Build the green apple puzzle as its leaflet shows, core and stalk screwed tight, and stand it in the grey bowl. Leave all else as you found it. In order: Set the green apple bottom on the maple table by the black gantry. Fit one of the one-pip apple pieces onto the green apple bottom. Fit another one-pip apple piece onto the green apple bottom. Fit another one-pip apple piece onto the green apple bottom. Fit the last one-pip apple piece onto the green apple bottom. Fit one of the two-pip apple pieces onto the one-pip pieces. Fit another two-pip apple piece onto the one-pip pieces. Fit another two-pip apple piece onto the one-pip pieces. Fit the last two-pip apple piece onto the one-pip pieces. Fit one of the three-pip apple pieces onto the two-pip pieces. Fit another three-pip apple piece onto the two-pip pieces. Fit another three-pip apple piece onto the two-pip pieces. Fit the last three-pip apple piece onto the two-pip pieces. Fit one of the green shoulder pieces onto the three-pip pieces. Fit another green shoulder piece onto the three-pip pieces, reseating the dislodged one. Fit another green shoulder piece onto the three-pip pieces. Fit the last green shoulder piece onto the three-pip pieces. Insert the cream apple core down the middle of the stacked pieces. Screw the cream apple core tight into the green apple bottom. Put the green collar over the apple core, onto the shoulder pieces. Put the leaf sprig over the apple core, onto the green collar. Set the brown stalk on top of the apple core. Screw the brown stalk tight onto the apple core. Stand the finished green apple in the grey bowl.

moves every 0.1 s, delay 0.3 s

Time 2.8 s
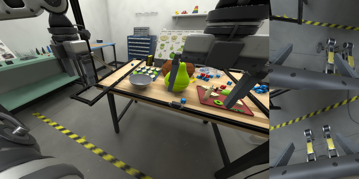C534 R537534294500600500587500451110e591490247 L450539327500600500587500451110e393498284 E529534

hold
E490502
E466507
E433515
E400522
E377527
E369529
E378527
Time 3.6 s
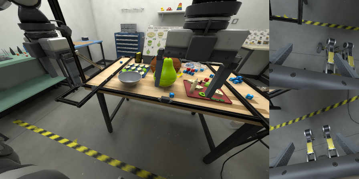C536 R526533299500600500594500466110e587490262 L434539317500600500594500466110e385497266 E520536

E402521
E438513
hold
hold
hold
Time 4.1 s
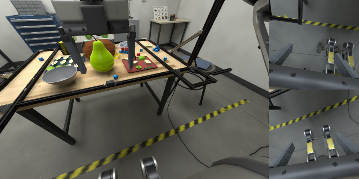C544 R480531303500600500596500528110e551487308 L395536263500600500596500528110e385494193 E484544

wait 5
L499500499
L498501498501499499500
L497502497501498498500
L496502497501498498500
L496503496502498498500e500506493
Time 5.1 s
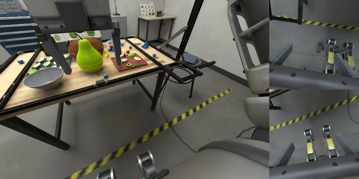C545 R475530301500600500594500534110e545487312 L393536256500600500594500534110e388494185 E480545

L495504495503497497500
L495504495503497497500
L495505495502497496500
L496507496502497496500
L496508496503497496500e497517493
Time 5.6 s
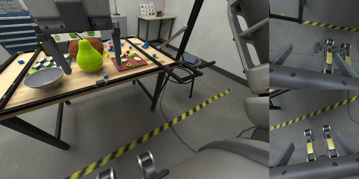C545 R475530301500600500594500534110e545487312 L390537254504600504592495538110e387499182 E480545

L496509497503498495500e496519494
L497509498503499494500e495521496
L499510500503499494500e495520498
L501511502503500494500e494522500
L502511504502501495500e493521502
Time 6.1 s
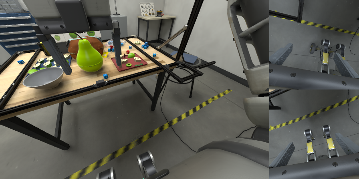C545 R475530301500600500594500534110e545487312 L388541252512599509590485542110e385507178 E480545

L503511506502502495500e492523505
L504511508502503495500e492521508
L505510510502504496500e492519510
L507508511502505497500e492515512
L508507512501505497500e491514514
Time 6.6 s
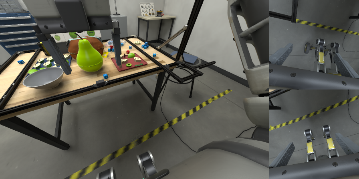C545 R475530301500600500594500534110e545486312 L389546253523596514588473540110e382518178 E480545

L508506513501506498500e491511516
L508504514500506499500e492507518
L508503514500506501500e493504518
L508502513499506502500
L508500512499506503500
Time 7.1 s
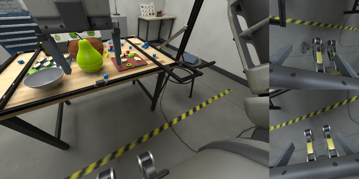C545 R475530301500600500594500534110e545486312 L392551260530594514589467531110e378527185 E480545

L506498512499506503500e495499519
Re500498500 L505498510499506504500e497491515
L504497509499505505500e499488513
L503495509499505507500e499486514
L502493509498505508500e499482515
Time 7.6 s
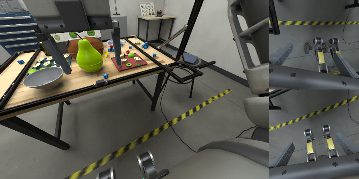C545 R475530301500600500594500534110e545487312 L396551266528596509593471521110e374528196 E480545

L500493506498504508500e500483513
L499494504498502507500e500487508
L498495503498501507500e501486506
L497495502498501507500e501488506
L496494502499501506500e502487504
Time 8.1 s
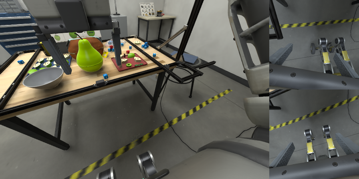C545 R475530301500600500594500534110e545486312 L397549271518598505597482514110e374521202 E480545

L496495501499500505500e502489503
L497495500499500505500e502490502
L497496500499500504500e502491502
L497496500499500503500e502492502
L498497499499500503500e501495501
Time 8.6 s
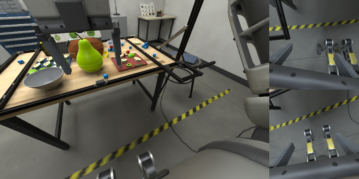C545 R475530301500600500594500534110e545486312 L396546272506600502599494513110e374514205 E480545

L499498499e501496500
L499499500500500501500
hold
hold
hold
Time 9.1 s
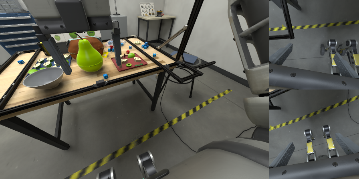C545 R475530301500600500594500534110e545486312 L395544271500600500599500513110e375511205 E480545

B501500497
B502500490
B505500480
B507500471
L500500501 B509500462
L501500501 B511499453
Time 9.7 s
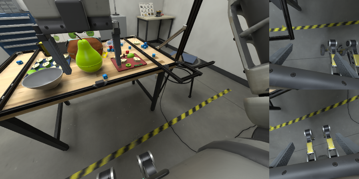C545 R475530301500600500594500534110e545486312 L394544272500600500599500513110e375511205 E480545

R501500500 B513499445
B515499439
B516499433
B518499427
L500500501 B519499423
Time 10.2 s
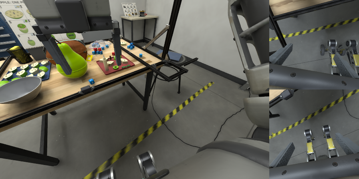C545 R475530301500600500594500534110e547486312 L395544272500600500599500513110e375510209 E480545

L500500501 B519499420
B519498419
R501500500 B520498418
B520499418
B519499418
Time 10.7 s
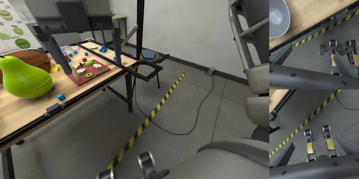C545 R475530301500600500594500534110e546486312 L395544272500600500599500513110e375510206 E480545

B518499421
B518498425
B517499430
B516499436
B514499442
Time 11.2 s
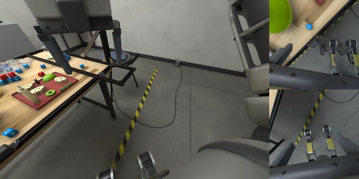C545 R475530301500600500594500534110e546486312 L395544272500600500599500513110e375510206 E480545

B512499449
L500500499 B510500457
B508500466
R499500500 B506500475
R499500500 B504500484
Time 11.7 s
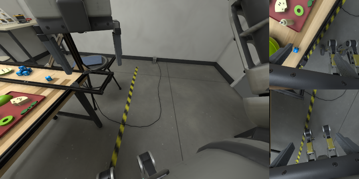C545 R475530301500600500594500534110e547486312 L395544272500600500599500513110e375510209 E480545

L499500499
L499500499 B501500502
B502500510
B504500516
B507500522
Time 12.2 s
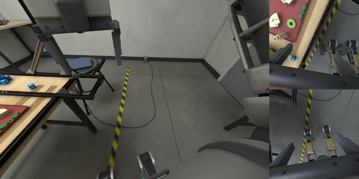C545 R475530301500600500594500534110e545486312 L394544272500600500599500513110e375511205 E480545

R499500500 B509500528
R499500500 L500500500 B510500534
L500500499 B511501540
B513501546
B515501552
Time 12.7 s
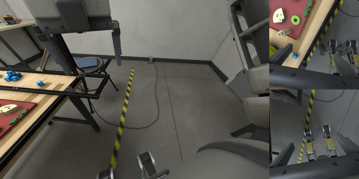C545 R475530301500600500594500534110e545486312 L394544272500600500599500513110e375511205 E480545

L499500500 B516500557
B517501562
B519501566
B520501570
R499500500 B521501573
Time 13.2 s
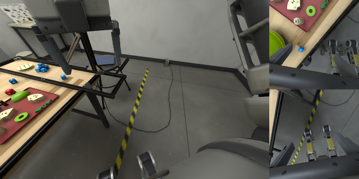C545 R475530301500600500594500534110e545486312 L394544271500600500599500513110e375511205 E480545

B522502577
B523502580
B523502582
L500500499 B524502583
L500500499500499500500 B524502585
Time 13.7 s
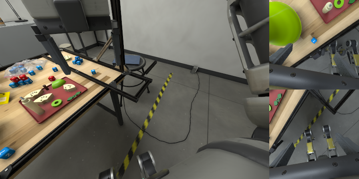C545 R474530301500600500594500534110e545486312 L394544271500600500599500513110e375511205 E480545

B524502586
B524502586
B525502586
B524502586
B524502585
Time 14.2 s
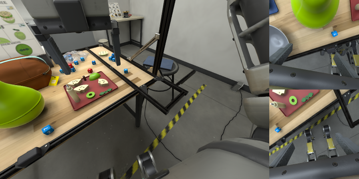C545 R474530301500600500594500534110e545486312 L394544271500600500599500514110e375511205 E480545

B523501582
B523501580
B522502578
B521502575
B520501571
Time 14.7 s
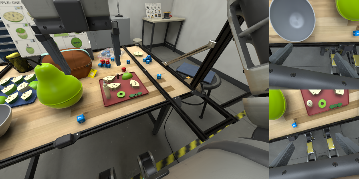C545 R474530301500600500594500534110e542486314 L394544271500600500599500514110e375511202 E480545

B519501567
B518501563
B517501559
B515501554
R501500500 L501500501 B514500548
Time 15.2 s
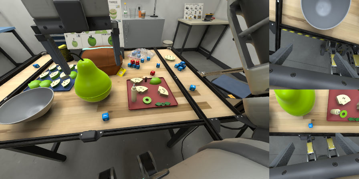C545 R474530301500600500594500534110e542486314 L394544271500600500599500514110e375511203 E480545

B512500542
B510500536
B509501530
B507500524
B505500518
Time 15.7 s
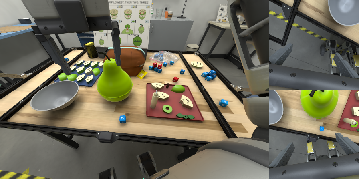C545 R475530301500600500594500534110e545486312 L394544271500600500599500514110e375511205 E480545

R501500500 L501500501500501500500 B503500512
L500500501
hold
hold
hold
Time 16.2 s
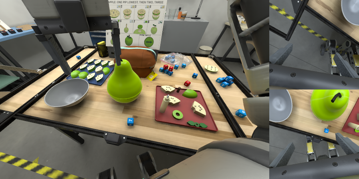C545 R475530301500600500594500534110e545486312 L394544271500600500599500514110e375511205 E480545

hold
R501493500500501500460
R504485502500503500460
R514476507499510500460
R526472513498518499460
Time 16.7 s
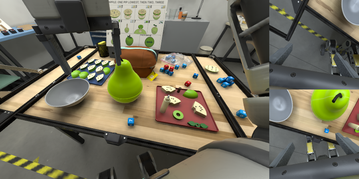C545 R475530301500600500594500534110e545486312 L394544272500600500599500513110e375511205 E480545

R541477521496530499460
R553487528495539500487e552501496
R559495531495543501500e559506493
R560498531495544501500e558511491
R560500532495545502500e555515489
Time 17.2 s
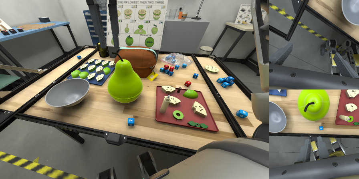C545 R485519307500600497600500507019e555484310 L394544272500600500599500513110e375511205 E480545

R560500533495545503500e551518487
R559500533496545503500e546519484
R559499533497545503500e541520483
R559499534498544504500e536521483
R560500535499544505500e531520483
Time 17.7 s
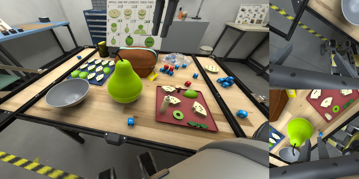C545 R521518325489599490567501426018e585490305 L394544272500600500599500513110e375511205 E480545

R560500536500545505500e526519484
R560499536500545505500e521517486
R560499537501545505500e517514487
R561499537503545504500
R562499537504545503500
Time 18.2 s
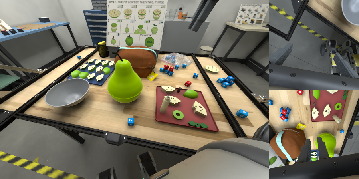C545 R553518344475597502490500400018e604501296 L394544272500600500599500513110e375511205 E480545

R563499538504545503500
R564499538505545502500
R564499537505545501500
R565498537506545501500e494491504
R564499536506544500500e489487507
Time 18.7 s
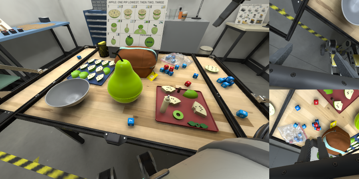C545 R586518363479594526420499440018e610508291 L394544272500600500599500513110e375511205 E480545

R560505532506541498500
R553515529505536498500
R542528523505529498500
R531539517504521497500
R521545512502514498500
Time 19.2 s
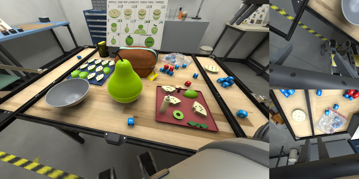C545 R619520380505591541401499515018e607504294 L394544272500600500599500513110e375511205 E480545

R514545509501510499500
R510544506501507499500
R507543504501505499500
R505542503501503499500
R504540502501502500500
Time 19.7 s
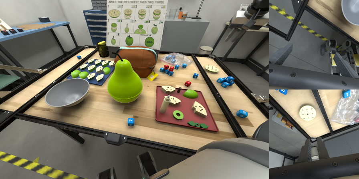C545 R633542387521589541411500546018e607511297 L394544272500600500599500513110e375511205 E480545

R503538501501502500500
R502537501
R502536501500501500500
R501534501
R500527500
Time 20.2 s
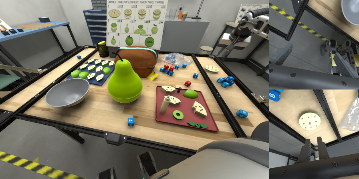C545 R635564389524588541414500551018e611520295 L394544272500600500599500513110e375511205 E480545

R500519500
R500510500
hold
hold
hold
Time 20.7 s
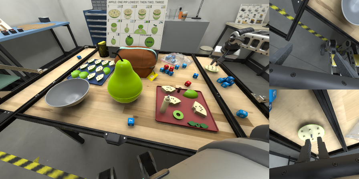C545 R635578389524588540414500551018e611524296 L394544272500600500599500513110e375511205 E480545

R505504502500500500497
R510508505
R509511506
R505510505
R502508504
R501505503
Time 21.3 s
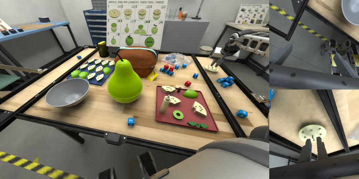C545 R637580389524588540414500551015e610524297 L394544272500600500599500513110e375511205 E480545

hold
hold
hold
R500500500500500500485
hold
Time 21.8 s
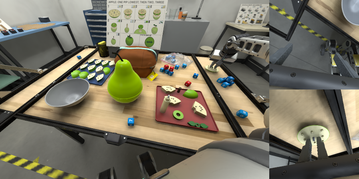C545 R639584392524588540414500551015e607526300 L394544272500600500599500513110e375511205 E480545

hold
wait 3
R500496500
R500490500
R496482501
R489477503
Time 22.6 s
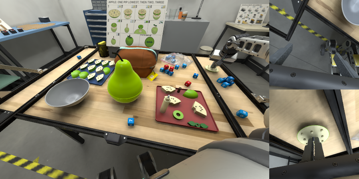C545 R639584392524588540414500551005e607526300 L394544272500600500599500513110e375511205 E480545

R478471505
R465464508
R455459507
R448459503e495481501
R444464495
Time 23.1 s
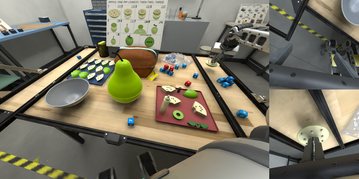C545 R632572393524588540414500551005e608522300 L394544272500600500599500513110e375511205 E480545

R440470487
R439476481
R439480476
R440483472e498490499
R442485468e497488499
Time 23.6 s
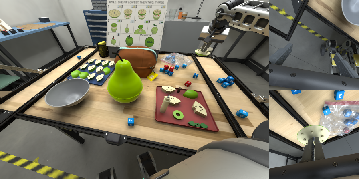C545 R603553391524588541414500551005e606514299 L394544272500600500599500513110e375511205 E480545

R444487463e496489500
R446489458499501500500e496490500
R450491452e496490500
R455492448499501501500e495489500
R459494444499502501500e495489500
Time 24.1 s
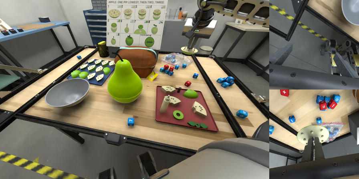C545 R572544374525588541414500551005e606509298 L394544272500600500599500513110e375511205 E480545

R463496441e494488500
R466497439499502500500e492484500
R469499438499503501500
R470499437
R470499437498502500500
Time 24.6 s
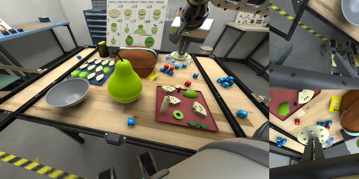C545 R550540345526588541416500554005e603503298 L394544272500600500599500513110e375511205 E480545

R468500438498501500500e468465503
R465502441498499500500e460462501
R460506447498495501500e452463501
R454510454498491501500e444467501
R450513462498486500500e438473502
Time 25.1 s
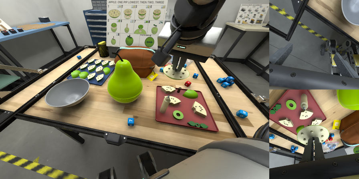C545 R534540313527587540417500556005e593490299 L394544272500600500599500513110e375511205 E480545

R446517471498482500500e436483503
R443520480498479501500
R442522488498476501500
R443523493498474501500
R444524496499474501500
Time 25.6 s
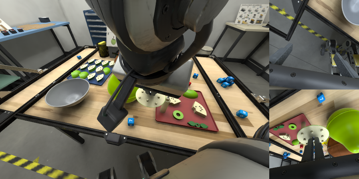C545 R509546293518587545407500536005e563474299 L394544272500600500599500513110e375511205 E480545

R447524499499474501500
R450525502499475500500
R456526506499476500500
R461527510499478501500
R467527512499480501500e487519511
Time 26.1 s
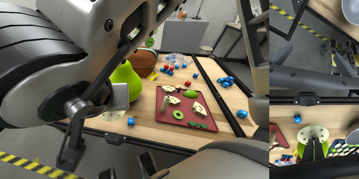C545 R480558291496588547400501491005e537478303 L394544272500600500599500513110e375511205 E480545

R471527513499482501500e489519510
R478525510499486500500e491518509
R488522506499492500500e493514506
R495514502500496501500
R498506500
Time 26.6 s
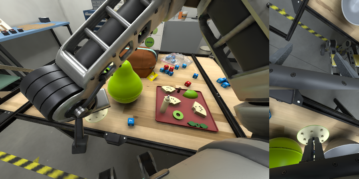C545 R462573297480588543410500456005e527489309 L394544272500600500599500513110e375511205 E480545

hold
hold
hold
R500505502
R500509504
R500511503
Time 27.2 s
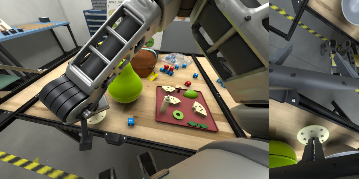C545 R460577298477588541413500451005e524492310 L394544272500600500599500513110e375511205 E480545

R501511501
R500509500
R500507499
R500504500
R500503500
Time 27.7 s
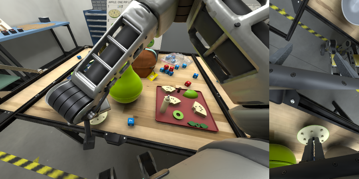C545 R460582299477588541413500451005e523495311 L394544272500600500599500513110e375511205 E480545

R500501500
hold
hold
R500501500500500500511
hold
hold
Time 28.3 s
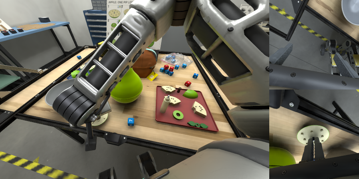C545 R460584299477588541413500451005e522496311 L394544272500600500599500513110e375511205 E480545

hold
R500499500 L504500501
R500498500 L510499501
R500494500 L522498503
R500489500 L536497505
R502480499498501499500 L550496507
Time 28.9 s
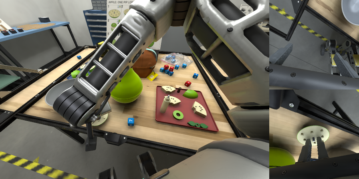C545 R460584299477588541413500451016e522496311 L395544272500600500599500513110e375511206 E480545

R505469498496501498500 L560496508e512468527
R512456496492503496500 L561497508e516466530
R519446493487505493500 L555500507e517470530
R523439490482506491500 L542504505
R525436489480507490500 L525508503
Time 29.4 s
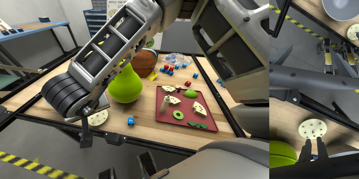C545 R461575298479589539412500452016e527492311 L416543275500600500599500513110e378501215 E480545

R524441489482506491500 L512507502
R520450491485505493500 L504504501
R515466493488504495500
R509484496492503497500
R505496498496502498500
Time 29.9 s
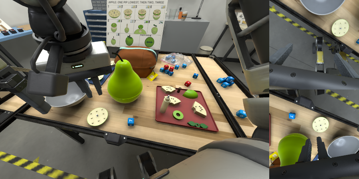C545 R473544293495599513408500462016e544485310 L435545277500600500599500513110e384491226 E480545

hold
hold
hold
E509500
E532500
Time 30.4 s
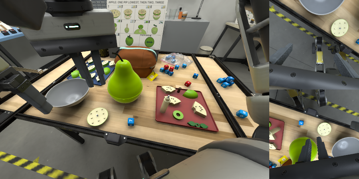C545 R478535291500600500406500466016e547484310 L435545277500600500599500513110e384491226 E480545

E559500
E575500
E569500
E545500
hold
hold
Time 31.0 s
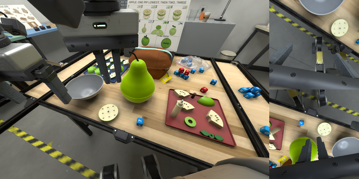C545 R490535294500600500401500485016e561484300 L445545288500600500600500494110e385491248 E491545

hold
hold
hold
hold
hold
B499500496
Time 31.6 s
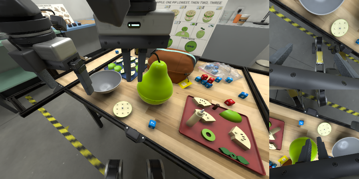C545 R500535295500600500400500500016e572484290 L455545296500600500598500479110e389491265 E500545

B499500491
R500500500 B498500486
B498500481
B497500475
B497500469
L501500500 B496500464
R501500500 B495500460
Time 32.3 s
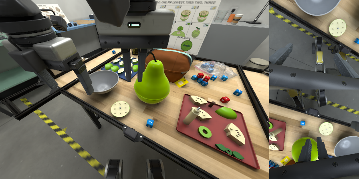C545 R500535295500600500400500500016e572484290 L455545296500600500598500479110e390491265 E500545

B495500455
B494501450
B494501445
B493500442
B493500438
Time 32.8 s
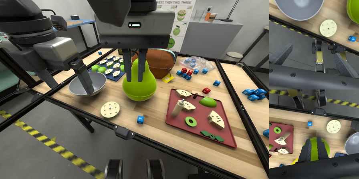C545 R500535295500600500400500500016e572484290 L455545296500600500598500479110e390491266 E500545

B492500434
B492501430
B492501427
B491501424
L501500501 B491500421
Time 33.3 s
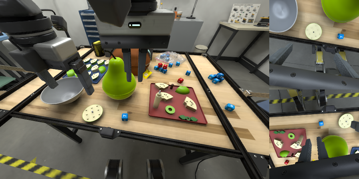C545 R500535295500600500400500500016e572484289 L455545296500600500598500479110e390491266 E500545

B491500419
B490501417
R500500500 B490501416
B490501414
B490501413
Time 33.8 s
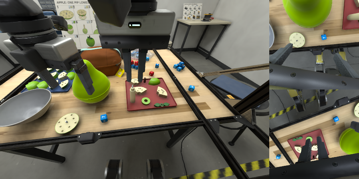C545 R500535295500600500400500500016e572484289 L455545297500600500598500479110e390491266 E500545

B490501413
B490501413
B490501412
B490501413
B490500414
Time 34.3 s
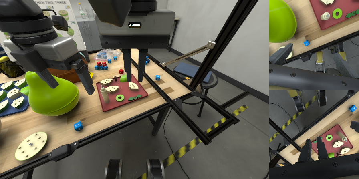C545 R500535295500600500400500500016e574484287 L455545297500600500598500479110e391491269 E500545

B490500415
B490501416
B491501418
B491501420
B491501423
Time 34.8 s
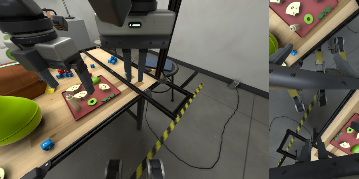C545 R500535295500600500400500500016e572484289 L455545297500600500598500479110e390491266 E500545

B491501425
B492500428
B492500432
B493500436
L499500499 B493501439
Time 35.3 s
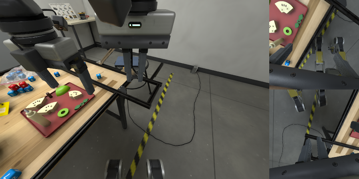C545 R500535295500600500400500500016e572485290 L455545297500600500598500479110e390491266 E500545

B494501443
B494500448
B494500452
B495500457
B496500462
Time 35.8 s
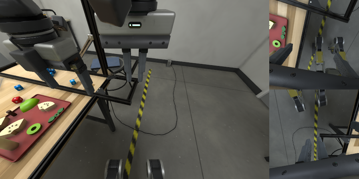C545 R500535295500600500400500500016e572484289 L455545296500600500598500479110e390491266 E500545

B496500467
B497500472
B497500477
R499500500 L499500500 B498500483
R499500500 B499500488
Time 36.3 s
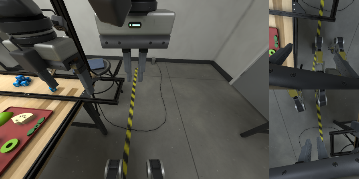C545 R500535295500600500400500500016e573484288 L455545296500600500598500479110e390491267 E500545

B499500494
B498500500
B492500506
B483500512
B472500518
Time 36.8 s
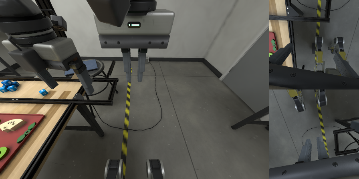C545 R500535295500600500400500500016e572484289 L455545296500600500598500479110e390491265 E500545

B464499524
B456499529
B449498534
R499500499 L499499499 B443498539
R499500499500499500500 B438498543
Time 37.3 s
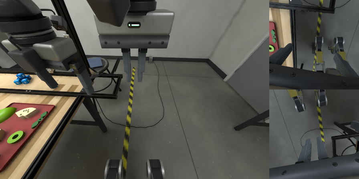C545 R500535295500600500400500500016e572484289 L455545296500600500598500479110e390491265 E500545

B434497545
B431497547
B430497548
B430497548
B431497547
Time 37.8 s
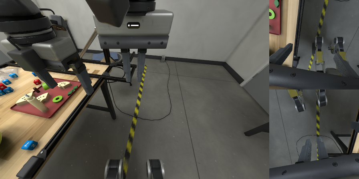C545 R500535295500600500400500500016e570485287 L455545296500600500598500479110e389492260 E500545

B434497545
B437497543
B442498540
B447498536
B454499531
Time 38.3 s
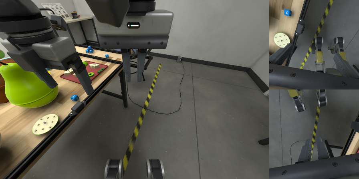C545 R500535295500600500400500499016e571485290 L455545296500600500598500479110e389492266 E500545

R501500501 B462499526
B471499520
B480500514
L501501501 B489500508
B498500505
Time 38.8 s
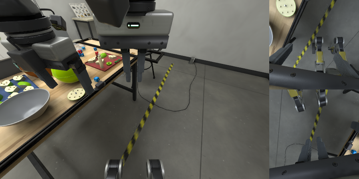C545 R500535295500600500400500499016e571485290 L455545296500600500598500479110e389492266 E500545

B508500511
B520501523
B531501536
L499500501 B540502547
B548502557
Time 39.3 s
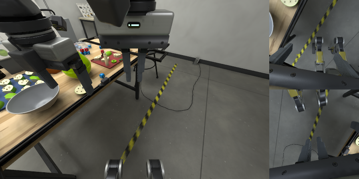C545 R500535295500600500400500499016e571485290 L455545296500600500598500479110e389492266 E500545

R499500500 L499500500 B555503566
B560504572
B564505576
B565505578
B565505577
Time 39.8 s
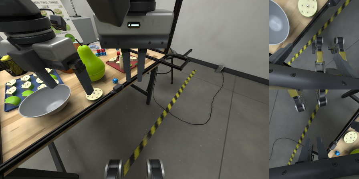C545 R500535295500600500400500499016e571485290 L455545296500600500598500479110e389492265 E500545

B562504574
B558504569
B551503562
B544502553
B535501542
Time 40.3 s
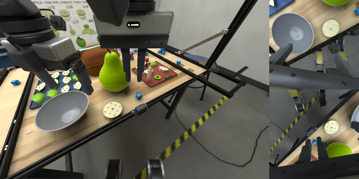C545 R500535295500600500400500499016e571484290 L455545296500600500598500479110e389492265 E500545

B525501530
B515501518
hold
R501500499 L501500500
hold
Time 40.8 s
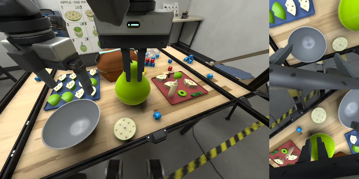C545 R500535295500600500400500499016e571484291 L455545296500600500598500479110e389492265 E500545

R501500500500501500500
R500500501
hold
hold
hold
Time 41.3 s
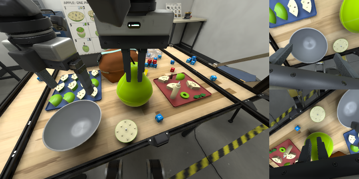C545 R500535295500600500400500500016e572485290 L455545296500600500598500479110e389492266 E500545

Le502492495
Le506483489
Le509478485
Le511477484
Le513477483
Le515477483
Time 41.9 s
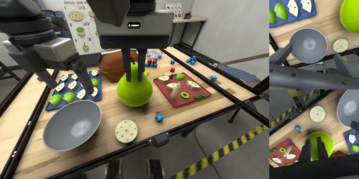C545 R500535295500600500400500500016e572485290 L455545296500600500598500479110e391488263 E500545

Le516477483
Le517479484
hold
hold
hold
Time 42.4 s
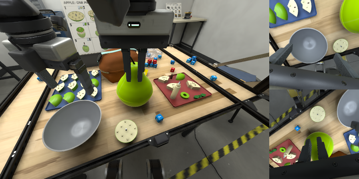C545 R500535295500600500400500500016e571485290 L455545296500600500598500479110e398476255 E500545

R506501503500504500536 L497503504500498500460
R514504507500508500500 L493508508500497500460e495506507
R526508513500515500500 L487516516500494500460e489515515
R537511519500523500500 L482523524500490500473e484524522
R549514526500530500500 L477530532500487500500e480534527
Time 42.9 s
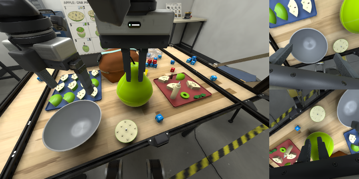C545 R500535295500600500400500501018e572485289 L455545297500600500598500479110e400473253 E500545

R556515531500534500500 L473535538500485500500e479542528
R557517536500537500500 L471537540500484500500e481546526
R554517542500538499500 L471537539500484501500e484545523
R549517548500538499500 L474535533501487501500e489539518
R544519551500537499500 L480531526501490500500e493532513
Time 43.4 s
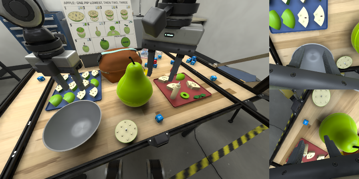C545 R519541305500600500408500540052e591490285 L446557309501600500600499496048e391488264 E500545

R537524550501534499500 L488523517501494500500e496521508
R531529546501529499500 L495515508501497500500e498512504
R523535536501522500500 L499507503e499505501
R516540525501516500500 Le500502501
R509540515501510500500
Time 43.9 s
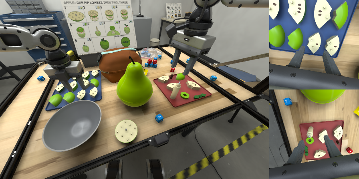C545 R547552331500600499460500592052e600497283 L432576326500600499598500520048e386507273 E500545

R504538509501505500500
R501530505500502500500
R500521502
R500510500
hold
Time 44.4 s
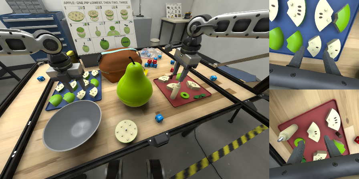C545 R555572344500600500486500599052e600506288 L432578327500600500598500521048e386508273 E500545

R500500500
hold
L500501500
L500508501e499507502
L500514501500499500500e499512504
L499516501e498513503
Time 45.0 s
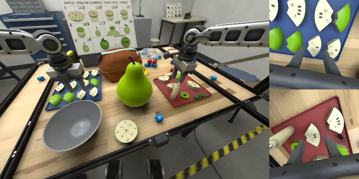C545 R555578344500600500486500599052e600509289 L432578327500600500598500521048e386508273 E500545

L499513500e499508502
L500510500
L501507500
L500504500
hold
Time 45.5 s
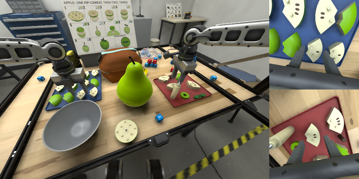C545 R555578344500600500486500599052e600508289 L432584327500600500598500522048e385512275 E500545

hold
hold
L500500500500500500460
L500500500500500500460
L500500500500500500460
L500500500500500500490
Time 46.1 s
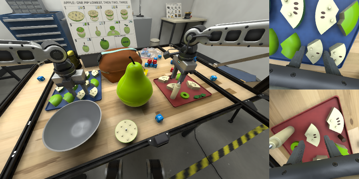C545 R555578344500600500486500599052e600508289 L432586327500600500598500522048e385513275 E500545

L500499500500500500490
L500497500500500500490
L500484500
L500463500
L503450499
L506451496499501500500e504481496
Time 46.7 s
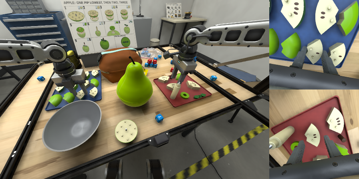C545 R555578344500600500486500599052e600508289 L432585327500600500598500522039e385513275 E500545

L517461489499503501500
L533471479500506501500
L546482470500508500500
L553492464500509499500e517483510
L556498462499509499500
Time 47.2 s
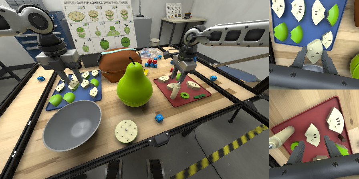C545 R555578344500600500486500599052e600509289 L437562324500600500598500519039e386505272 E500545

L557500462499509500500
L557500462500510500500
L557501462500510499500e541480520
L557502462499510499500e546480519
L556503463499509499500e551483518
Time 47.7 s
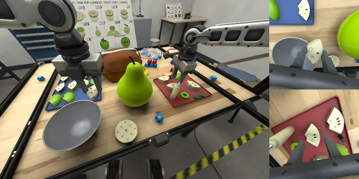C545 R555578344500600500486500599052e600508289 L465559305499600500600501502039e397496279 E500545

L551507466499508499500e551488517
L544514471500507499500e548494515
L532523480500506499500e539501513
L517532490e526508511
L506532497e514510510
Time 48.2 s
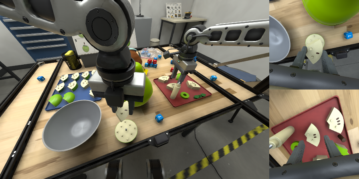C545 R555578344500600500486500599052e599509289 L493561286499600500599501485039e422486289 E500545

L502525499e508509508
L501514500500500499500e504505504
L500506500
hold
hold
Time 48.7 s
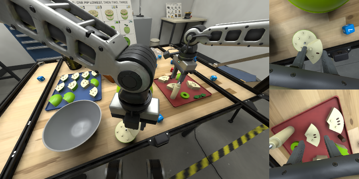C545 R555578344500600500486500599052e600508289 L500575282500600500598500481039e436489295 E500545

hold
L500505499500501500500
L500510499500502500500
L500512499
L500512499
L500512500
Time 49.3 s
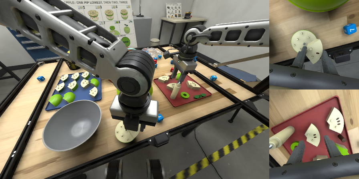C545 R555578344500600500486500599052e600508289 L500577281500600500598500481039e436490295 E500545

L500511500
hold
L500502500
hold
hold
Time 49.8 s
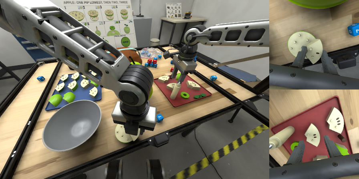C545 R555578344500600500486500599052e600508289 L500582281500600500598500480039e439493297 E500545

L500500500
hold
hold
hold
L500500500500500500510
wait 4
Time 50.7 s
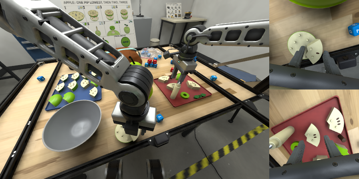C545 R555578344500600500486500599052e600508289 L500583281500600500598500480049e439493297 E500545

L500499500
L500490500
L500469500
L498456503500499500500
L491460508500498500500
L481471517500495500500
L468481530500492500500
L458489539500489501500e454506487
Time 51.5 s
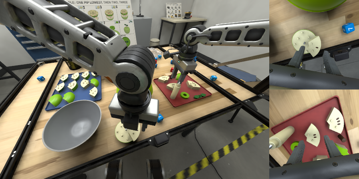C545 R555578344500600500486500599052e600508289 L500572282500600500598500480049e434489294 E500545

L453495543499488501500e456510486
L452498544500488501500e460513486
L452501545500488500500e465515486
L452502545500487500500
L453502544500488501500
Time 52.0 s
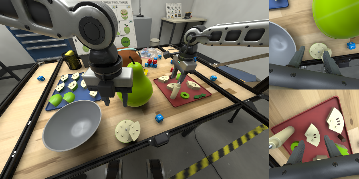C545 R555578344500600500486500599052e600509289 L482562298500600500600500496049e413491288 E500545

L455506542501489501500
L460514538501490501500
L468522531501491501500
L478529522501494501500e497512504
L486530513500497501500e499510504
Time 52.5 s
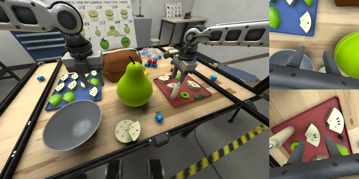C545 R555578344500600500486500599052e600508289 L457563321501600499598499518049e397499282 E500545

L494524506500498500500
L498516502
hold
L500502500
hold
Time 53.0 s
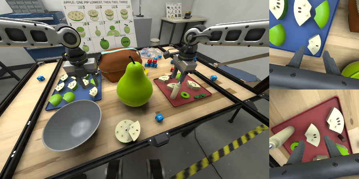C545 R555577344500600500486500599052e600508289 L446576331500600499596500527049e395505283 E500545

hold
L501507501
L501514501
L500517500
L500513500
L500510500
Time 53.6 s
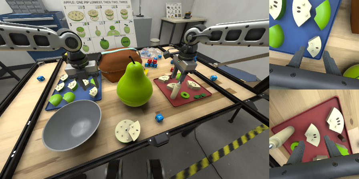C545 R555577344500600500486500599052e600508289 L446578331500600500596500528049e395507284 E500545

L500507500
hold
hold
hold
L500500500501500500460
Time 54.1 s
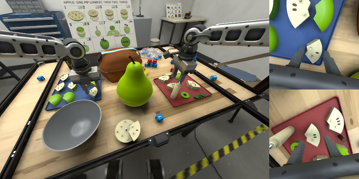C545 R555577344500600500486500599052e600508289 L446585331500600500596500528049e395509285 E500545

L500500500501500500460
L500500500500500500461
hold
L500499500
L500498500
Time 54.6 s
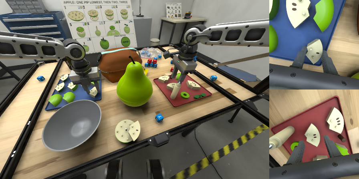C545 R555577344500600500486500599052e600508289 L447585331500600500596500528039e395510285 E500545

L500484500
L500462500e500483493
L501449498500502501500e501478491
R500500500 L504451495500505501500e502480492
L511462486499514500500e501485493
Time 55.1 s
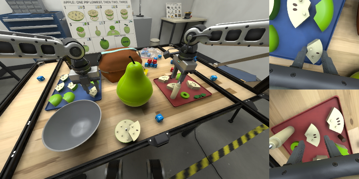C545 R555577344500600500486500599052e600508289 L446583331500600500596500528039e395509284 E500545

L521472473499528500500e501489494
L529483462500539500500e502493497
L534492457500545500500e504494500
L536497454499548500500e508494505
L536499453499549500500e512494508
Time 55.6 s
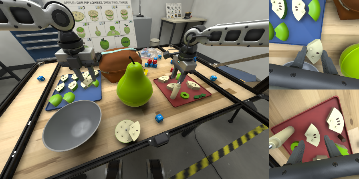C545 R555578344500600500486500599052e600508289 L451561325500600500600500506039e395500280 E500545

L536500453499549500500e517494511
L537501453499548500500e522493514
L537502453499548500500e528493517
L537503452499548500500e534494520
L534508456499545499500e537497520
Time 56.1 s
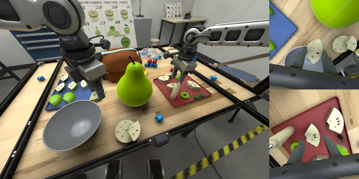C545 R555578344500600500486500599052e599509289 L468559304499600501575501433039e401496283 E500545

L529515463499538499500e537501519
L520524474499526499500e531507517
L511531487499513499500e521512514
L504531496500505499500
L501524499500501500500
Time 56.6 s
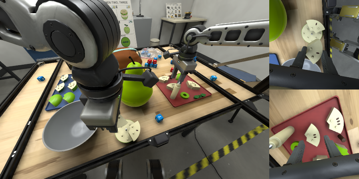C545 R555578344500600500486500599052e599508289 L487562278499600500492500400039e419493292 E500545

L500514500
L500506500
hold
hold
L499505501500501500500
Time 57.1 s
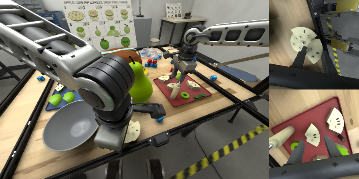C545 R555578344500600500486500599052e599508289 L490575274499600500480500402039e426499298 E500545

L499509501500502500500
L499511502500502500500
L500512503
L501512502
L500511501
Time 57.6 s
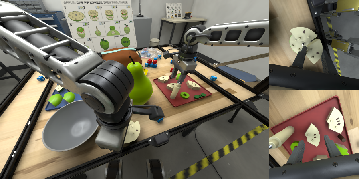C545 R555578344500600500486500599052e600508289 L490577274500600500479500402039e426500298 E500545

L500506500
hold
hold
L500500500
hold
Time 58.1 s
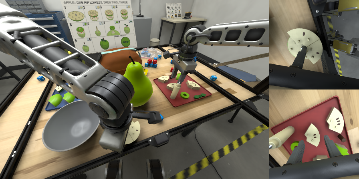C545 R555578344500600500486500599052e600508289 L490583275500600500478500402039e427503300 E500545

hold
hold
L500500500500500500510
hold
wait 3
L500499500
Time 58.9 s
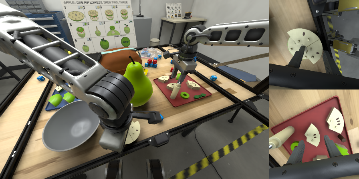C545 R555578344500600500486500599052e600508289 L490583275500600500478500403049e427503300 E500545

L500489500
L500466501
L495452504500501500500
L485458510500506500500
L471471520499511499500
L457483531499516499500
L447492538499519499500e438524470
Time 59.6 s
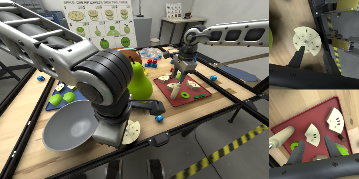C545 R555578344500600500486500599052e599508289 L489571276500600500477500403049e423498296 E500545

L443498541500520499500e444526465
L442500541500521499500
L441501541499521500500
L441500542499521500500
L441500542499521500500
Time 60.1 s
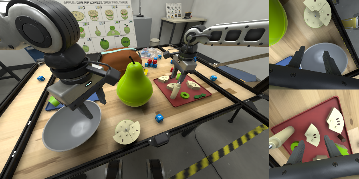C545 R555578344500600500486500599052e600508289 L470562290502600499454500411049e394507283 E500545

L441501542500522500500e487511483
L441501541500522500500e493506490
L441501541499521500500e498505498
L441502541499521500500e502502504
L444505540499520500500
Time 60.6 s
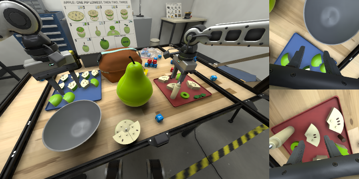C545 R555578344500600500486500599052e600508289 L436562314504600496421500439049e381517269 E500545

L449511537500518501500
L457521531500516501500
L469530522500512501500
L480533514500507501500
L491528508
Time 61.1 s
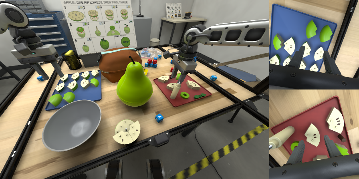C545 R555577344500600500486500599052e600508289 L406563335503600492404501471049e381519271 E500545

L497518504
L499508501
hold
hold
L501508501500501500500
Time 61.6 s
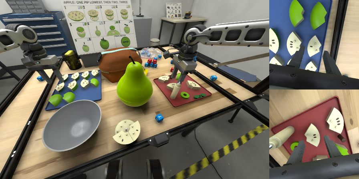C545 R555577344500600500486500599052e600508289 L397577341502600491401500483049e383524275 E500545

L501515500
L500516499
L500513499e499502498
L500510500e500498499
L500507500
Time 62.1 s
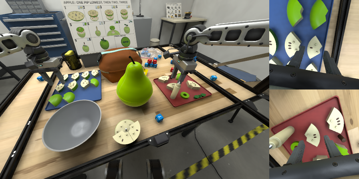C545 R555577344500600500486500599052e600508289 L397581341502600491401500484049e383525275 E500545

hold
hold
L500500500
hold
L500500500500500500460
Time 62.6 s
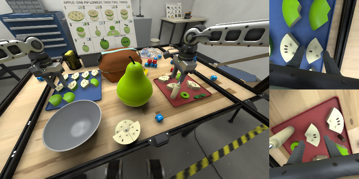C545 R555578344500600500486500599052e600508289 L397586341502600491401500484049e383526275 E500545

L500500500500500500460
L500500500500500500460
L500500500500500500490
L500500500500500500490
L500499500500500500490
L500493500
L500474500
L501454499
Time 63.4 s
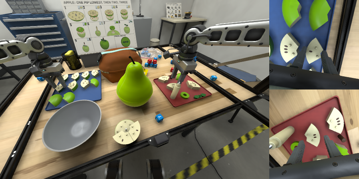C545 R555578344500600500486500599052e599508289 L397586341502600491401500484039e383526275 E500545

L504447498500499500500
L509452496500497500500
L524463488500492500500
L540473479500486500500
L552485473499482500500e497493493
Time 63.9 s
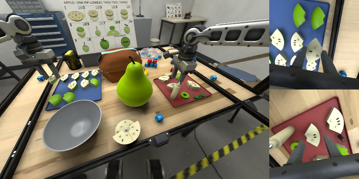C545 R555578344500600500486500599052e599508289 L397570341502600492401500483039e383521275 E500545

L558494470499479500500e499493496
L561499469499478500500e501495500
L562500469499478499500e504493504
L562501469500478499500
L562501468500478499500
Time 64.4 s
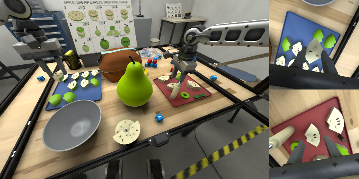C545 R555578344500600500486500599052e599508289 L419557330503600493409500458039e383516272 E500545

L562501468500478499500
L562501469499478499500e522485521
L563501469499478499500e529481524
L562501469499478499500e535479525
L560503469500478499500
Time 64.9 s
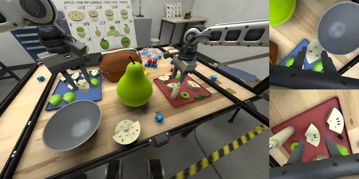C545 R555578344500600500486500599052e600508289 L454557311506600495436500423039e388512278 E500545

L557506471500479499500
L550514475499483499500
L539522480499487499500
L523531488500492498500e524502512
L510536495
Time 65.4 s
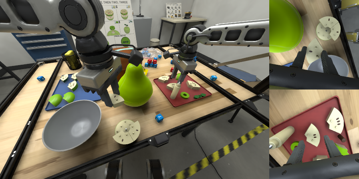C545 R555577344500600500486500599052e599508289 L485559296507600498470500405039e407501291 E500545

L503530499500499499500
L501521500
L500510500
hold
hold
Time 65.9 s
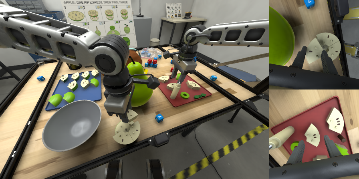C545 R555578344500600500486500599052e600508289 L494574292508600499480500402039e418504297 E500545

L500505500
L500510499
L499512498
L499511497500499500500
L500511498
L500511499
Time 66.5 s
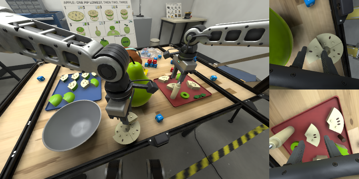C545 R555578344500600500486500599052e600508289 L493578291509600499480500402039e419506298 E500545

L500507500
hold
L500501500
hold
L500500500
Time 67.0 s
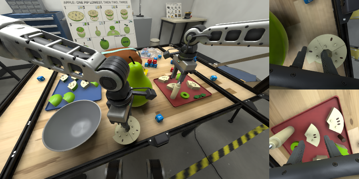C545 R555578344500600500486500599052e600508289 L493583291508600499481500402039e420508300 E500545

hold
hold
hold
L500500500500500500510
L500500500500500500509
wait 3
L500499500
L500498500
L500494500
L500489500
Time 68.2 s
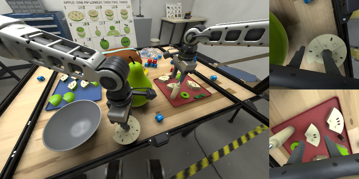C545 R555578344500600500486500599052e600508289 L493583291508600499481500402048e420508300 E500545

L498477497
L495465494
L488463498500496500500
L479468506500490501500
L465477519499482501500e465493477
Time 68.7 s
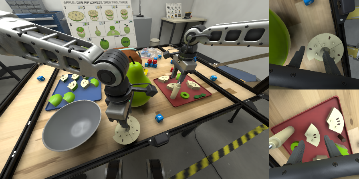C545 R555578344500600500486500599052e599508289 L493577290509600499481500402048e418506298 E500545

L454486530499475501500e458499472
L446494537500470501500
L444498541500468502500
L443500542499468502500
L444501542499468502500
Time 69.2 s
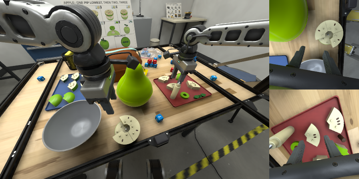C545 R555578344500600500486500599052e600508289 L478562297508600500505500400048e403501288 E500545

L443501542500468502500e483508483
L443501542500467503500e488505487
L443500542499467502500e493505493
L444501542499468502500e497505498
L443501542499468502500e501503503
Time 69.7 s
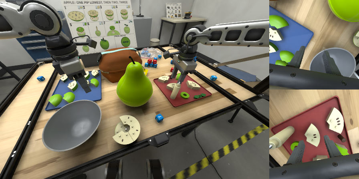C545 R555578344500600500486500599052e600508289 L449562318505600503560499420048e387508275 E500545

L444501541499468502500e505502508
L445502541499468501500e510502515
L446504541499469501500e514503518
L451510538500472502500
L458518534500476502500
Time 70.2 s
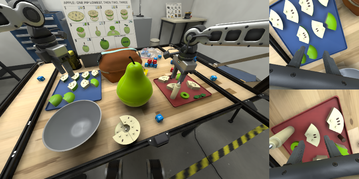C545 R555578344500600500486500599052e600508289 L419562340501600501595499468048e386510275 E500545

L468526528500482501500
L478531521500489501500
L488528514500494501500
L495522508
L499513504
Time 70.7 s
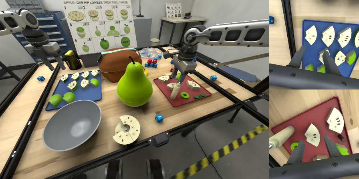C545 R555578344500600500486500599052e600508289 L395569358501600500599499514048e395515286 E500545

L500505502
hold
hold
L500508500
L500515500
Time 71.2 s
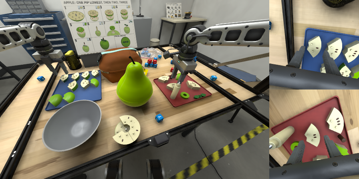C545 R555578344500600500486500599052e600508289 L391578362500600499598500520048e399520291 E500545

L500516500
L501513500501500500500
L501510500
L500507500
hold
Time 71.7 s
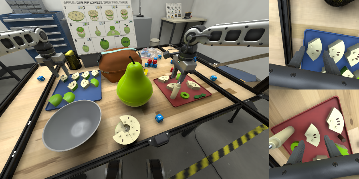C545 R555578344500600500486500599052e600508289 L391583362500600499598500520048e399522291 E500545

hold
hold
L500500500500500500460
L500500500500500500460
L500500500500500500460
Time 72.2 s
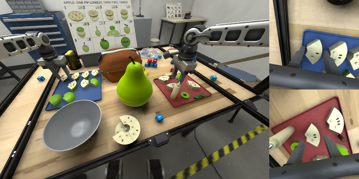C545 R555578344500600500486500599052e599508289 L391586362500600500598500520048e398524291 E500545

L500500500500500500490
L500499500500500500490
L500498500500500500490
L500495500
L500490500e501492499
L500479499
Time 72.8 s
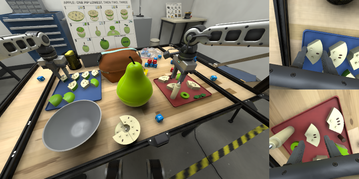C545 R555578344500600500486500599052e600508289 L391586362500600500598500520039e398524291 E500545

L502466497
L504458494500502500500
L507457490499505500500
L515463483499515500500
L528472475500530500500e482482476
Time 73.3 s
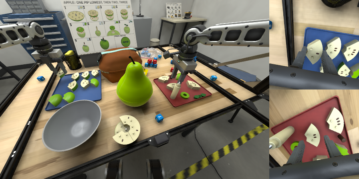C545 R555578344500600500486500599052e600508289 L392577362500600501598500520039e398519290 E500545

L537482468500541500500e480486474
L542492465499546500500e483494478
L544498464499548500500e486499482
L544500464499549500500e489500485
L544500464499549499500e493500490
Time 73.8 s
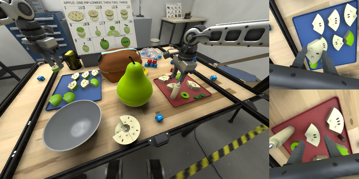C545 R555578344500600500486500599052e599509289 L405559349499600501596501472039e390510280 E500545

L544501464498549499500e496500494
L544501464499550500500e499499498
L545500464499550500500
L545500464499549500500
L544501464499549500500
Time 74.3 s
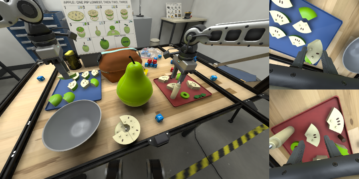C545 R555577344500600500486500599052e600508289 L426559332500600500546501411039e385509273 E500545

L544501464499549499500e511494511
L545501464499549499500e514492514
L545501464499549499500e518491517
L544501464499549500500
L544501465499549500500
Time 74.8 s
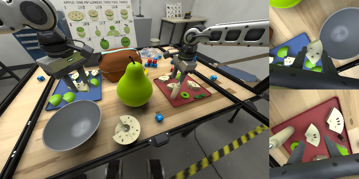C545 R555578344500600500486500599052e600508289 L451559311499600501450500414039e388507276 E500545

L544503465499549500500
L541508467499545499500e534494524
L535515471499538499500
L525523479499527499500
L513530490500514499500
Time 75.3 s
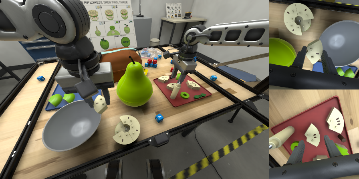C545 R555578344500600500486500599052e599508289 L474560292499600500401499487039e401503287 E500545

L504531497500505499500
L501524499
L500515500
hold
hold
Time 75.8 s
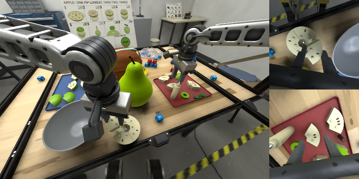C545 R555578344500600500486500599052e600508289 L483573285500600500402500521039e413507296 E500545

L500500500
hold
R500504499 L500502500500499500500
R499512497500501499500 L500506500500498500500
R499517496 L501510500500498500500
R499516498500501500500 L503512499
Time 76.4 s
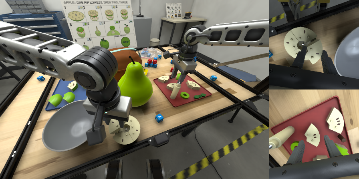C545 R555578344500600500486500599052e600508289 L483576285500600500402500520039e413510297 E500545

R500513499 L503512499500499500500e506501503
R500510500 L501511500e504502502
R500506500 L500508500
hold
hold
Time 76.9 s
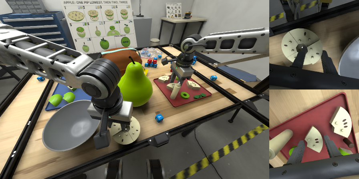C545 R555585343500600500488500599052e600511290 L484581284500600500402500517039e415512299 E500545

hold
L500500500
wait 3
R500500500500500500460 L500500500500500500510
R500500500500500500460 L500500500500500500507
R500500500500500500460
hold
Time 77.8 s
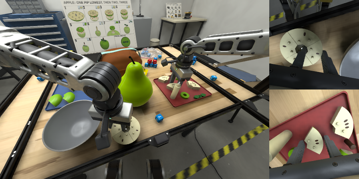C545 R555586343500600500488500599052e600512290 L484583284500600500402500517043e415512299 E500545

hold
R500500500500500500460
R499500500500500500490
R499500500500500500490
R500500500500500500490
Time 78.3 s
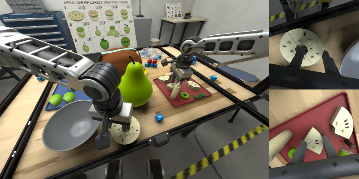C545 R555586343500600500488500599043e600512290 L484583284500600500402500517046e415512299 E500545

R500498500 L500499500
R500488500 L500496500
R500464500 L500491500
R499445499 L502483499
R498438497500498500500 L505470497
R493444490500492500500 L505463499500497501500
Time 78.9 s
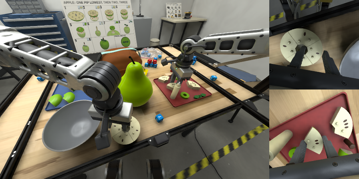C545 R555584343500600500488500599043e600511290 L484582284500600500402500517046e415512299 E500545

R483456476500482500500 L498466506500489500500
R472470461500472500500 L488474517500478500500e482487486
R464484450500464500500e501487491 L475483531500465500500e472493481
R460494445499459500500 L467490540500456500500e467499479
R456499445499457500500 L461496545500451500500e468504480
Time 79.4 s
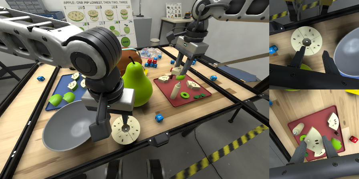C545 R552558340500600500479500598043e600500285 L486569284500600500401500514046e414505296 E500545

R453500447499456500500 L460499546500450500500e473506482
R450501449499456500500 L459500547500450500500e480506485
R446501452499456500500 L459500547501450501500e485505488
R443501456499457500500 L460500547501450501500e490504492
R441502459499457501500 L460500547501450501500e494503495
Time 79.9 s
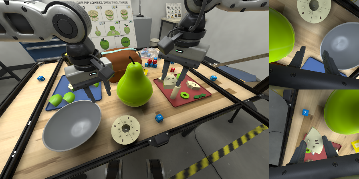C545 R530552310500600501416500554043e597495284 L468562305500600500423500437046e398505286 E500545

R441504462499458501500 L459501547500450500500e498503499
R444508467499461501500 L460503547500451500500e501503503
R452516473499468501500 L461508545501453501500e505503507
R465526480499476501500 L466516540501458501500
R480535489500487501500 L475527531501468501500
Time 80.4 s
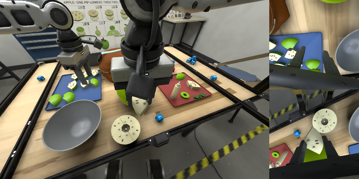C545 R503552289501600501401501485043e571490294 L449562328500600500496500400046e393507282 E500545

R492537496500496501500 L484531521501479501500
R498530499 L493526511501490500500
R500519500 L498517504501496500500
R500508500 L499509500
hold
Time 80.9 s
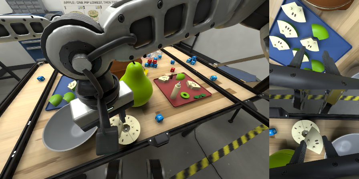C545 R485566278501600500417501445043e552496299 L431572349500600500566500425046e396512286 E500545

L501500500500501500500
hold
hold
R499505500500499500500 L499509501500501500493
R499510500 L499517501
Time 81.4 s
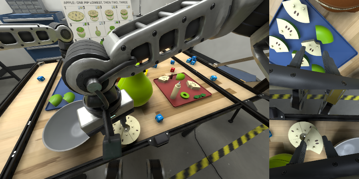C545 R485571278500600500417500445043e551498300 L430576350500600500569500428046e396514287 E500545

R500512500 L499518501
R500511500 L500512500
R500512500 L500508500
R500512500 L500505500
Le501497500
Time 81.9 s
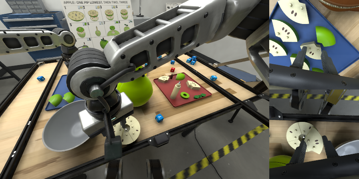C545 R485575278500600500417500444043e550500301 L430582350500600500568500427039e396516287 E500545

R500502500 L500501500
hold
hold
R500500500
hold
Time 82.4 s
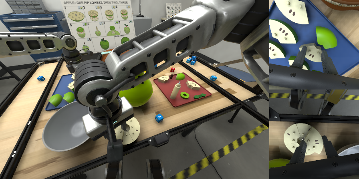C545 R485578278500600500417500444043e549502301 L430584350500600500568500427039e396516288 E500545

hold
hold
R500500500500500500510 L500500500500501500461
R500500500500500500509
L500500500500500500500
hold
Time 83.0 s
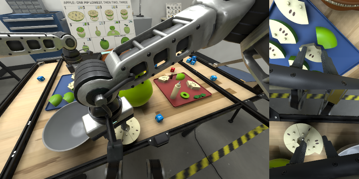C545 R485578278500600500417500444043e549501301 L430584350500600500568500427039e396516288 E500545

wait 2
R500498501
R500479501 L500500499
R500455500 L500500498
R502442501500499500500 L501500494
R505441504500497500500 L503500490
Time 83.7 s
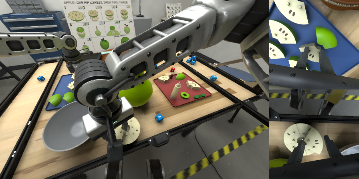C545 R485578278500600500417500444052e549501301 L430584350500600500568500426028e396516288 E500545

R516450514500492500500 L505500486
R528462526500487500500 L506500482
R539476536499482499500 L506500481
R546488542499478499500 L506500482
R549497546500476500500 L505500487
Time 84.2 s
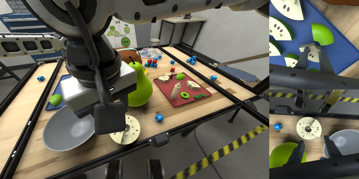C545 R488551281500600501420500440052e558492297 L431584346500600500568501427028e394516286 E500545

R548500548501476500500 L503501491
R545501550500476499500 L501501496
R543500552500476499500
R540501555501476499500e518511495
R537501557501476499500e511501494
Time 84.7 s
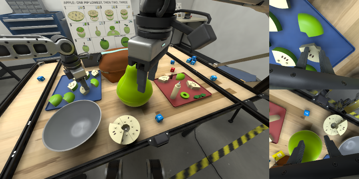C545 R511544303499600500450500414052e582502296 L433584338500600500568501426028e390516282 E500545

R534501559501476499500e502500499
R531501560501477500500e494504505
R527509557500478500500
R524519551501480499500
R518530541501485499500
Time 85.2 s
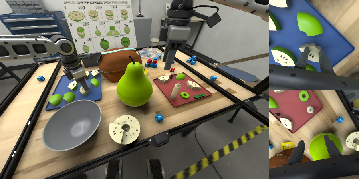C545 R532544332500600500491500400052e591507294 L433584338500600500568501426028e390516282 E500545

R513537530501489500500
R508541520501492500500
R505541513501495499500
R502539508
R501536505501499500500
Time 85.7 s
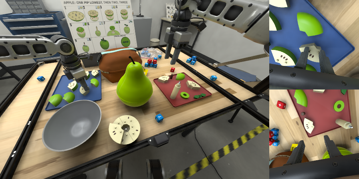C545 R544555356499600499523499403052e586514299 L433584338500600500568501426028e390516282 E500545

R501529503
R501521501
R500511501
R500504500
hold
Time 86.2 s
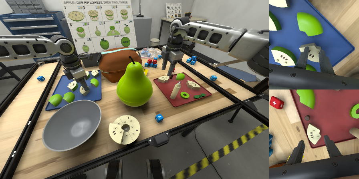C545 R546575360500600500528500404052e586523300 L433584338500600500568501426028e390516282 E500545

hold
L500501499500500500524
hold
hold
hold
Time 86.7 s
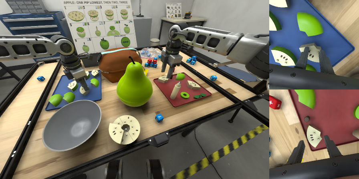C545 R546578360500600500528500404052e586524300 L433584338499600500568501426028e390516282 E500545

hold
L500499500
L500498500
L500494501
L500490501
L500483501500501500500e501490498
L500477502500504500500
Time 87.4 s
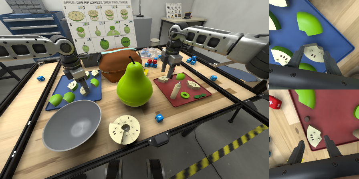C545 R546578360500600500528500404052e586524300 L433584338500600500568500426052e390515282 E500545

L499479510500515501500
L498486518501528502500
L497493525502538503500
L496497528503543504500e512500512
L497499529504545503500e511501511
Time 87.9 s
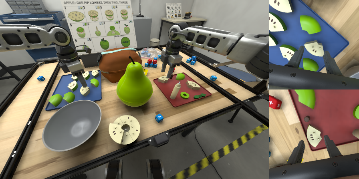C545 R546578360500600500528500404052e586524300 L433576339499600500564501423052e391512282 E500545

L497500529505545502500e509503509
L497500530505545501500
L498499530505546501500
L499500529505546500500
L500502529505546500500
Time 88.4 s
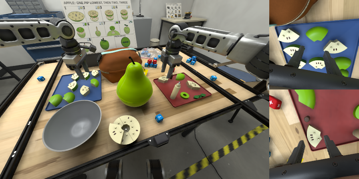C545 R546578360500600500528500404052e586524300 L432573354497600508488508401052e397513287 E500545

L502506527504543499500e515510513
L505510524504538498500e517510514
L506512517503526499500
L506513509502513500500
L504508504501505500500
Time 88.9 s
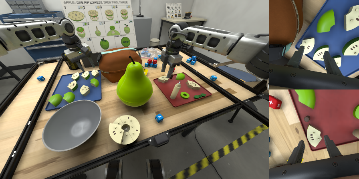C545 R546578360500600500528500404052e586524300 L431573368506599514423514437052e403518294 E500545

hold
hold
L501507502
L502515504500500500500
L503518504
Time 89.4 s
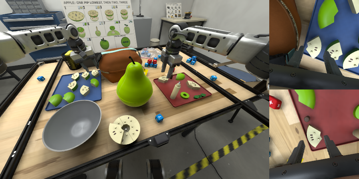C545 R546578360500600500528500404052e586524300 L434579374513598514408517466052e408522297 E500545

L503514503
L502511502
L501508501
hold
L500503500
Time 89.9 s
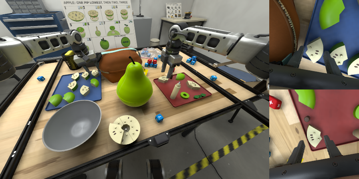C545 R546578360500600500528500404052e586524300 L435585376513598514408517466052e410525298 E500545

hold
hold
L500502500500500500460
L500502500500500500460
L500502500500500501490
L500502500499500501490
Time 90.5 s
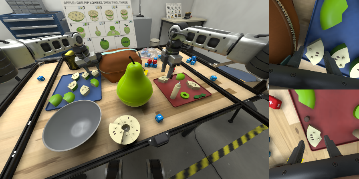C545 R546578360500600500528500404052e586524300 L435587376513598514408518466052e410526299 E500545

L500502500499500501490
L500501500
L500498500
L501493500
L501486501
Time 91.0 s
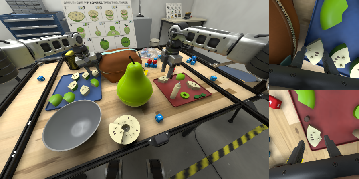C545 R546578360500600500528500404052e586524300 L435587376514598514408518466043e410527299 E500545

L499477500
L493467499
L485459495e492479492
L481456490500496500500e486476487
L484460477500486500500e474477479
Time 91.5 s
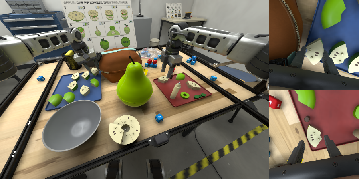C545 R546578360500600500528500404052e586524300 L435582376513598514408517466043e410524299 E500545

L490469465500476500500e465481471
L497481455500467500500e463486466
L504490449499462499500e468488466
L508496445499458499500
L510499443499456499500
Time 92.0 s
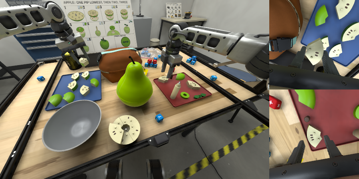C545 R546578360500600500528500404052e586524300 L428562369511598516413517454043e399513290 E500545

L512501442499454500500
L516501443499453500500e492491484
L521500445499453500500e500488493
L526500448499453499500e507486501
L532501452499452499500e515483510
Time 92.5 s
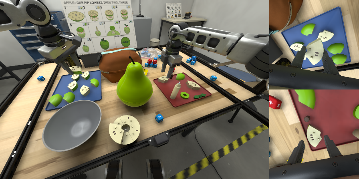C545 R546578360500600500528500404052e586524300 L432558338496598520475518405043e386509274 E500545

L537501456499452500500e523479517
L543500460499452500500e531476521
L550500463499452499500e540474524
L556501466499451499500e548473524
L562501469499450499500
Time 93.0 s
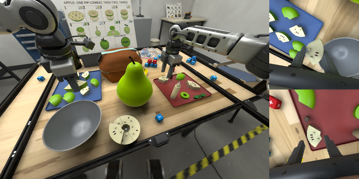C545 R546578360500600500528500404052e586524300 L446558312483598510557518420043e391500275 E500545

L566501472500450499500
L567501474500451499500e559480514
L563505477499454499500e556483508
L554510482499461499500
L541517489500470499500
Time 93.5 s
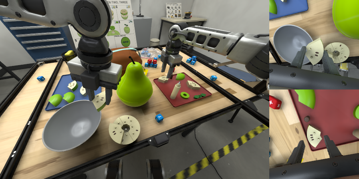C545 R546578360500600500528500404052e586524300 L475558294482598493598518494043e416487287 E500545

L523524497500483499500
L510527503500492499500
L503524504
L501517503
R500500500 L500508501
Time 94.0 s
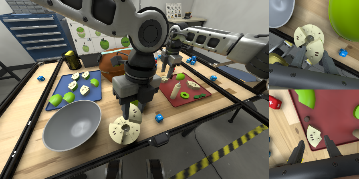C545 R546578360500600500528500404052e586524300 L499563287489598484584518551043e439483290 E500545

hold
hold
L500504500500501500500
L499508499
L498510498500501500500
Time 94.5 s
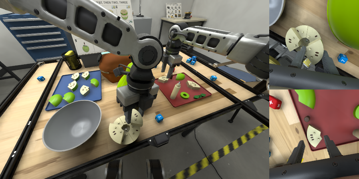C545 R546578360500600500528500404052e586524300 L500572288490598483582518554043e441486293 E500545

L498510498
L499512498
L499512499e504503502
L500508500e503500500
hold
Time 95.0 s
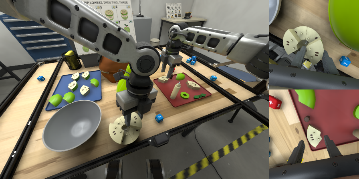C545 R546578360500600500528500404052e586525300 L499576287490598483583517553043e441488294 E500545

L500502500
hold
L500500500500500500500
hold
hold
hold
L500500500500500500510
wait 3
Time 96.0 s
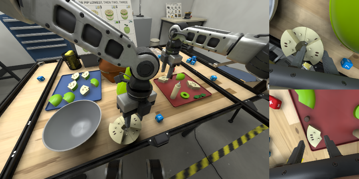C545 R546578360500600500528500404052e586524300 L499579287490598483583518553043e442488295 E500545

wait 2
L500499500500500499500
L499495500
L498490499
L498480499
L499469499
L492467503501500500500
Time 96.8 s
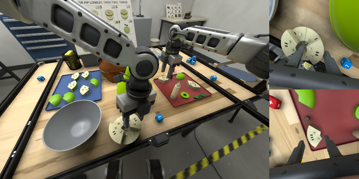C545 R546578360500600500528500404052e586524300 L499578287490598483583517553053e441488294 E500545

L483472507501501500500
L468480514502502499500e464494487
L454487520503503498500e452499484
L444494525503504498500e445507483
L442498528503505498500e445513482
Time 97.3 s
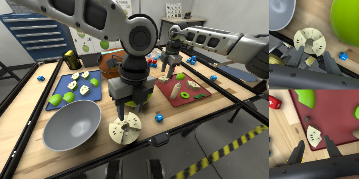C545 R546578360500600500528500404052e586524300 L495564288491598484583516553053e433483290 E500545

L443500531504505498500e450517481
L445501535504504499500e457519482
L448501540504504499500e466520485
L451501544503505498500e474519489
L455503546503505498500e482517494
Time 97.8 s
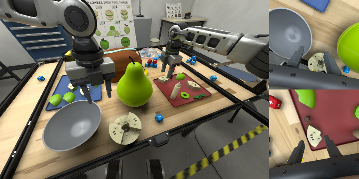C545 R546578360500600500528500404052e586524300 L467560302495599491588509547053e405488280 E500545

L458505547504504498500e489515499
L464513543504503499500
L470522537503503499500e495521508
L479530527e496524510
L487533517501502500500
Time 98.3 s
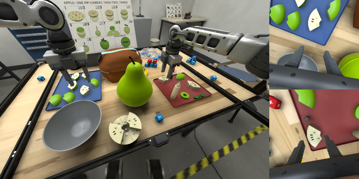C545 R546578360500600500528500404052e586524300 L442561324499600497591502540053e392497275 E500545

L494528509502501500500
L497520504
L500511501
L501504500500500500500
hold
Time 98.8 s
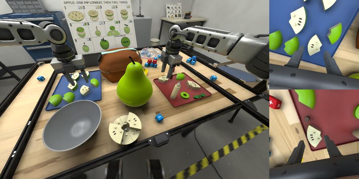C545 R546578360500600500528500404052e586524300 L432575337500600500593500537053e390507279 E500545

L500500500
hold
L502506499500501500500
L504513496500503500500
L503516496
L501515499
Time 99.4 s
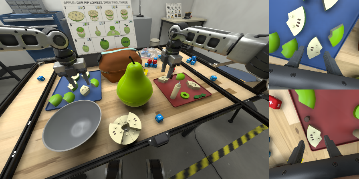C545 R546578360500600500528500404052e586524300 L432578337500600500593500537053e390508279 E500545

L500512500
L500509500
L500505500
hold
hold
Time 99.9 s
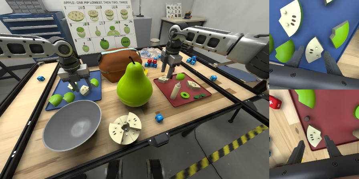C545 R546578360500600500528500404052e586524300 L433585336500600500594500535053e390511281 E500545

L500500500500500500460
L500500500500500500460
L500500500500500500460
L500500500500500500490
L500500500500500500490
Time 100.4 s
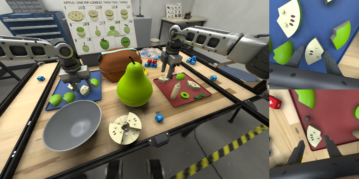C545 R546578360500600500528500404052e586524300 L433587336500600500594500535053e390512281 E500545

L500498500500500500490
L500496500
L500477500e500488495
L500456500e500482492
L503448498500502500500e501481492
L507454494499505500500e502483493
L520464483500514500500
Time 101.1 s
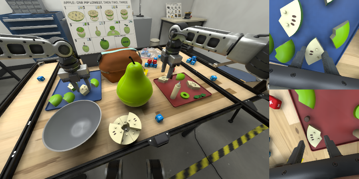C545 R546578360500600500528500404052e586524300 L433583336500600500594500535043e390510280 E500545

L534474472500524500500
L544486463500532501500
L551494458499536500500e511489506
L553499456499537500500e516488510
L553500456500537500500e521488514
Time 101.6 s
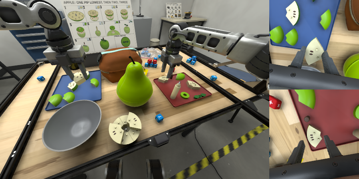C545 R546578360500600500528500404052e586524300 L439562331500600501598499520043e391501276 E500545

L553501456500538500500e526489517
L552502456499537499500e532489519
L548505460499533499500
L541509466499528499500
L529516477499520499500
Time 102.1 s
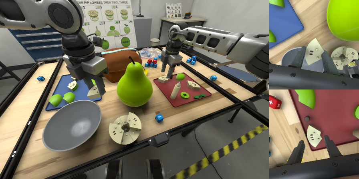C545 R546578360500600500528500404052e586525300 L466559308499600501590501456043e401495282 E500545

L516522488499511499500
L506523496
L502519499500501500500
L501511500
L500504500
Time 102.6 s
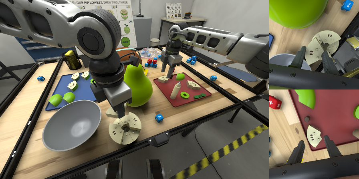C545 R546578360500600500528500404052e586524300 L486566291500600500556500417043e416494292 E500545

hold
L500500500
hold
L500505500
L500510500e502501502
L500512499e503502502
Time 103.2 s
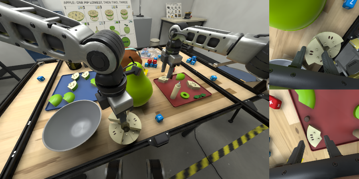C545 R546578360500600500528500404052e586524300 L487571290500600500555500417043e418496294 E500545

L501511498e503503503
L501512498e503505504
L501512499e503505504
L500508500e502503503
L500503500e500501501
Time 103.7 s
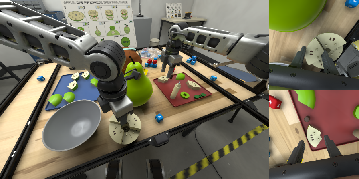C545 R546578360500600500528500404052e586524300 L487575290500600500555500417043e419497295 E500545

Le500502501
hold
L500500500
hold
hold
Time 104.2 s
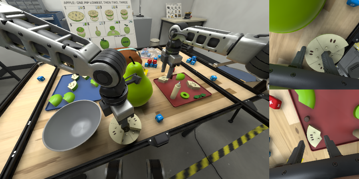C545 R546578360500600500528500404052e586524300 L487579290500600500555500417043e420499296 E500545

hold
L500500500500500500510
L500500500500500500507
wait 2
L500499500
L500495501
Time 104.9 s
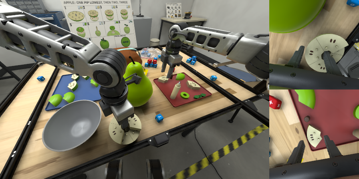C545 R546578360500600500528500404052e586524300 L487579290500600500555500417050e420499296 E500545

L500490501
L499485500
L498480501
L491482508500496500500
L481489518500491500500
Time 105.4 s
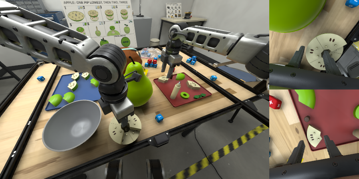C545 R546578360500600500528500404052e586524300 L487576290500600500555500417050e419498295 E500545

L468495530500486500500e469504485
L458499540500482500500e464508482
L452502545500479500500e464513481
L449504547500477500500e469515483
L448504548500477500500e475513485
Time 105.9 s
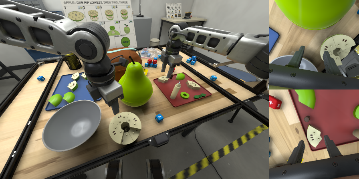C545 R546578360500600500528500404052e586524300 L479569297500600500565500424050e409497290 E500545

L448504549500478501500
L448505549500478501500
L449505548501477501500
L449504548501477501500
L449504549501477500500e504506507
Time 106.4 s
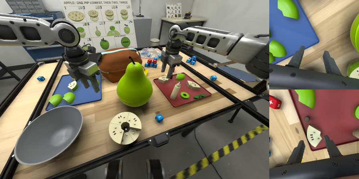C545 R546578360500600500528500404052e586524300 L450571325500600499591499460050e394504281 E500545

L449505549500477500500e510506512
L450505548500478501500e515509517
L455506544501480501500e518512521
L461507539501483501500e521515521
L472509529501487501500e520515520
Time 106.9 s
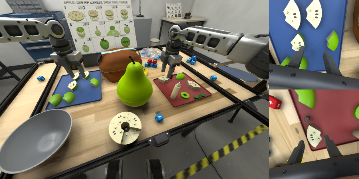C545 R546578360500600500528500404052e586524300 L422573350501600499600499501050e394509284 E500545

L484511518501492501500e515511514
L493508510
L498504504501499500500
hold
hold
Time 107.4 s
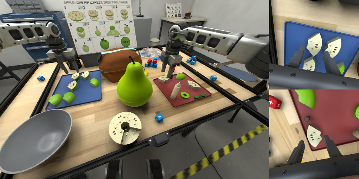C545 R546578360500600500528500404052e586524300 L406578365500600500597500525050e403516293 E500545

hold
hold
L500506501
L501513501
L501517501
L500515500
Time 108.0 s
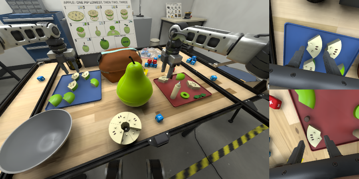C545 R546578360500600500528500404052e586524300 L406578366501600500597499526050e404517294 E500545

L500511500500500501500
L500508500
L500505500
hold
hold
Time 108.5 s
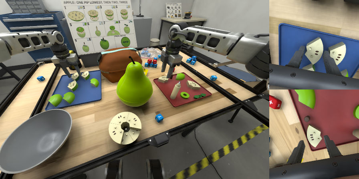C545 R546578360500600500528500404052e586524300 L406585366500600500597500526050e404520295 E500545

L500499500500500500460
L500500500500500500460
L500500500500500500460
L500500500500500500490
L500500500500500500490
L500498500500500500490
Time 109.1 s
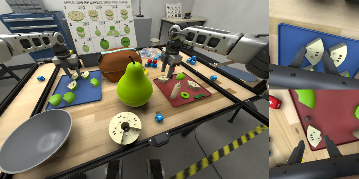C545 R546578360500600500528500404052e586524300 L406586366500600500597500526043e404521295 E500545

L500494500
L500478500
L502464498500501500500
L509467491500504500500e494479492
L517479483499507500500
L528488472499511500500
L537492463500514499500
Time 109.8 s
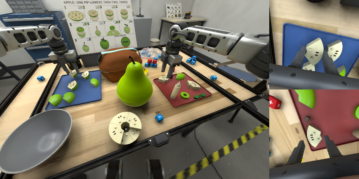C545 R546578360500600500528500404052e586524300 L406578366500600500597500525043e404517294 E500545

L544494456500517499500
L548496452499519500500e486489482
L550497450499520500500e491489486
L550498449499519499500e495492491
L550498450499519499500e500492496
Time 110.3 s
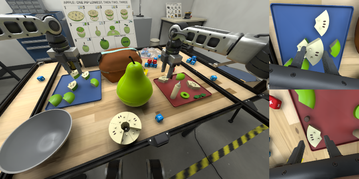C545 R546578360500600500528500404052e586524300 L422571350500600501600500503043e394509284 E500545

L550497450499520500500e506490501
L551496450499520500500e510489505
L551497450499520499500e517488510
L551497450499520499500e523486514
L552497449499520499500e530484517
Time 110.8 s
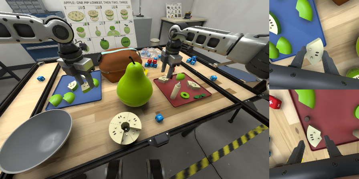C545 R546578360500600500528500404052e586524300 L449569323499600501595501468043e393504279 E500545

L551497449499519499500
L551498450499519500500
L549498453500519500500
L545499456499518499500e551486514
L535501465499514499500
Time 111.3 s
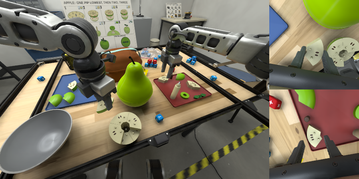C545 R546578360500600500528500404052e586524300 L473568299500600500579501439043e406496287 E500545

L526504476499509499500
L515508487499505499500
L506511495
L501509499
hold
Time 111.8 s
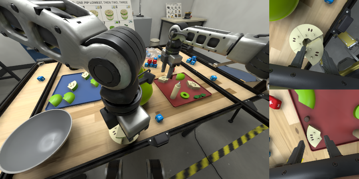C545 R546578360500600500528500404052e586524300 L495568276499600500557501418043e430489294 E500545

hold
hold
R500507500500499500500 L501505500
R500515500 L501510500500499500500
R500518500 L500512501
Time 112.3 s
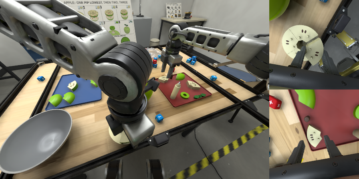C545 R546578360500600500528500404052e586524300 L497571275500600500555500417043e432491295 E500545

R500515500 L499511502
R500511500 L499511502
R500508500 L499511501
L500508500
R500501500
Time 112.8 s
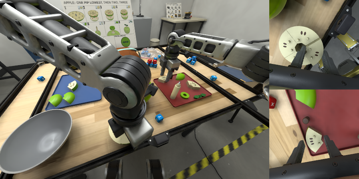C545 R546585360500600500529500404052e586527300 L497576276500600500556500417043e434493296 E500545

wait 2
L500500500500500500500
hold
R500500500
hold
R500500500500500500460 L500500500500500500510
R500500500500500500460 L500500500500500500509
R500500500500500500490
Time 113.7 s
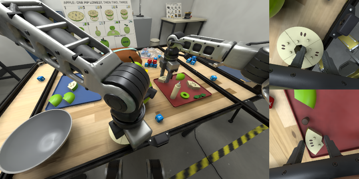C545 R546586360500600500529500404052e586528300 L497578276500600500556500417043e435494297 E500545

R500500500500500500490
R500499500500500500490
R500498500 L500499500
R500488500 L500493500
R500467500 L499479501
R500447499 L494472505500504500500
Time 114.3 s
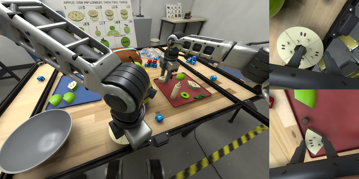C545 R546586360500600500529500404042e586528300 L497578276500600500556500417052e435494297 E500545

R500439497500499500500 L484480513499511500500
R499444488499497500500 L472492523499518500500
R497455472499493500500 L460499532500526500500
R495468455500488500500 L451501539501532500500e442523483
R494482442500484500500 L447503543500534501500
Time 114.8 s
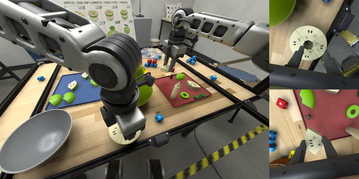C545 R546564359500600501530501405042e586520300 L492569280500600500547500411052e427492295 E500545

R493493434499483500500 L446504544500535501500
R491498432499482500500e525498481 L445505545501536501500
R485500432499480500500e518497485 L444504545501536501500
R476501435499479500500e506496494 L445504545501536501500
R467502440498479500500 L445505545500536501500
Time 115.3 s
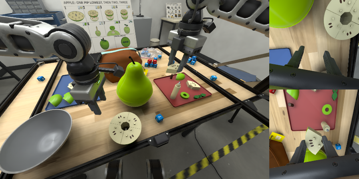C545 R542552332500600501553501415042e598514291 L466570301501600499489499401052e398506286 E500545

R456501448498479500500 L445505546501536501500
R447500456499479500500 L445504545501536500500e493508493
R440501465499479500500 L446504545501536500500e497504497
R436501472499480501500 L450505542501533501500
R434502477499482501500 L456508537501529501500
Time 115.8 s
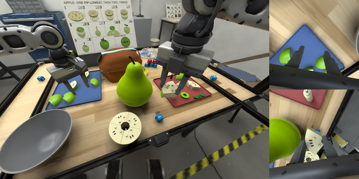C545 R526552301500600501581500441042e598511291 L436572325500600499430500428052e385516275 E500545

R437505480500483501500e434492513 L466509530501523501500
R443510482500485501500 L478509520501515501500
R455517486500488501500 L489508511501508501500
R473525492499493501500 L496505505501503500500
R488529497499497501500
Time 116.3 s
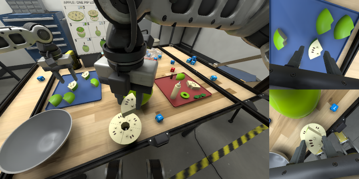C545 R496552288501600500595499469042e566505302 L415576342500600499405500470052e385519277 E500545

R496525499
R499517499
hold
R500502500
hold
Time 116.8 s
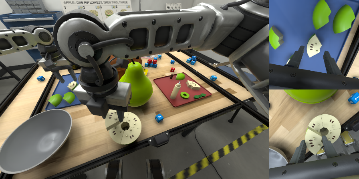C545 R484564284500600500598500480042e553510304 L412578345500600500403500477052e386520278 E500545

hold
R499505500500499500500 L501507500
R499510500 L501514501
R500512500500499500500 L500517501
R501512500 L500515500
R500512500 L500512500
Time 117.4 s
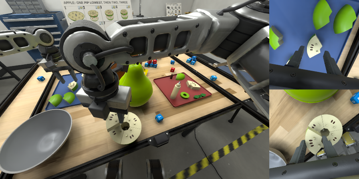C545 R483567284500600500598500481042e553512305 L412580345500600500403500477052e386520278 E500545

R500511500 L500508500
R500507500 L500504500
hold
R500502500
hold
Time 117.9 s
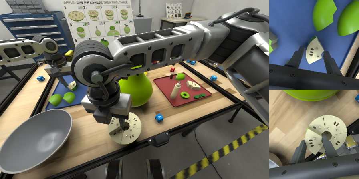C545 R483573284500600500598500482042e552515306 L412586345500600500403500477052e386523278 E500545

R500500500 L500500500
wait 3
R500500500500500500510 L500500500500500500460
L500500500500500500460
L500500500500500500460
L500500500500500500490
L500500500500500500490
L500499500500500500490
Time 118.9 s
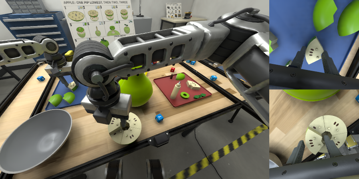C545 R483573284500600500598500482052e552515306 L412586345500600500403500477042e386523278 E500545

R500499500 L500496500
R500494500 L500481500
R500489500 L501465499
R501483500 L507464493500497500500
R503480501500502500500 L516475484500493500500
R514483503500508500500 L528485472500487500500
R528490506500515500500 L540488461499482500500e494491489
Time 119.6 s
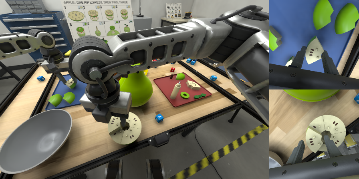C545 R483571284500600500598500481052e552514305 L412579345500600500403500477042e386521278 E500545

R545496510500523500500 L548490455499478500500
R558499513500531500500 L551492452499476500500
R565501516500536500500 L554493454499476500500
R568503517500537500500 L557493456499476499500e512486512
R568504520500538499500 L560493460500476499500e521481520
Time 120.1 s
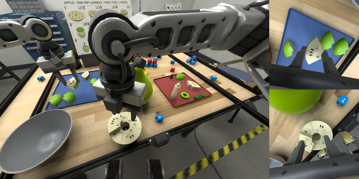C545 R495564287500600500592500461052e565510304 L429569329500600501412500452042e383516273 E500545

R567503524500539499500 L562492463500476499500e531478527
R564503530500540500500 L564493467499476499500e541476532
R562503535499540500500 L565493471499476499500e551476533
R559503541499539499500 L563494474499478499500e555476529
R556503546500539499500 L559495477499480499500e555478523
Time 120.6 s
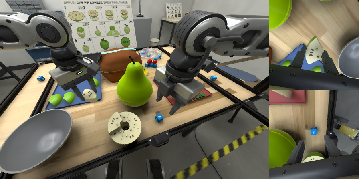C545 R530565297499600500546501411052e602514289 L459565307499600501441501419042e392508281 E500545

R552503550501539499500 L547499482499484499500
R549504553500538499500 L534502488500488499500
R545505554500537499500 L519507493500493499500
R542508552501535499500 L508510498
R536514545501530499500e490501514 L501509500
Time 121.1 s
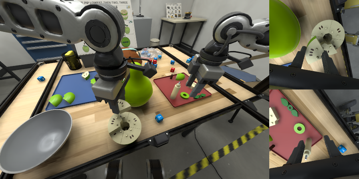C545 R560567319499600500476500403052e617519274 L489563294499600500475500403042e418497294 E500545

R529520537501524499500
R519521525501516499500
R509519513501508499500
R502512505
R500505502
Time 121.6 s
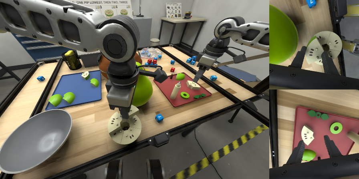C545 R581572343499600500426499433052e613521279 L494566292500600500481500402042e423497296 E500545

hold
hold
R499507500 L499505500500499500500
R499514499 L498510499500498500500
R500517499 L498512498
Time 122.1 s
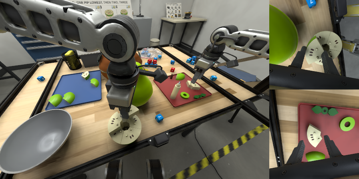C545 R584578346500600500421500439052e613523280 L494566292500600500481500402042e423497296 E500545

R501515500 L499511497
R500512500 L500512498
R500508500 L500512499e503502502
L500507500
R500501500 L500502500
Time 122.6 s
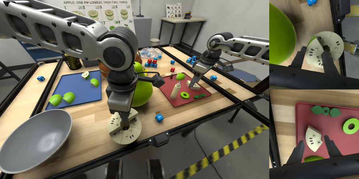C545 R584584346500600500421500438052e613525280 L493571291500600500483500401042e423499297 E500545

hold
hold
L500500500
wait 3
R500500500500500501460 L500500500500500500510
R500500500499500501460
R500500500499500500460
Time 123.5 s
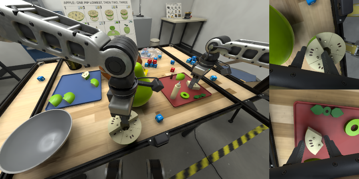C545 R584586346500600500421501438052e613526280 L493573291500600500483500401042e424500298 E500545

R500500500500500499490
R500500500500500500490
R500499500500500500490
R500497500 L500498500
R500482500 L499487500
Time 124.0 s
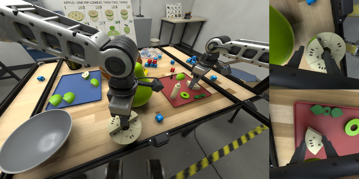C545 R583586346500600500421500438042e613526280 L493574291500600500483500401052e424500298 E500545

R500465500500499500500 L498474501500499500500
R496465494500493500500 L488475504500494500500
R491477486500486500500 L475486507500489500500
R483486475500474500500 L460496511500482500500e460501481
R476489465500463500500 L447501515500476500500e450506474
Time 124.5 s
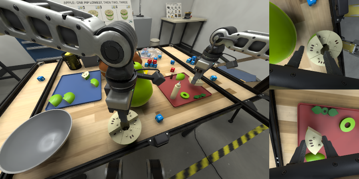C545 R583577346500600500422500437042e613524280 L492566291500600500484500401052e423498296 E500545

R472492458500455500500 L439504518500472500500e444512467
R470494455499452500500 L436506519500471500500e449518464
R469495454499451500500 L437507523500469501500e455520464
R468495454499450500500 L438507528500468501500e464519466
R467496456499450500500 L443507536500467501500
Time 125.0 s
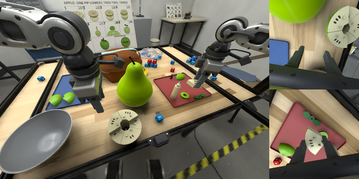C545 R574571332500600501465501406042e617521274 L470565298501600500519500402052e400500284 E500545

R465496458499451500500 L448507544500466501500
R463496461499451501500e491492511 L456507552500465501500
R461495464499450501500 L464507558500465501500
R459495467499450500500 L473507563500467501500e519497526
R456496469499450500500 L480507567501469501500
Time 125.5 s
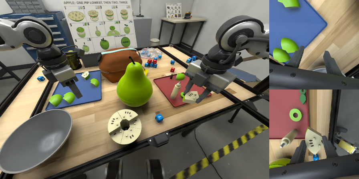C545 R554568306500600501560500420042e618520272 L437569317501600499576499434052e383509270 E500545

R454496473499451500500 L485506567501470501500
R454496475499452501500 L488507563501472501500
R452495478499453501500e453490534 L490508557501475501500
R451495480500453501500 L492509549501479501500
R449495482500453500500 L495510537502485501500
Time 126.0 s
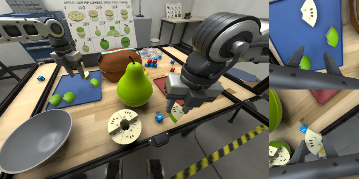C545 R532565289501600500600499499042e606515286 L424573350501600499599499488052e393510283 E500545

R448496482500452500500 L498511523502491500500
R449496482500453501500e439499517 L500508512501496500500
R452498483500456501500e444500511 L501504505
R461500487500464501500e454502506
R472502490500474500500
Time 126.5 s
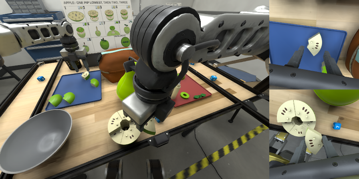C545 R505563279501600500564499577042e576512302 L420578369501600499599500517052e410517298 E500545

R485506495500485500500
R494511498
R499510500499499501500
hold
R501500500500500500500
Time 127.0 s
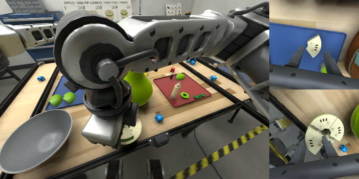C545 R490564274500600500520500598042e555513305 L421578370500600500599500517052e412518299 E500545

hold
R500500500
R500504500 L499505500
R501509501 L499512500
R501512502500499500500 L499516500
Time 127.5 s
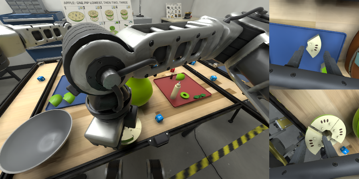C545 R490566274500600500519500598042e555515306 L421578370500600500599500517052e412518299 E500545

R501512503 L500515500
R501512502 L500512500
R500513501 L500510500e501501500
R500509500 L500506500
R500504500
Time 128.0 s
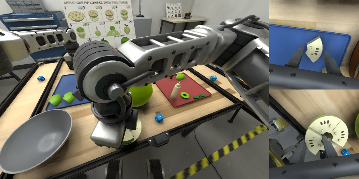C545 R490571274500600500518500598042e555518306 L421585370500600500599500517052e412521299 E500545

hold
hold
R500500500
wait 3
R500500500500500500510 L500500500500500500460
R500500500500500500507 L500500500500500500460
L500500500500500500460
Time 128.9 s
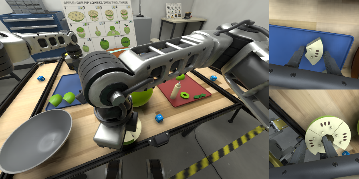C545 R490574275500600500518500598042e555519306 L421587370500600500599500517052e412522299 E500545

L500500500500500500490
L500500500500500500490
L500498500500500500490
R500497500 L500495500
R500479500 L500480500
R501460501500501500500 L500465498
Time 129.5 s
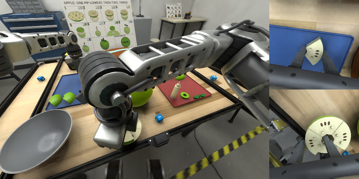C545 R490574275500600500518500598049e555519306 L421587370500600500599500517042e412522299 E500545

R507458506500506500500 L504466490
R516469513500512500500 L509477480500501500500
R527481522500520500500 L514487468500503500500e472481478
R536489528500527500500 L518490458500504500500e470481474
R542494533500532500500 L522492449499504500500e471484472
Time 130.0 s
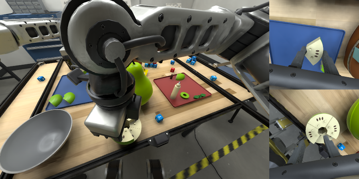C545 R492559276500600500524500597049e557513305 L422574367500600500599500517042e410516297 E500545

R548498539500536499500 L525494442499505500500e473488471
R551500542500539499500 L529494439499506500500e476491472
R552500544500540500500 L532494439499506499500e482493477
R551500546500541500500 L536494441499505499500e489493484
R549500548500541499500 L539495444499505500500e497491492
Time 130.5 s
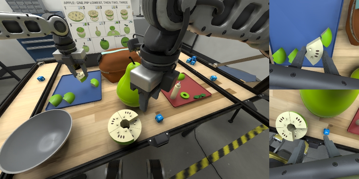C545 R514555294500600500572500569049e582512300 L433569342499600501600501509042e395507283 E500545

R547500550501540499500 L544494447499506500500e507488501
R545500551501540499500 L548494451499506500500e516485509
R543500553500541499500 L552494455499506500500e525481516
R541500556500541499500 L556495459499506499500e535479521
R539501557501540500500 L559495462499506499500e544477523
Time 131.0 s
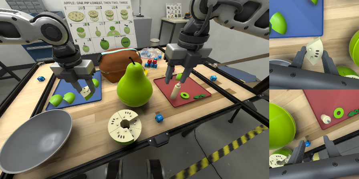C545 R538555316500600500600500509049e603516289 L451567315499600501600501499042e391502276 E500545

R537501557501540500500 L560495465499506499500e553478523
R535505555501538499500 L559495468499505499500
R531512552501535499500 L555496470499505499500
R525522544501529499500 L546499475499504499500
R519531533501522499500 L534502482499503499500
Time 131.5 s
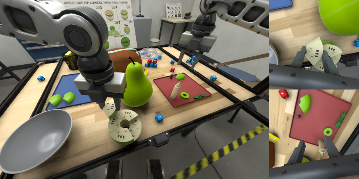C545 R562555348499600499574500433049e602516289 L483564291499600501599501487042e411491287 E500545

R512537522501514499500 L521506490
R506538513501508499500 L509510495500501499500
R502533507501504500500 L502510499
R500525504 L500505500
R500515502
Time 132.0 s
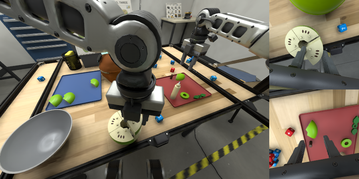C545 R573569365500600499539499408049e593521296 L501565281500600500598500482042e433487292 E500545

R499506501
R499501500
hold
hold
L500505499500501500500e503499499
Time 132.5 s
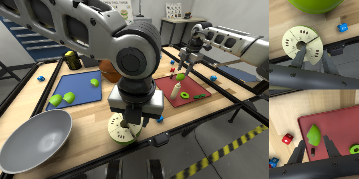C545 R573579367500600500537500407049e593526297 L501567281500600500598500482042e434488293 E500545

L499510498500502500500
L498511499
L497511500
L498512500
L499512500
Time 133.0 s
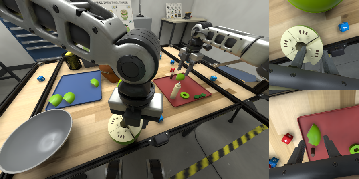C545 R573578367500600500537500407049e593526297 L501569281500600500598500480042e435487293 E500545

L500508500
hold
hold
L500500500
hold
hold
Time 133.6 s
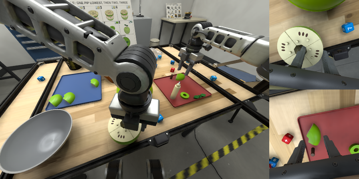C545 R573578367500600500537500407049e593526297 L500574281500600500598500480042e436489295 E500545

hold
L500500500500500500510
L500500500500500500508
hold
hold
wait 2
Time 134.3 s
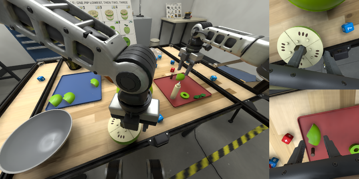C545 R573578367500600500537500407049e593526297 L500574281500600500598500480052e435490295 E500545

L500499500
L500494500
L500488500
L499483501
L497481502
L487485507499498500500
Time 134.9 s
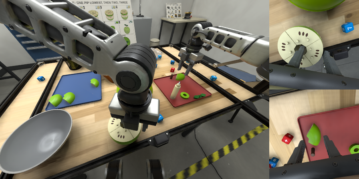C545 R573578367500600500537500407049e593526297 L500573281500600500598500480050e435489294 E500545

L474492514498495501500
L459499522498492501500
L448503527497491501500e445513485
L441506530497490500500e442518480
L439507532497489500500e445521476
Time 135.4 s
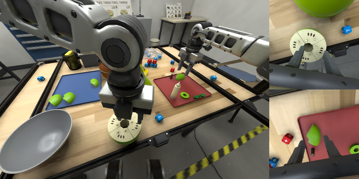C545 R573578367500600500537500407049e593526297 L494565284500600499599500483050e426488292 E500545

L438508533497489501500
L438508533497489501500
L438509532497489501500
L439509533497489501500e474519478
L440508533497489501500e481515482
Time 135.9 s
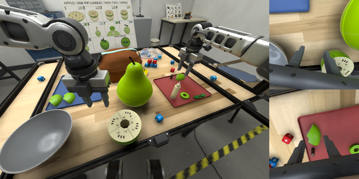C545 R573579367500600500537500407049e593526297 L467568298501600494600499500050e397499281 E500545

L441508532497489500500e487513487
L446510529498490500500e491511492
L453511525498492500500e496509498
L467512519499495501500
L481512512500497501500
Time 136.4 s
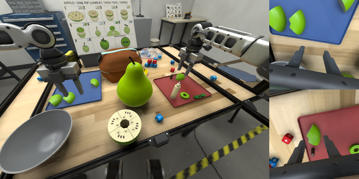C545 R573578367500600500537500407049e593526297 L432572317503599487597500522050e383509270 E500545

L492507506
hold
hold
L500500500
hold
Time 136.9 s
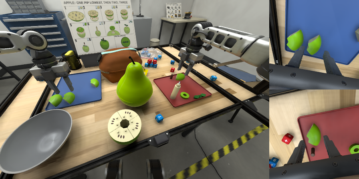C545 R573578367500600500537500407049e593526297 L417578325505599485595500531050e382512270 E500545

L501500501
R501500499500501500500 B500500502
R503500499 L502500501 B500500504
R503500499 L502500501 B500500506
R504500498 L503500503500501500500 B500500508
R506500497500501500500 L504500504 B500500511
R508500496500502500500 L506500504500501500500 B500500513
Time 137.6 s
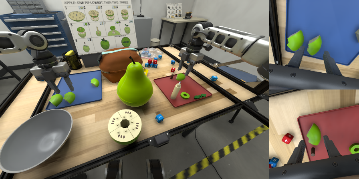C545 R574578366500600500537500407049e593526297 L417578326504599485595500531050e382512270 E500545

R509500495500502500500 L507500505500502500500 B500500514
R512500494500502500500 L509500507500503500500 B500500516
R514500492500503500500 L510500508500503500500 B500500518
R515500491500503500500 L511500508500503500500 B500500520
R516500491500503500500 L512500509500503500500 B500500521
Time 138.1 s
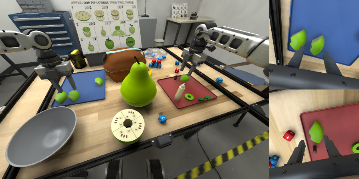C545 R577578365500600500535500406049e596526295 L420578328504599485596500529050e384512273 E500545

R518500490500504500500 L514500509500504500500 B500500522
R519500488500504500500 L516500510500504500500 B500500522
R520500487500504500500 L517500510500504500500 B500500523
R521500486499504500500 L517500511500504500500 B500500524
R520500486499505500500 L517500511500504500500 B500500524
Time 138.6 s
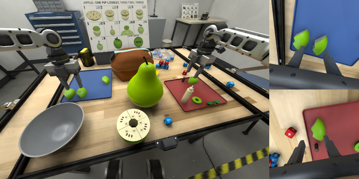C545 R586578360500600500529501404049e603526290 L426578332503599485597500523050e389511279 E500545

R520500485500505500500 L518500510500504500500e515496513 B500500524
R521500485500505500500 L519500510500505500500e516496513 B500500524
R522500484500504500500 L519500510500505500500e517497513 B500500524
R521501484500504500500 L519500510500505500500e516500512 B500500523
R520500483500505500500 L519500509500504500500 B500500522
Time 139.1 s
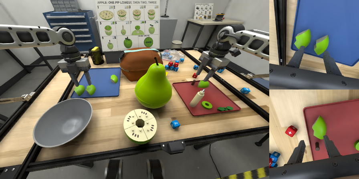C545 R596578352500600500521500402049e611527282 L435578338502599484599501515050e396510286 E500545

R519500484500505500500 L519500509500504499500 B500500521
R518500484500504500500 L518500508501504500500 B500500520
R517500485499504500500 L518500507501504500500 B500500518
R517500485499504500500 L517500507500504500500 B500500516
R515500486500503500500 L516500506500504500500 B500500515
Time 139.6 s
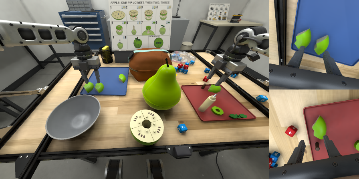C545 R607579344500600500512501401049e619527272 L445578343501599484600500507050e405510293 E500545

R513500487500503500500 L514500505500503500500 B500500513
R511500488500503500500 L512500505500503500500 B500500511
R510500489500503500500 L511500504500503500500 B500500509
R509500491 L510500503500502500500 B500500507
R507500493500502500500 L508500502500502500500 B500500505
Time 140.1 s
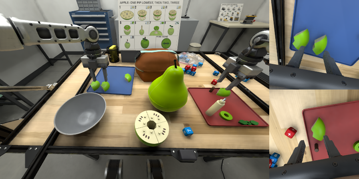C545 R615579337500600500507500400049e623528265 L454578346500599484600500500050e412511297 E500545

R506500494 L507500502
R505500495 L506500502500501500500e506497501
R504500496500501500500 L505500502
R503500497
hold
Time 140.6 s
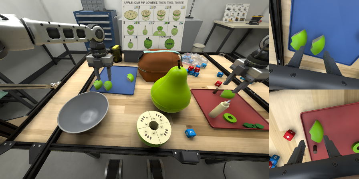C545 R620578331500600500502500400049e625528259 L459578348499599484600501496050e417512300 E500545

L500500500
hold
hold
R500500500 L502508499500502500500
L504516497500503499500
L504520496
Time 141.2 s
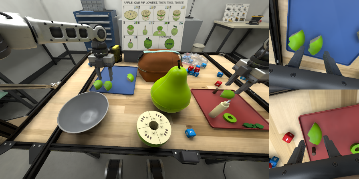C545 R621578330500600501501501400049e626528258 L460578348499599484600501495050e419511300 E500545

L501519497
L500517497
L500513498
L500507499
hold
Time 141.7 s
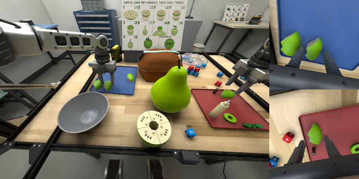C545 R621578330500600500501500400049e626528258 L461586347499599484600500493050e418515301 E500545

hold
L500500500500500500460
L500500500500500500460
L500500500500500500460
L500500500500500500490
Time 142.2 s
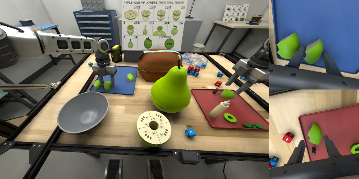C545 R621578330500600500501500400049e626528258 L461589347499599484600500493050e418517301 E500545

L500500500500500500490
L500499500500500500490
L500494500
L500478500
L500463499500501500500e500479495
L503463497500505500500
L509472492500512501500
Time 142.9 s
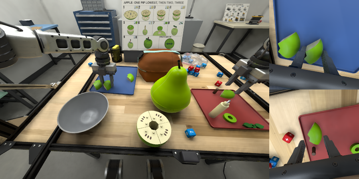C545 R621578330500600500501500400049e626528258 L461587346499599484600500493041e418516301 E500545

L518480484500524500500
L525484476500534500500
L530488471500541500500e511489500
L533491469499545500500e514489501
L533492468499546500500
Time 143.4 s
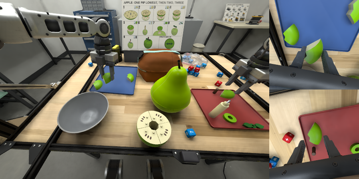C545 R621578330500600500501500400049e626528258 L465572343496599485596500474041e419508299 E500545

L532492467500546500500
L531493466500546500500
L529493465500546500500e515492500
L526493463500546500500e514491499
L524493461500546500500e513493500
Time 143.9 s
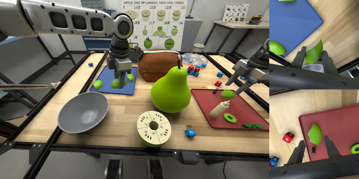C545 R621579330500600500501500400049e626528258 L484567324486599494539500408041e425503300 E500545

L522493460499546500500e513494500
L521493459499546500500
L519493458499546500500
L518494457500545500500
L517495459500542500500e517497500
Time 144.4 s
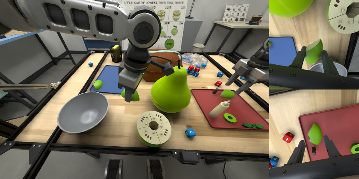C545 R621578330500600500501500400049e626528258 L497563304486599507455500411041e433499300 E500545

L515497463499538500500e517497500
L511500473499528500500
L507504482499518500500
L504508491500509500500
L501510497500503500500
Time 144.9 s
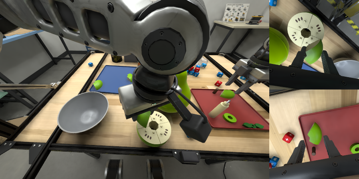C545 R621578330500600500501500400049e625528258 L505560284494599515407500462041e441497300 E500545

L500507500
hold
hold
hold
R501508497 L499505501
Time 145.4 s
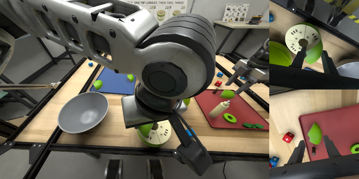C545 R621579330500600500501500400049e626528258 L507564279496599515402500479041e444500301 E500545

R503516495499501500500 L499509502500501500500
R503520496 L499511501
R501519498 L499511501
R500517499 L500512500
R500513500 L500512499
R500507500 L500508499
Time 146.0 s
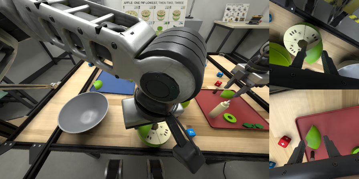C545 R622584329500600499500499400049e626529257 L507567280497599515402500480041e444501301 E500545

hold
hold
hold
L500500500
hold
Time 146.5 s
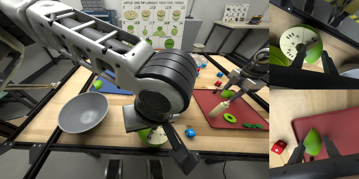C545 R622590329500600500500500400049e626531257 L507571280497599515402500480041e445503302 E500545

hold
hold
L500500500
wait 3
R500500501500500500460 L500500500500500500510
R500500501500500500460 L500500500500500500509
R500500500500500500460
R500500499500500500490
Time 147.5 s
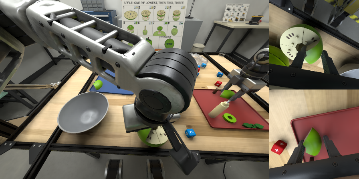C545 R622590329500600500500500400048e626531257 L507571280497599515402500480041e445503302 E500545

R500500500500500500490
R500499500500500500490 L500499500
R500492500 L500494501
R500469500 L500479501
R499447500 L499468502500498500500
R496438498 L495473507500493500500
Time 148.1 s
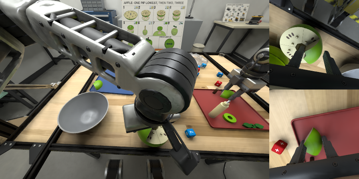C545 R622589329500600499500499400041e626531257 L507571280497599515402500480050e445503302 E500545

R491442493 L490486516500485500500
R477453482500499500500 L484496528500473500500
R463467471500497500500 L478500539501463500500e476499497
R452482463500497500500 L474503546501457501500e475499496
R446493459499497500500 L472505549501453501500e477502497
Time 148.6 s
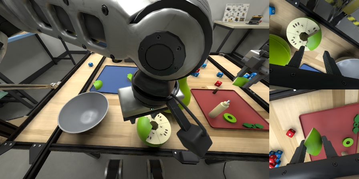C545 R620565327500600500500500400041e626526257 L505560283495599515405500469050e440499300 E500545

R443498457499496500500 L470506549501452501500e479505498
R441500458499496501500 L468506547501452501500e481505498
R440501460499497501500 L466506545501451501500e483506498
R438501463499497501500 L465506543500451501500e484507498
R436501466499496501500 L463506541500452501500e485507498
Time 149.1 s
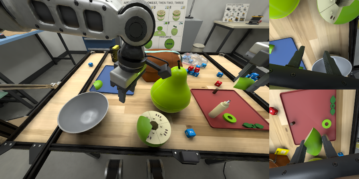C545 R595555308501600501506501400041e628525249 L491562307485599507456500410050e428500299 E500545

R434501468499496502500 L461506539500452501500e486507498
R433501470499496502500e477478547 L459506537500452501500e486508498
R433501473499496501500e466472555 L457507536500452501500e487509498
R432501475499496501500e454470559 L457509535500453501500e490511499
R433502477499497501500e443471557 L459513533500455501500e493513501
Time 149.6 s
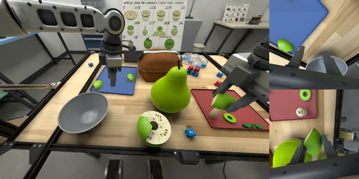C545 R563555289501600501512501401041e625521259 L472565330483598491543499410050e420504298 E500545

R437504478499497501500e438474549 L466519527500462501500e495515503
R445507481499497501500e441480538 L474524521500471501500e497516504
R461512486e456491525 L486522512500483500500e498513504
R477517492499499502500e474501515 L495517506
R490519496 L499509501501499500500
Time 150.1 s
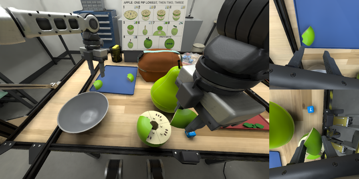C545 R529555277501600501519501402041e599505288 L451571347495598480596500472050e415510298 E500545

R496517499
R499510500 L500500500
hold
hold
R500500499499500500500 L501501499
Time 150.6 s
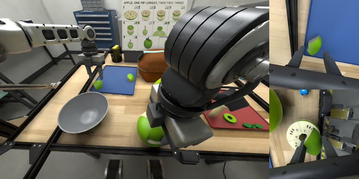C545 R517564273500600500521500402041e585505296 L446579351498598480599500488050e414514299 E500545

R500501499497500500500 L501507497500501500500
R501502498494500500500 L501514496500502500500
R501505498 L500520495
R501508500 L500520494
R500510501 L503513495
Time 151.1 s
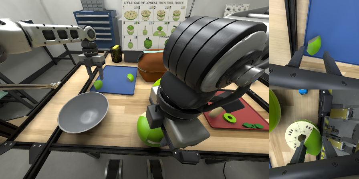C545 R517565273500600499521499402041e586506297 L447579351498598480599500487050e414515299 E500545

R499511502 L507505497
R500512502 L507502499
R500511501 L503503500
R500507500 L500505500
R500507500 L500506501
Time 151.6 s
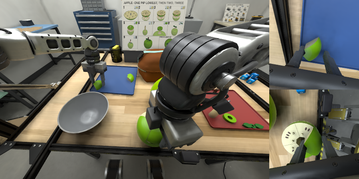C545 R517569273500600494521494402041e586510298 L448587348497598480599500486050e413518299 E500545

hold
L500501500
hold
hold
R500498500
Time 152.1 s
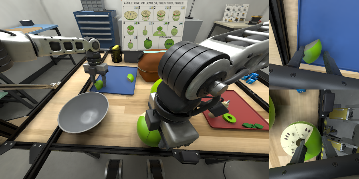C545 R517571273500600495521495402041e586511298 L449589348497598480599500486050e413519300 E500545

R500490500
R500483499
R501482498
R501488498
hold
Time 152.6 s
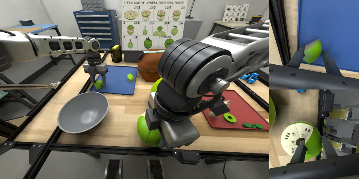C545 R517569273500600494521495402041e586510298 L449589348497598480599500486050e413519299 E500545

hold
hold
R499506501500498500500
R499511502500496500500
R499513503e497505502
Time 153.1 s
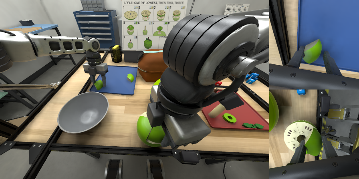C545 R518564272500600494521495402041e587508297 L449589348497598480599500486050e413519299 E500545

R499512503500499500500
R499512502
R500511501
R500507500
hold
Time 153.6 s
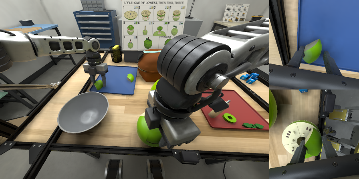C545 R517570273500600494525494403041e586510298 L449589348497598480599500486050e413519299 E500545

hold
R500496500
R500488500
R500482499
R500482497
R500488498
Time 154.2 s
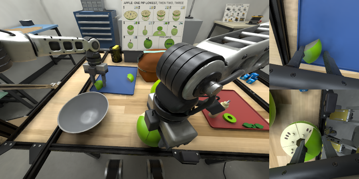C545 R517571273500600494525495403041e586511298 L449589348497598480599500486050e413519299 E500545

hold
hold
hold
R501500500500499500500
R501500500500498500500
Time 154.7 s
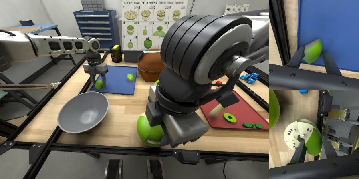C545 R517564273500600494525494403041e586508297 L449589348497598480599500486050e413519299 E500545

R502500500500497500500
R503500501500496500500
R503500501500495500500
R503500500500495500500
R502500500500496500500
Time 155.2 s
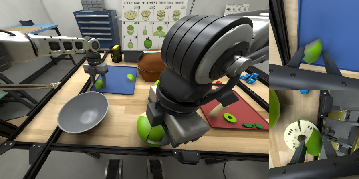C545 R518564273500600494526494404041e587508297 L449589348497598480599500486050e413519299 E500545

R502500501
R501500501500499499500
hold
hold
hold
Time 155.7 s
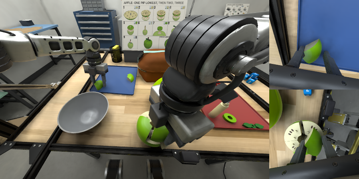C545 R519564273501600494534494406041e588509296 L449589348497598480599500486050e413519299 E500545

L500500500500500500503
hold
R501496500 L500499500
R502490501 L500498500
R510484505500501501500 L500487500
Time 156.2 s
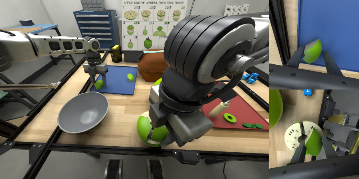C545 R519564273502600494534494406041e588509297 L449589348497598480599500486053e413519299 E500545

R523479511500504501500 L500470500e501484498
R539480517501507500500 L504464497e501479496
R551487523501509499500 L510472491500502500500
R558494526501509499500e553518453 L520482480501504500500
R561498527501510500500e546521449 L532485469502505500500
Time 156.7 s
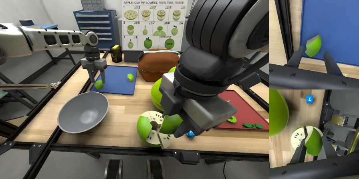C545 R526557277500600495531495405041e595508292 L449581348498598480599500486053e413516299 E500545

R562500527501510499500e538521450 L541486461503506500500
R562501528501510499500 L545489456503507499500
R562501528502510499500 L547491454503508499500
R562500528502510499500 L548490454504508499500
R562500529501510498500 L549490454504508498500e521484502
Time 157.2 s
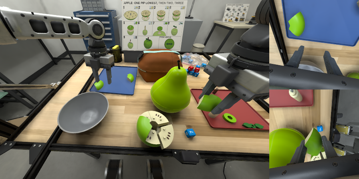C545 R557554290499600496513496401041e620517267 L464571333496599484597501477053e412507296 E500545

R561501529501510498500 L549491454503508498500e527483503
R558504527502510499500 L548491454502508498500e532484504
R554509525502509499500 L549490453503508498500e537484503
R546517521501508499500 L548490454503508498500e541484501
R535524516501506498500 L548491454503508498500e545485498
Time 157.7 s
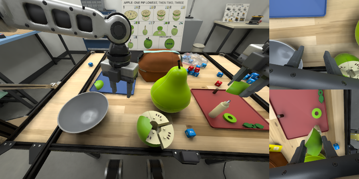C545 R590554305499600498495498400041e628524251 L490566308496600492593501463053e421499296 E500545

R523528511501504498500 L546492456503507498500e546487495
R512530507 L543493459502507498500e544489493
R505528504 L535496467501506498500
R502526502 L525500476501504498500
R500525500 L515505486501502498500
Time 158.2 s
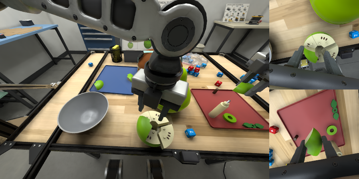C545 R609565313500600499483500401041e629527247 L514561284498600498587501450053e444490296 E500545

R500524500 L506509495
R500524500 L501509499
R500524500 L500505500
R500520500
R500515500
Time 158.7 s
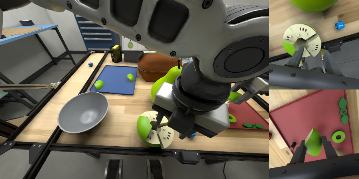C545 R610579314501600500483500401041e629529245 L524563275500600500584500446053e457489293 E500545

R499512500
R500510500
R500507500
hold
hold
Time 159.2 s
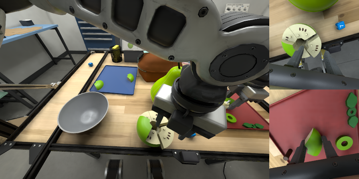C545 R610588314501600500483500401041e629530245 L524564275500600500584500446053e457489294 E500545

R500501500500500500513 L501504500503499504496
L501509499505497509500
R500499500 L502511498506496511500
R500495500 L501511498506496510500
R500483501 L500511499
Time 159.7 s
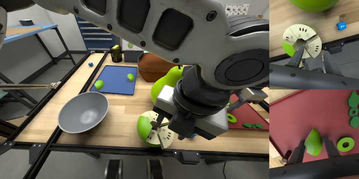C545 R610589314500600500483500401054e629530245 L524565275496600503585504447049e459489293 E500545

R500473500 L499512500
R500476500 L498510500
R500485500500501501500 L499507500
R500493501
R500497501500500500500 L500502500
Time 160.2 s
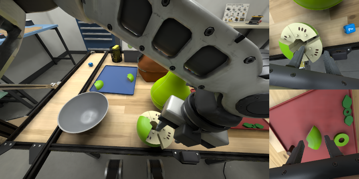C545 R610583314500600500483500401054e629530245 L524571275485598509586517452049e469489290 E500545

R500500500 L500501500
hold
hold
L500500500500500500460
L500500500500500500460
L500500500500500500460
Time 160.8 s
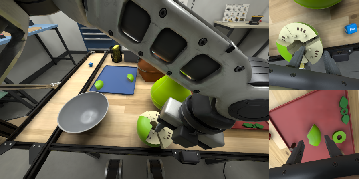C545 R610579314500600500483500401054e629529245 L524573275485599509586517451049e469490290 E500545

L500500500500500500490
L500500500500500500490
L500500500500500500490
L500499500
hold
L500496500
L500493500
L500490501498501499500
L500489501495502496500
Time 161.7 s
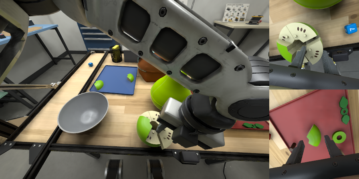C545 R610579314500600500483500401054e629529245 L524573274485599508586517451042e469490290 E500545

L499490503492503494500
L498492504491503493500
L498494504492502495500e481506509
L498496503495501497500e488503505
Le494501502
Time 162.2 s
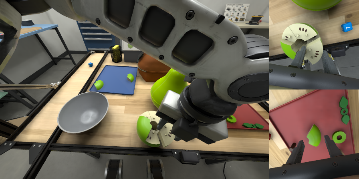C545 R610579314500600500483500401054e629529245 L524568275490599502585510448042e463490293 E500545

L500500501499500499500
hold
hold
hold
R499507500 L500505500
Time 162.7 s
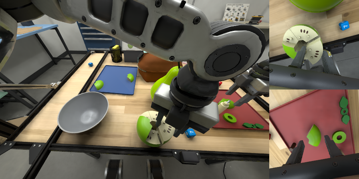C545 R610579314500600500483500401054e629529245 L523566276496600494584500446042e458492296 E500545

R498515500 L500510499
R499520499 L499512500
R500520499 L497512501
R500517500 L498512501
R500514500 L500512501
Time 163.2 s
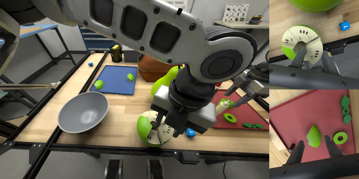C545 R609581314500600500483500401054e629530245 L523567277496600494584500446042e458493296 E500545

R500508500 L500508500
L500502500500501500500
hold
hold
L500500500
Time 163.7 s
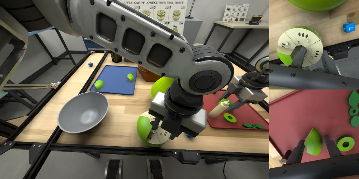C545 R609590314500600500483500401054e629531245 L523573277496600494584500446042e459496297 E500545

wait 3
R500502500500501500460 L500500500500500500510
R500502500500501500460 L500500500500500500507
R500502500500500500460
R500502500500500500490
R500502500500500500490
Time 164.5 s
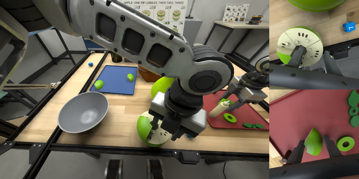C545 R609589314500600500482500402042e629531245 L523573277496600494584500446052e458496297 E500545

R500501500500500500490
R500498500 L500499500
R500479500 L500495500
R500455500 L500489500
R497440499 L499484501
R494439497500499500500 L498481503500499500500
R481448491500497500500 L492485512500498501500
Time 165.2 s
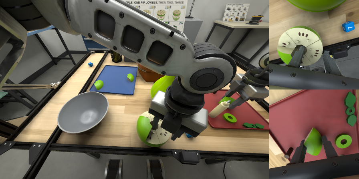C545 R609584314500600500482500402041e629530245 L523572277496600494584500445049e458495297 E500545

R465460484499496500500 L484492523499497501500
R450476478499494500500 L474499537498495501500
R441488474499493500500 L467503548498493501500e464508506
R437496472499493500500 L463505553498492501500e463509504
R435500471500493501500e493491521 L461506554498492501500e465511503
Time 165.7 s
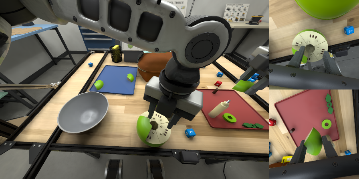C545 R601558310500600501486501401041e628527248 L519565282496600493585500448049e452494297 E500545

R435501471500492501500e490488528 L459507553498492502500
R435501471499492501500e483486539 L457507551498492502500
R435501471499492501500e476484547 L454507549498492501500
R435501470499493501500e467481552 L451507546498492501500
R435501470499493501500e456478555 L449507543498492501500
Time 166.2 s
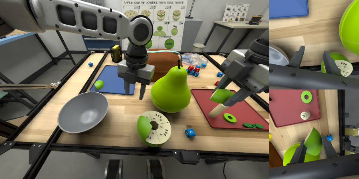C545 R569555296501600501499501400041e625523258 L500568309495599488592500460049e433499300 E500545

R436502471499492501500e447476553 L448507541498492501500
R440504473499493501500e442477546 L447507539498492501500
R446506475499494501500 L448507536499492501500
R460511481499495501500 L453509532499493501500
R476516488 L459510528499494501500
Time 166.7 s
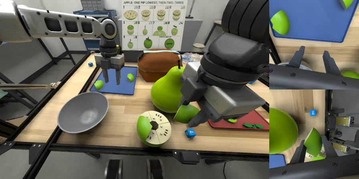C545 R532555279501600501515501401041e605512285 L470571336496598482597499476049e419506299 E500545

R489519494 L472511520499496501500
R496518498 L484511511
R499512499 L494507505
hold
hold
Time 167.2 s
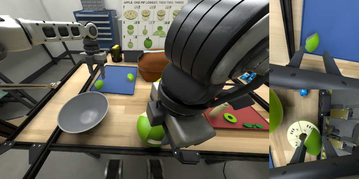C545 R517562272501600500520500402041e585508298 L449577350498598479599500486049e415513299 E500545

hold
R500502501499498500500 L501508497
R501505502498497500500 L501516495e497504500
R501508502 L500521495e498505501
R500508501500499500500 L500519496500501500500
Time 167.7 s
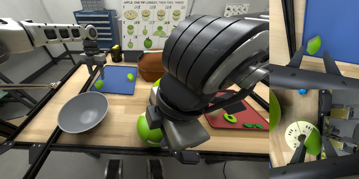C545 R517564272500600500520500402041e584510298 L449578351497598480599500486049e415514299 E500545

R499509501 L499517496
R500509501 L500513497
R500507501 L500507499
R500506501
R500506500
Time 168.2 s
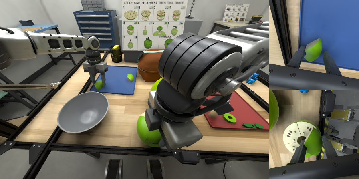C545 R517568273500600499523499403041e585513299 L449587348497598480599500485049e414518299 E500545

R500506500
hold
hold
R500500500 L500500500
hold
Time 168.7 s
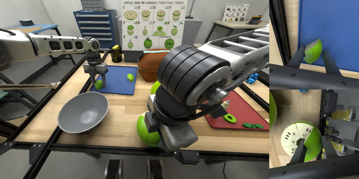C545 R517572273501600499523499403041e584515300 L448589348497598480599500485049e413518300 E500545

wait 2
R500500500500500500510 L500500500500500500460
R500500500500500500506 L500500500500500500460
L500500500500500500490
L500500500500500500490
L500500500500500500490
L500499500
R500498501 L500497500
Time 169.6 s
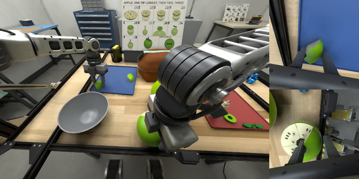C545 R517572273500600499523499403047e585515300 L449589348497598480599500485041e413518299 E500545

R500485500 L500480500
R500470500 L500460500
R506470502500498500500 L503452498500499500500
R514480505500495500500 L507457494e502478495
R527488511500490500500 L519467484499498500500
R541492516500485500500 L533474472500496500500
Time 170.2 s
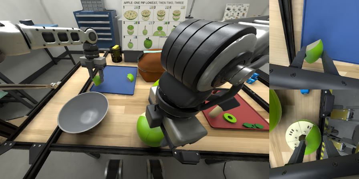C545 R517565273500600499523499403047e585511299 L448580348497598480599500485041e413515298 E500545

R552494520500481500500 L543483464500494500500
R558495523500479500500e557522452 L548490460500493500500e507485498
R561496524501478500500e551520445 L550495457499493500500e512486500
R562497524501478499500e541518444 L551497457499494499500e516488502
R562497524501478499500 L551497457500494499500e520489503
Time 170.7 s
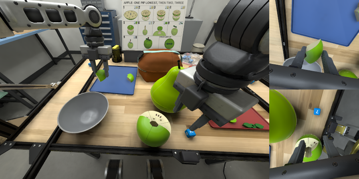C545 R534558280500600499543499410047e605516287 L461564337498598480600500491041e413505296 E500545

R561497525500478499500 L551497457500493499500e524488503
R557498523500479499500 L551497457499493499500e529487503
R550499520501481499500 L551497457499493500500
R538501515501486500500 L551497458500493500500
R526504511500491500500 L550497458500493499500
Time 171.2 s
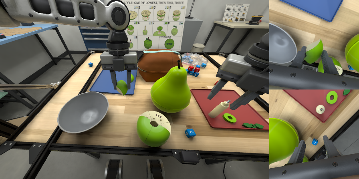C545 R570556294500600499578500437047e625525258 L491561312501598480600500505041e422498296 E500545

R514508507500495499500 L546498461500494499500
R505511503 L542499465500495499500e537490495
R501509500 L533502473499496499500
L522504482499497499500
L511508491
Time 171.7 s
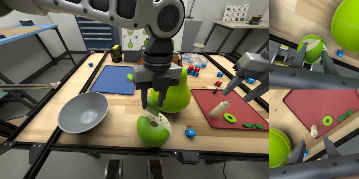C545 R585558300500600499589500453047e628527248 L516560290502598480599501517041e442492297 E500545

L504510497
L500508500
hold
hold
L500503500502500499500
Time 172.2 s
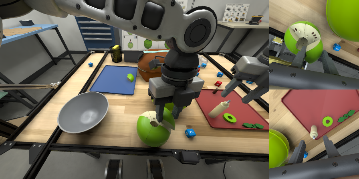C545 R585560300500600500588500453047e628528247 L524564283504598479598500520041e452491296 E500545

L500507500503500499500
L499510500
L499511499
L498510500
L499509500
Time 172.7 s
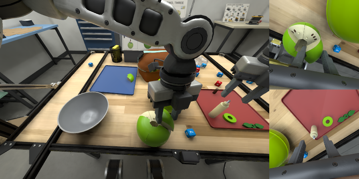C545 R585559300500600500588500453047e628528247 L524566283505598482598499520041e452491296 E500545

L499508500
L499507499
L499507500
hold
hold
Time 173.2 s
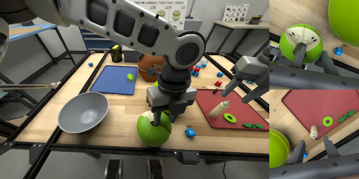C545 R585559300500600500588500453047e628528248 L524570283505598482598499520041e453493297 E500545

L499503500
L499497499
L499495499
L500497500
L500500501
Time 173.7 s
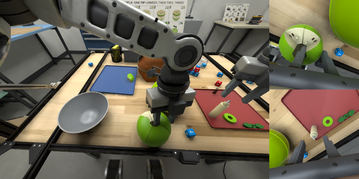C545 R585560300500600500588500453047e628528247 L524571283505598481598499520041e453494297 E500545

L500502500e501498499
L500505500e502498499
L500505500
L500503500
hold
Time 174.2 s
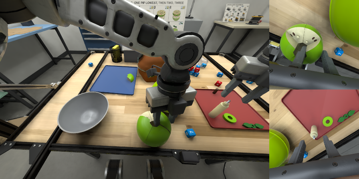C545 R585559300500600500588500453047e628528247 L523570283505598482598499520041e453493297 E500545

hold
L500500500500500500500
hold
hold
hold
L500500500500500500510
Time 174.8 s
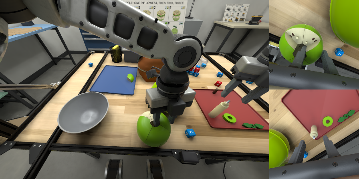C545 R585560300500600500588500453047e628528247 L523571283505598481598498520041e453493297 E500545

L500500500500500500509
hold
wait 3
L500492500
L500476500
L499467502501503500500
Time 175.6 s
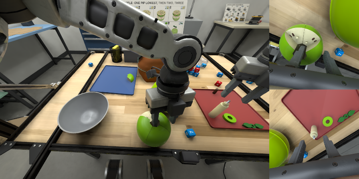C545 R585560300500600500588500453047e628528247 L523571283505598481598498520050e453493297 E500545

L495476508501510501500
L489490516501521501500
L481500526501534500500e490512508
L476503532502543500500
L474506535503547500500
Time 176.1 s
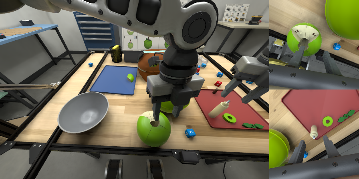C545 R585560300500600500588500453047e628528248 L523561284504598482599499514050e450490295 E500545

L475508538503549499500
L475508539502550499500e485516507
L477508539502550499500e486513505
L479508539502549498500e486514505
L481508540502549498500e486514504
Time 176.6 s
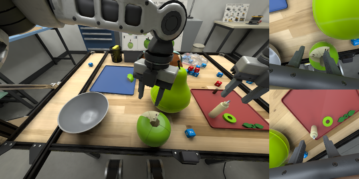C545 R585560300500600500588500453047e628528247 L512562299494599487586499449050e443499301 E500545

L484508541501550498500e488515504
L487508542500550497500e490516504
L489508542500550497500e494516504
L490508542500550497500e498515504
L493508543500550498500e502516504
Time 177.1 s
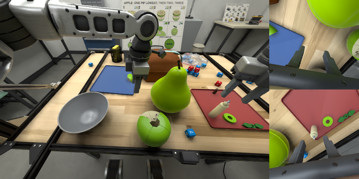C545 R585560300500600500588500453047e629528247 L501566320490599498513499401050e436507303 E500545

L494508543499550498500e507515504
L496509542498549498500e514514504
L496510541498547498500e520513504
L497512539498543499500
L498513533499537500500
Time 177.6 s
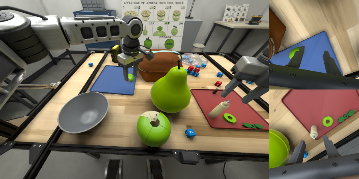C545 R585560300500600500588500453047e629528247 L495571343496600503429499430050e436516305 E500545

L500512523500525500500
L501510513500513499500
hold
L501501502501501500500
hold
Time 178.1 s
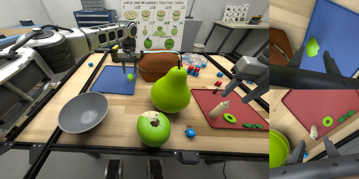C545 R585560300500600500588500453047e628528247 L493577364499600500400499501050e449523307 E500545

L501500500
L501502500
L501509501
L502517502
L502521501
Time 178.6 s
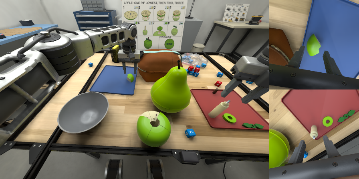C545 R585560300500600500588500453047e628528247 L493579365500600500400500506050e451524307 E500545

L500519500
L497511500
L495504500
L494500501
L495500501
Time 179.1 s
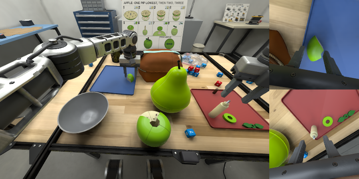C545 R585560300500600500588500453047e628528247 L494587366500600500400500506050e452529307 E500545

L497502500
L500504500
L502506500
L502505500
L501503500
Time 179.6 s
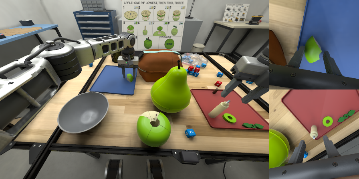C545 R585560300500600500588500453047e628528247 L491588366500600500400500505050e450529307 E500545

L500501500
hold
hold
L500500500500500500460
L500500500500500500460
L500501500500500500490
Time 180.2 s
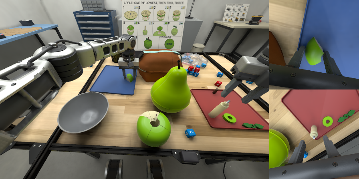C545 R585560300500600500588500453047e628528247 L492590366500600500400500505050e450530307 E500545

L500501500500500500490
L500500500500500500490
L500499500
L500496500
L500491500
L499485499
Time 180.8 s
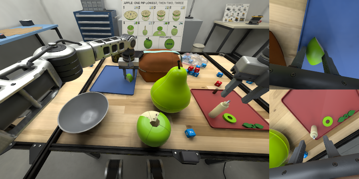C545 R585560300500600500588500453047e628528247 L492590366500600500400500505042e450530307 E500545

L499476498
L499471493500498500500e491480500
L500474483499491500500
L500480471499483500500
L501483457500473500500
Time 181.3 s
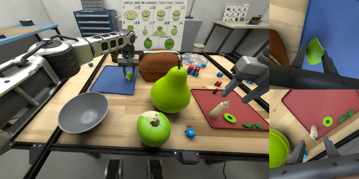C545 R585560300500600500588500453047e629528247 L492583365500600501400500505041e449527307 E500545

L502484446500465500500e463484494
L505486439499460499500e468483492
L508488437499458499500e477483492
L513488437499457500500e488482493
L518487437499456500500e500481495
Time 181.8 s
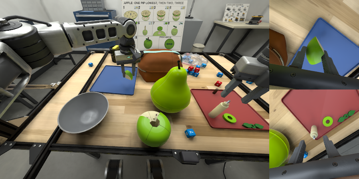C545 R585560300500600500588500453047e629528247 L492572348500600501405500468041e433518305 E500545

L525487437499455500500e510478496
L531487439499454499500e522477497
L532489444499458499500e529477496
L530491450499463500500e531478495
L524495462499471499500e526483495
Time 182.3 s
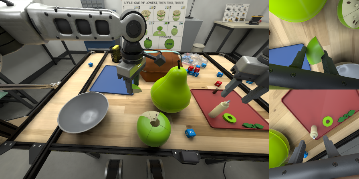C545 R585560300500600500588500453047e628528247 L498566318500600501449501414041e429507302 E500545

L518500474499480499500
L509506486499489499500
L504510495
L501508500
hold
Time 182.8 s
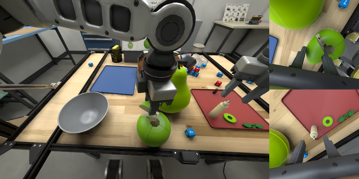C545 R585560300500600500588500453047e628528248 L513562291500600501516501401041e442497300 E500545

L500501500500500500500
L500500500
R500500500500500500475
R500503500 L499499500503498501500
R500508501 L497500500506497502500
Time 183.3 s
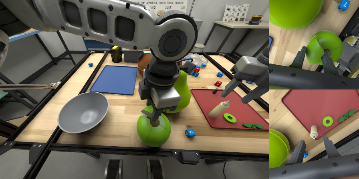C545 R585560300500600500588500453047e628528247 L514565290500600500519500402041e443498300 E500545

R500513501 L497501500505497502500
R500517500 L499503500
R500516500 L500506500
R500512500 L500509499
R500507500 L500510499
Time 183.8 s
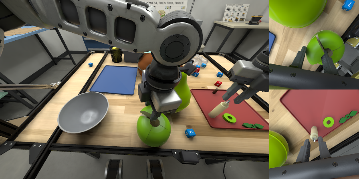C545 R585563300500600500588500453022e629528247 L513565290498600506523506403041e444496299 E500545

L500509499
L500506499
L500504499
L500504499
L500504500
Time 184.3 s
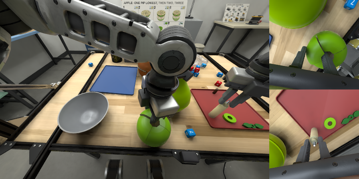C545 R585568300500600500588500453022e629529245 L513569290498600506523506403041e445498300 E500545

L500504500
L500504500
hold
hold
L500500500
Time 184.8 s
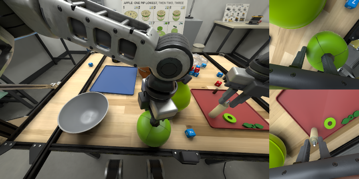C545 R585568300500600500588500453022e629529245 L513571289498600506523506403041e446499300 E500545

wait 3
R500500500501500500478 L500500500500500500510
L500500500500500500507
R500500500500500500500
hold
hold
R500498500
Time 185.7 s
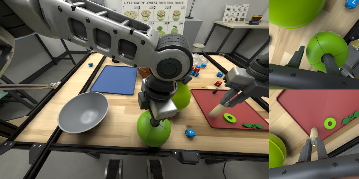C545 R585568300500600501588500453015e629529245 L513571289498600506523506403048e446499300 E500545

R500493500 L500495501
R499478500 L500480501
R496465499500497500500 L498468503
R486466496500489500500 L494472508
R473474493500479500500 L488481516
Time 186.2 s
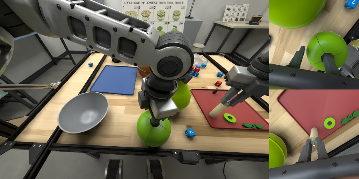C545 R585566300500600500588500453015e629529245 L513570290498600506523506403048e446499300 E500545

R459479489500468500500 L478487528499500500500
R448481486500460500500e485487541 L470489539e466504498
R442484485499456500500e479477543 L464491546499500500500e463506497
R440486484499454500500e474469543 L461491549e465508496
R439486484500454500500e467466542 L458492550499500500500e469510496
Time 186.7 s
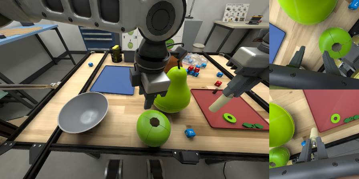C545 R574552297500600501598500481015e626526256 L508558297498600506523506403048e437496299 E500545

R439486484500454501500e460470543 L457492550e472509495
R440486484499454501500e452476544 L455492547e475509494
R441487485499455501500e446480541 L453491545500500500500e478508494
R447490486500460501500e448485533 L451491543499500500500e481507494
R457492488500467501500e455490525 L450492541e486505494
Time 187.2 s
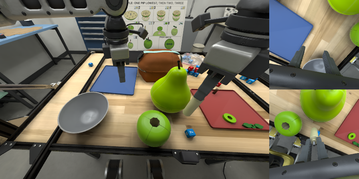C545 R539543288500600501574499567015e610511280 L485553325499600503523503403048e420501297 E500545

R470497492500476501500e467496516 L448492538500500500500
R480502495500485500500 L447492536500500500500
R490507498500493500500 L447493534499500500500
R497510500 L449494532
R501507500 L455497529
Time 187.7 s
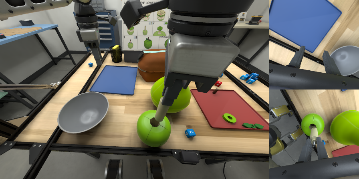C545 R517539282500600500523500597015e586504296 L457548347500600502523502403048e410504294 E500545

L463500525500500501500
R500500500 L476504518
L488506510
L496505505
hold
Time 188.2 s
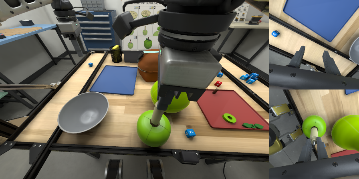C545 R515542281500600500519500598015e583506297 L433547362500600500523500403048e410507295 E500545

hold
L501499500
hold
hold
L501499500
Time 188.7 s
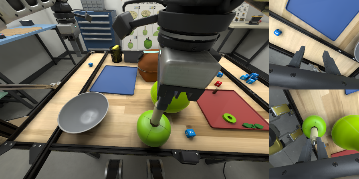C545 R515542281500600500519500598015e583505298 L431549364499600500523500403048e412508296 E500545

hold
hold
hold
R500508501499500500500
R500516501
R500525501
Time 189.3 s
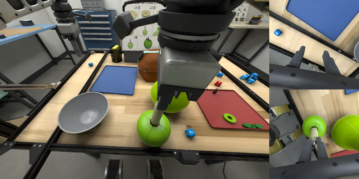C545 R515542281500600500519500598015e583505298 L432548364499600500523500403048e412508296 E500545

R500529500
R500530500e504515503
R501528500e504514502
R500522500e503511502
R500517500e502510502
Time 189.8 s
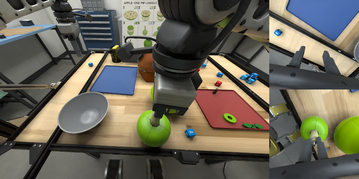C545 R515553282500600499519501598015e583511299 L432548364499600500523500403048e412508296 E500545

R500512500e501506501
R500509500
R500506500
R500505500
R500503500
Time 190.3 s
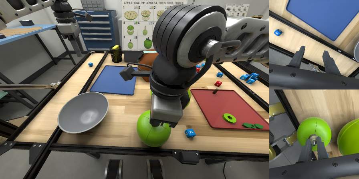C545 R515563282500600499519501598015e584517300 L432548364499600500523500403048e412508296 E500545

hold
hold
R499502500500523501500
R500502500500547501500
R500502500500557500500e502487496
R499502500499557500500
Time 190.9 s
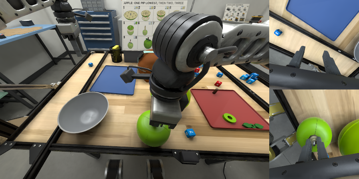C545 R515564282500600500519500598015e585518300 L432548364499600500523500403048e412508296 E500545

R499502500499557500500
R500502500500558501500e502487495
R500502500500558501500
R499502500500558501500
R499502500499558500500e500487496
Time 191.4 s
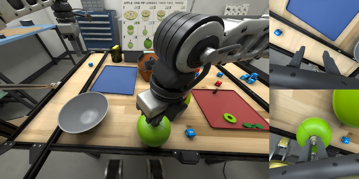C545 R515564282500600500586500551015e586512299 L432548364499600500523500403048e412508296 E500545

R499502500499558500500
R499502500500558500500
R499502500500558500500e499485494
R500502500500557501500
R500502500500557501500
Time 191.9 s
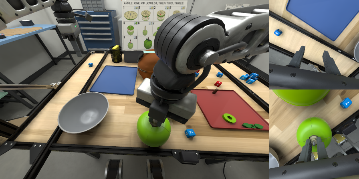C545 R516565282500600500581501441015e586505296 L432548364499600500523500403048e412508296 E500545

R499502501500558500500e497484494
R499502500500558500500
R500502500500558500500
R500502500500558500500e496484492
R499502500500558500500
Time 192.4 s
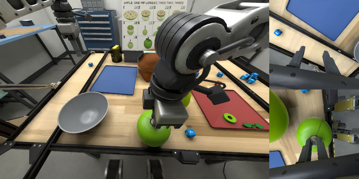C545 R515565282500600501489501401015e586497292 L432548364499600500523500403048e412508296 E500545

R499502500500558500500
R500502500500558500500e494482489
R500502500500558500500
R500502500500558500500
R499502500499557500500e491481487
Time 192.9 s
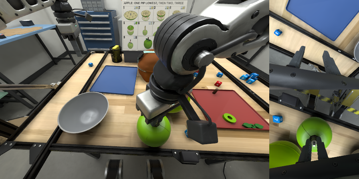C545 R516565282500600501408501460015e584489288 L432548364499600500523500403048e412508296 E500545

R499502500499557500500
R500502500500554500500
R500502500500535500500
hold
R499502500500503500500
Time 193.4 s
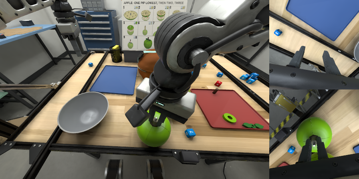C545 R515565282500600499420501560015e581479281 L432548364499600500523500403048e412508296 E500545

hold
hold
R500500500
hold
hold
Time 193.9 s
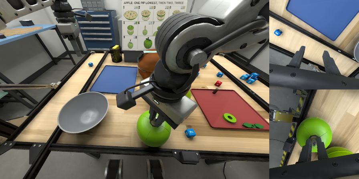C545 R516565282500600500442500581015e579476278 L432548364499600500523500403048e412508296 E500545

hold
R499501500500476500510
R499501500500451500500
R500502500500441500500
R500501501500441500500
R500500500500440500500e506518513
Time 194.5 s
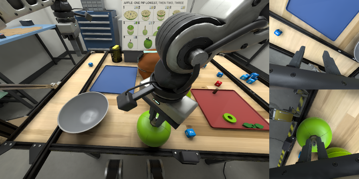C545 R516565281500600500432500573018e580477280 L432548364499600500523500403048e412508296 E500545

R500500500500440500500
R500500500500441500500
R501500500500441500500
R500500501501441500500e503515508
R500501500501440500500
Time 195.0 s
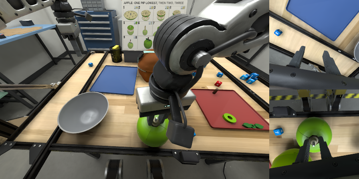C545 R515565281500600500404500473025e584488288 L432548364499600500523500403048e412508296 E500545

R500501500500440500500
R500500500500441500500e502516507
R500500500500441500500
R500500500500440500500
R500500500500440500500e501514506
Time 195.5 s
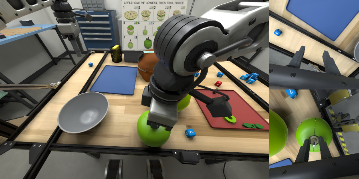C545 R515565282500600501481501402025e586498293 L432548364499600500523500403048e412508296 E500545

R500500500500441500500
R500500500500441500500
R500500500500441500500e499514505
R500500500500440500500
R499501499500440500500
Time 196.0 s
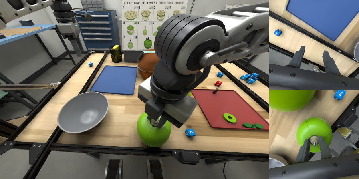C545 R515565282499600500571501430025e587505296 L432548364499600500523500403048e412508296 E500545

R500501500500441500500e498512504
R500500500501441500500
R500500500501440500500
R500500500500444500500e497510503
R500500500500465500500
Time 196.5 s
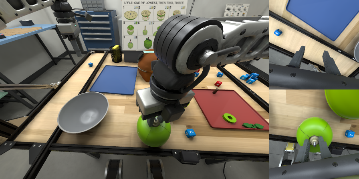C545 R515565281499600499591501541025e586513299 L432548364499600500523500403048e412508296 E500545

R500500500500487500500
hold
R500500500
R500500500500505500475
R500500500500525500500
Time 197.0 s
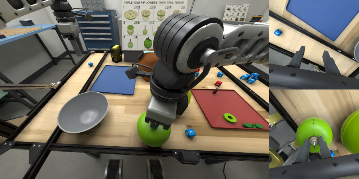C545 R515565281499600499538501593025e585517300 L432548364499600500523500403048e412508296 E500545

R500500500500546500500
R500501500500557500500
R500501500500560500500e502486496
R500501500500560500500
R500501499500560500500
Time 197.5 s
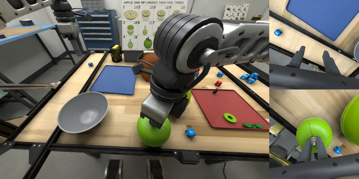C545 R515565282499600499559501581015e586515299 L432548364499600500523500403048e412508296 E500545

R500501499499560500500e500486495
R499502500499559500500
R499502500499559500500
R499502500500560500500e499486495
R499502500500560501500
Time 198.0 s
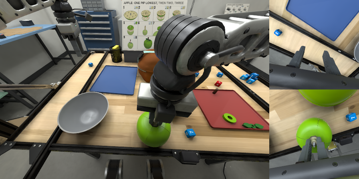C545 R516565282499600500596501473015e586508297 L432548364499600500523500403048e412508296 E500545

R499502500500560501500
R499502500500560500500e498484494
R499502500500559500500
R499502500500559500500
R500502500500560500500e496483492
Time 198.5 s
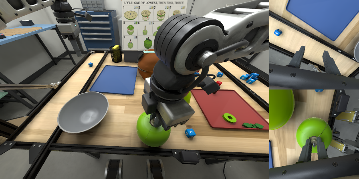C545 R516565282500600500520500402015e586501294 L432548364499600500523500403048e412508296 E500545

R500502501500560500500
R500502501500560500500
R499502501500559500500e494482490
R499502500500559499500
R500502501500560499500
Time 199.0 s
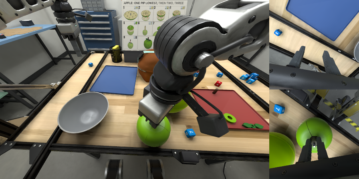C545 R516565282500600500422500438015e585492290 L432548364499600500523500403048e412508296 E500545

R500502501500560500500
R500502501500560500500e491480486
R500502501500555500500
R500502501500535499500
R500502501500513499500
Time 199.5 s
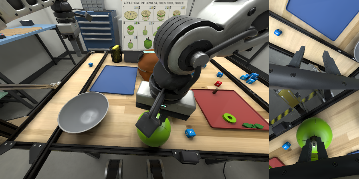C545 R515565281500600499409500542015e582483284 L432548364499600500523500403048e412508296 E500545

hold
hold
R501501500501475500510
R501500500501450500500
R500500501500440500500
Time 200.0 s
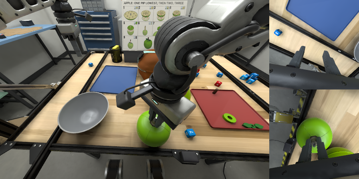C545 R515565281500600499443501582015e579477280 L432548364499600500523500403048e412508296 E500545

R499500501500440500500
R500500500500440500500e505517511
R500500500500440500500
R500500500501440500500
R500500500501441500500
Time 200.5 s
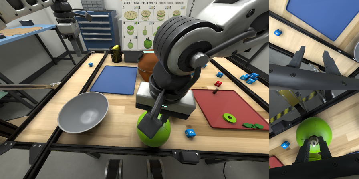C545 R515565282500600500401500517025e583485286 L432548364499600500523500403048e412508296 E500545

R500500500500441500500e503516509
R500500500500440500500
R500501500500440500500
R500501500500440500500e502516507
R500500500500440500500
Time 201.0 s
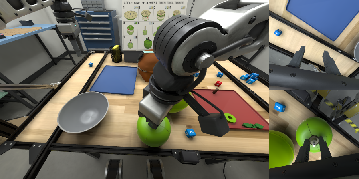C545 R515565282500600501440501420025e585494291 L432548364499600500523500403048e412508296 E500545

R500500500500440500500
R500500500500441500500e500514505
R500500500500441500500
R500500500500440500500
R500500500500440500500e499513505
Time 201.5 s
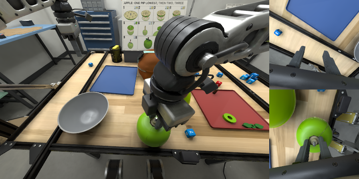C545 R515565282499600501545501411025e586504295 L432548364499600500523500403048e412508296 E500545

R500500500500440500500
R499500500501440500500
R500501500500440500500
R500501500500440500500e497511503
R500500500500440500500
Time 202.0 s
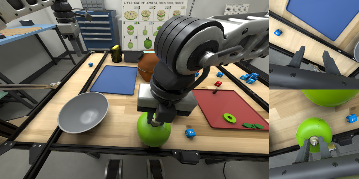C545 R515565282499600500600501500025e586511298 L432548364499600500523500403048e412508296 E500545

R500500500501444500500
R500500500500465500500
R500500500500487500500
hold
hold
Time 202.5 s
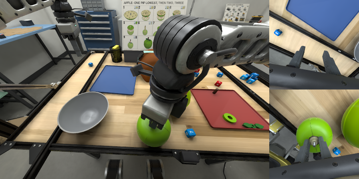C545 R515565282499600499547501588025e585518300 L432548364499600500523500403048e412508296 E500545

R500500500500525500475
R500501500500549500500e502486496
R500501500500559500500
R500501500500560500500
R500501500499560500500
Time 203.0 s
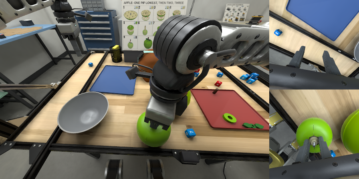C545 R515565282499600499548501588023e585518300 L432548364499600500523500403048e412508296 E500545

R500501499499560500500e501488496
R500501499500560500500
R499502500500560500500e500485495
R499502500500560500500
R499502500500560500500
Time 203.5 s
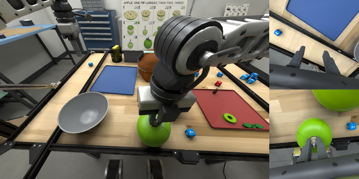C545 R515565282499600500600501497014e586511298 L432548364499600500523500403048e412508296 E500545

R499502500500559501500e500486495
R499502500500559501500
R499502500500560501500
R499502500500560500500e498485494
R499502500500560500500
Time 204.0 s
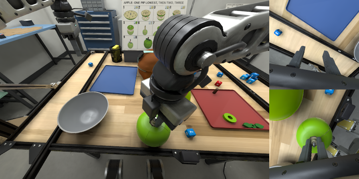C545 R516565282500600501542501409014e586503295 L432548364499600500523500403048e412508296 E500545

R499502501500560500500
R500502501500560500500e497483491
R500502501500560500500
R500502500500560500500
R500502500500560500500
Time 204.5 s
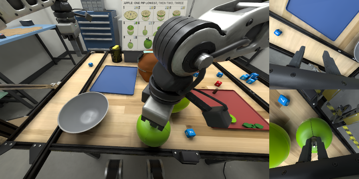C545 R515565281500600500438501421014e585495292 L432548364499600500523500403048e412508296 E500545

R500502501500559500500e492481488
R500502501500559499500
R500502501500560499500
R500502501500556499500
R500502501500536500500
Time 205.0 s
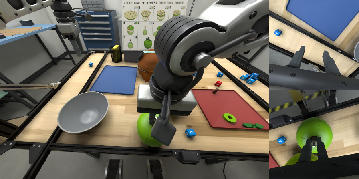C545 R515565281500600500402500520014e583486286 L432548364499600500523500403048e412508296 E500545

hold
hold
hold
R500501501500475500510
R500501501500450500500
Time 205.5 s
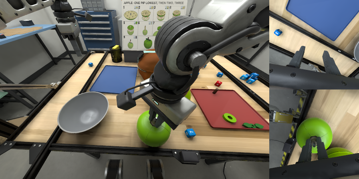C545 R515565281500600499442501582014e580479281 L432548364499600500523500403048e412508296 E500545

R500500500500440500500
R500500500501440500500e505516511
R500500500501440500500
R500500500500440500500
R500500500500440500500
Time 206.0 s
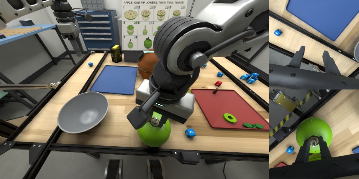C545 R515566282500600499412501548024e582485285 L432548364499600500523500403048e412508296 E500545

R500500501500440500500e504515509
R500500500500440500500
R500500500500440500500
R500501500501440500500
R500501500500440500500e502514506
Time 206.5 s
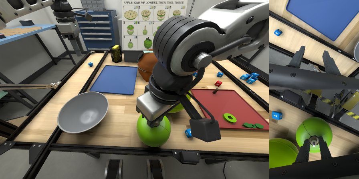C545 R515565282500600500425500434024e585494291 L432548364499600500523500403048e412508296 E500545

R500500500500440500500
R500500500500440500500
R500500500500440500500
R500500500500440500500e501513505
R500500500500440500500
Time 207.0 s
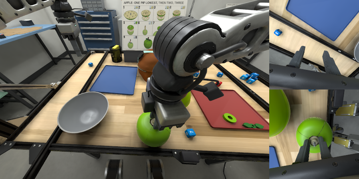C545 R515566282500600501515501401024e586502295 L432548364499600500523500403048e412508296 E500545

R500500500500440500500
R500500500500440500500e499513504
R500500500500440500500
R500500499500440500500
R500501500500440500500e497512504
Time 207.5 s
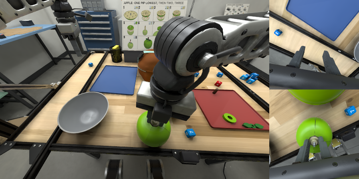C545 R515566282499600500598501480024e586511298 L432548364499600500523500403048e412508296 E500545

R500501500500440500500
R500500500500444500500
R500500500501465500500
R500500500501487500500
hold
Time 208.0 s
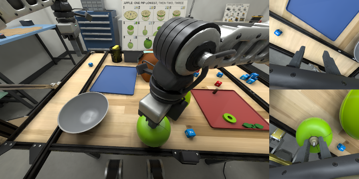C545 R515566282499600499562501579024e585517300 L432548364499600500523500403048e412508296 E500545

hold
R500500500499525500475e501491497
R500500500499549500500
R500500500500559500500
R500500500500560500500
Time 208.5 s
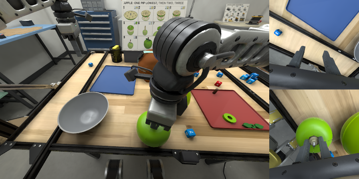C545 R515566282500600500534500594024e585519300 L432548364499600500523500403048e412508296 E500545

R500501500500561500500
R500501500500561500500e501486496
R500501500500560500500
R500501500500560500500
R499501500500560500500e500487496
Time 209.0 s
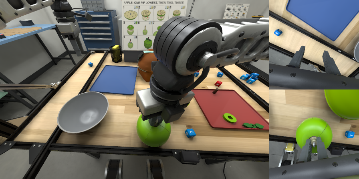C545 R515565282499600500598501520014e586513299 L432548364499600500523500403048e412508296 E500545

R499502500500560500500
R499502500500560500500e500485495
R500502500500560501500
R500502500500560501500e499483492
R499502501500560500500
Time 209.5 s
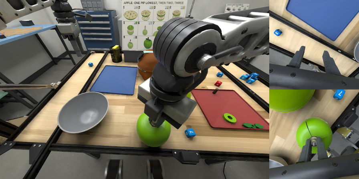C545 R515566282500600500562500421014e586506296 L432548364499600500523500403048e412508296 E500545

R500502501500560500500
R500502501501561500500
R500502501501561500500
R500502500500560500500e495482491
R500502500500560500500
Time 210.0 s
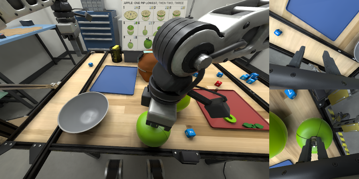C545 R515566282500600500458500409014e586497293 L432548364499600500523500403048e412508296 E500545

R500502500500556500500
R500502500500536500500
R501502500500514499500
hold
hold
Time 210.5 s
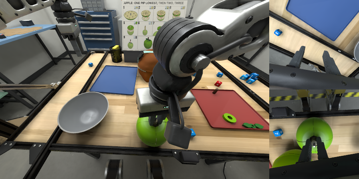C545 R515566282500600500400500495014e584489288 L432548364499600500523500403048e412508296 E500545

R501501500500523500500
R500501500500546500500e494484490
R500501500500556500500
R500501500499553500500
R500501500499534500500
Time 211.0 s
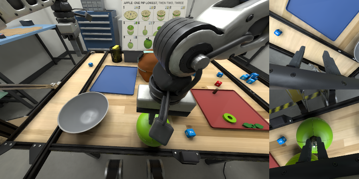C545 R515566282500600500402500520014e583487287 L432548364499600500523500403048e412508296 E500545

R500501499500513499500
hold
hold
R501501500499500500535
hold
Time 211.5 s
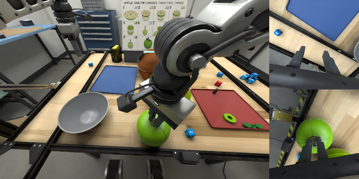C545 R515566282500600500439500579014e581480282 L432548364499600500523500403048e412508296 E500545

R500501500
hold
hold
R500500500500499500500
R500496500
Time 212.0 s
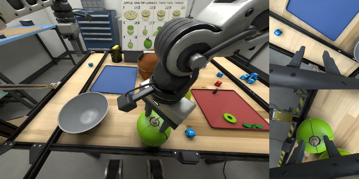C545 R515566282500600499439500579049e581480282 L432548364499600500523500403048e412508296 E500545

R500481500
R502468500
R511473501
R523486504
R541497508500499500500
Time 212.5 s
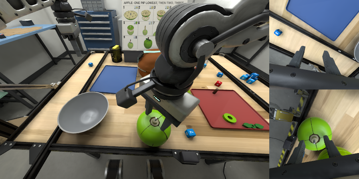C545 R516560282500600500439500579049e582480281 L432548364499600500523500403048e412508296 E500545

R554502510500498500500
R563505511e558534467
R566507512500498499500e555541461
R567508512e550549458
R568508512500498499500e541553457
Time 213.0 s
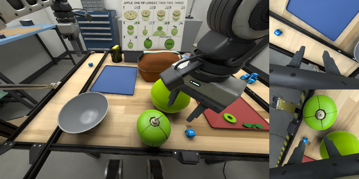C545 R535556285499600499437500578049e601486272 L432548364499600500523500403048e412508296 E500545

R568508512e533554457
R568509512501498499500e522552460
R565512512
R561516511
R551523509500499498500
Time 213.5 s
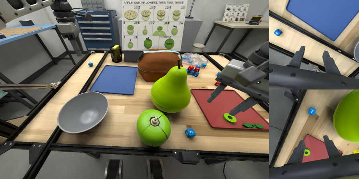C545 R570559291499600499435500576049e626512249 L432548364499600500523500403048e412508296 E500545

R540531507
R527536505500499499500
R517536504e500508490
R509529502e500500494
R504520501
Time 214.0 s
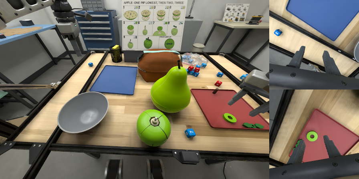C545 R597571296499600500434500575049e630532234 L432548364499600500523500403048e412508296 E500545

R501510500
hold
hold
hold
R500506500
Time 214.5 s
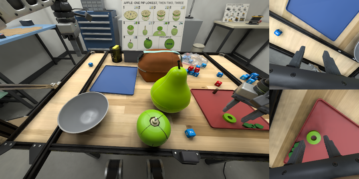C545 R600583296499600500433500575049e630534231 L432548364499600500523500403048e412508296 E500545

R500512500
R500513499
R500511499
R500507500
R500504500500500499500
R500502500
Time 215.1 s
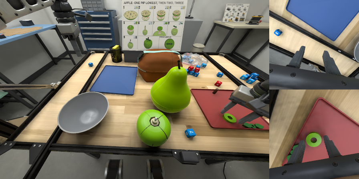C545 R600587296500600500433500575049e630535230 L432548364499600500523500403048e412508296 E500545

hold
hold
R500500500500500500460
R500500500500500500460
R500500500500500500490
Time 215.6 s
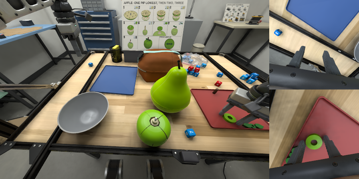C545 R600589296500600500433500575049e630535230 L432548364499600500523500403048e412508296 E500545

R500500500500500500490
R500500500500500500490
R500498500
R500493500
R500472501
R499451500
R496440499
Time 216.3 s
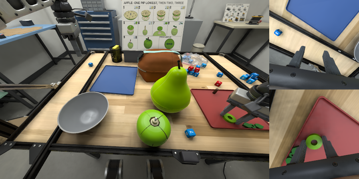C545 R600589296500600500433500575041e630535230 L432548364499600500523500403048e412508296 E500545

R490441498500499500500
R474451496499497500500
R457463493499495500500
R444478490499493500500
R436489489500492501500e492467530
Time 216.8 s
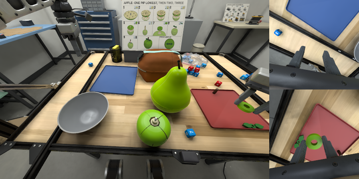C545 R599568296500600501433500574041e630531234 L432548364499600500523500403048e412508296 E500545

R433496489500493501500
R433498488500493501500
R433500488499492501500
R432499488499492501500e463456546
R432499488499493501500e454456545
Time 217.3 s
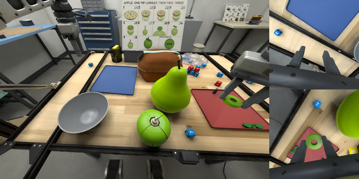C545 R570553291501600501425500566041e626515250 L432548364499600500523500403048e412508296 E500545

R434499489500493501500e447462542
R438501490500493502500e446470536
R444502490499494502500
R458504493500496501500
R472506495500497501500
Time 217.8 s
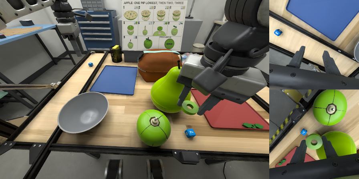C545 R535553285502600500416501555041e605492274 L432548364499600500523500403048e412508296 E500545

R486509498
R495511499
hold
R500503500
hold
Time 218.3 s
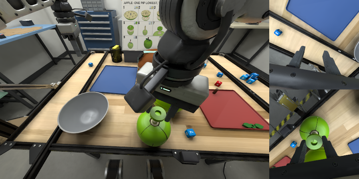C545 R515555282500600500413500549041e586486284 L432548364499600500523500403048e412508296 E500545

hold
R501505501
R501511501
R500513501
R500511500
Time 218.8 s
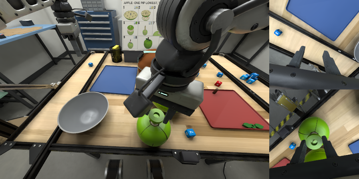C545 R515557282500600500413500549041e585486285 L432548364499600500523500403048e412508296 E500545

R500509500
R500508500
R500508500
R500509500
R500504500
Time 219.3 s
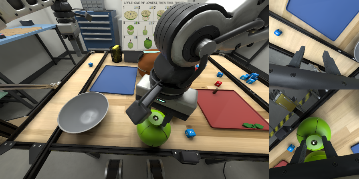C545 R515563282500600500413500549041e584488287 L432548364499600500523500403048e412508296 E500545

hold
hold
R500501501500500500510
R500501501500500500506
hold
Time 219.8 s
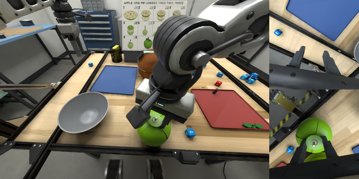C545 R515565282500600500413500549041e584489288 L432548364499600500523500403048e412508296 E500545

hold
R500499500
R500498500
R500488500
R500473500
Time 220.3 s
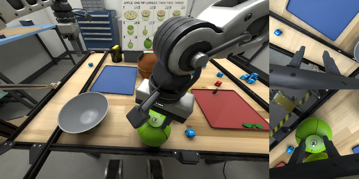C545 R515565282500600500413500549047e584489288 L432548364499600500523500403048e412508296 E500545

R506470500500503500500
R515481501500509500500
R529492502500517500500
R543499503500526500500
R555502504500533500500e552516462
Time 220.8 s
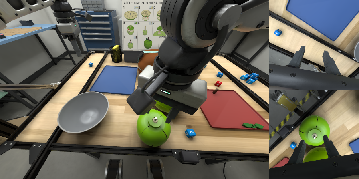C545 R517556282500600500414500552047e587486285 L432548364499600500523500403048e412508296 E500545

R563504504500537500500e556526453
R567506504499536499500e554538450
R568507504499533499500e548548449
R568507505500529499500
R568506505500524499500
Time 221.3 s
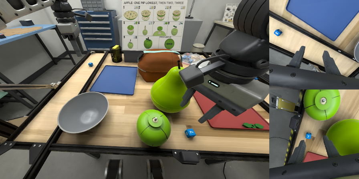C545 R544556284499600500454499589047e611494267 L432548364500600500523500403048e412508296 E500545

R569507505500518499500
R569507505500513498500
R567509504500509498500
R563512504500506498500
R556519504500504499500e497521474
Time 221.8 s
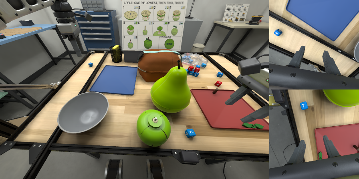C545 R576559286498600500494500600047e629523241 L432548364499600500523500403048e412508296 E500545

R546527503500503499500e497509475
R534533502e497503479
R522536502500501498500
R512532502
R506525501
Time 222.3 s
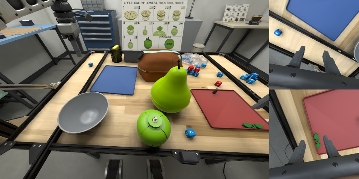C545 R608569288499600500506500600047e629539224 L432548364499600500523500403048e412508296 E500545

R502515501
hold
hold
hold
R501500500500493500540
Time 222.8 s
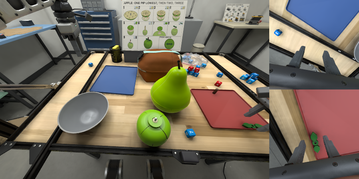C545 R613583288500600500507500600047e628540219 L432548364499600500523500403048e412508296 E500545

R502501500500485500500
R503502500500473500500
R504502501500463500500e500503499
R505502501500458500500e500502499
R505503501500456500500e500501498
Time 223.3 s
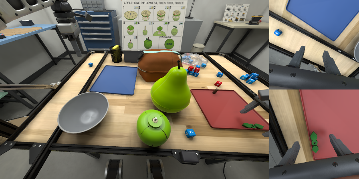C545 R613583288500600500492500600087e628540219 L432548364499600500523500403048e412508296 E500545

R505503500500455500500e500499498
R506503500500455500500e499502499
R505502500500455500500
R505502501500458500500
R504504500500467500500
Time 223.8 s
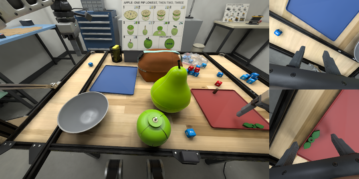C545 R616584289500600500423500564087e628539218 L432548364499600500523500403048e412508296 E500545

R503505501500477500500
R501506500500488500500
R500506500
R500506500
R500506500
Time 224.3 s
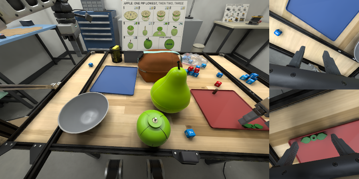C545 R618587289500600500400500509087e628540218 L432548364499600500523500403048e412508296 E500545

R500504500
hold
hold
R500500500501500500460
R500500500501500500460
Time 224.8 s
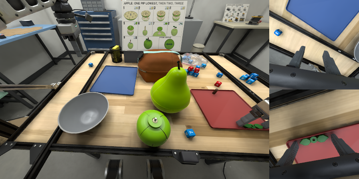C545 R618589289500600500400500508087e628540218 L432548364499600500523500403048e412508296 E500545

R500500500500500500460
R500500500500500500490
R500500500500500500490e500503501
R500498500500500500490e500503501
R500493500e500502502
R500472500e501499504
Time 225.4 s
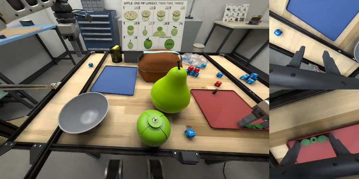C545 R618589289500600500400500508076e628540217 L432548364499600500523500403048e412508296 E500545

R498451500500499500500e502497510
R492446500500495500500
R483453499499489500500
R465464497499478500500
R448473496500467500500
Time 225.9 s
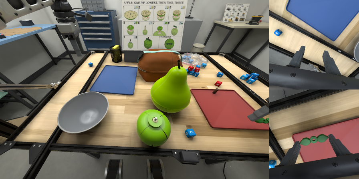C545 R618574289500600501400500507076e628540219 L432548364499600500523500403048e412508296 E500545

R438483495500461500500
R434490495499458500500
R432494495499457500500
R431495494500457501500
R431495494500457502500e487463550
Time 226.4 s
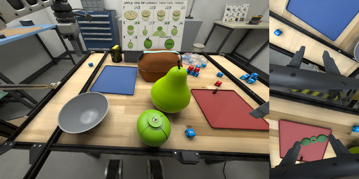C545 R594559287501600500410501456076e630533230 L432548364499600500523500403048e412508296 E500545

R431495494499456501500e480456555
R431494495499456501500e469454559
R431494495499457501500e459458560
R431494494499457501500e450464559
R432495494499458502500e442472554
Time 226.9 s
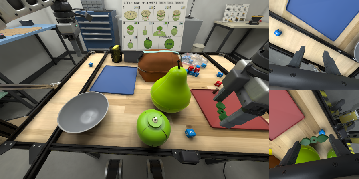C545 R561556285501600500462501408076e625514255 L432548364499600500523500403048e412508296 E500545

R438496495500462502500e444480544
R447498496500467502500e448487534
R460501497500475501500e460494524
R473505498499484501500e473499515
R487509500500492501500e487503509
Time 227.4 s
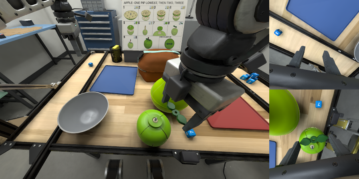C545 R524553281501600500542500409076e598496284 L432548364499600500523500403048e412508296 E500545

R496510501e496504505
R500507500
R500503500
hold
hold
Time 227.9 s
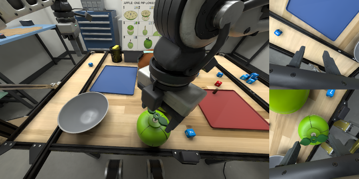C545 R514557281500600500560500420076e585496292 L432548364499600500523500403048e412508296 E500545

R499501501
R499503501
R500504501
R500505500
R500506500
R500507500
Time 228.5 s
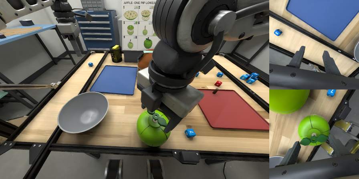C545 R514557281500600500560500420076e585496292 L432548364499600500523500403048e412508296 E500545

R500507500
R500509500
R501511500499500500500
R501511500
hold
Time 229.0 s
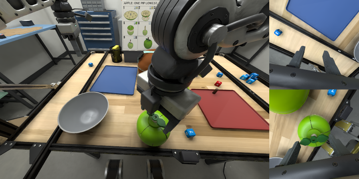C545 R514560281500600501560501420076e585497293 L432548364499600500523501403048e412508296 E500545

hold
hold
R500501500500500500510
hold
hold
hold
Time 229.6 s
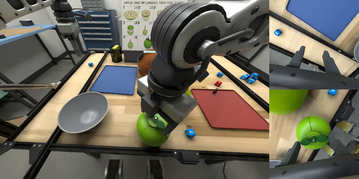C545 R514562281500600500560500420076e585499294 L432548364499600500523500403048e412508296 E500545

hold
R500498500
R500496500
R499492500
R500488500
R502484500
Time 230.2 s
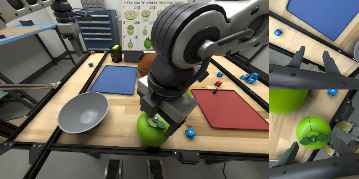C545 R514562281500600500560500420086e585499294 L432548364499600500523500403048e412508296 E500545

R507483500
R520486500
R536491499500499500500e539505478
R552496498e554514467
R562499498500499500500e561525456
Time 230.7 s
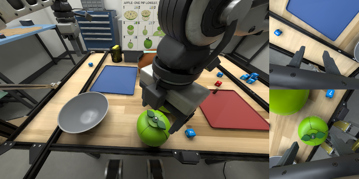C545 R516555281500600500560500420086e587496291 L432548364499600500523500403048e412508296 E500545

R567501499e561534446
R568501500500498499500e554538439
R568501506e542539438
R567502514499498499500e529535442
R564502524499498499500e517529456
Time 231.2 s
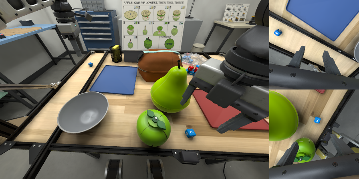C545 R546553280499600500561501421086e615506272 L432548364499600500523500403048e412508296 E500545

R560501532500498499500e509521472
R555502541e502509489
R549502549500498498500
R542501556
R537503559501498499500
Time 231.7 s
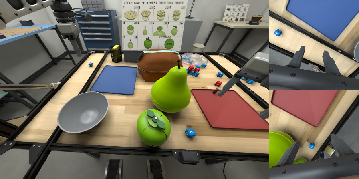C545 R580554292499600500564501423086e629524245 L432548364499600500523500403048e412508296 E500545

R533508558
R530514554501499499500
R524523545
R518531534501499499500
R512536522
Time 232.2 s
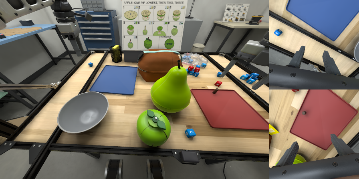C545 R601556320499600499566500425086e626522254 L432548364499600500523501403048e412508296 E500545

R507537514
R503530507
R501520503
R500510501
hold
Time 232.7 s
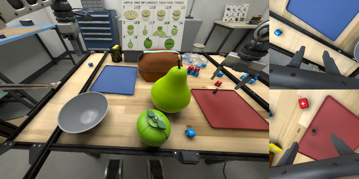C545 R608573333499600500567500426086e623524263 L432548364499600500523500403048e412508296 E500545

hold
hold
R500508500500500500460
R500515500500500500460
R500517500500500500460
R500514500500500500476
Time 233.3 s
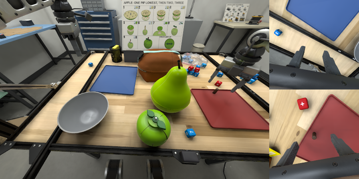C545 R608577334500600500567500426086e623525263 L432548364499600500523500403048e412508296 E500545

R500512500
R500508500
R500504500
hold
hold
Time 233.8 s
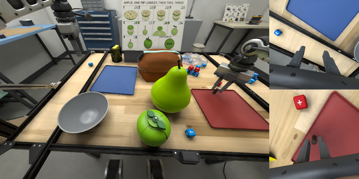C545 R608584334500600500567500426022e623527263 L432548364499600500523500403048e412508296 E500545

hold
R500500500500500500478
hold
hold
hold
hold
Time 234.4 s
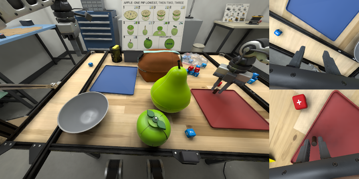C545 R608585334500600500567500426022e623528263 L432548364499600500523500403048e412508296 E500545

R500498500
R500487500e500494499
R499469499500499500500e500489498
R493462492500494499500
R483468480500485500500
R473477468500476500500
R464482457499469500500
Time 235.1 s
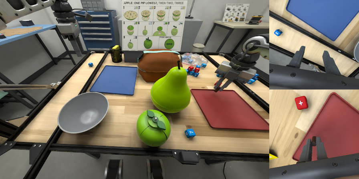C545 R608579333500600500567500426012e623526263 L432548364499600500523500403048e412508296 E500545

R458484451499464500500
R455486449499462500500
R453487451499461501500
R449487455499460501500
R445487460499459500500e494486515
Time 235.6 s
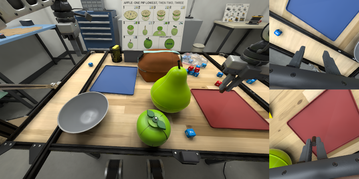C545 R593566315501600501593500464012e627524253 L432548364499600500523500403048e412508296 E500545

R441486466499459500500
R438486472499460501500
R435487477498460501500
R433487482499460501500
R432487487499461501500e448470557
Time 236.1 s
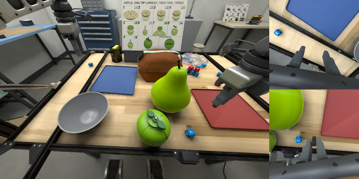C545 R568560295501600501596499529012e625520257 L432548364499600500523500403048e412508296 E500545

R435489490499463501500e443473550
R441491491499467501500e443480540
R452494492499473501500
R465498494500481501500
R479504497500489501500
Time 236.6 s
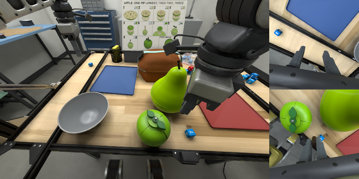C545 R531552284501600500547499588012e602505285 L432548364499600500523500403048e412508296 E500545

R491510499
R498510500
R500505500500500501500
hold
hold
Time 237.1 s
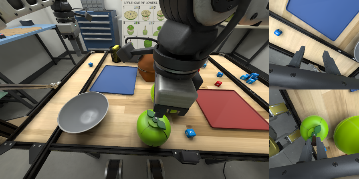C545 R515552282501600500519500598012e586503295 L432548364499600500523500403048e412508296 E500545

R499503500
R499506500
R500506500
R500505500
R500505500
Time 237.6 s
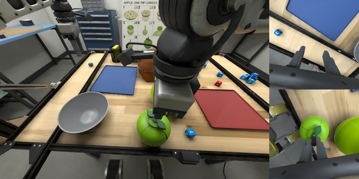C545 R515554282500600500519500598012e586504295 L432548364499600500523500403048e412508296 E500545

R500506500
hold
hold
hold
R500502500500523500500e500491496
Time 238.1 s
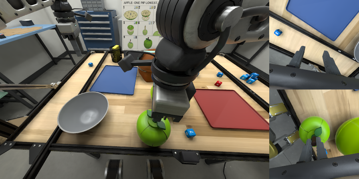C545 R515557282500600500519500598012e586505296 L432548364499600500523500403048e412508296 E500545

R500502500500547500500
R500502500500557500500e501484492
R500502500500558500500
R500502500500559500500e500482490
R500502500500559500500
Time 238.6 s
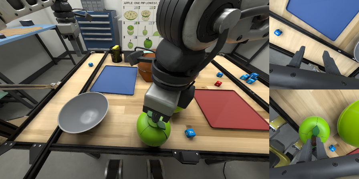C545 R515557282500600500558500581012e586502295 L432548364499600500523500403048e412508296 E500545

R500502500500558500500e498482490
R500502500500558500500
R499502500500558500500e497482489
R499502500500558500500
R500502500500559500500e497482487
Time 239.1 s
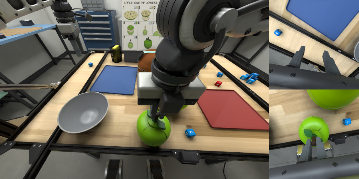C545 R515557282500600500599500489012e586493290 L432548364499600500523500403048e412508296 E500545

R500502500500559501500
R500502500500558500500e494480485
R500502500500558500500
R500502500500559500500
R500502500500559500500e490479481
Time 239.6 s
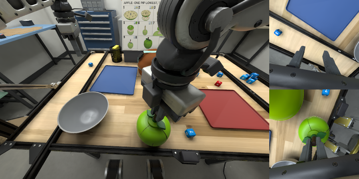C545 R515557282500600500538500408012e585484283 L432548364499600500523500403048e412508296 E500545

R499502500500558499500
R499502500500558499500
R500502500500559500500
R500502500501559500500e492490488
R500502500501558500500e497498497
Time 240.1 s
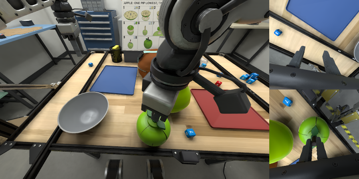C545 R515557282500600500438500422012e581473274 L432548364499600500523500403048e412508296 E500545

R500502500500558500500e499500501
R500502500500559500500e498499500
R500502500500559500500e498500501
R500502500500558500500e499501501
R500502500499554500500e499500501
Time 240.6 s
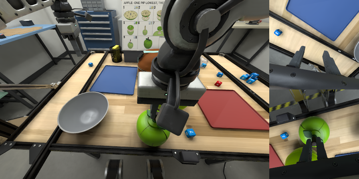C545 R515557282500600500401500517012e578469269 L432548364499600500523500403048e412508296 E500545

R499502500499535500500
R500502500500514500500
Re500502502
hold
hold
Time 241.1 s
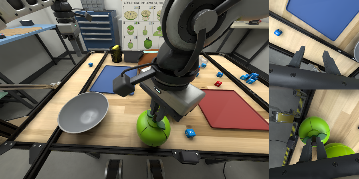C545 R515557282500600500446500584012e577468269 L432548364499600500523500403048e412508296 E500545

R500500500
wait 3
R500501500500476500510
R500501500500452500500
R500501500499443500500
R499501500499442500500
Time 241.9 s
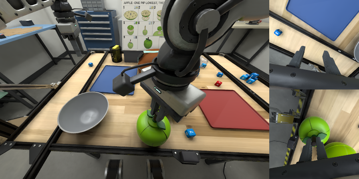C545 R515557282500600500447500585012e578468269 L432548364499600500523500403048e412508296 E500545

R499500500500442500500e508519518
R500500500500442500500
R501500500500442500500
R500501500500442500500e506518514
R500501500500442500500
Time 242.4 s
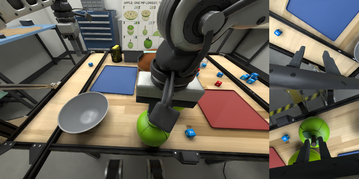C545 R515558282500600499401500513022e583479279 L432548364499600500523500403048e412508296 E500545

R500500500500441500500
R500500500499441500500e503517512
R500500500499442500500
R500500500500442500500
R500500500500442501500e501517509
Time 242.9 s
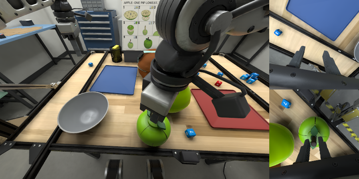C545 R515558282501600500441500419022e586489287 L432548364499600500523500403048e412508296 E500545

R500500500500442500500
R500500500500442500500
R500501500500442500500e499517509
R500501500500442500500
R500500500500441500500
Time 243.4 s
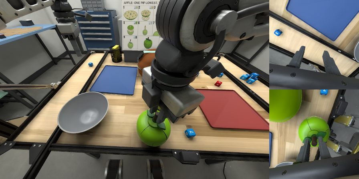C545 R515557282500600500553500415022e586498293 L432548364499600500523500403048e412508296 E500545

R500500500499441500500e498515506
R500500500500442500500
R500500500500442500500
R500500500500442500500
R500500500500446500500e496511504
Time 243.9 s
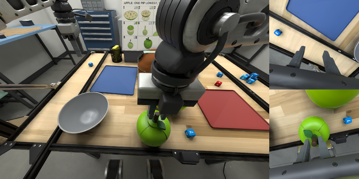C545 R515558282500600500600500506022e586507297 L432548364499600500523500403048e412508296 E500545

R500500500500466500500
R500500500500487500500
hold
hold
R500501500500524499477
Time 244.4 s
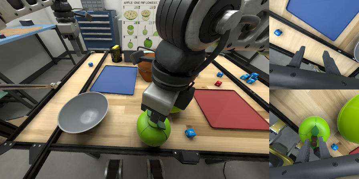C545 R515558282500600500555500584022e585514299 L432548364499600500523500403048e412508296 E500545

R500501500500548499500
R500500500500557500500
R500500500500557500500e504483493
R500501500500558500500
R500501500501558500500
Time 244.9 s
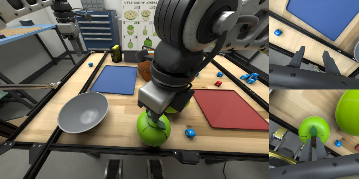C545 R515558282500600500578500563012e585512299 L432548364499600500523500403048e412508296 E500545

R500501500501558500500
R500501500500558500500e501483492
R500501500500558500500
R500501500500558500500
R499501500500558500500e499483491
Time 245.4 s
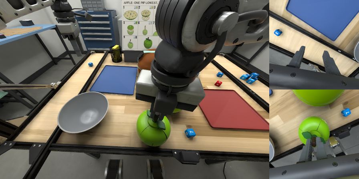C545 R515558282500600500593500462012e586504296 L432548364499600500523500403048e412508296 E500545

R499501500500557500500
R500502500500557500500
R500502500500558500500e498482490
R500502500500558500500
R500502500500558499500
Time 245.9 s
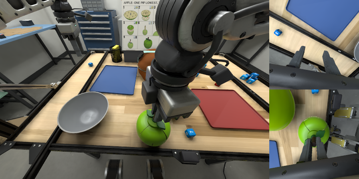C545 R515558282500600500522500402012e586495291 L432548364499600500523500403048e412508296 E500545

R500502500500558499500e495481487
R500502500500557500500
R500502500500557500500
R500502500500558499500
R500502500500558499500e490478483
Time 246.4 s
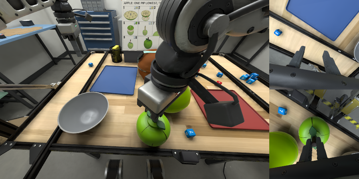C545 R515558282500600499418500442012e585485285 L432548364499600500523500403048e412508296 E500545

R500502500500558500500
R500502500500557500500
R500502500500553499500
R500502500500534499500
R500501500500513499500
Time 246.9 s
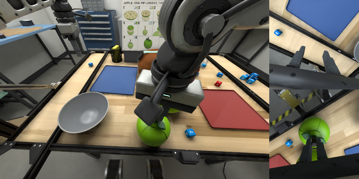C545 R515558282500600500410500543012e582475276 L432548364499600500523500403048e412508296 E500545

R500501500500502500500
hold
R500501500500495500510
R500501500500475500500
R500500500500454500500
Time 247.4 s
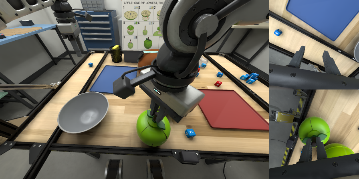C545 R515558282500600500443500582012e579470271 L432548364499600500523500403048e412508296 E500545

R500499500500444500500e510518518
R500500500500442500500
R500500500500442500500
R500500500500442500500
R500500500500442500500e505518514
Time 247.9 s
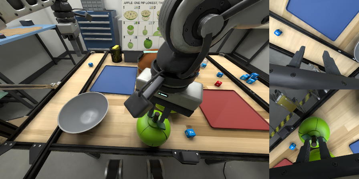C545 R515558282500600500408500540022e582476277 L432548364499600500523500403048e412508296 E500545

R500500500500442500500
R500500500500441500500
R500501500500442500500e503518512
R500501500500442500500
R500500500500442500500
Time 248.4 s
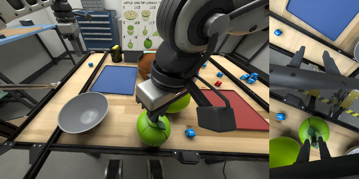C545 R515558282500600500415500447022e585486285 L432548364499600500523500403048e412508296 E500545

R500500500500442500500e501516510
R500500500500442500500
R500500500500442500500
R500501500500442500500e499517508
R500500500500442500500
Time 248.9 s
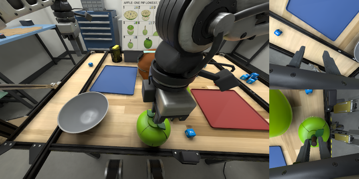C545 R515558282500600500517500401022e586496291 L432548364499600500523500403048e412508296 E500545

R500500500500441499500
R500500500500441499500e498515508
R500501500499442500500
R500500500499442500500
R500500500500442500500e497515506
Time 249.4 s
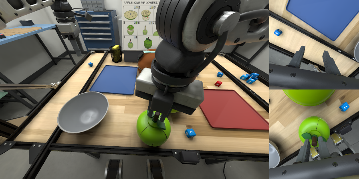C545 R515558282500600500591500458022e586505296 L432548364499600500523500403048e412508296 E500545

R500500500500442500500
R500501500500446500500e497512504
R500501500500465500500
hold
hold
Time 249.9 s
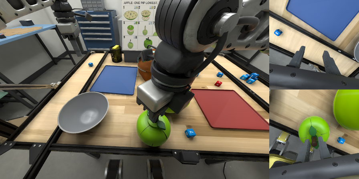C545 R515558282500600500573500568022e584514299 L432548364499600500523500403048e412508296 E500545

hold
R500500500500524500478
R500500500500548500500
R500500500500557500500e503483494
R500500500500558500500
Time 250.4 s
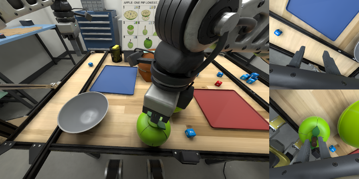C545 R515558282500600500549500587022e584515300 L432548364499600500523500403048e412508296 E500545

R500500500500558500500
R500500500500558500500
R500501500500558500500e502482492
R500501500500558500500
R500501500500559500500
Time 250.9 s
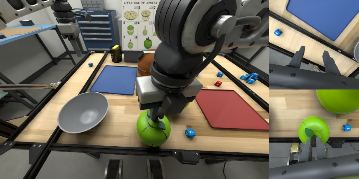C545 R515558282500600500600500508012e585508297 L432548364499600500523500403048e412508296 E500545

R500501500500559500500
R500501500500558499500e499482491
R500501500500558499500
R500501500500558499500
R500501500500558500500e498482490
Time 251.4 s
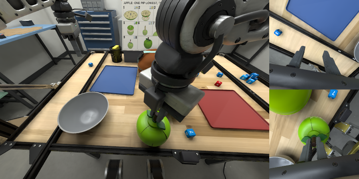C545 R515558282500600500554500416012e587500293 L432548364499600500523500403048e412508296 E500545

R500501500501558500500
R499501500501558500500
R499501500500558500500
R500501500500558500500e495481486
R500501500500558500500
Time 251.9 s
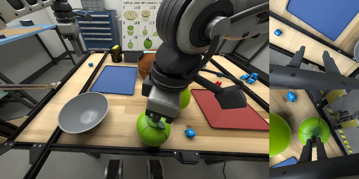C545 R515559282500600500452500412012e586490288 L432548364499600500523500403048e412508296 E500545

R500501500500558499500
R500501500500558499500e491480484
R500501500500558500500
R500501500500558500500
R500501500500554500500
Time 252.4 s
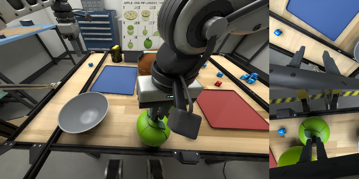C545 R515558282500600500400500500012e584481281 L432548364499600500523500403048e412508296 E500545

R500501500500534499500
R500501500500513499500
hold
hold
R500500500500474500510e504506507
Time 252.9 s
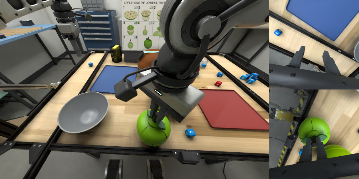C545 R515558282500600500441500581012e579472273 L432548364499600500523500403048e412508296 E500545

R500500500500450500500
R500500500500440500500
R500500500500440500500
R500500501500440500500
R500500501500440500500e506519515
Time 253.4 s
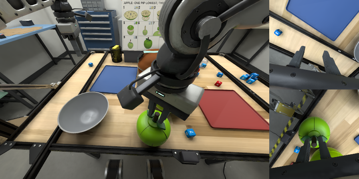C545 R515558282500600500418500557022e581474275 L432548364499600500523500403048e412508296 E500545

R500500500500440500500
R500500500500440500500
R500500500500440500500
R500500500500440500500e503517511
R500500500500440500500
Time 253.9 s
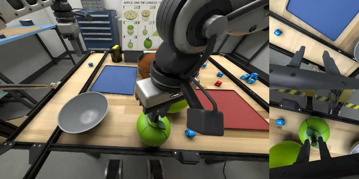C545 R515558282500600500412500452022e585485285 L432548364499600500523500403048e412508296 E500545

R500500500500444500500
R500500500500465500500
R500500500500487500500
R500500500
hold
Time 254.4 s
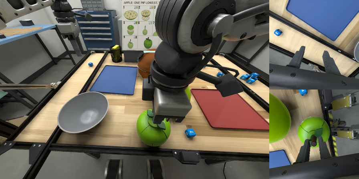C545 R515558282500600500502500400022e586495291 L432548364499600500523500403048e412508296 E500545

R500501500499505500478
R500501500500525500500e500490495
R500500500500547500500
R500500500500558500500
R500500500500560500500e497480487
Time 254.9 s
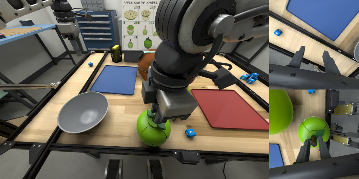C545 R515558282500600500513500401022e586496292 L432548364499600500523500403048e412508296 E500545

R500500500500560500500
R500500500500560500500
R500501500500560500500e494480486
R500501500500560499500
R500501499500560499500
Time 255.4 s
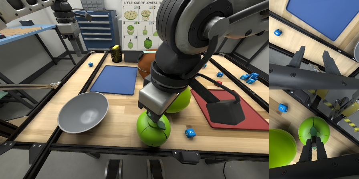C545 R515558282500600500423500436012e586487286 L432548364499600500523500403048e412508296 E500545

R500501500500560500500
R500501500500560500500e489479480
R500501500500556500500
R500501500500535500500
R500501500500513500500
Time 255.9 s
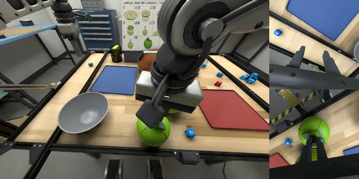C545 R515559282500600500409500541012e582477278 L432548364499600500523500403048e412508296 E500545

hold
hold
R500500500500474499510
R500500500500450500500
R500500500500440500500
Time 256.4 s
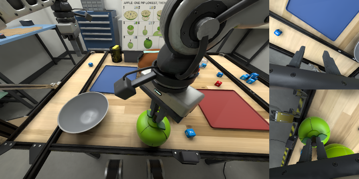C545 R515559282500600500443500582012e579471272 L432548364499600500523500403048e412508296 E500545

R500500500500440500500
R499500500500440500500e506519516
R500500500500440500500
R500499500500440500500
R500500500500440500500e504519514
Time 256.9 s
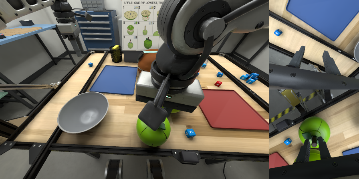C545 R515559282500600500401500516022e583480280 L432548364499600500523500403048e412508296 E500545

R500500500500440500500
R500500500500440500500
R500501501500440500500e502517511
R500501500500440500500
R500500500500440500500
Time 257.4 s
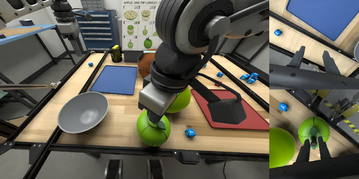C545 R515558282500600500441500419022e586490288 L432548364499600500523500403048e412508296 E500545

R500500500499444500500
R500500500499465500500e500508504
R500500500500487500500
hold
hold
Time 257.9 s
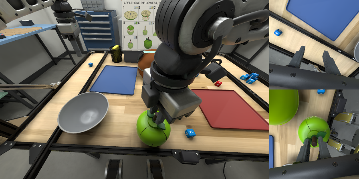C545 R515558282500600500545500410022e586500294 L432548364499600500523500403048e412508296 E500545

R500500500500522500478
R500501500500544500500
R500501500500553500500
R500501500500553500500e499483490
R500501500500553500500
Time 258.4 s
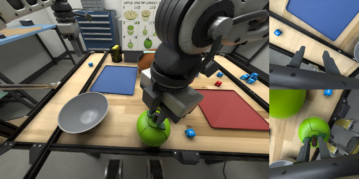C545 R515558282500600500552500415022e586499293 L432548364499600500523500403048e412508296 E500545

R500501500500554500500
R500501500500554500500
R500501500500553500500e496482489
R500501500500553500500
R500502500500553500500
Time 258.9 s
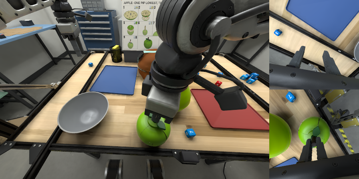C545 R515558282500600500459500409012e586491288 L432548364499600500523500403048e412508296 E500545

R500501500500553499500e494483487
R500501500500550499500
R500501499500532500500
R500501500500512500500
hold
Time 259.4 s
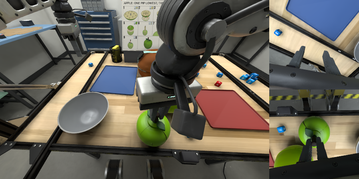C545 R515559282500600500400500493013e584482282 L432548364499600500523500403048e412508296 E500545

hold
R501501500500523500500
R501501500500547500500e493483485
R500500499500556500500
R500500499500553500500
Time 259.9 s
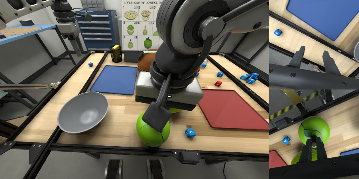C545 R515558282500600500402500521012e583479280 L432548364499600500523500403048e412508296 E500545

R500500500500534500500
hold
hold
hold
R500500500500476500510
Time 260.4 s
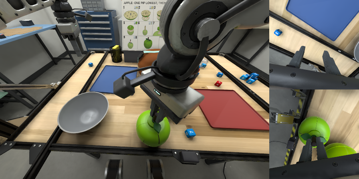C545 R515559282500600500449500586012e579471272 L432548364499600500523500403048e412508296 E500545

R500499500500452500500
R500499501500442500500
R500500501500441500500e507518517
R500501500500441500500
R500500500500441500500
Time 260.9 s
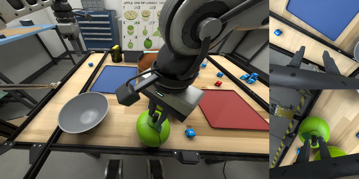C545 R515559282500600500432500573023e581475276 L432548364499600500523500403048e412508296 E500545

R500500500500441500500
R500500500500445500500
R500501500500465500500
R500500500500487500500
hold
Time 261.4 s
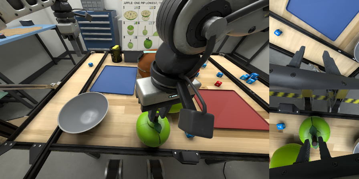C545 R515558282500600500407500463022e585485285 L432548364499600500523500403048e412508296 E500545

hold
R500501500500525500477e498489492
R500501500500549500500
R500500500500559500500
R500500499500556500500
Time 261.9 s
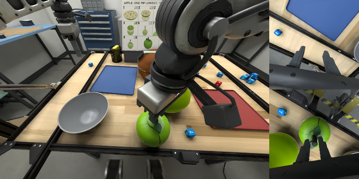C545 R515558282500600500423500436022e585489287 L432548364499600500523500403048e412508296 E500545

R500500500500536500500
R500500500500514500500
hold
hold
R500500500500523500500e495489491
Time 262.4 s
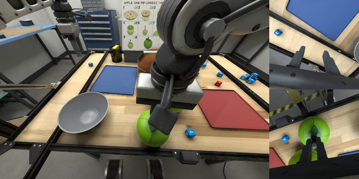C545 R515559282500600500402500517012e584480281 L432548364499600500523500403048e412508296 E500545

R500499500500546500500
R500499500500556499500
R500499500500553499500
R500499500501533499500
R501499500500512500500
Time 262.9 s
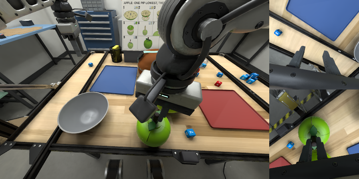C545 R515559282500600499414500550012e582477277 L432548364499600500523500403048e412508296 E500545

R500499500500502500500
R500499500
hold
hold
hold
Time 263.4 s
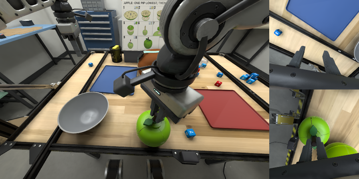C545 R515559282500600499449500586012e579472273 L432548364499600500523500403048e412508296 E500545

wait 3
Re502503502
Re506510509
Re509516515
Re510519518
R500498500e509519517
R500493500e507511509
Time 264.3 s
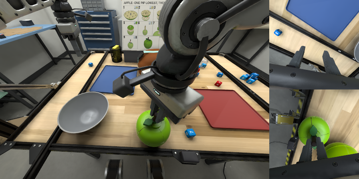C545 R515559282500600500449500586012e580473274 L432548364499600500523500403048e412508296 E500545

R498486500e504502500
R493474502
R487463504500499500500
R479459507500498500500
R473461508501497500500
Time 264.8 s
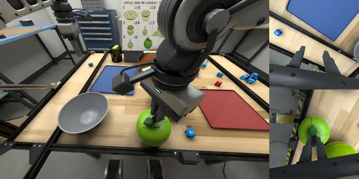C545 R515556282500600500449500586012e584480280 L432548364499600500523500403048e412508296 E500545

R466470511501497501500
R459480512500496501500
R455490514500496500500
R454496515501496500500
R455498515501496501500
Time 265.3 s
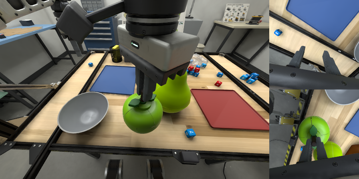C545 R503538286501600500446500584012e574475280 L432548364499600500523500403048e412508296 E500545

R455499514500495501500
R454499514500495501500
R455499514500496500500
R457499514500497500500
R462500513501497501500
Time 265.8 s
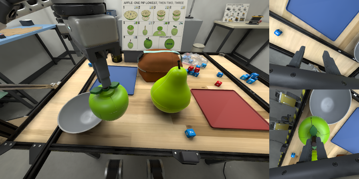C545 R479536293501600500439501579012e550477285 L432548364499600500523500403048e412508296 E500545

R471502510501497501500
R482502507
R492500504
R498498501
hold
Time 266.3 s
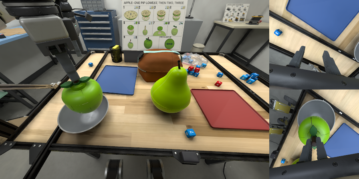C545 R458537300501600500433501575012e528484285 L432548364499600500523500403048e412508296 E500545

hold
R500498500
hold
hold
R500499500
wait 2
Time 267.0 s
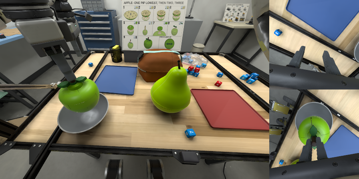C545 R456538301500600500433500574012e526485284 L432548364499600500523500403048e412508296 E500545

hold
R499504499
R497512497e499508506
R494521496e497516511
R493526495e496522514
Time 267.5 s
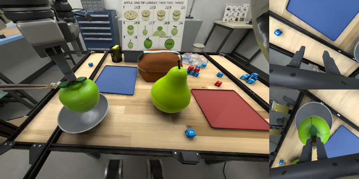C545 R456538301500600500433500575012e526485285 L432548364499600500523500403048e412508296 E500545

R494528496e497523513
R496526497
R498519498
R500511499
R500506500
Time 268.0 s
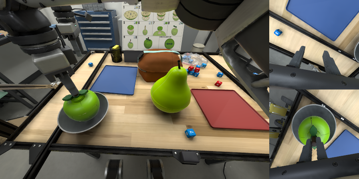C545 R453552299500600500433500574012e524494290 L432548364499600500523500403048e412508296 E500545

R500504500
hold
hold
hold
R501501500500499500522
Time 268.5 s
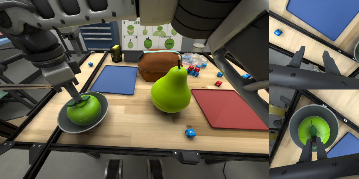C545 R452557299500600500433500575012e524497292 L432548364499600500523500403048e412508296 E500545

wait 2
R500501500
R500500500
R500498500
R500488499
R500473499
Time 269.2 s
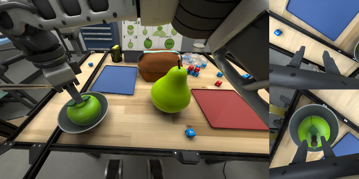C545 R453558299500600500433500574034e524497292 L432548364499600500523500403048e412508296 E500545

R508467498
R521473496500498500500
R536479493500496500500
R550481490500495500500
R559481487499494500500
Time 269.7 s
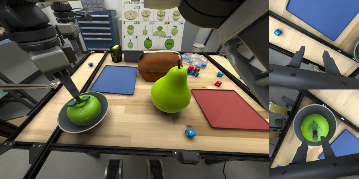C545 R455547298500600500432500574034e525493290 L432548364499600500523500403048e412508296 E500545

R563481486499493500500
R559484487500493499500
R553488489500494499500
R541494491499496499500
R526502494499497499500
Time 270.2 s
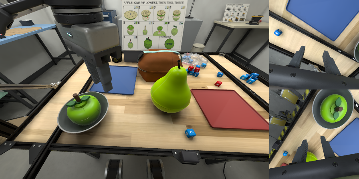C545 R483537292499600500425499566034e552485292 L432548364499600500523500403048e412508296 E500545

R512506497
hold
hold
hold
hold
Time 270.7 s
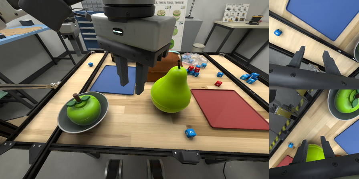C545 R498536288500600500421500561034e570485290 L432548364499600500523500403048e412508296 E500545

hold
hold
hold
hold
hold
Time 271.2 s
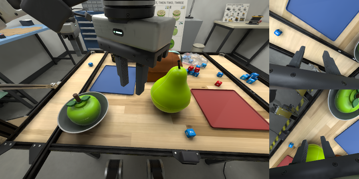C545 R498536289500600500421500562034e570485291 L432548364499600500523500403048e412508296 E500545

hold
hold
hold
hold
hold
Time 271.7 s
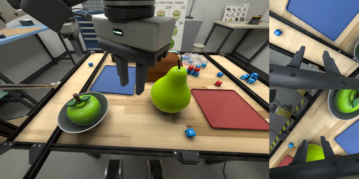C545 R498536289500600500421500562034e570485291 L432548364499600500523500403048e412508296 E500545

done
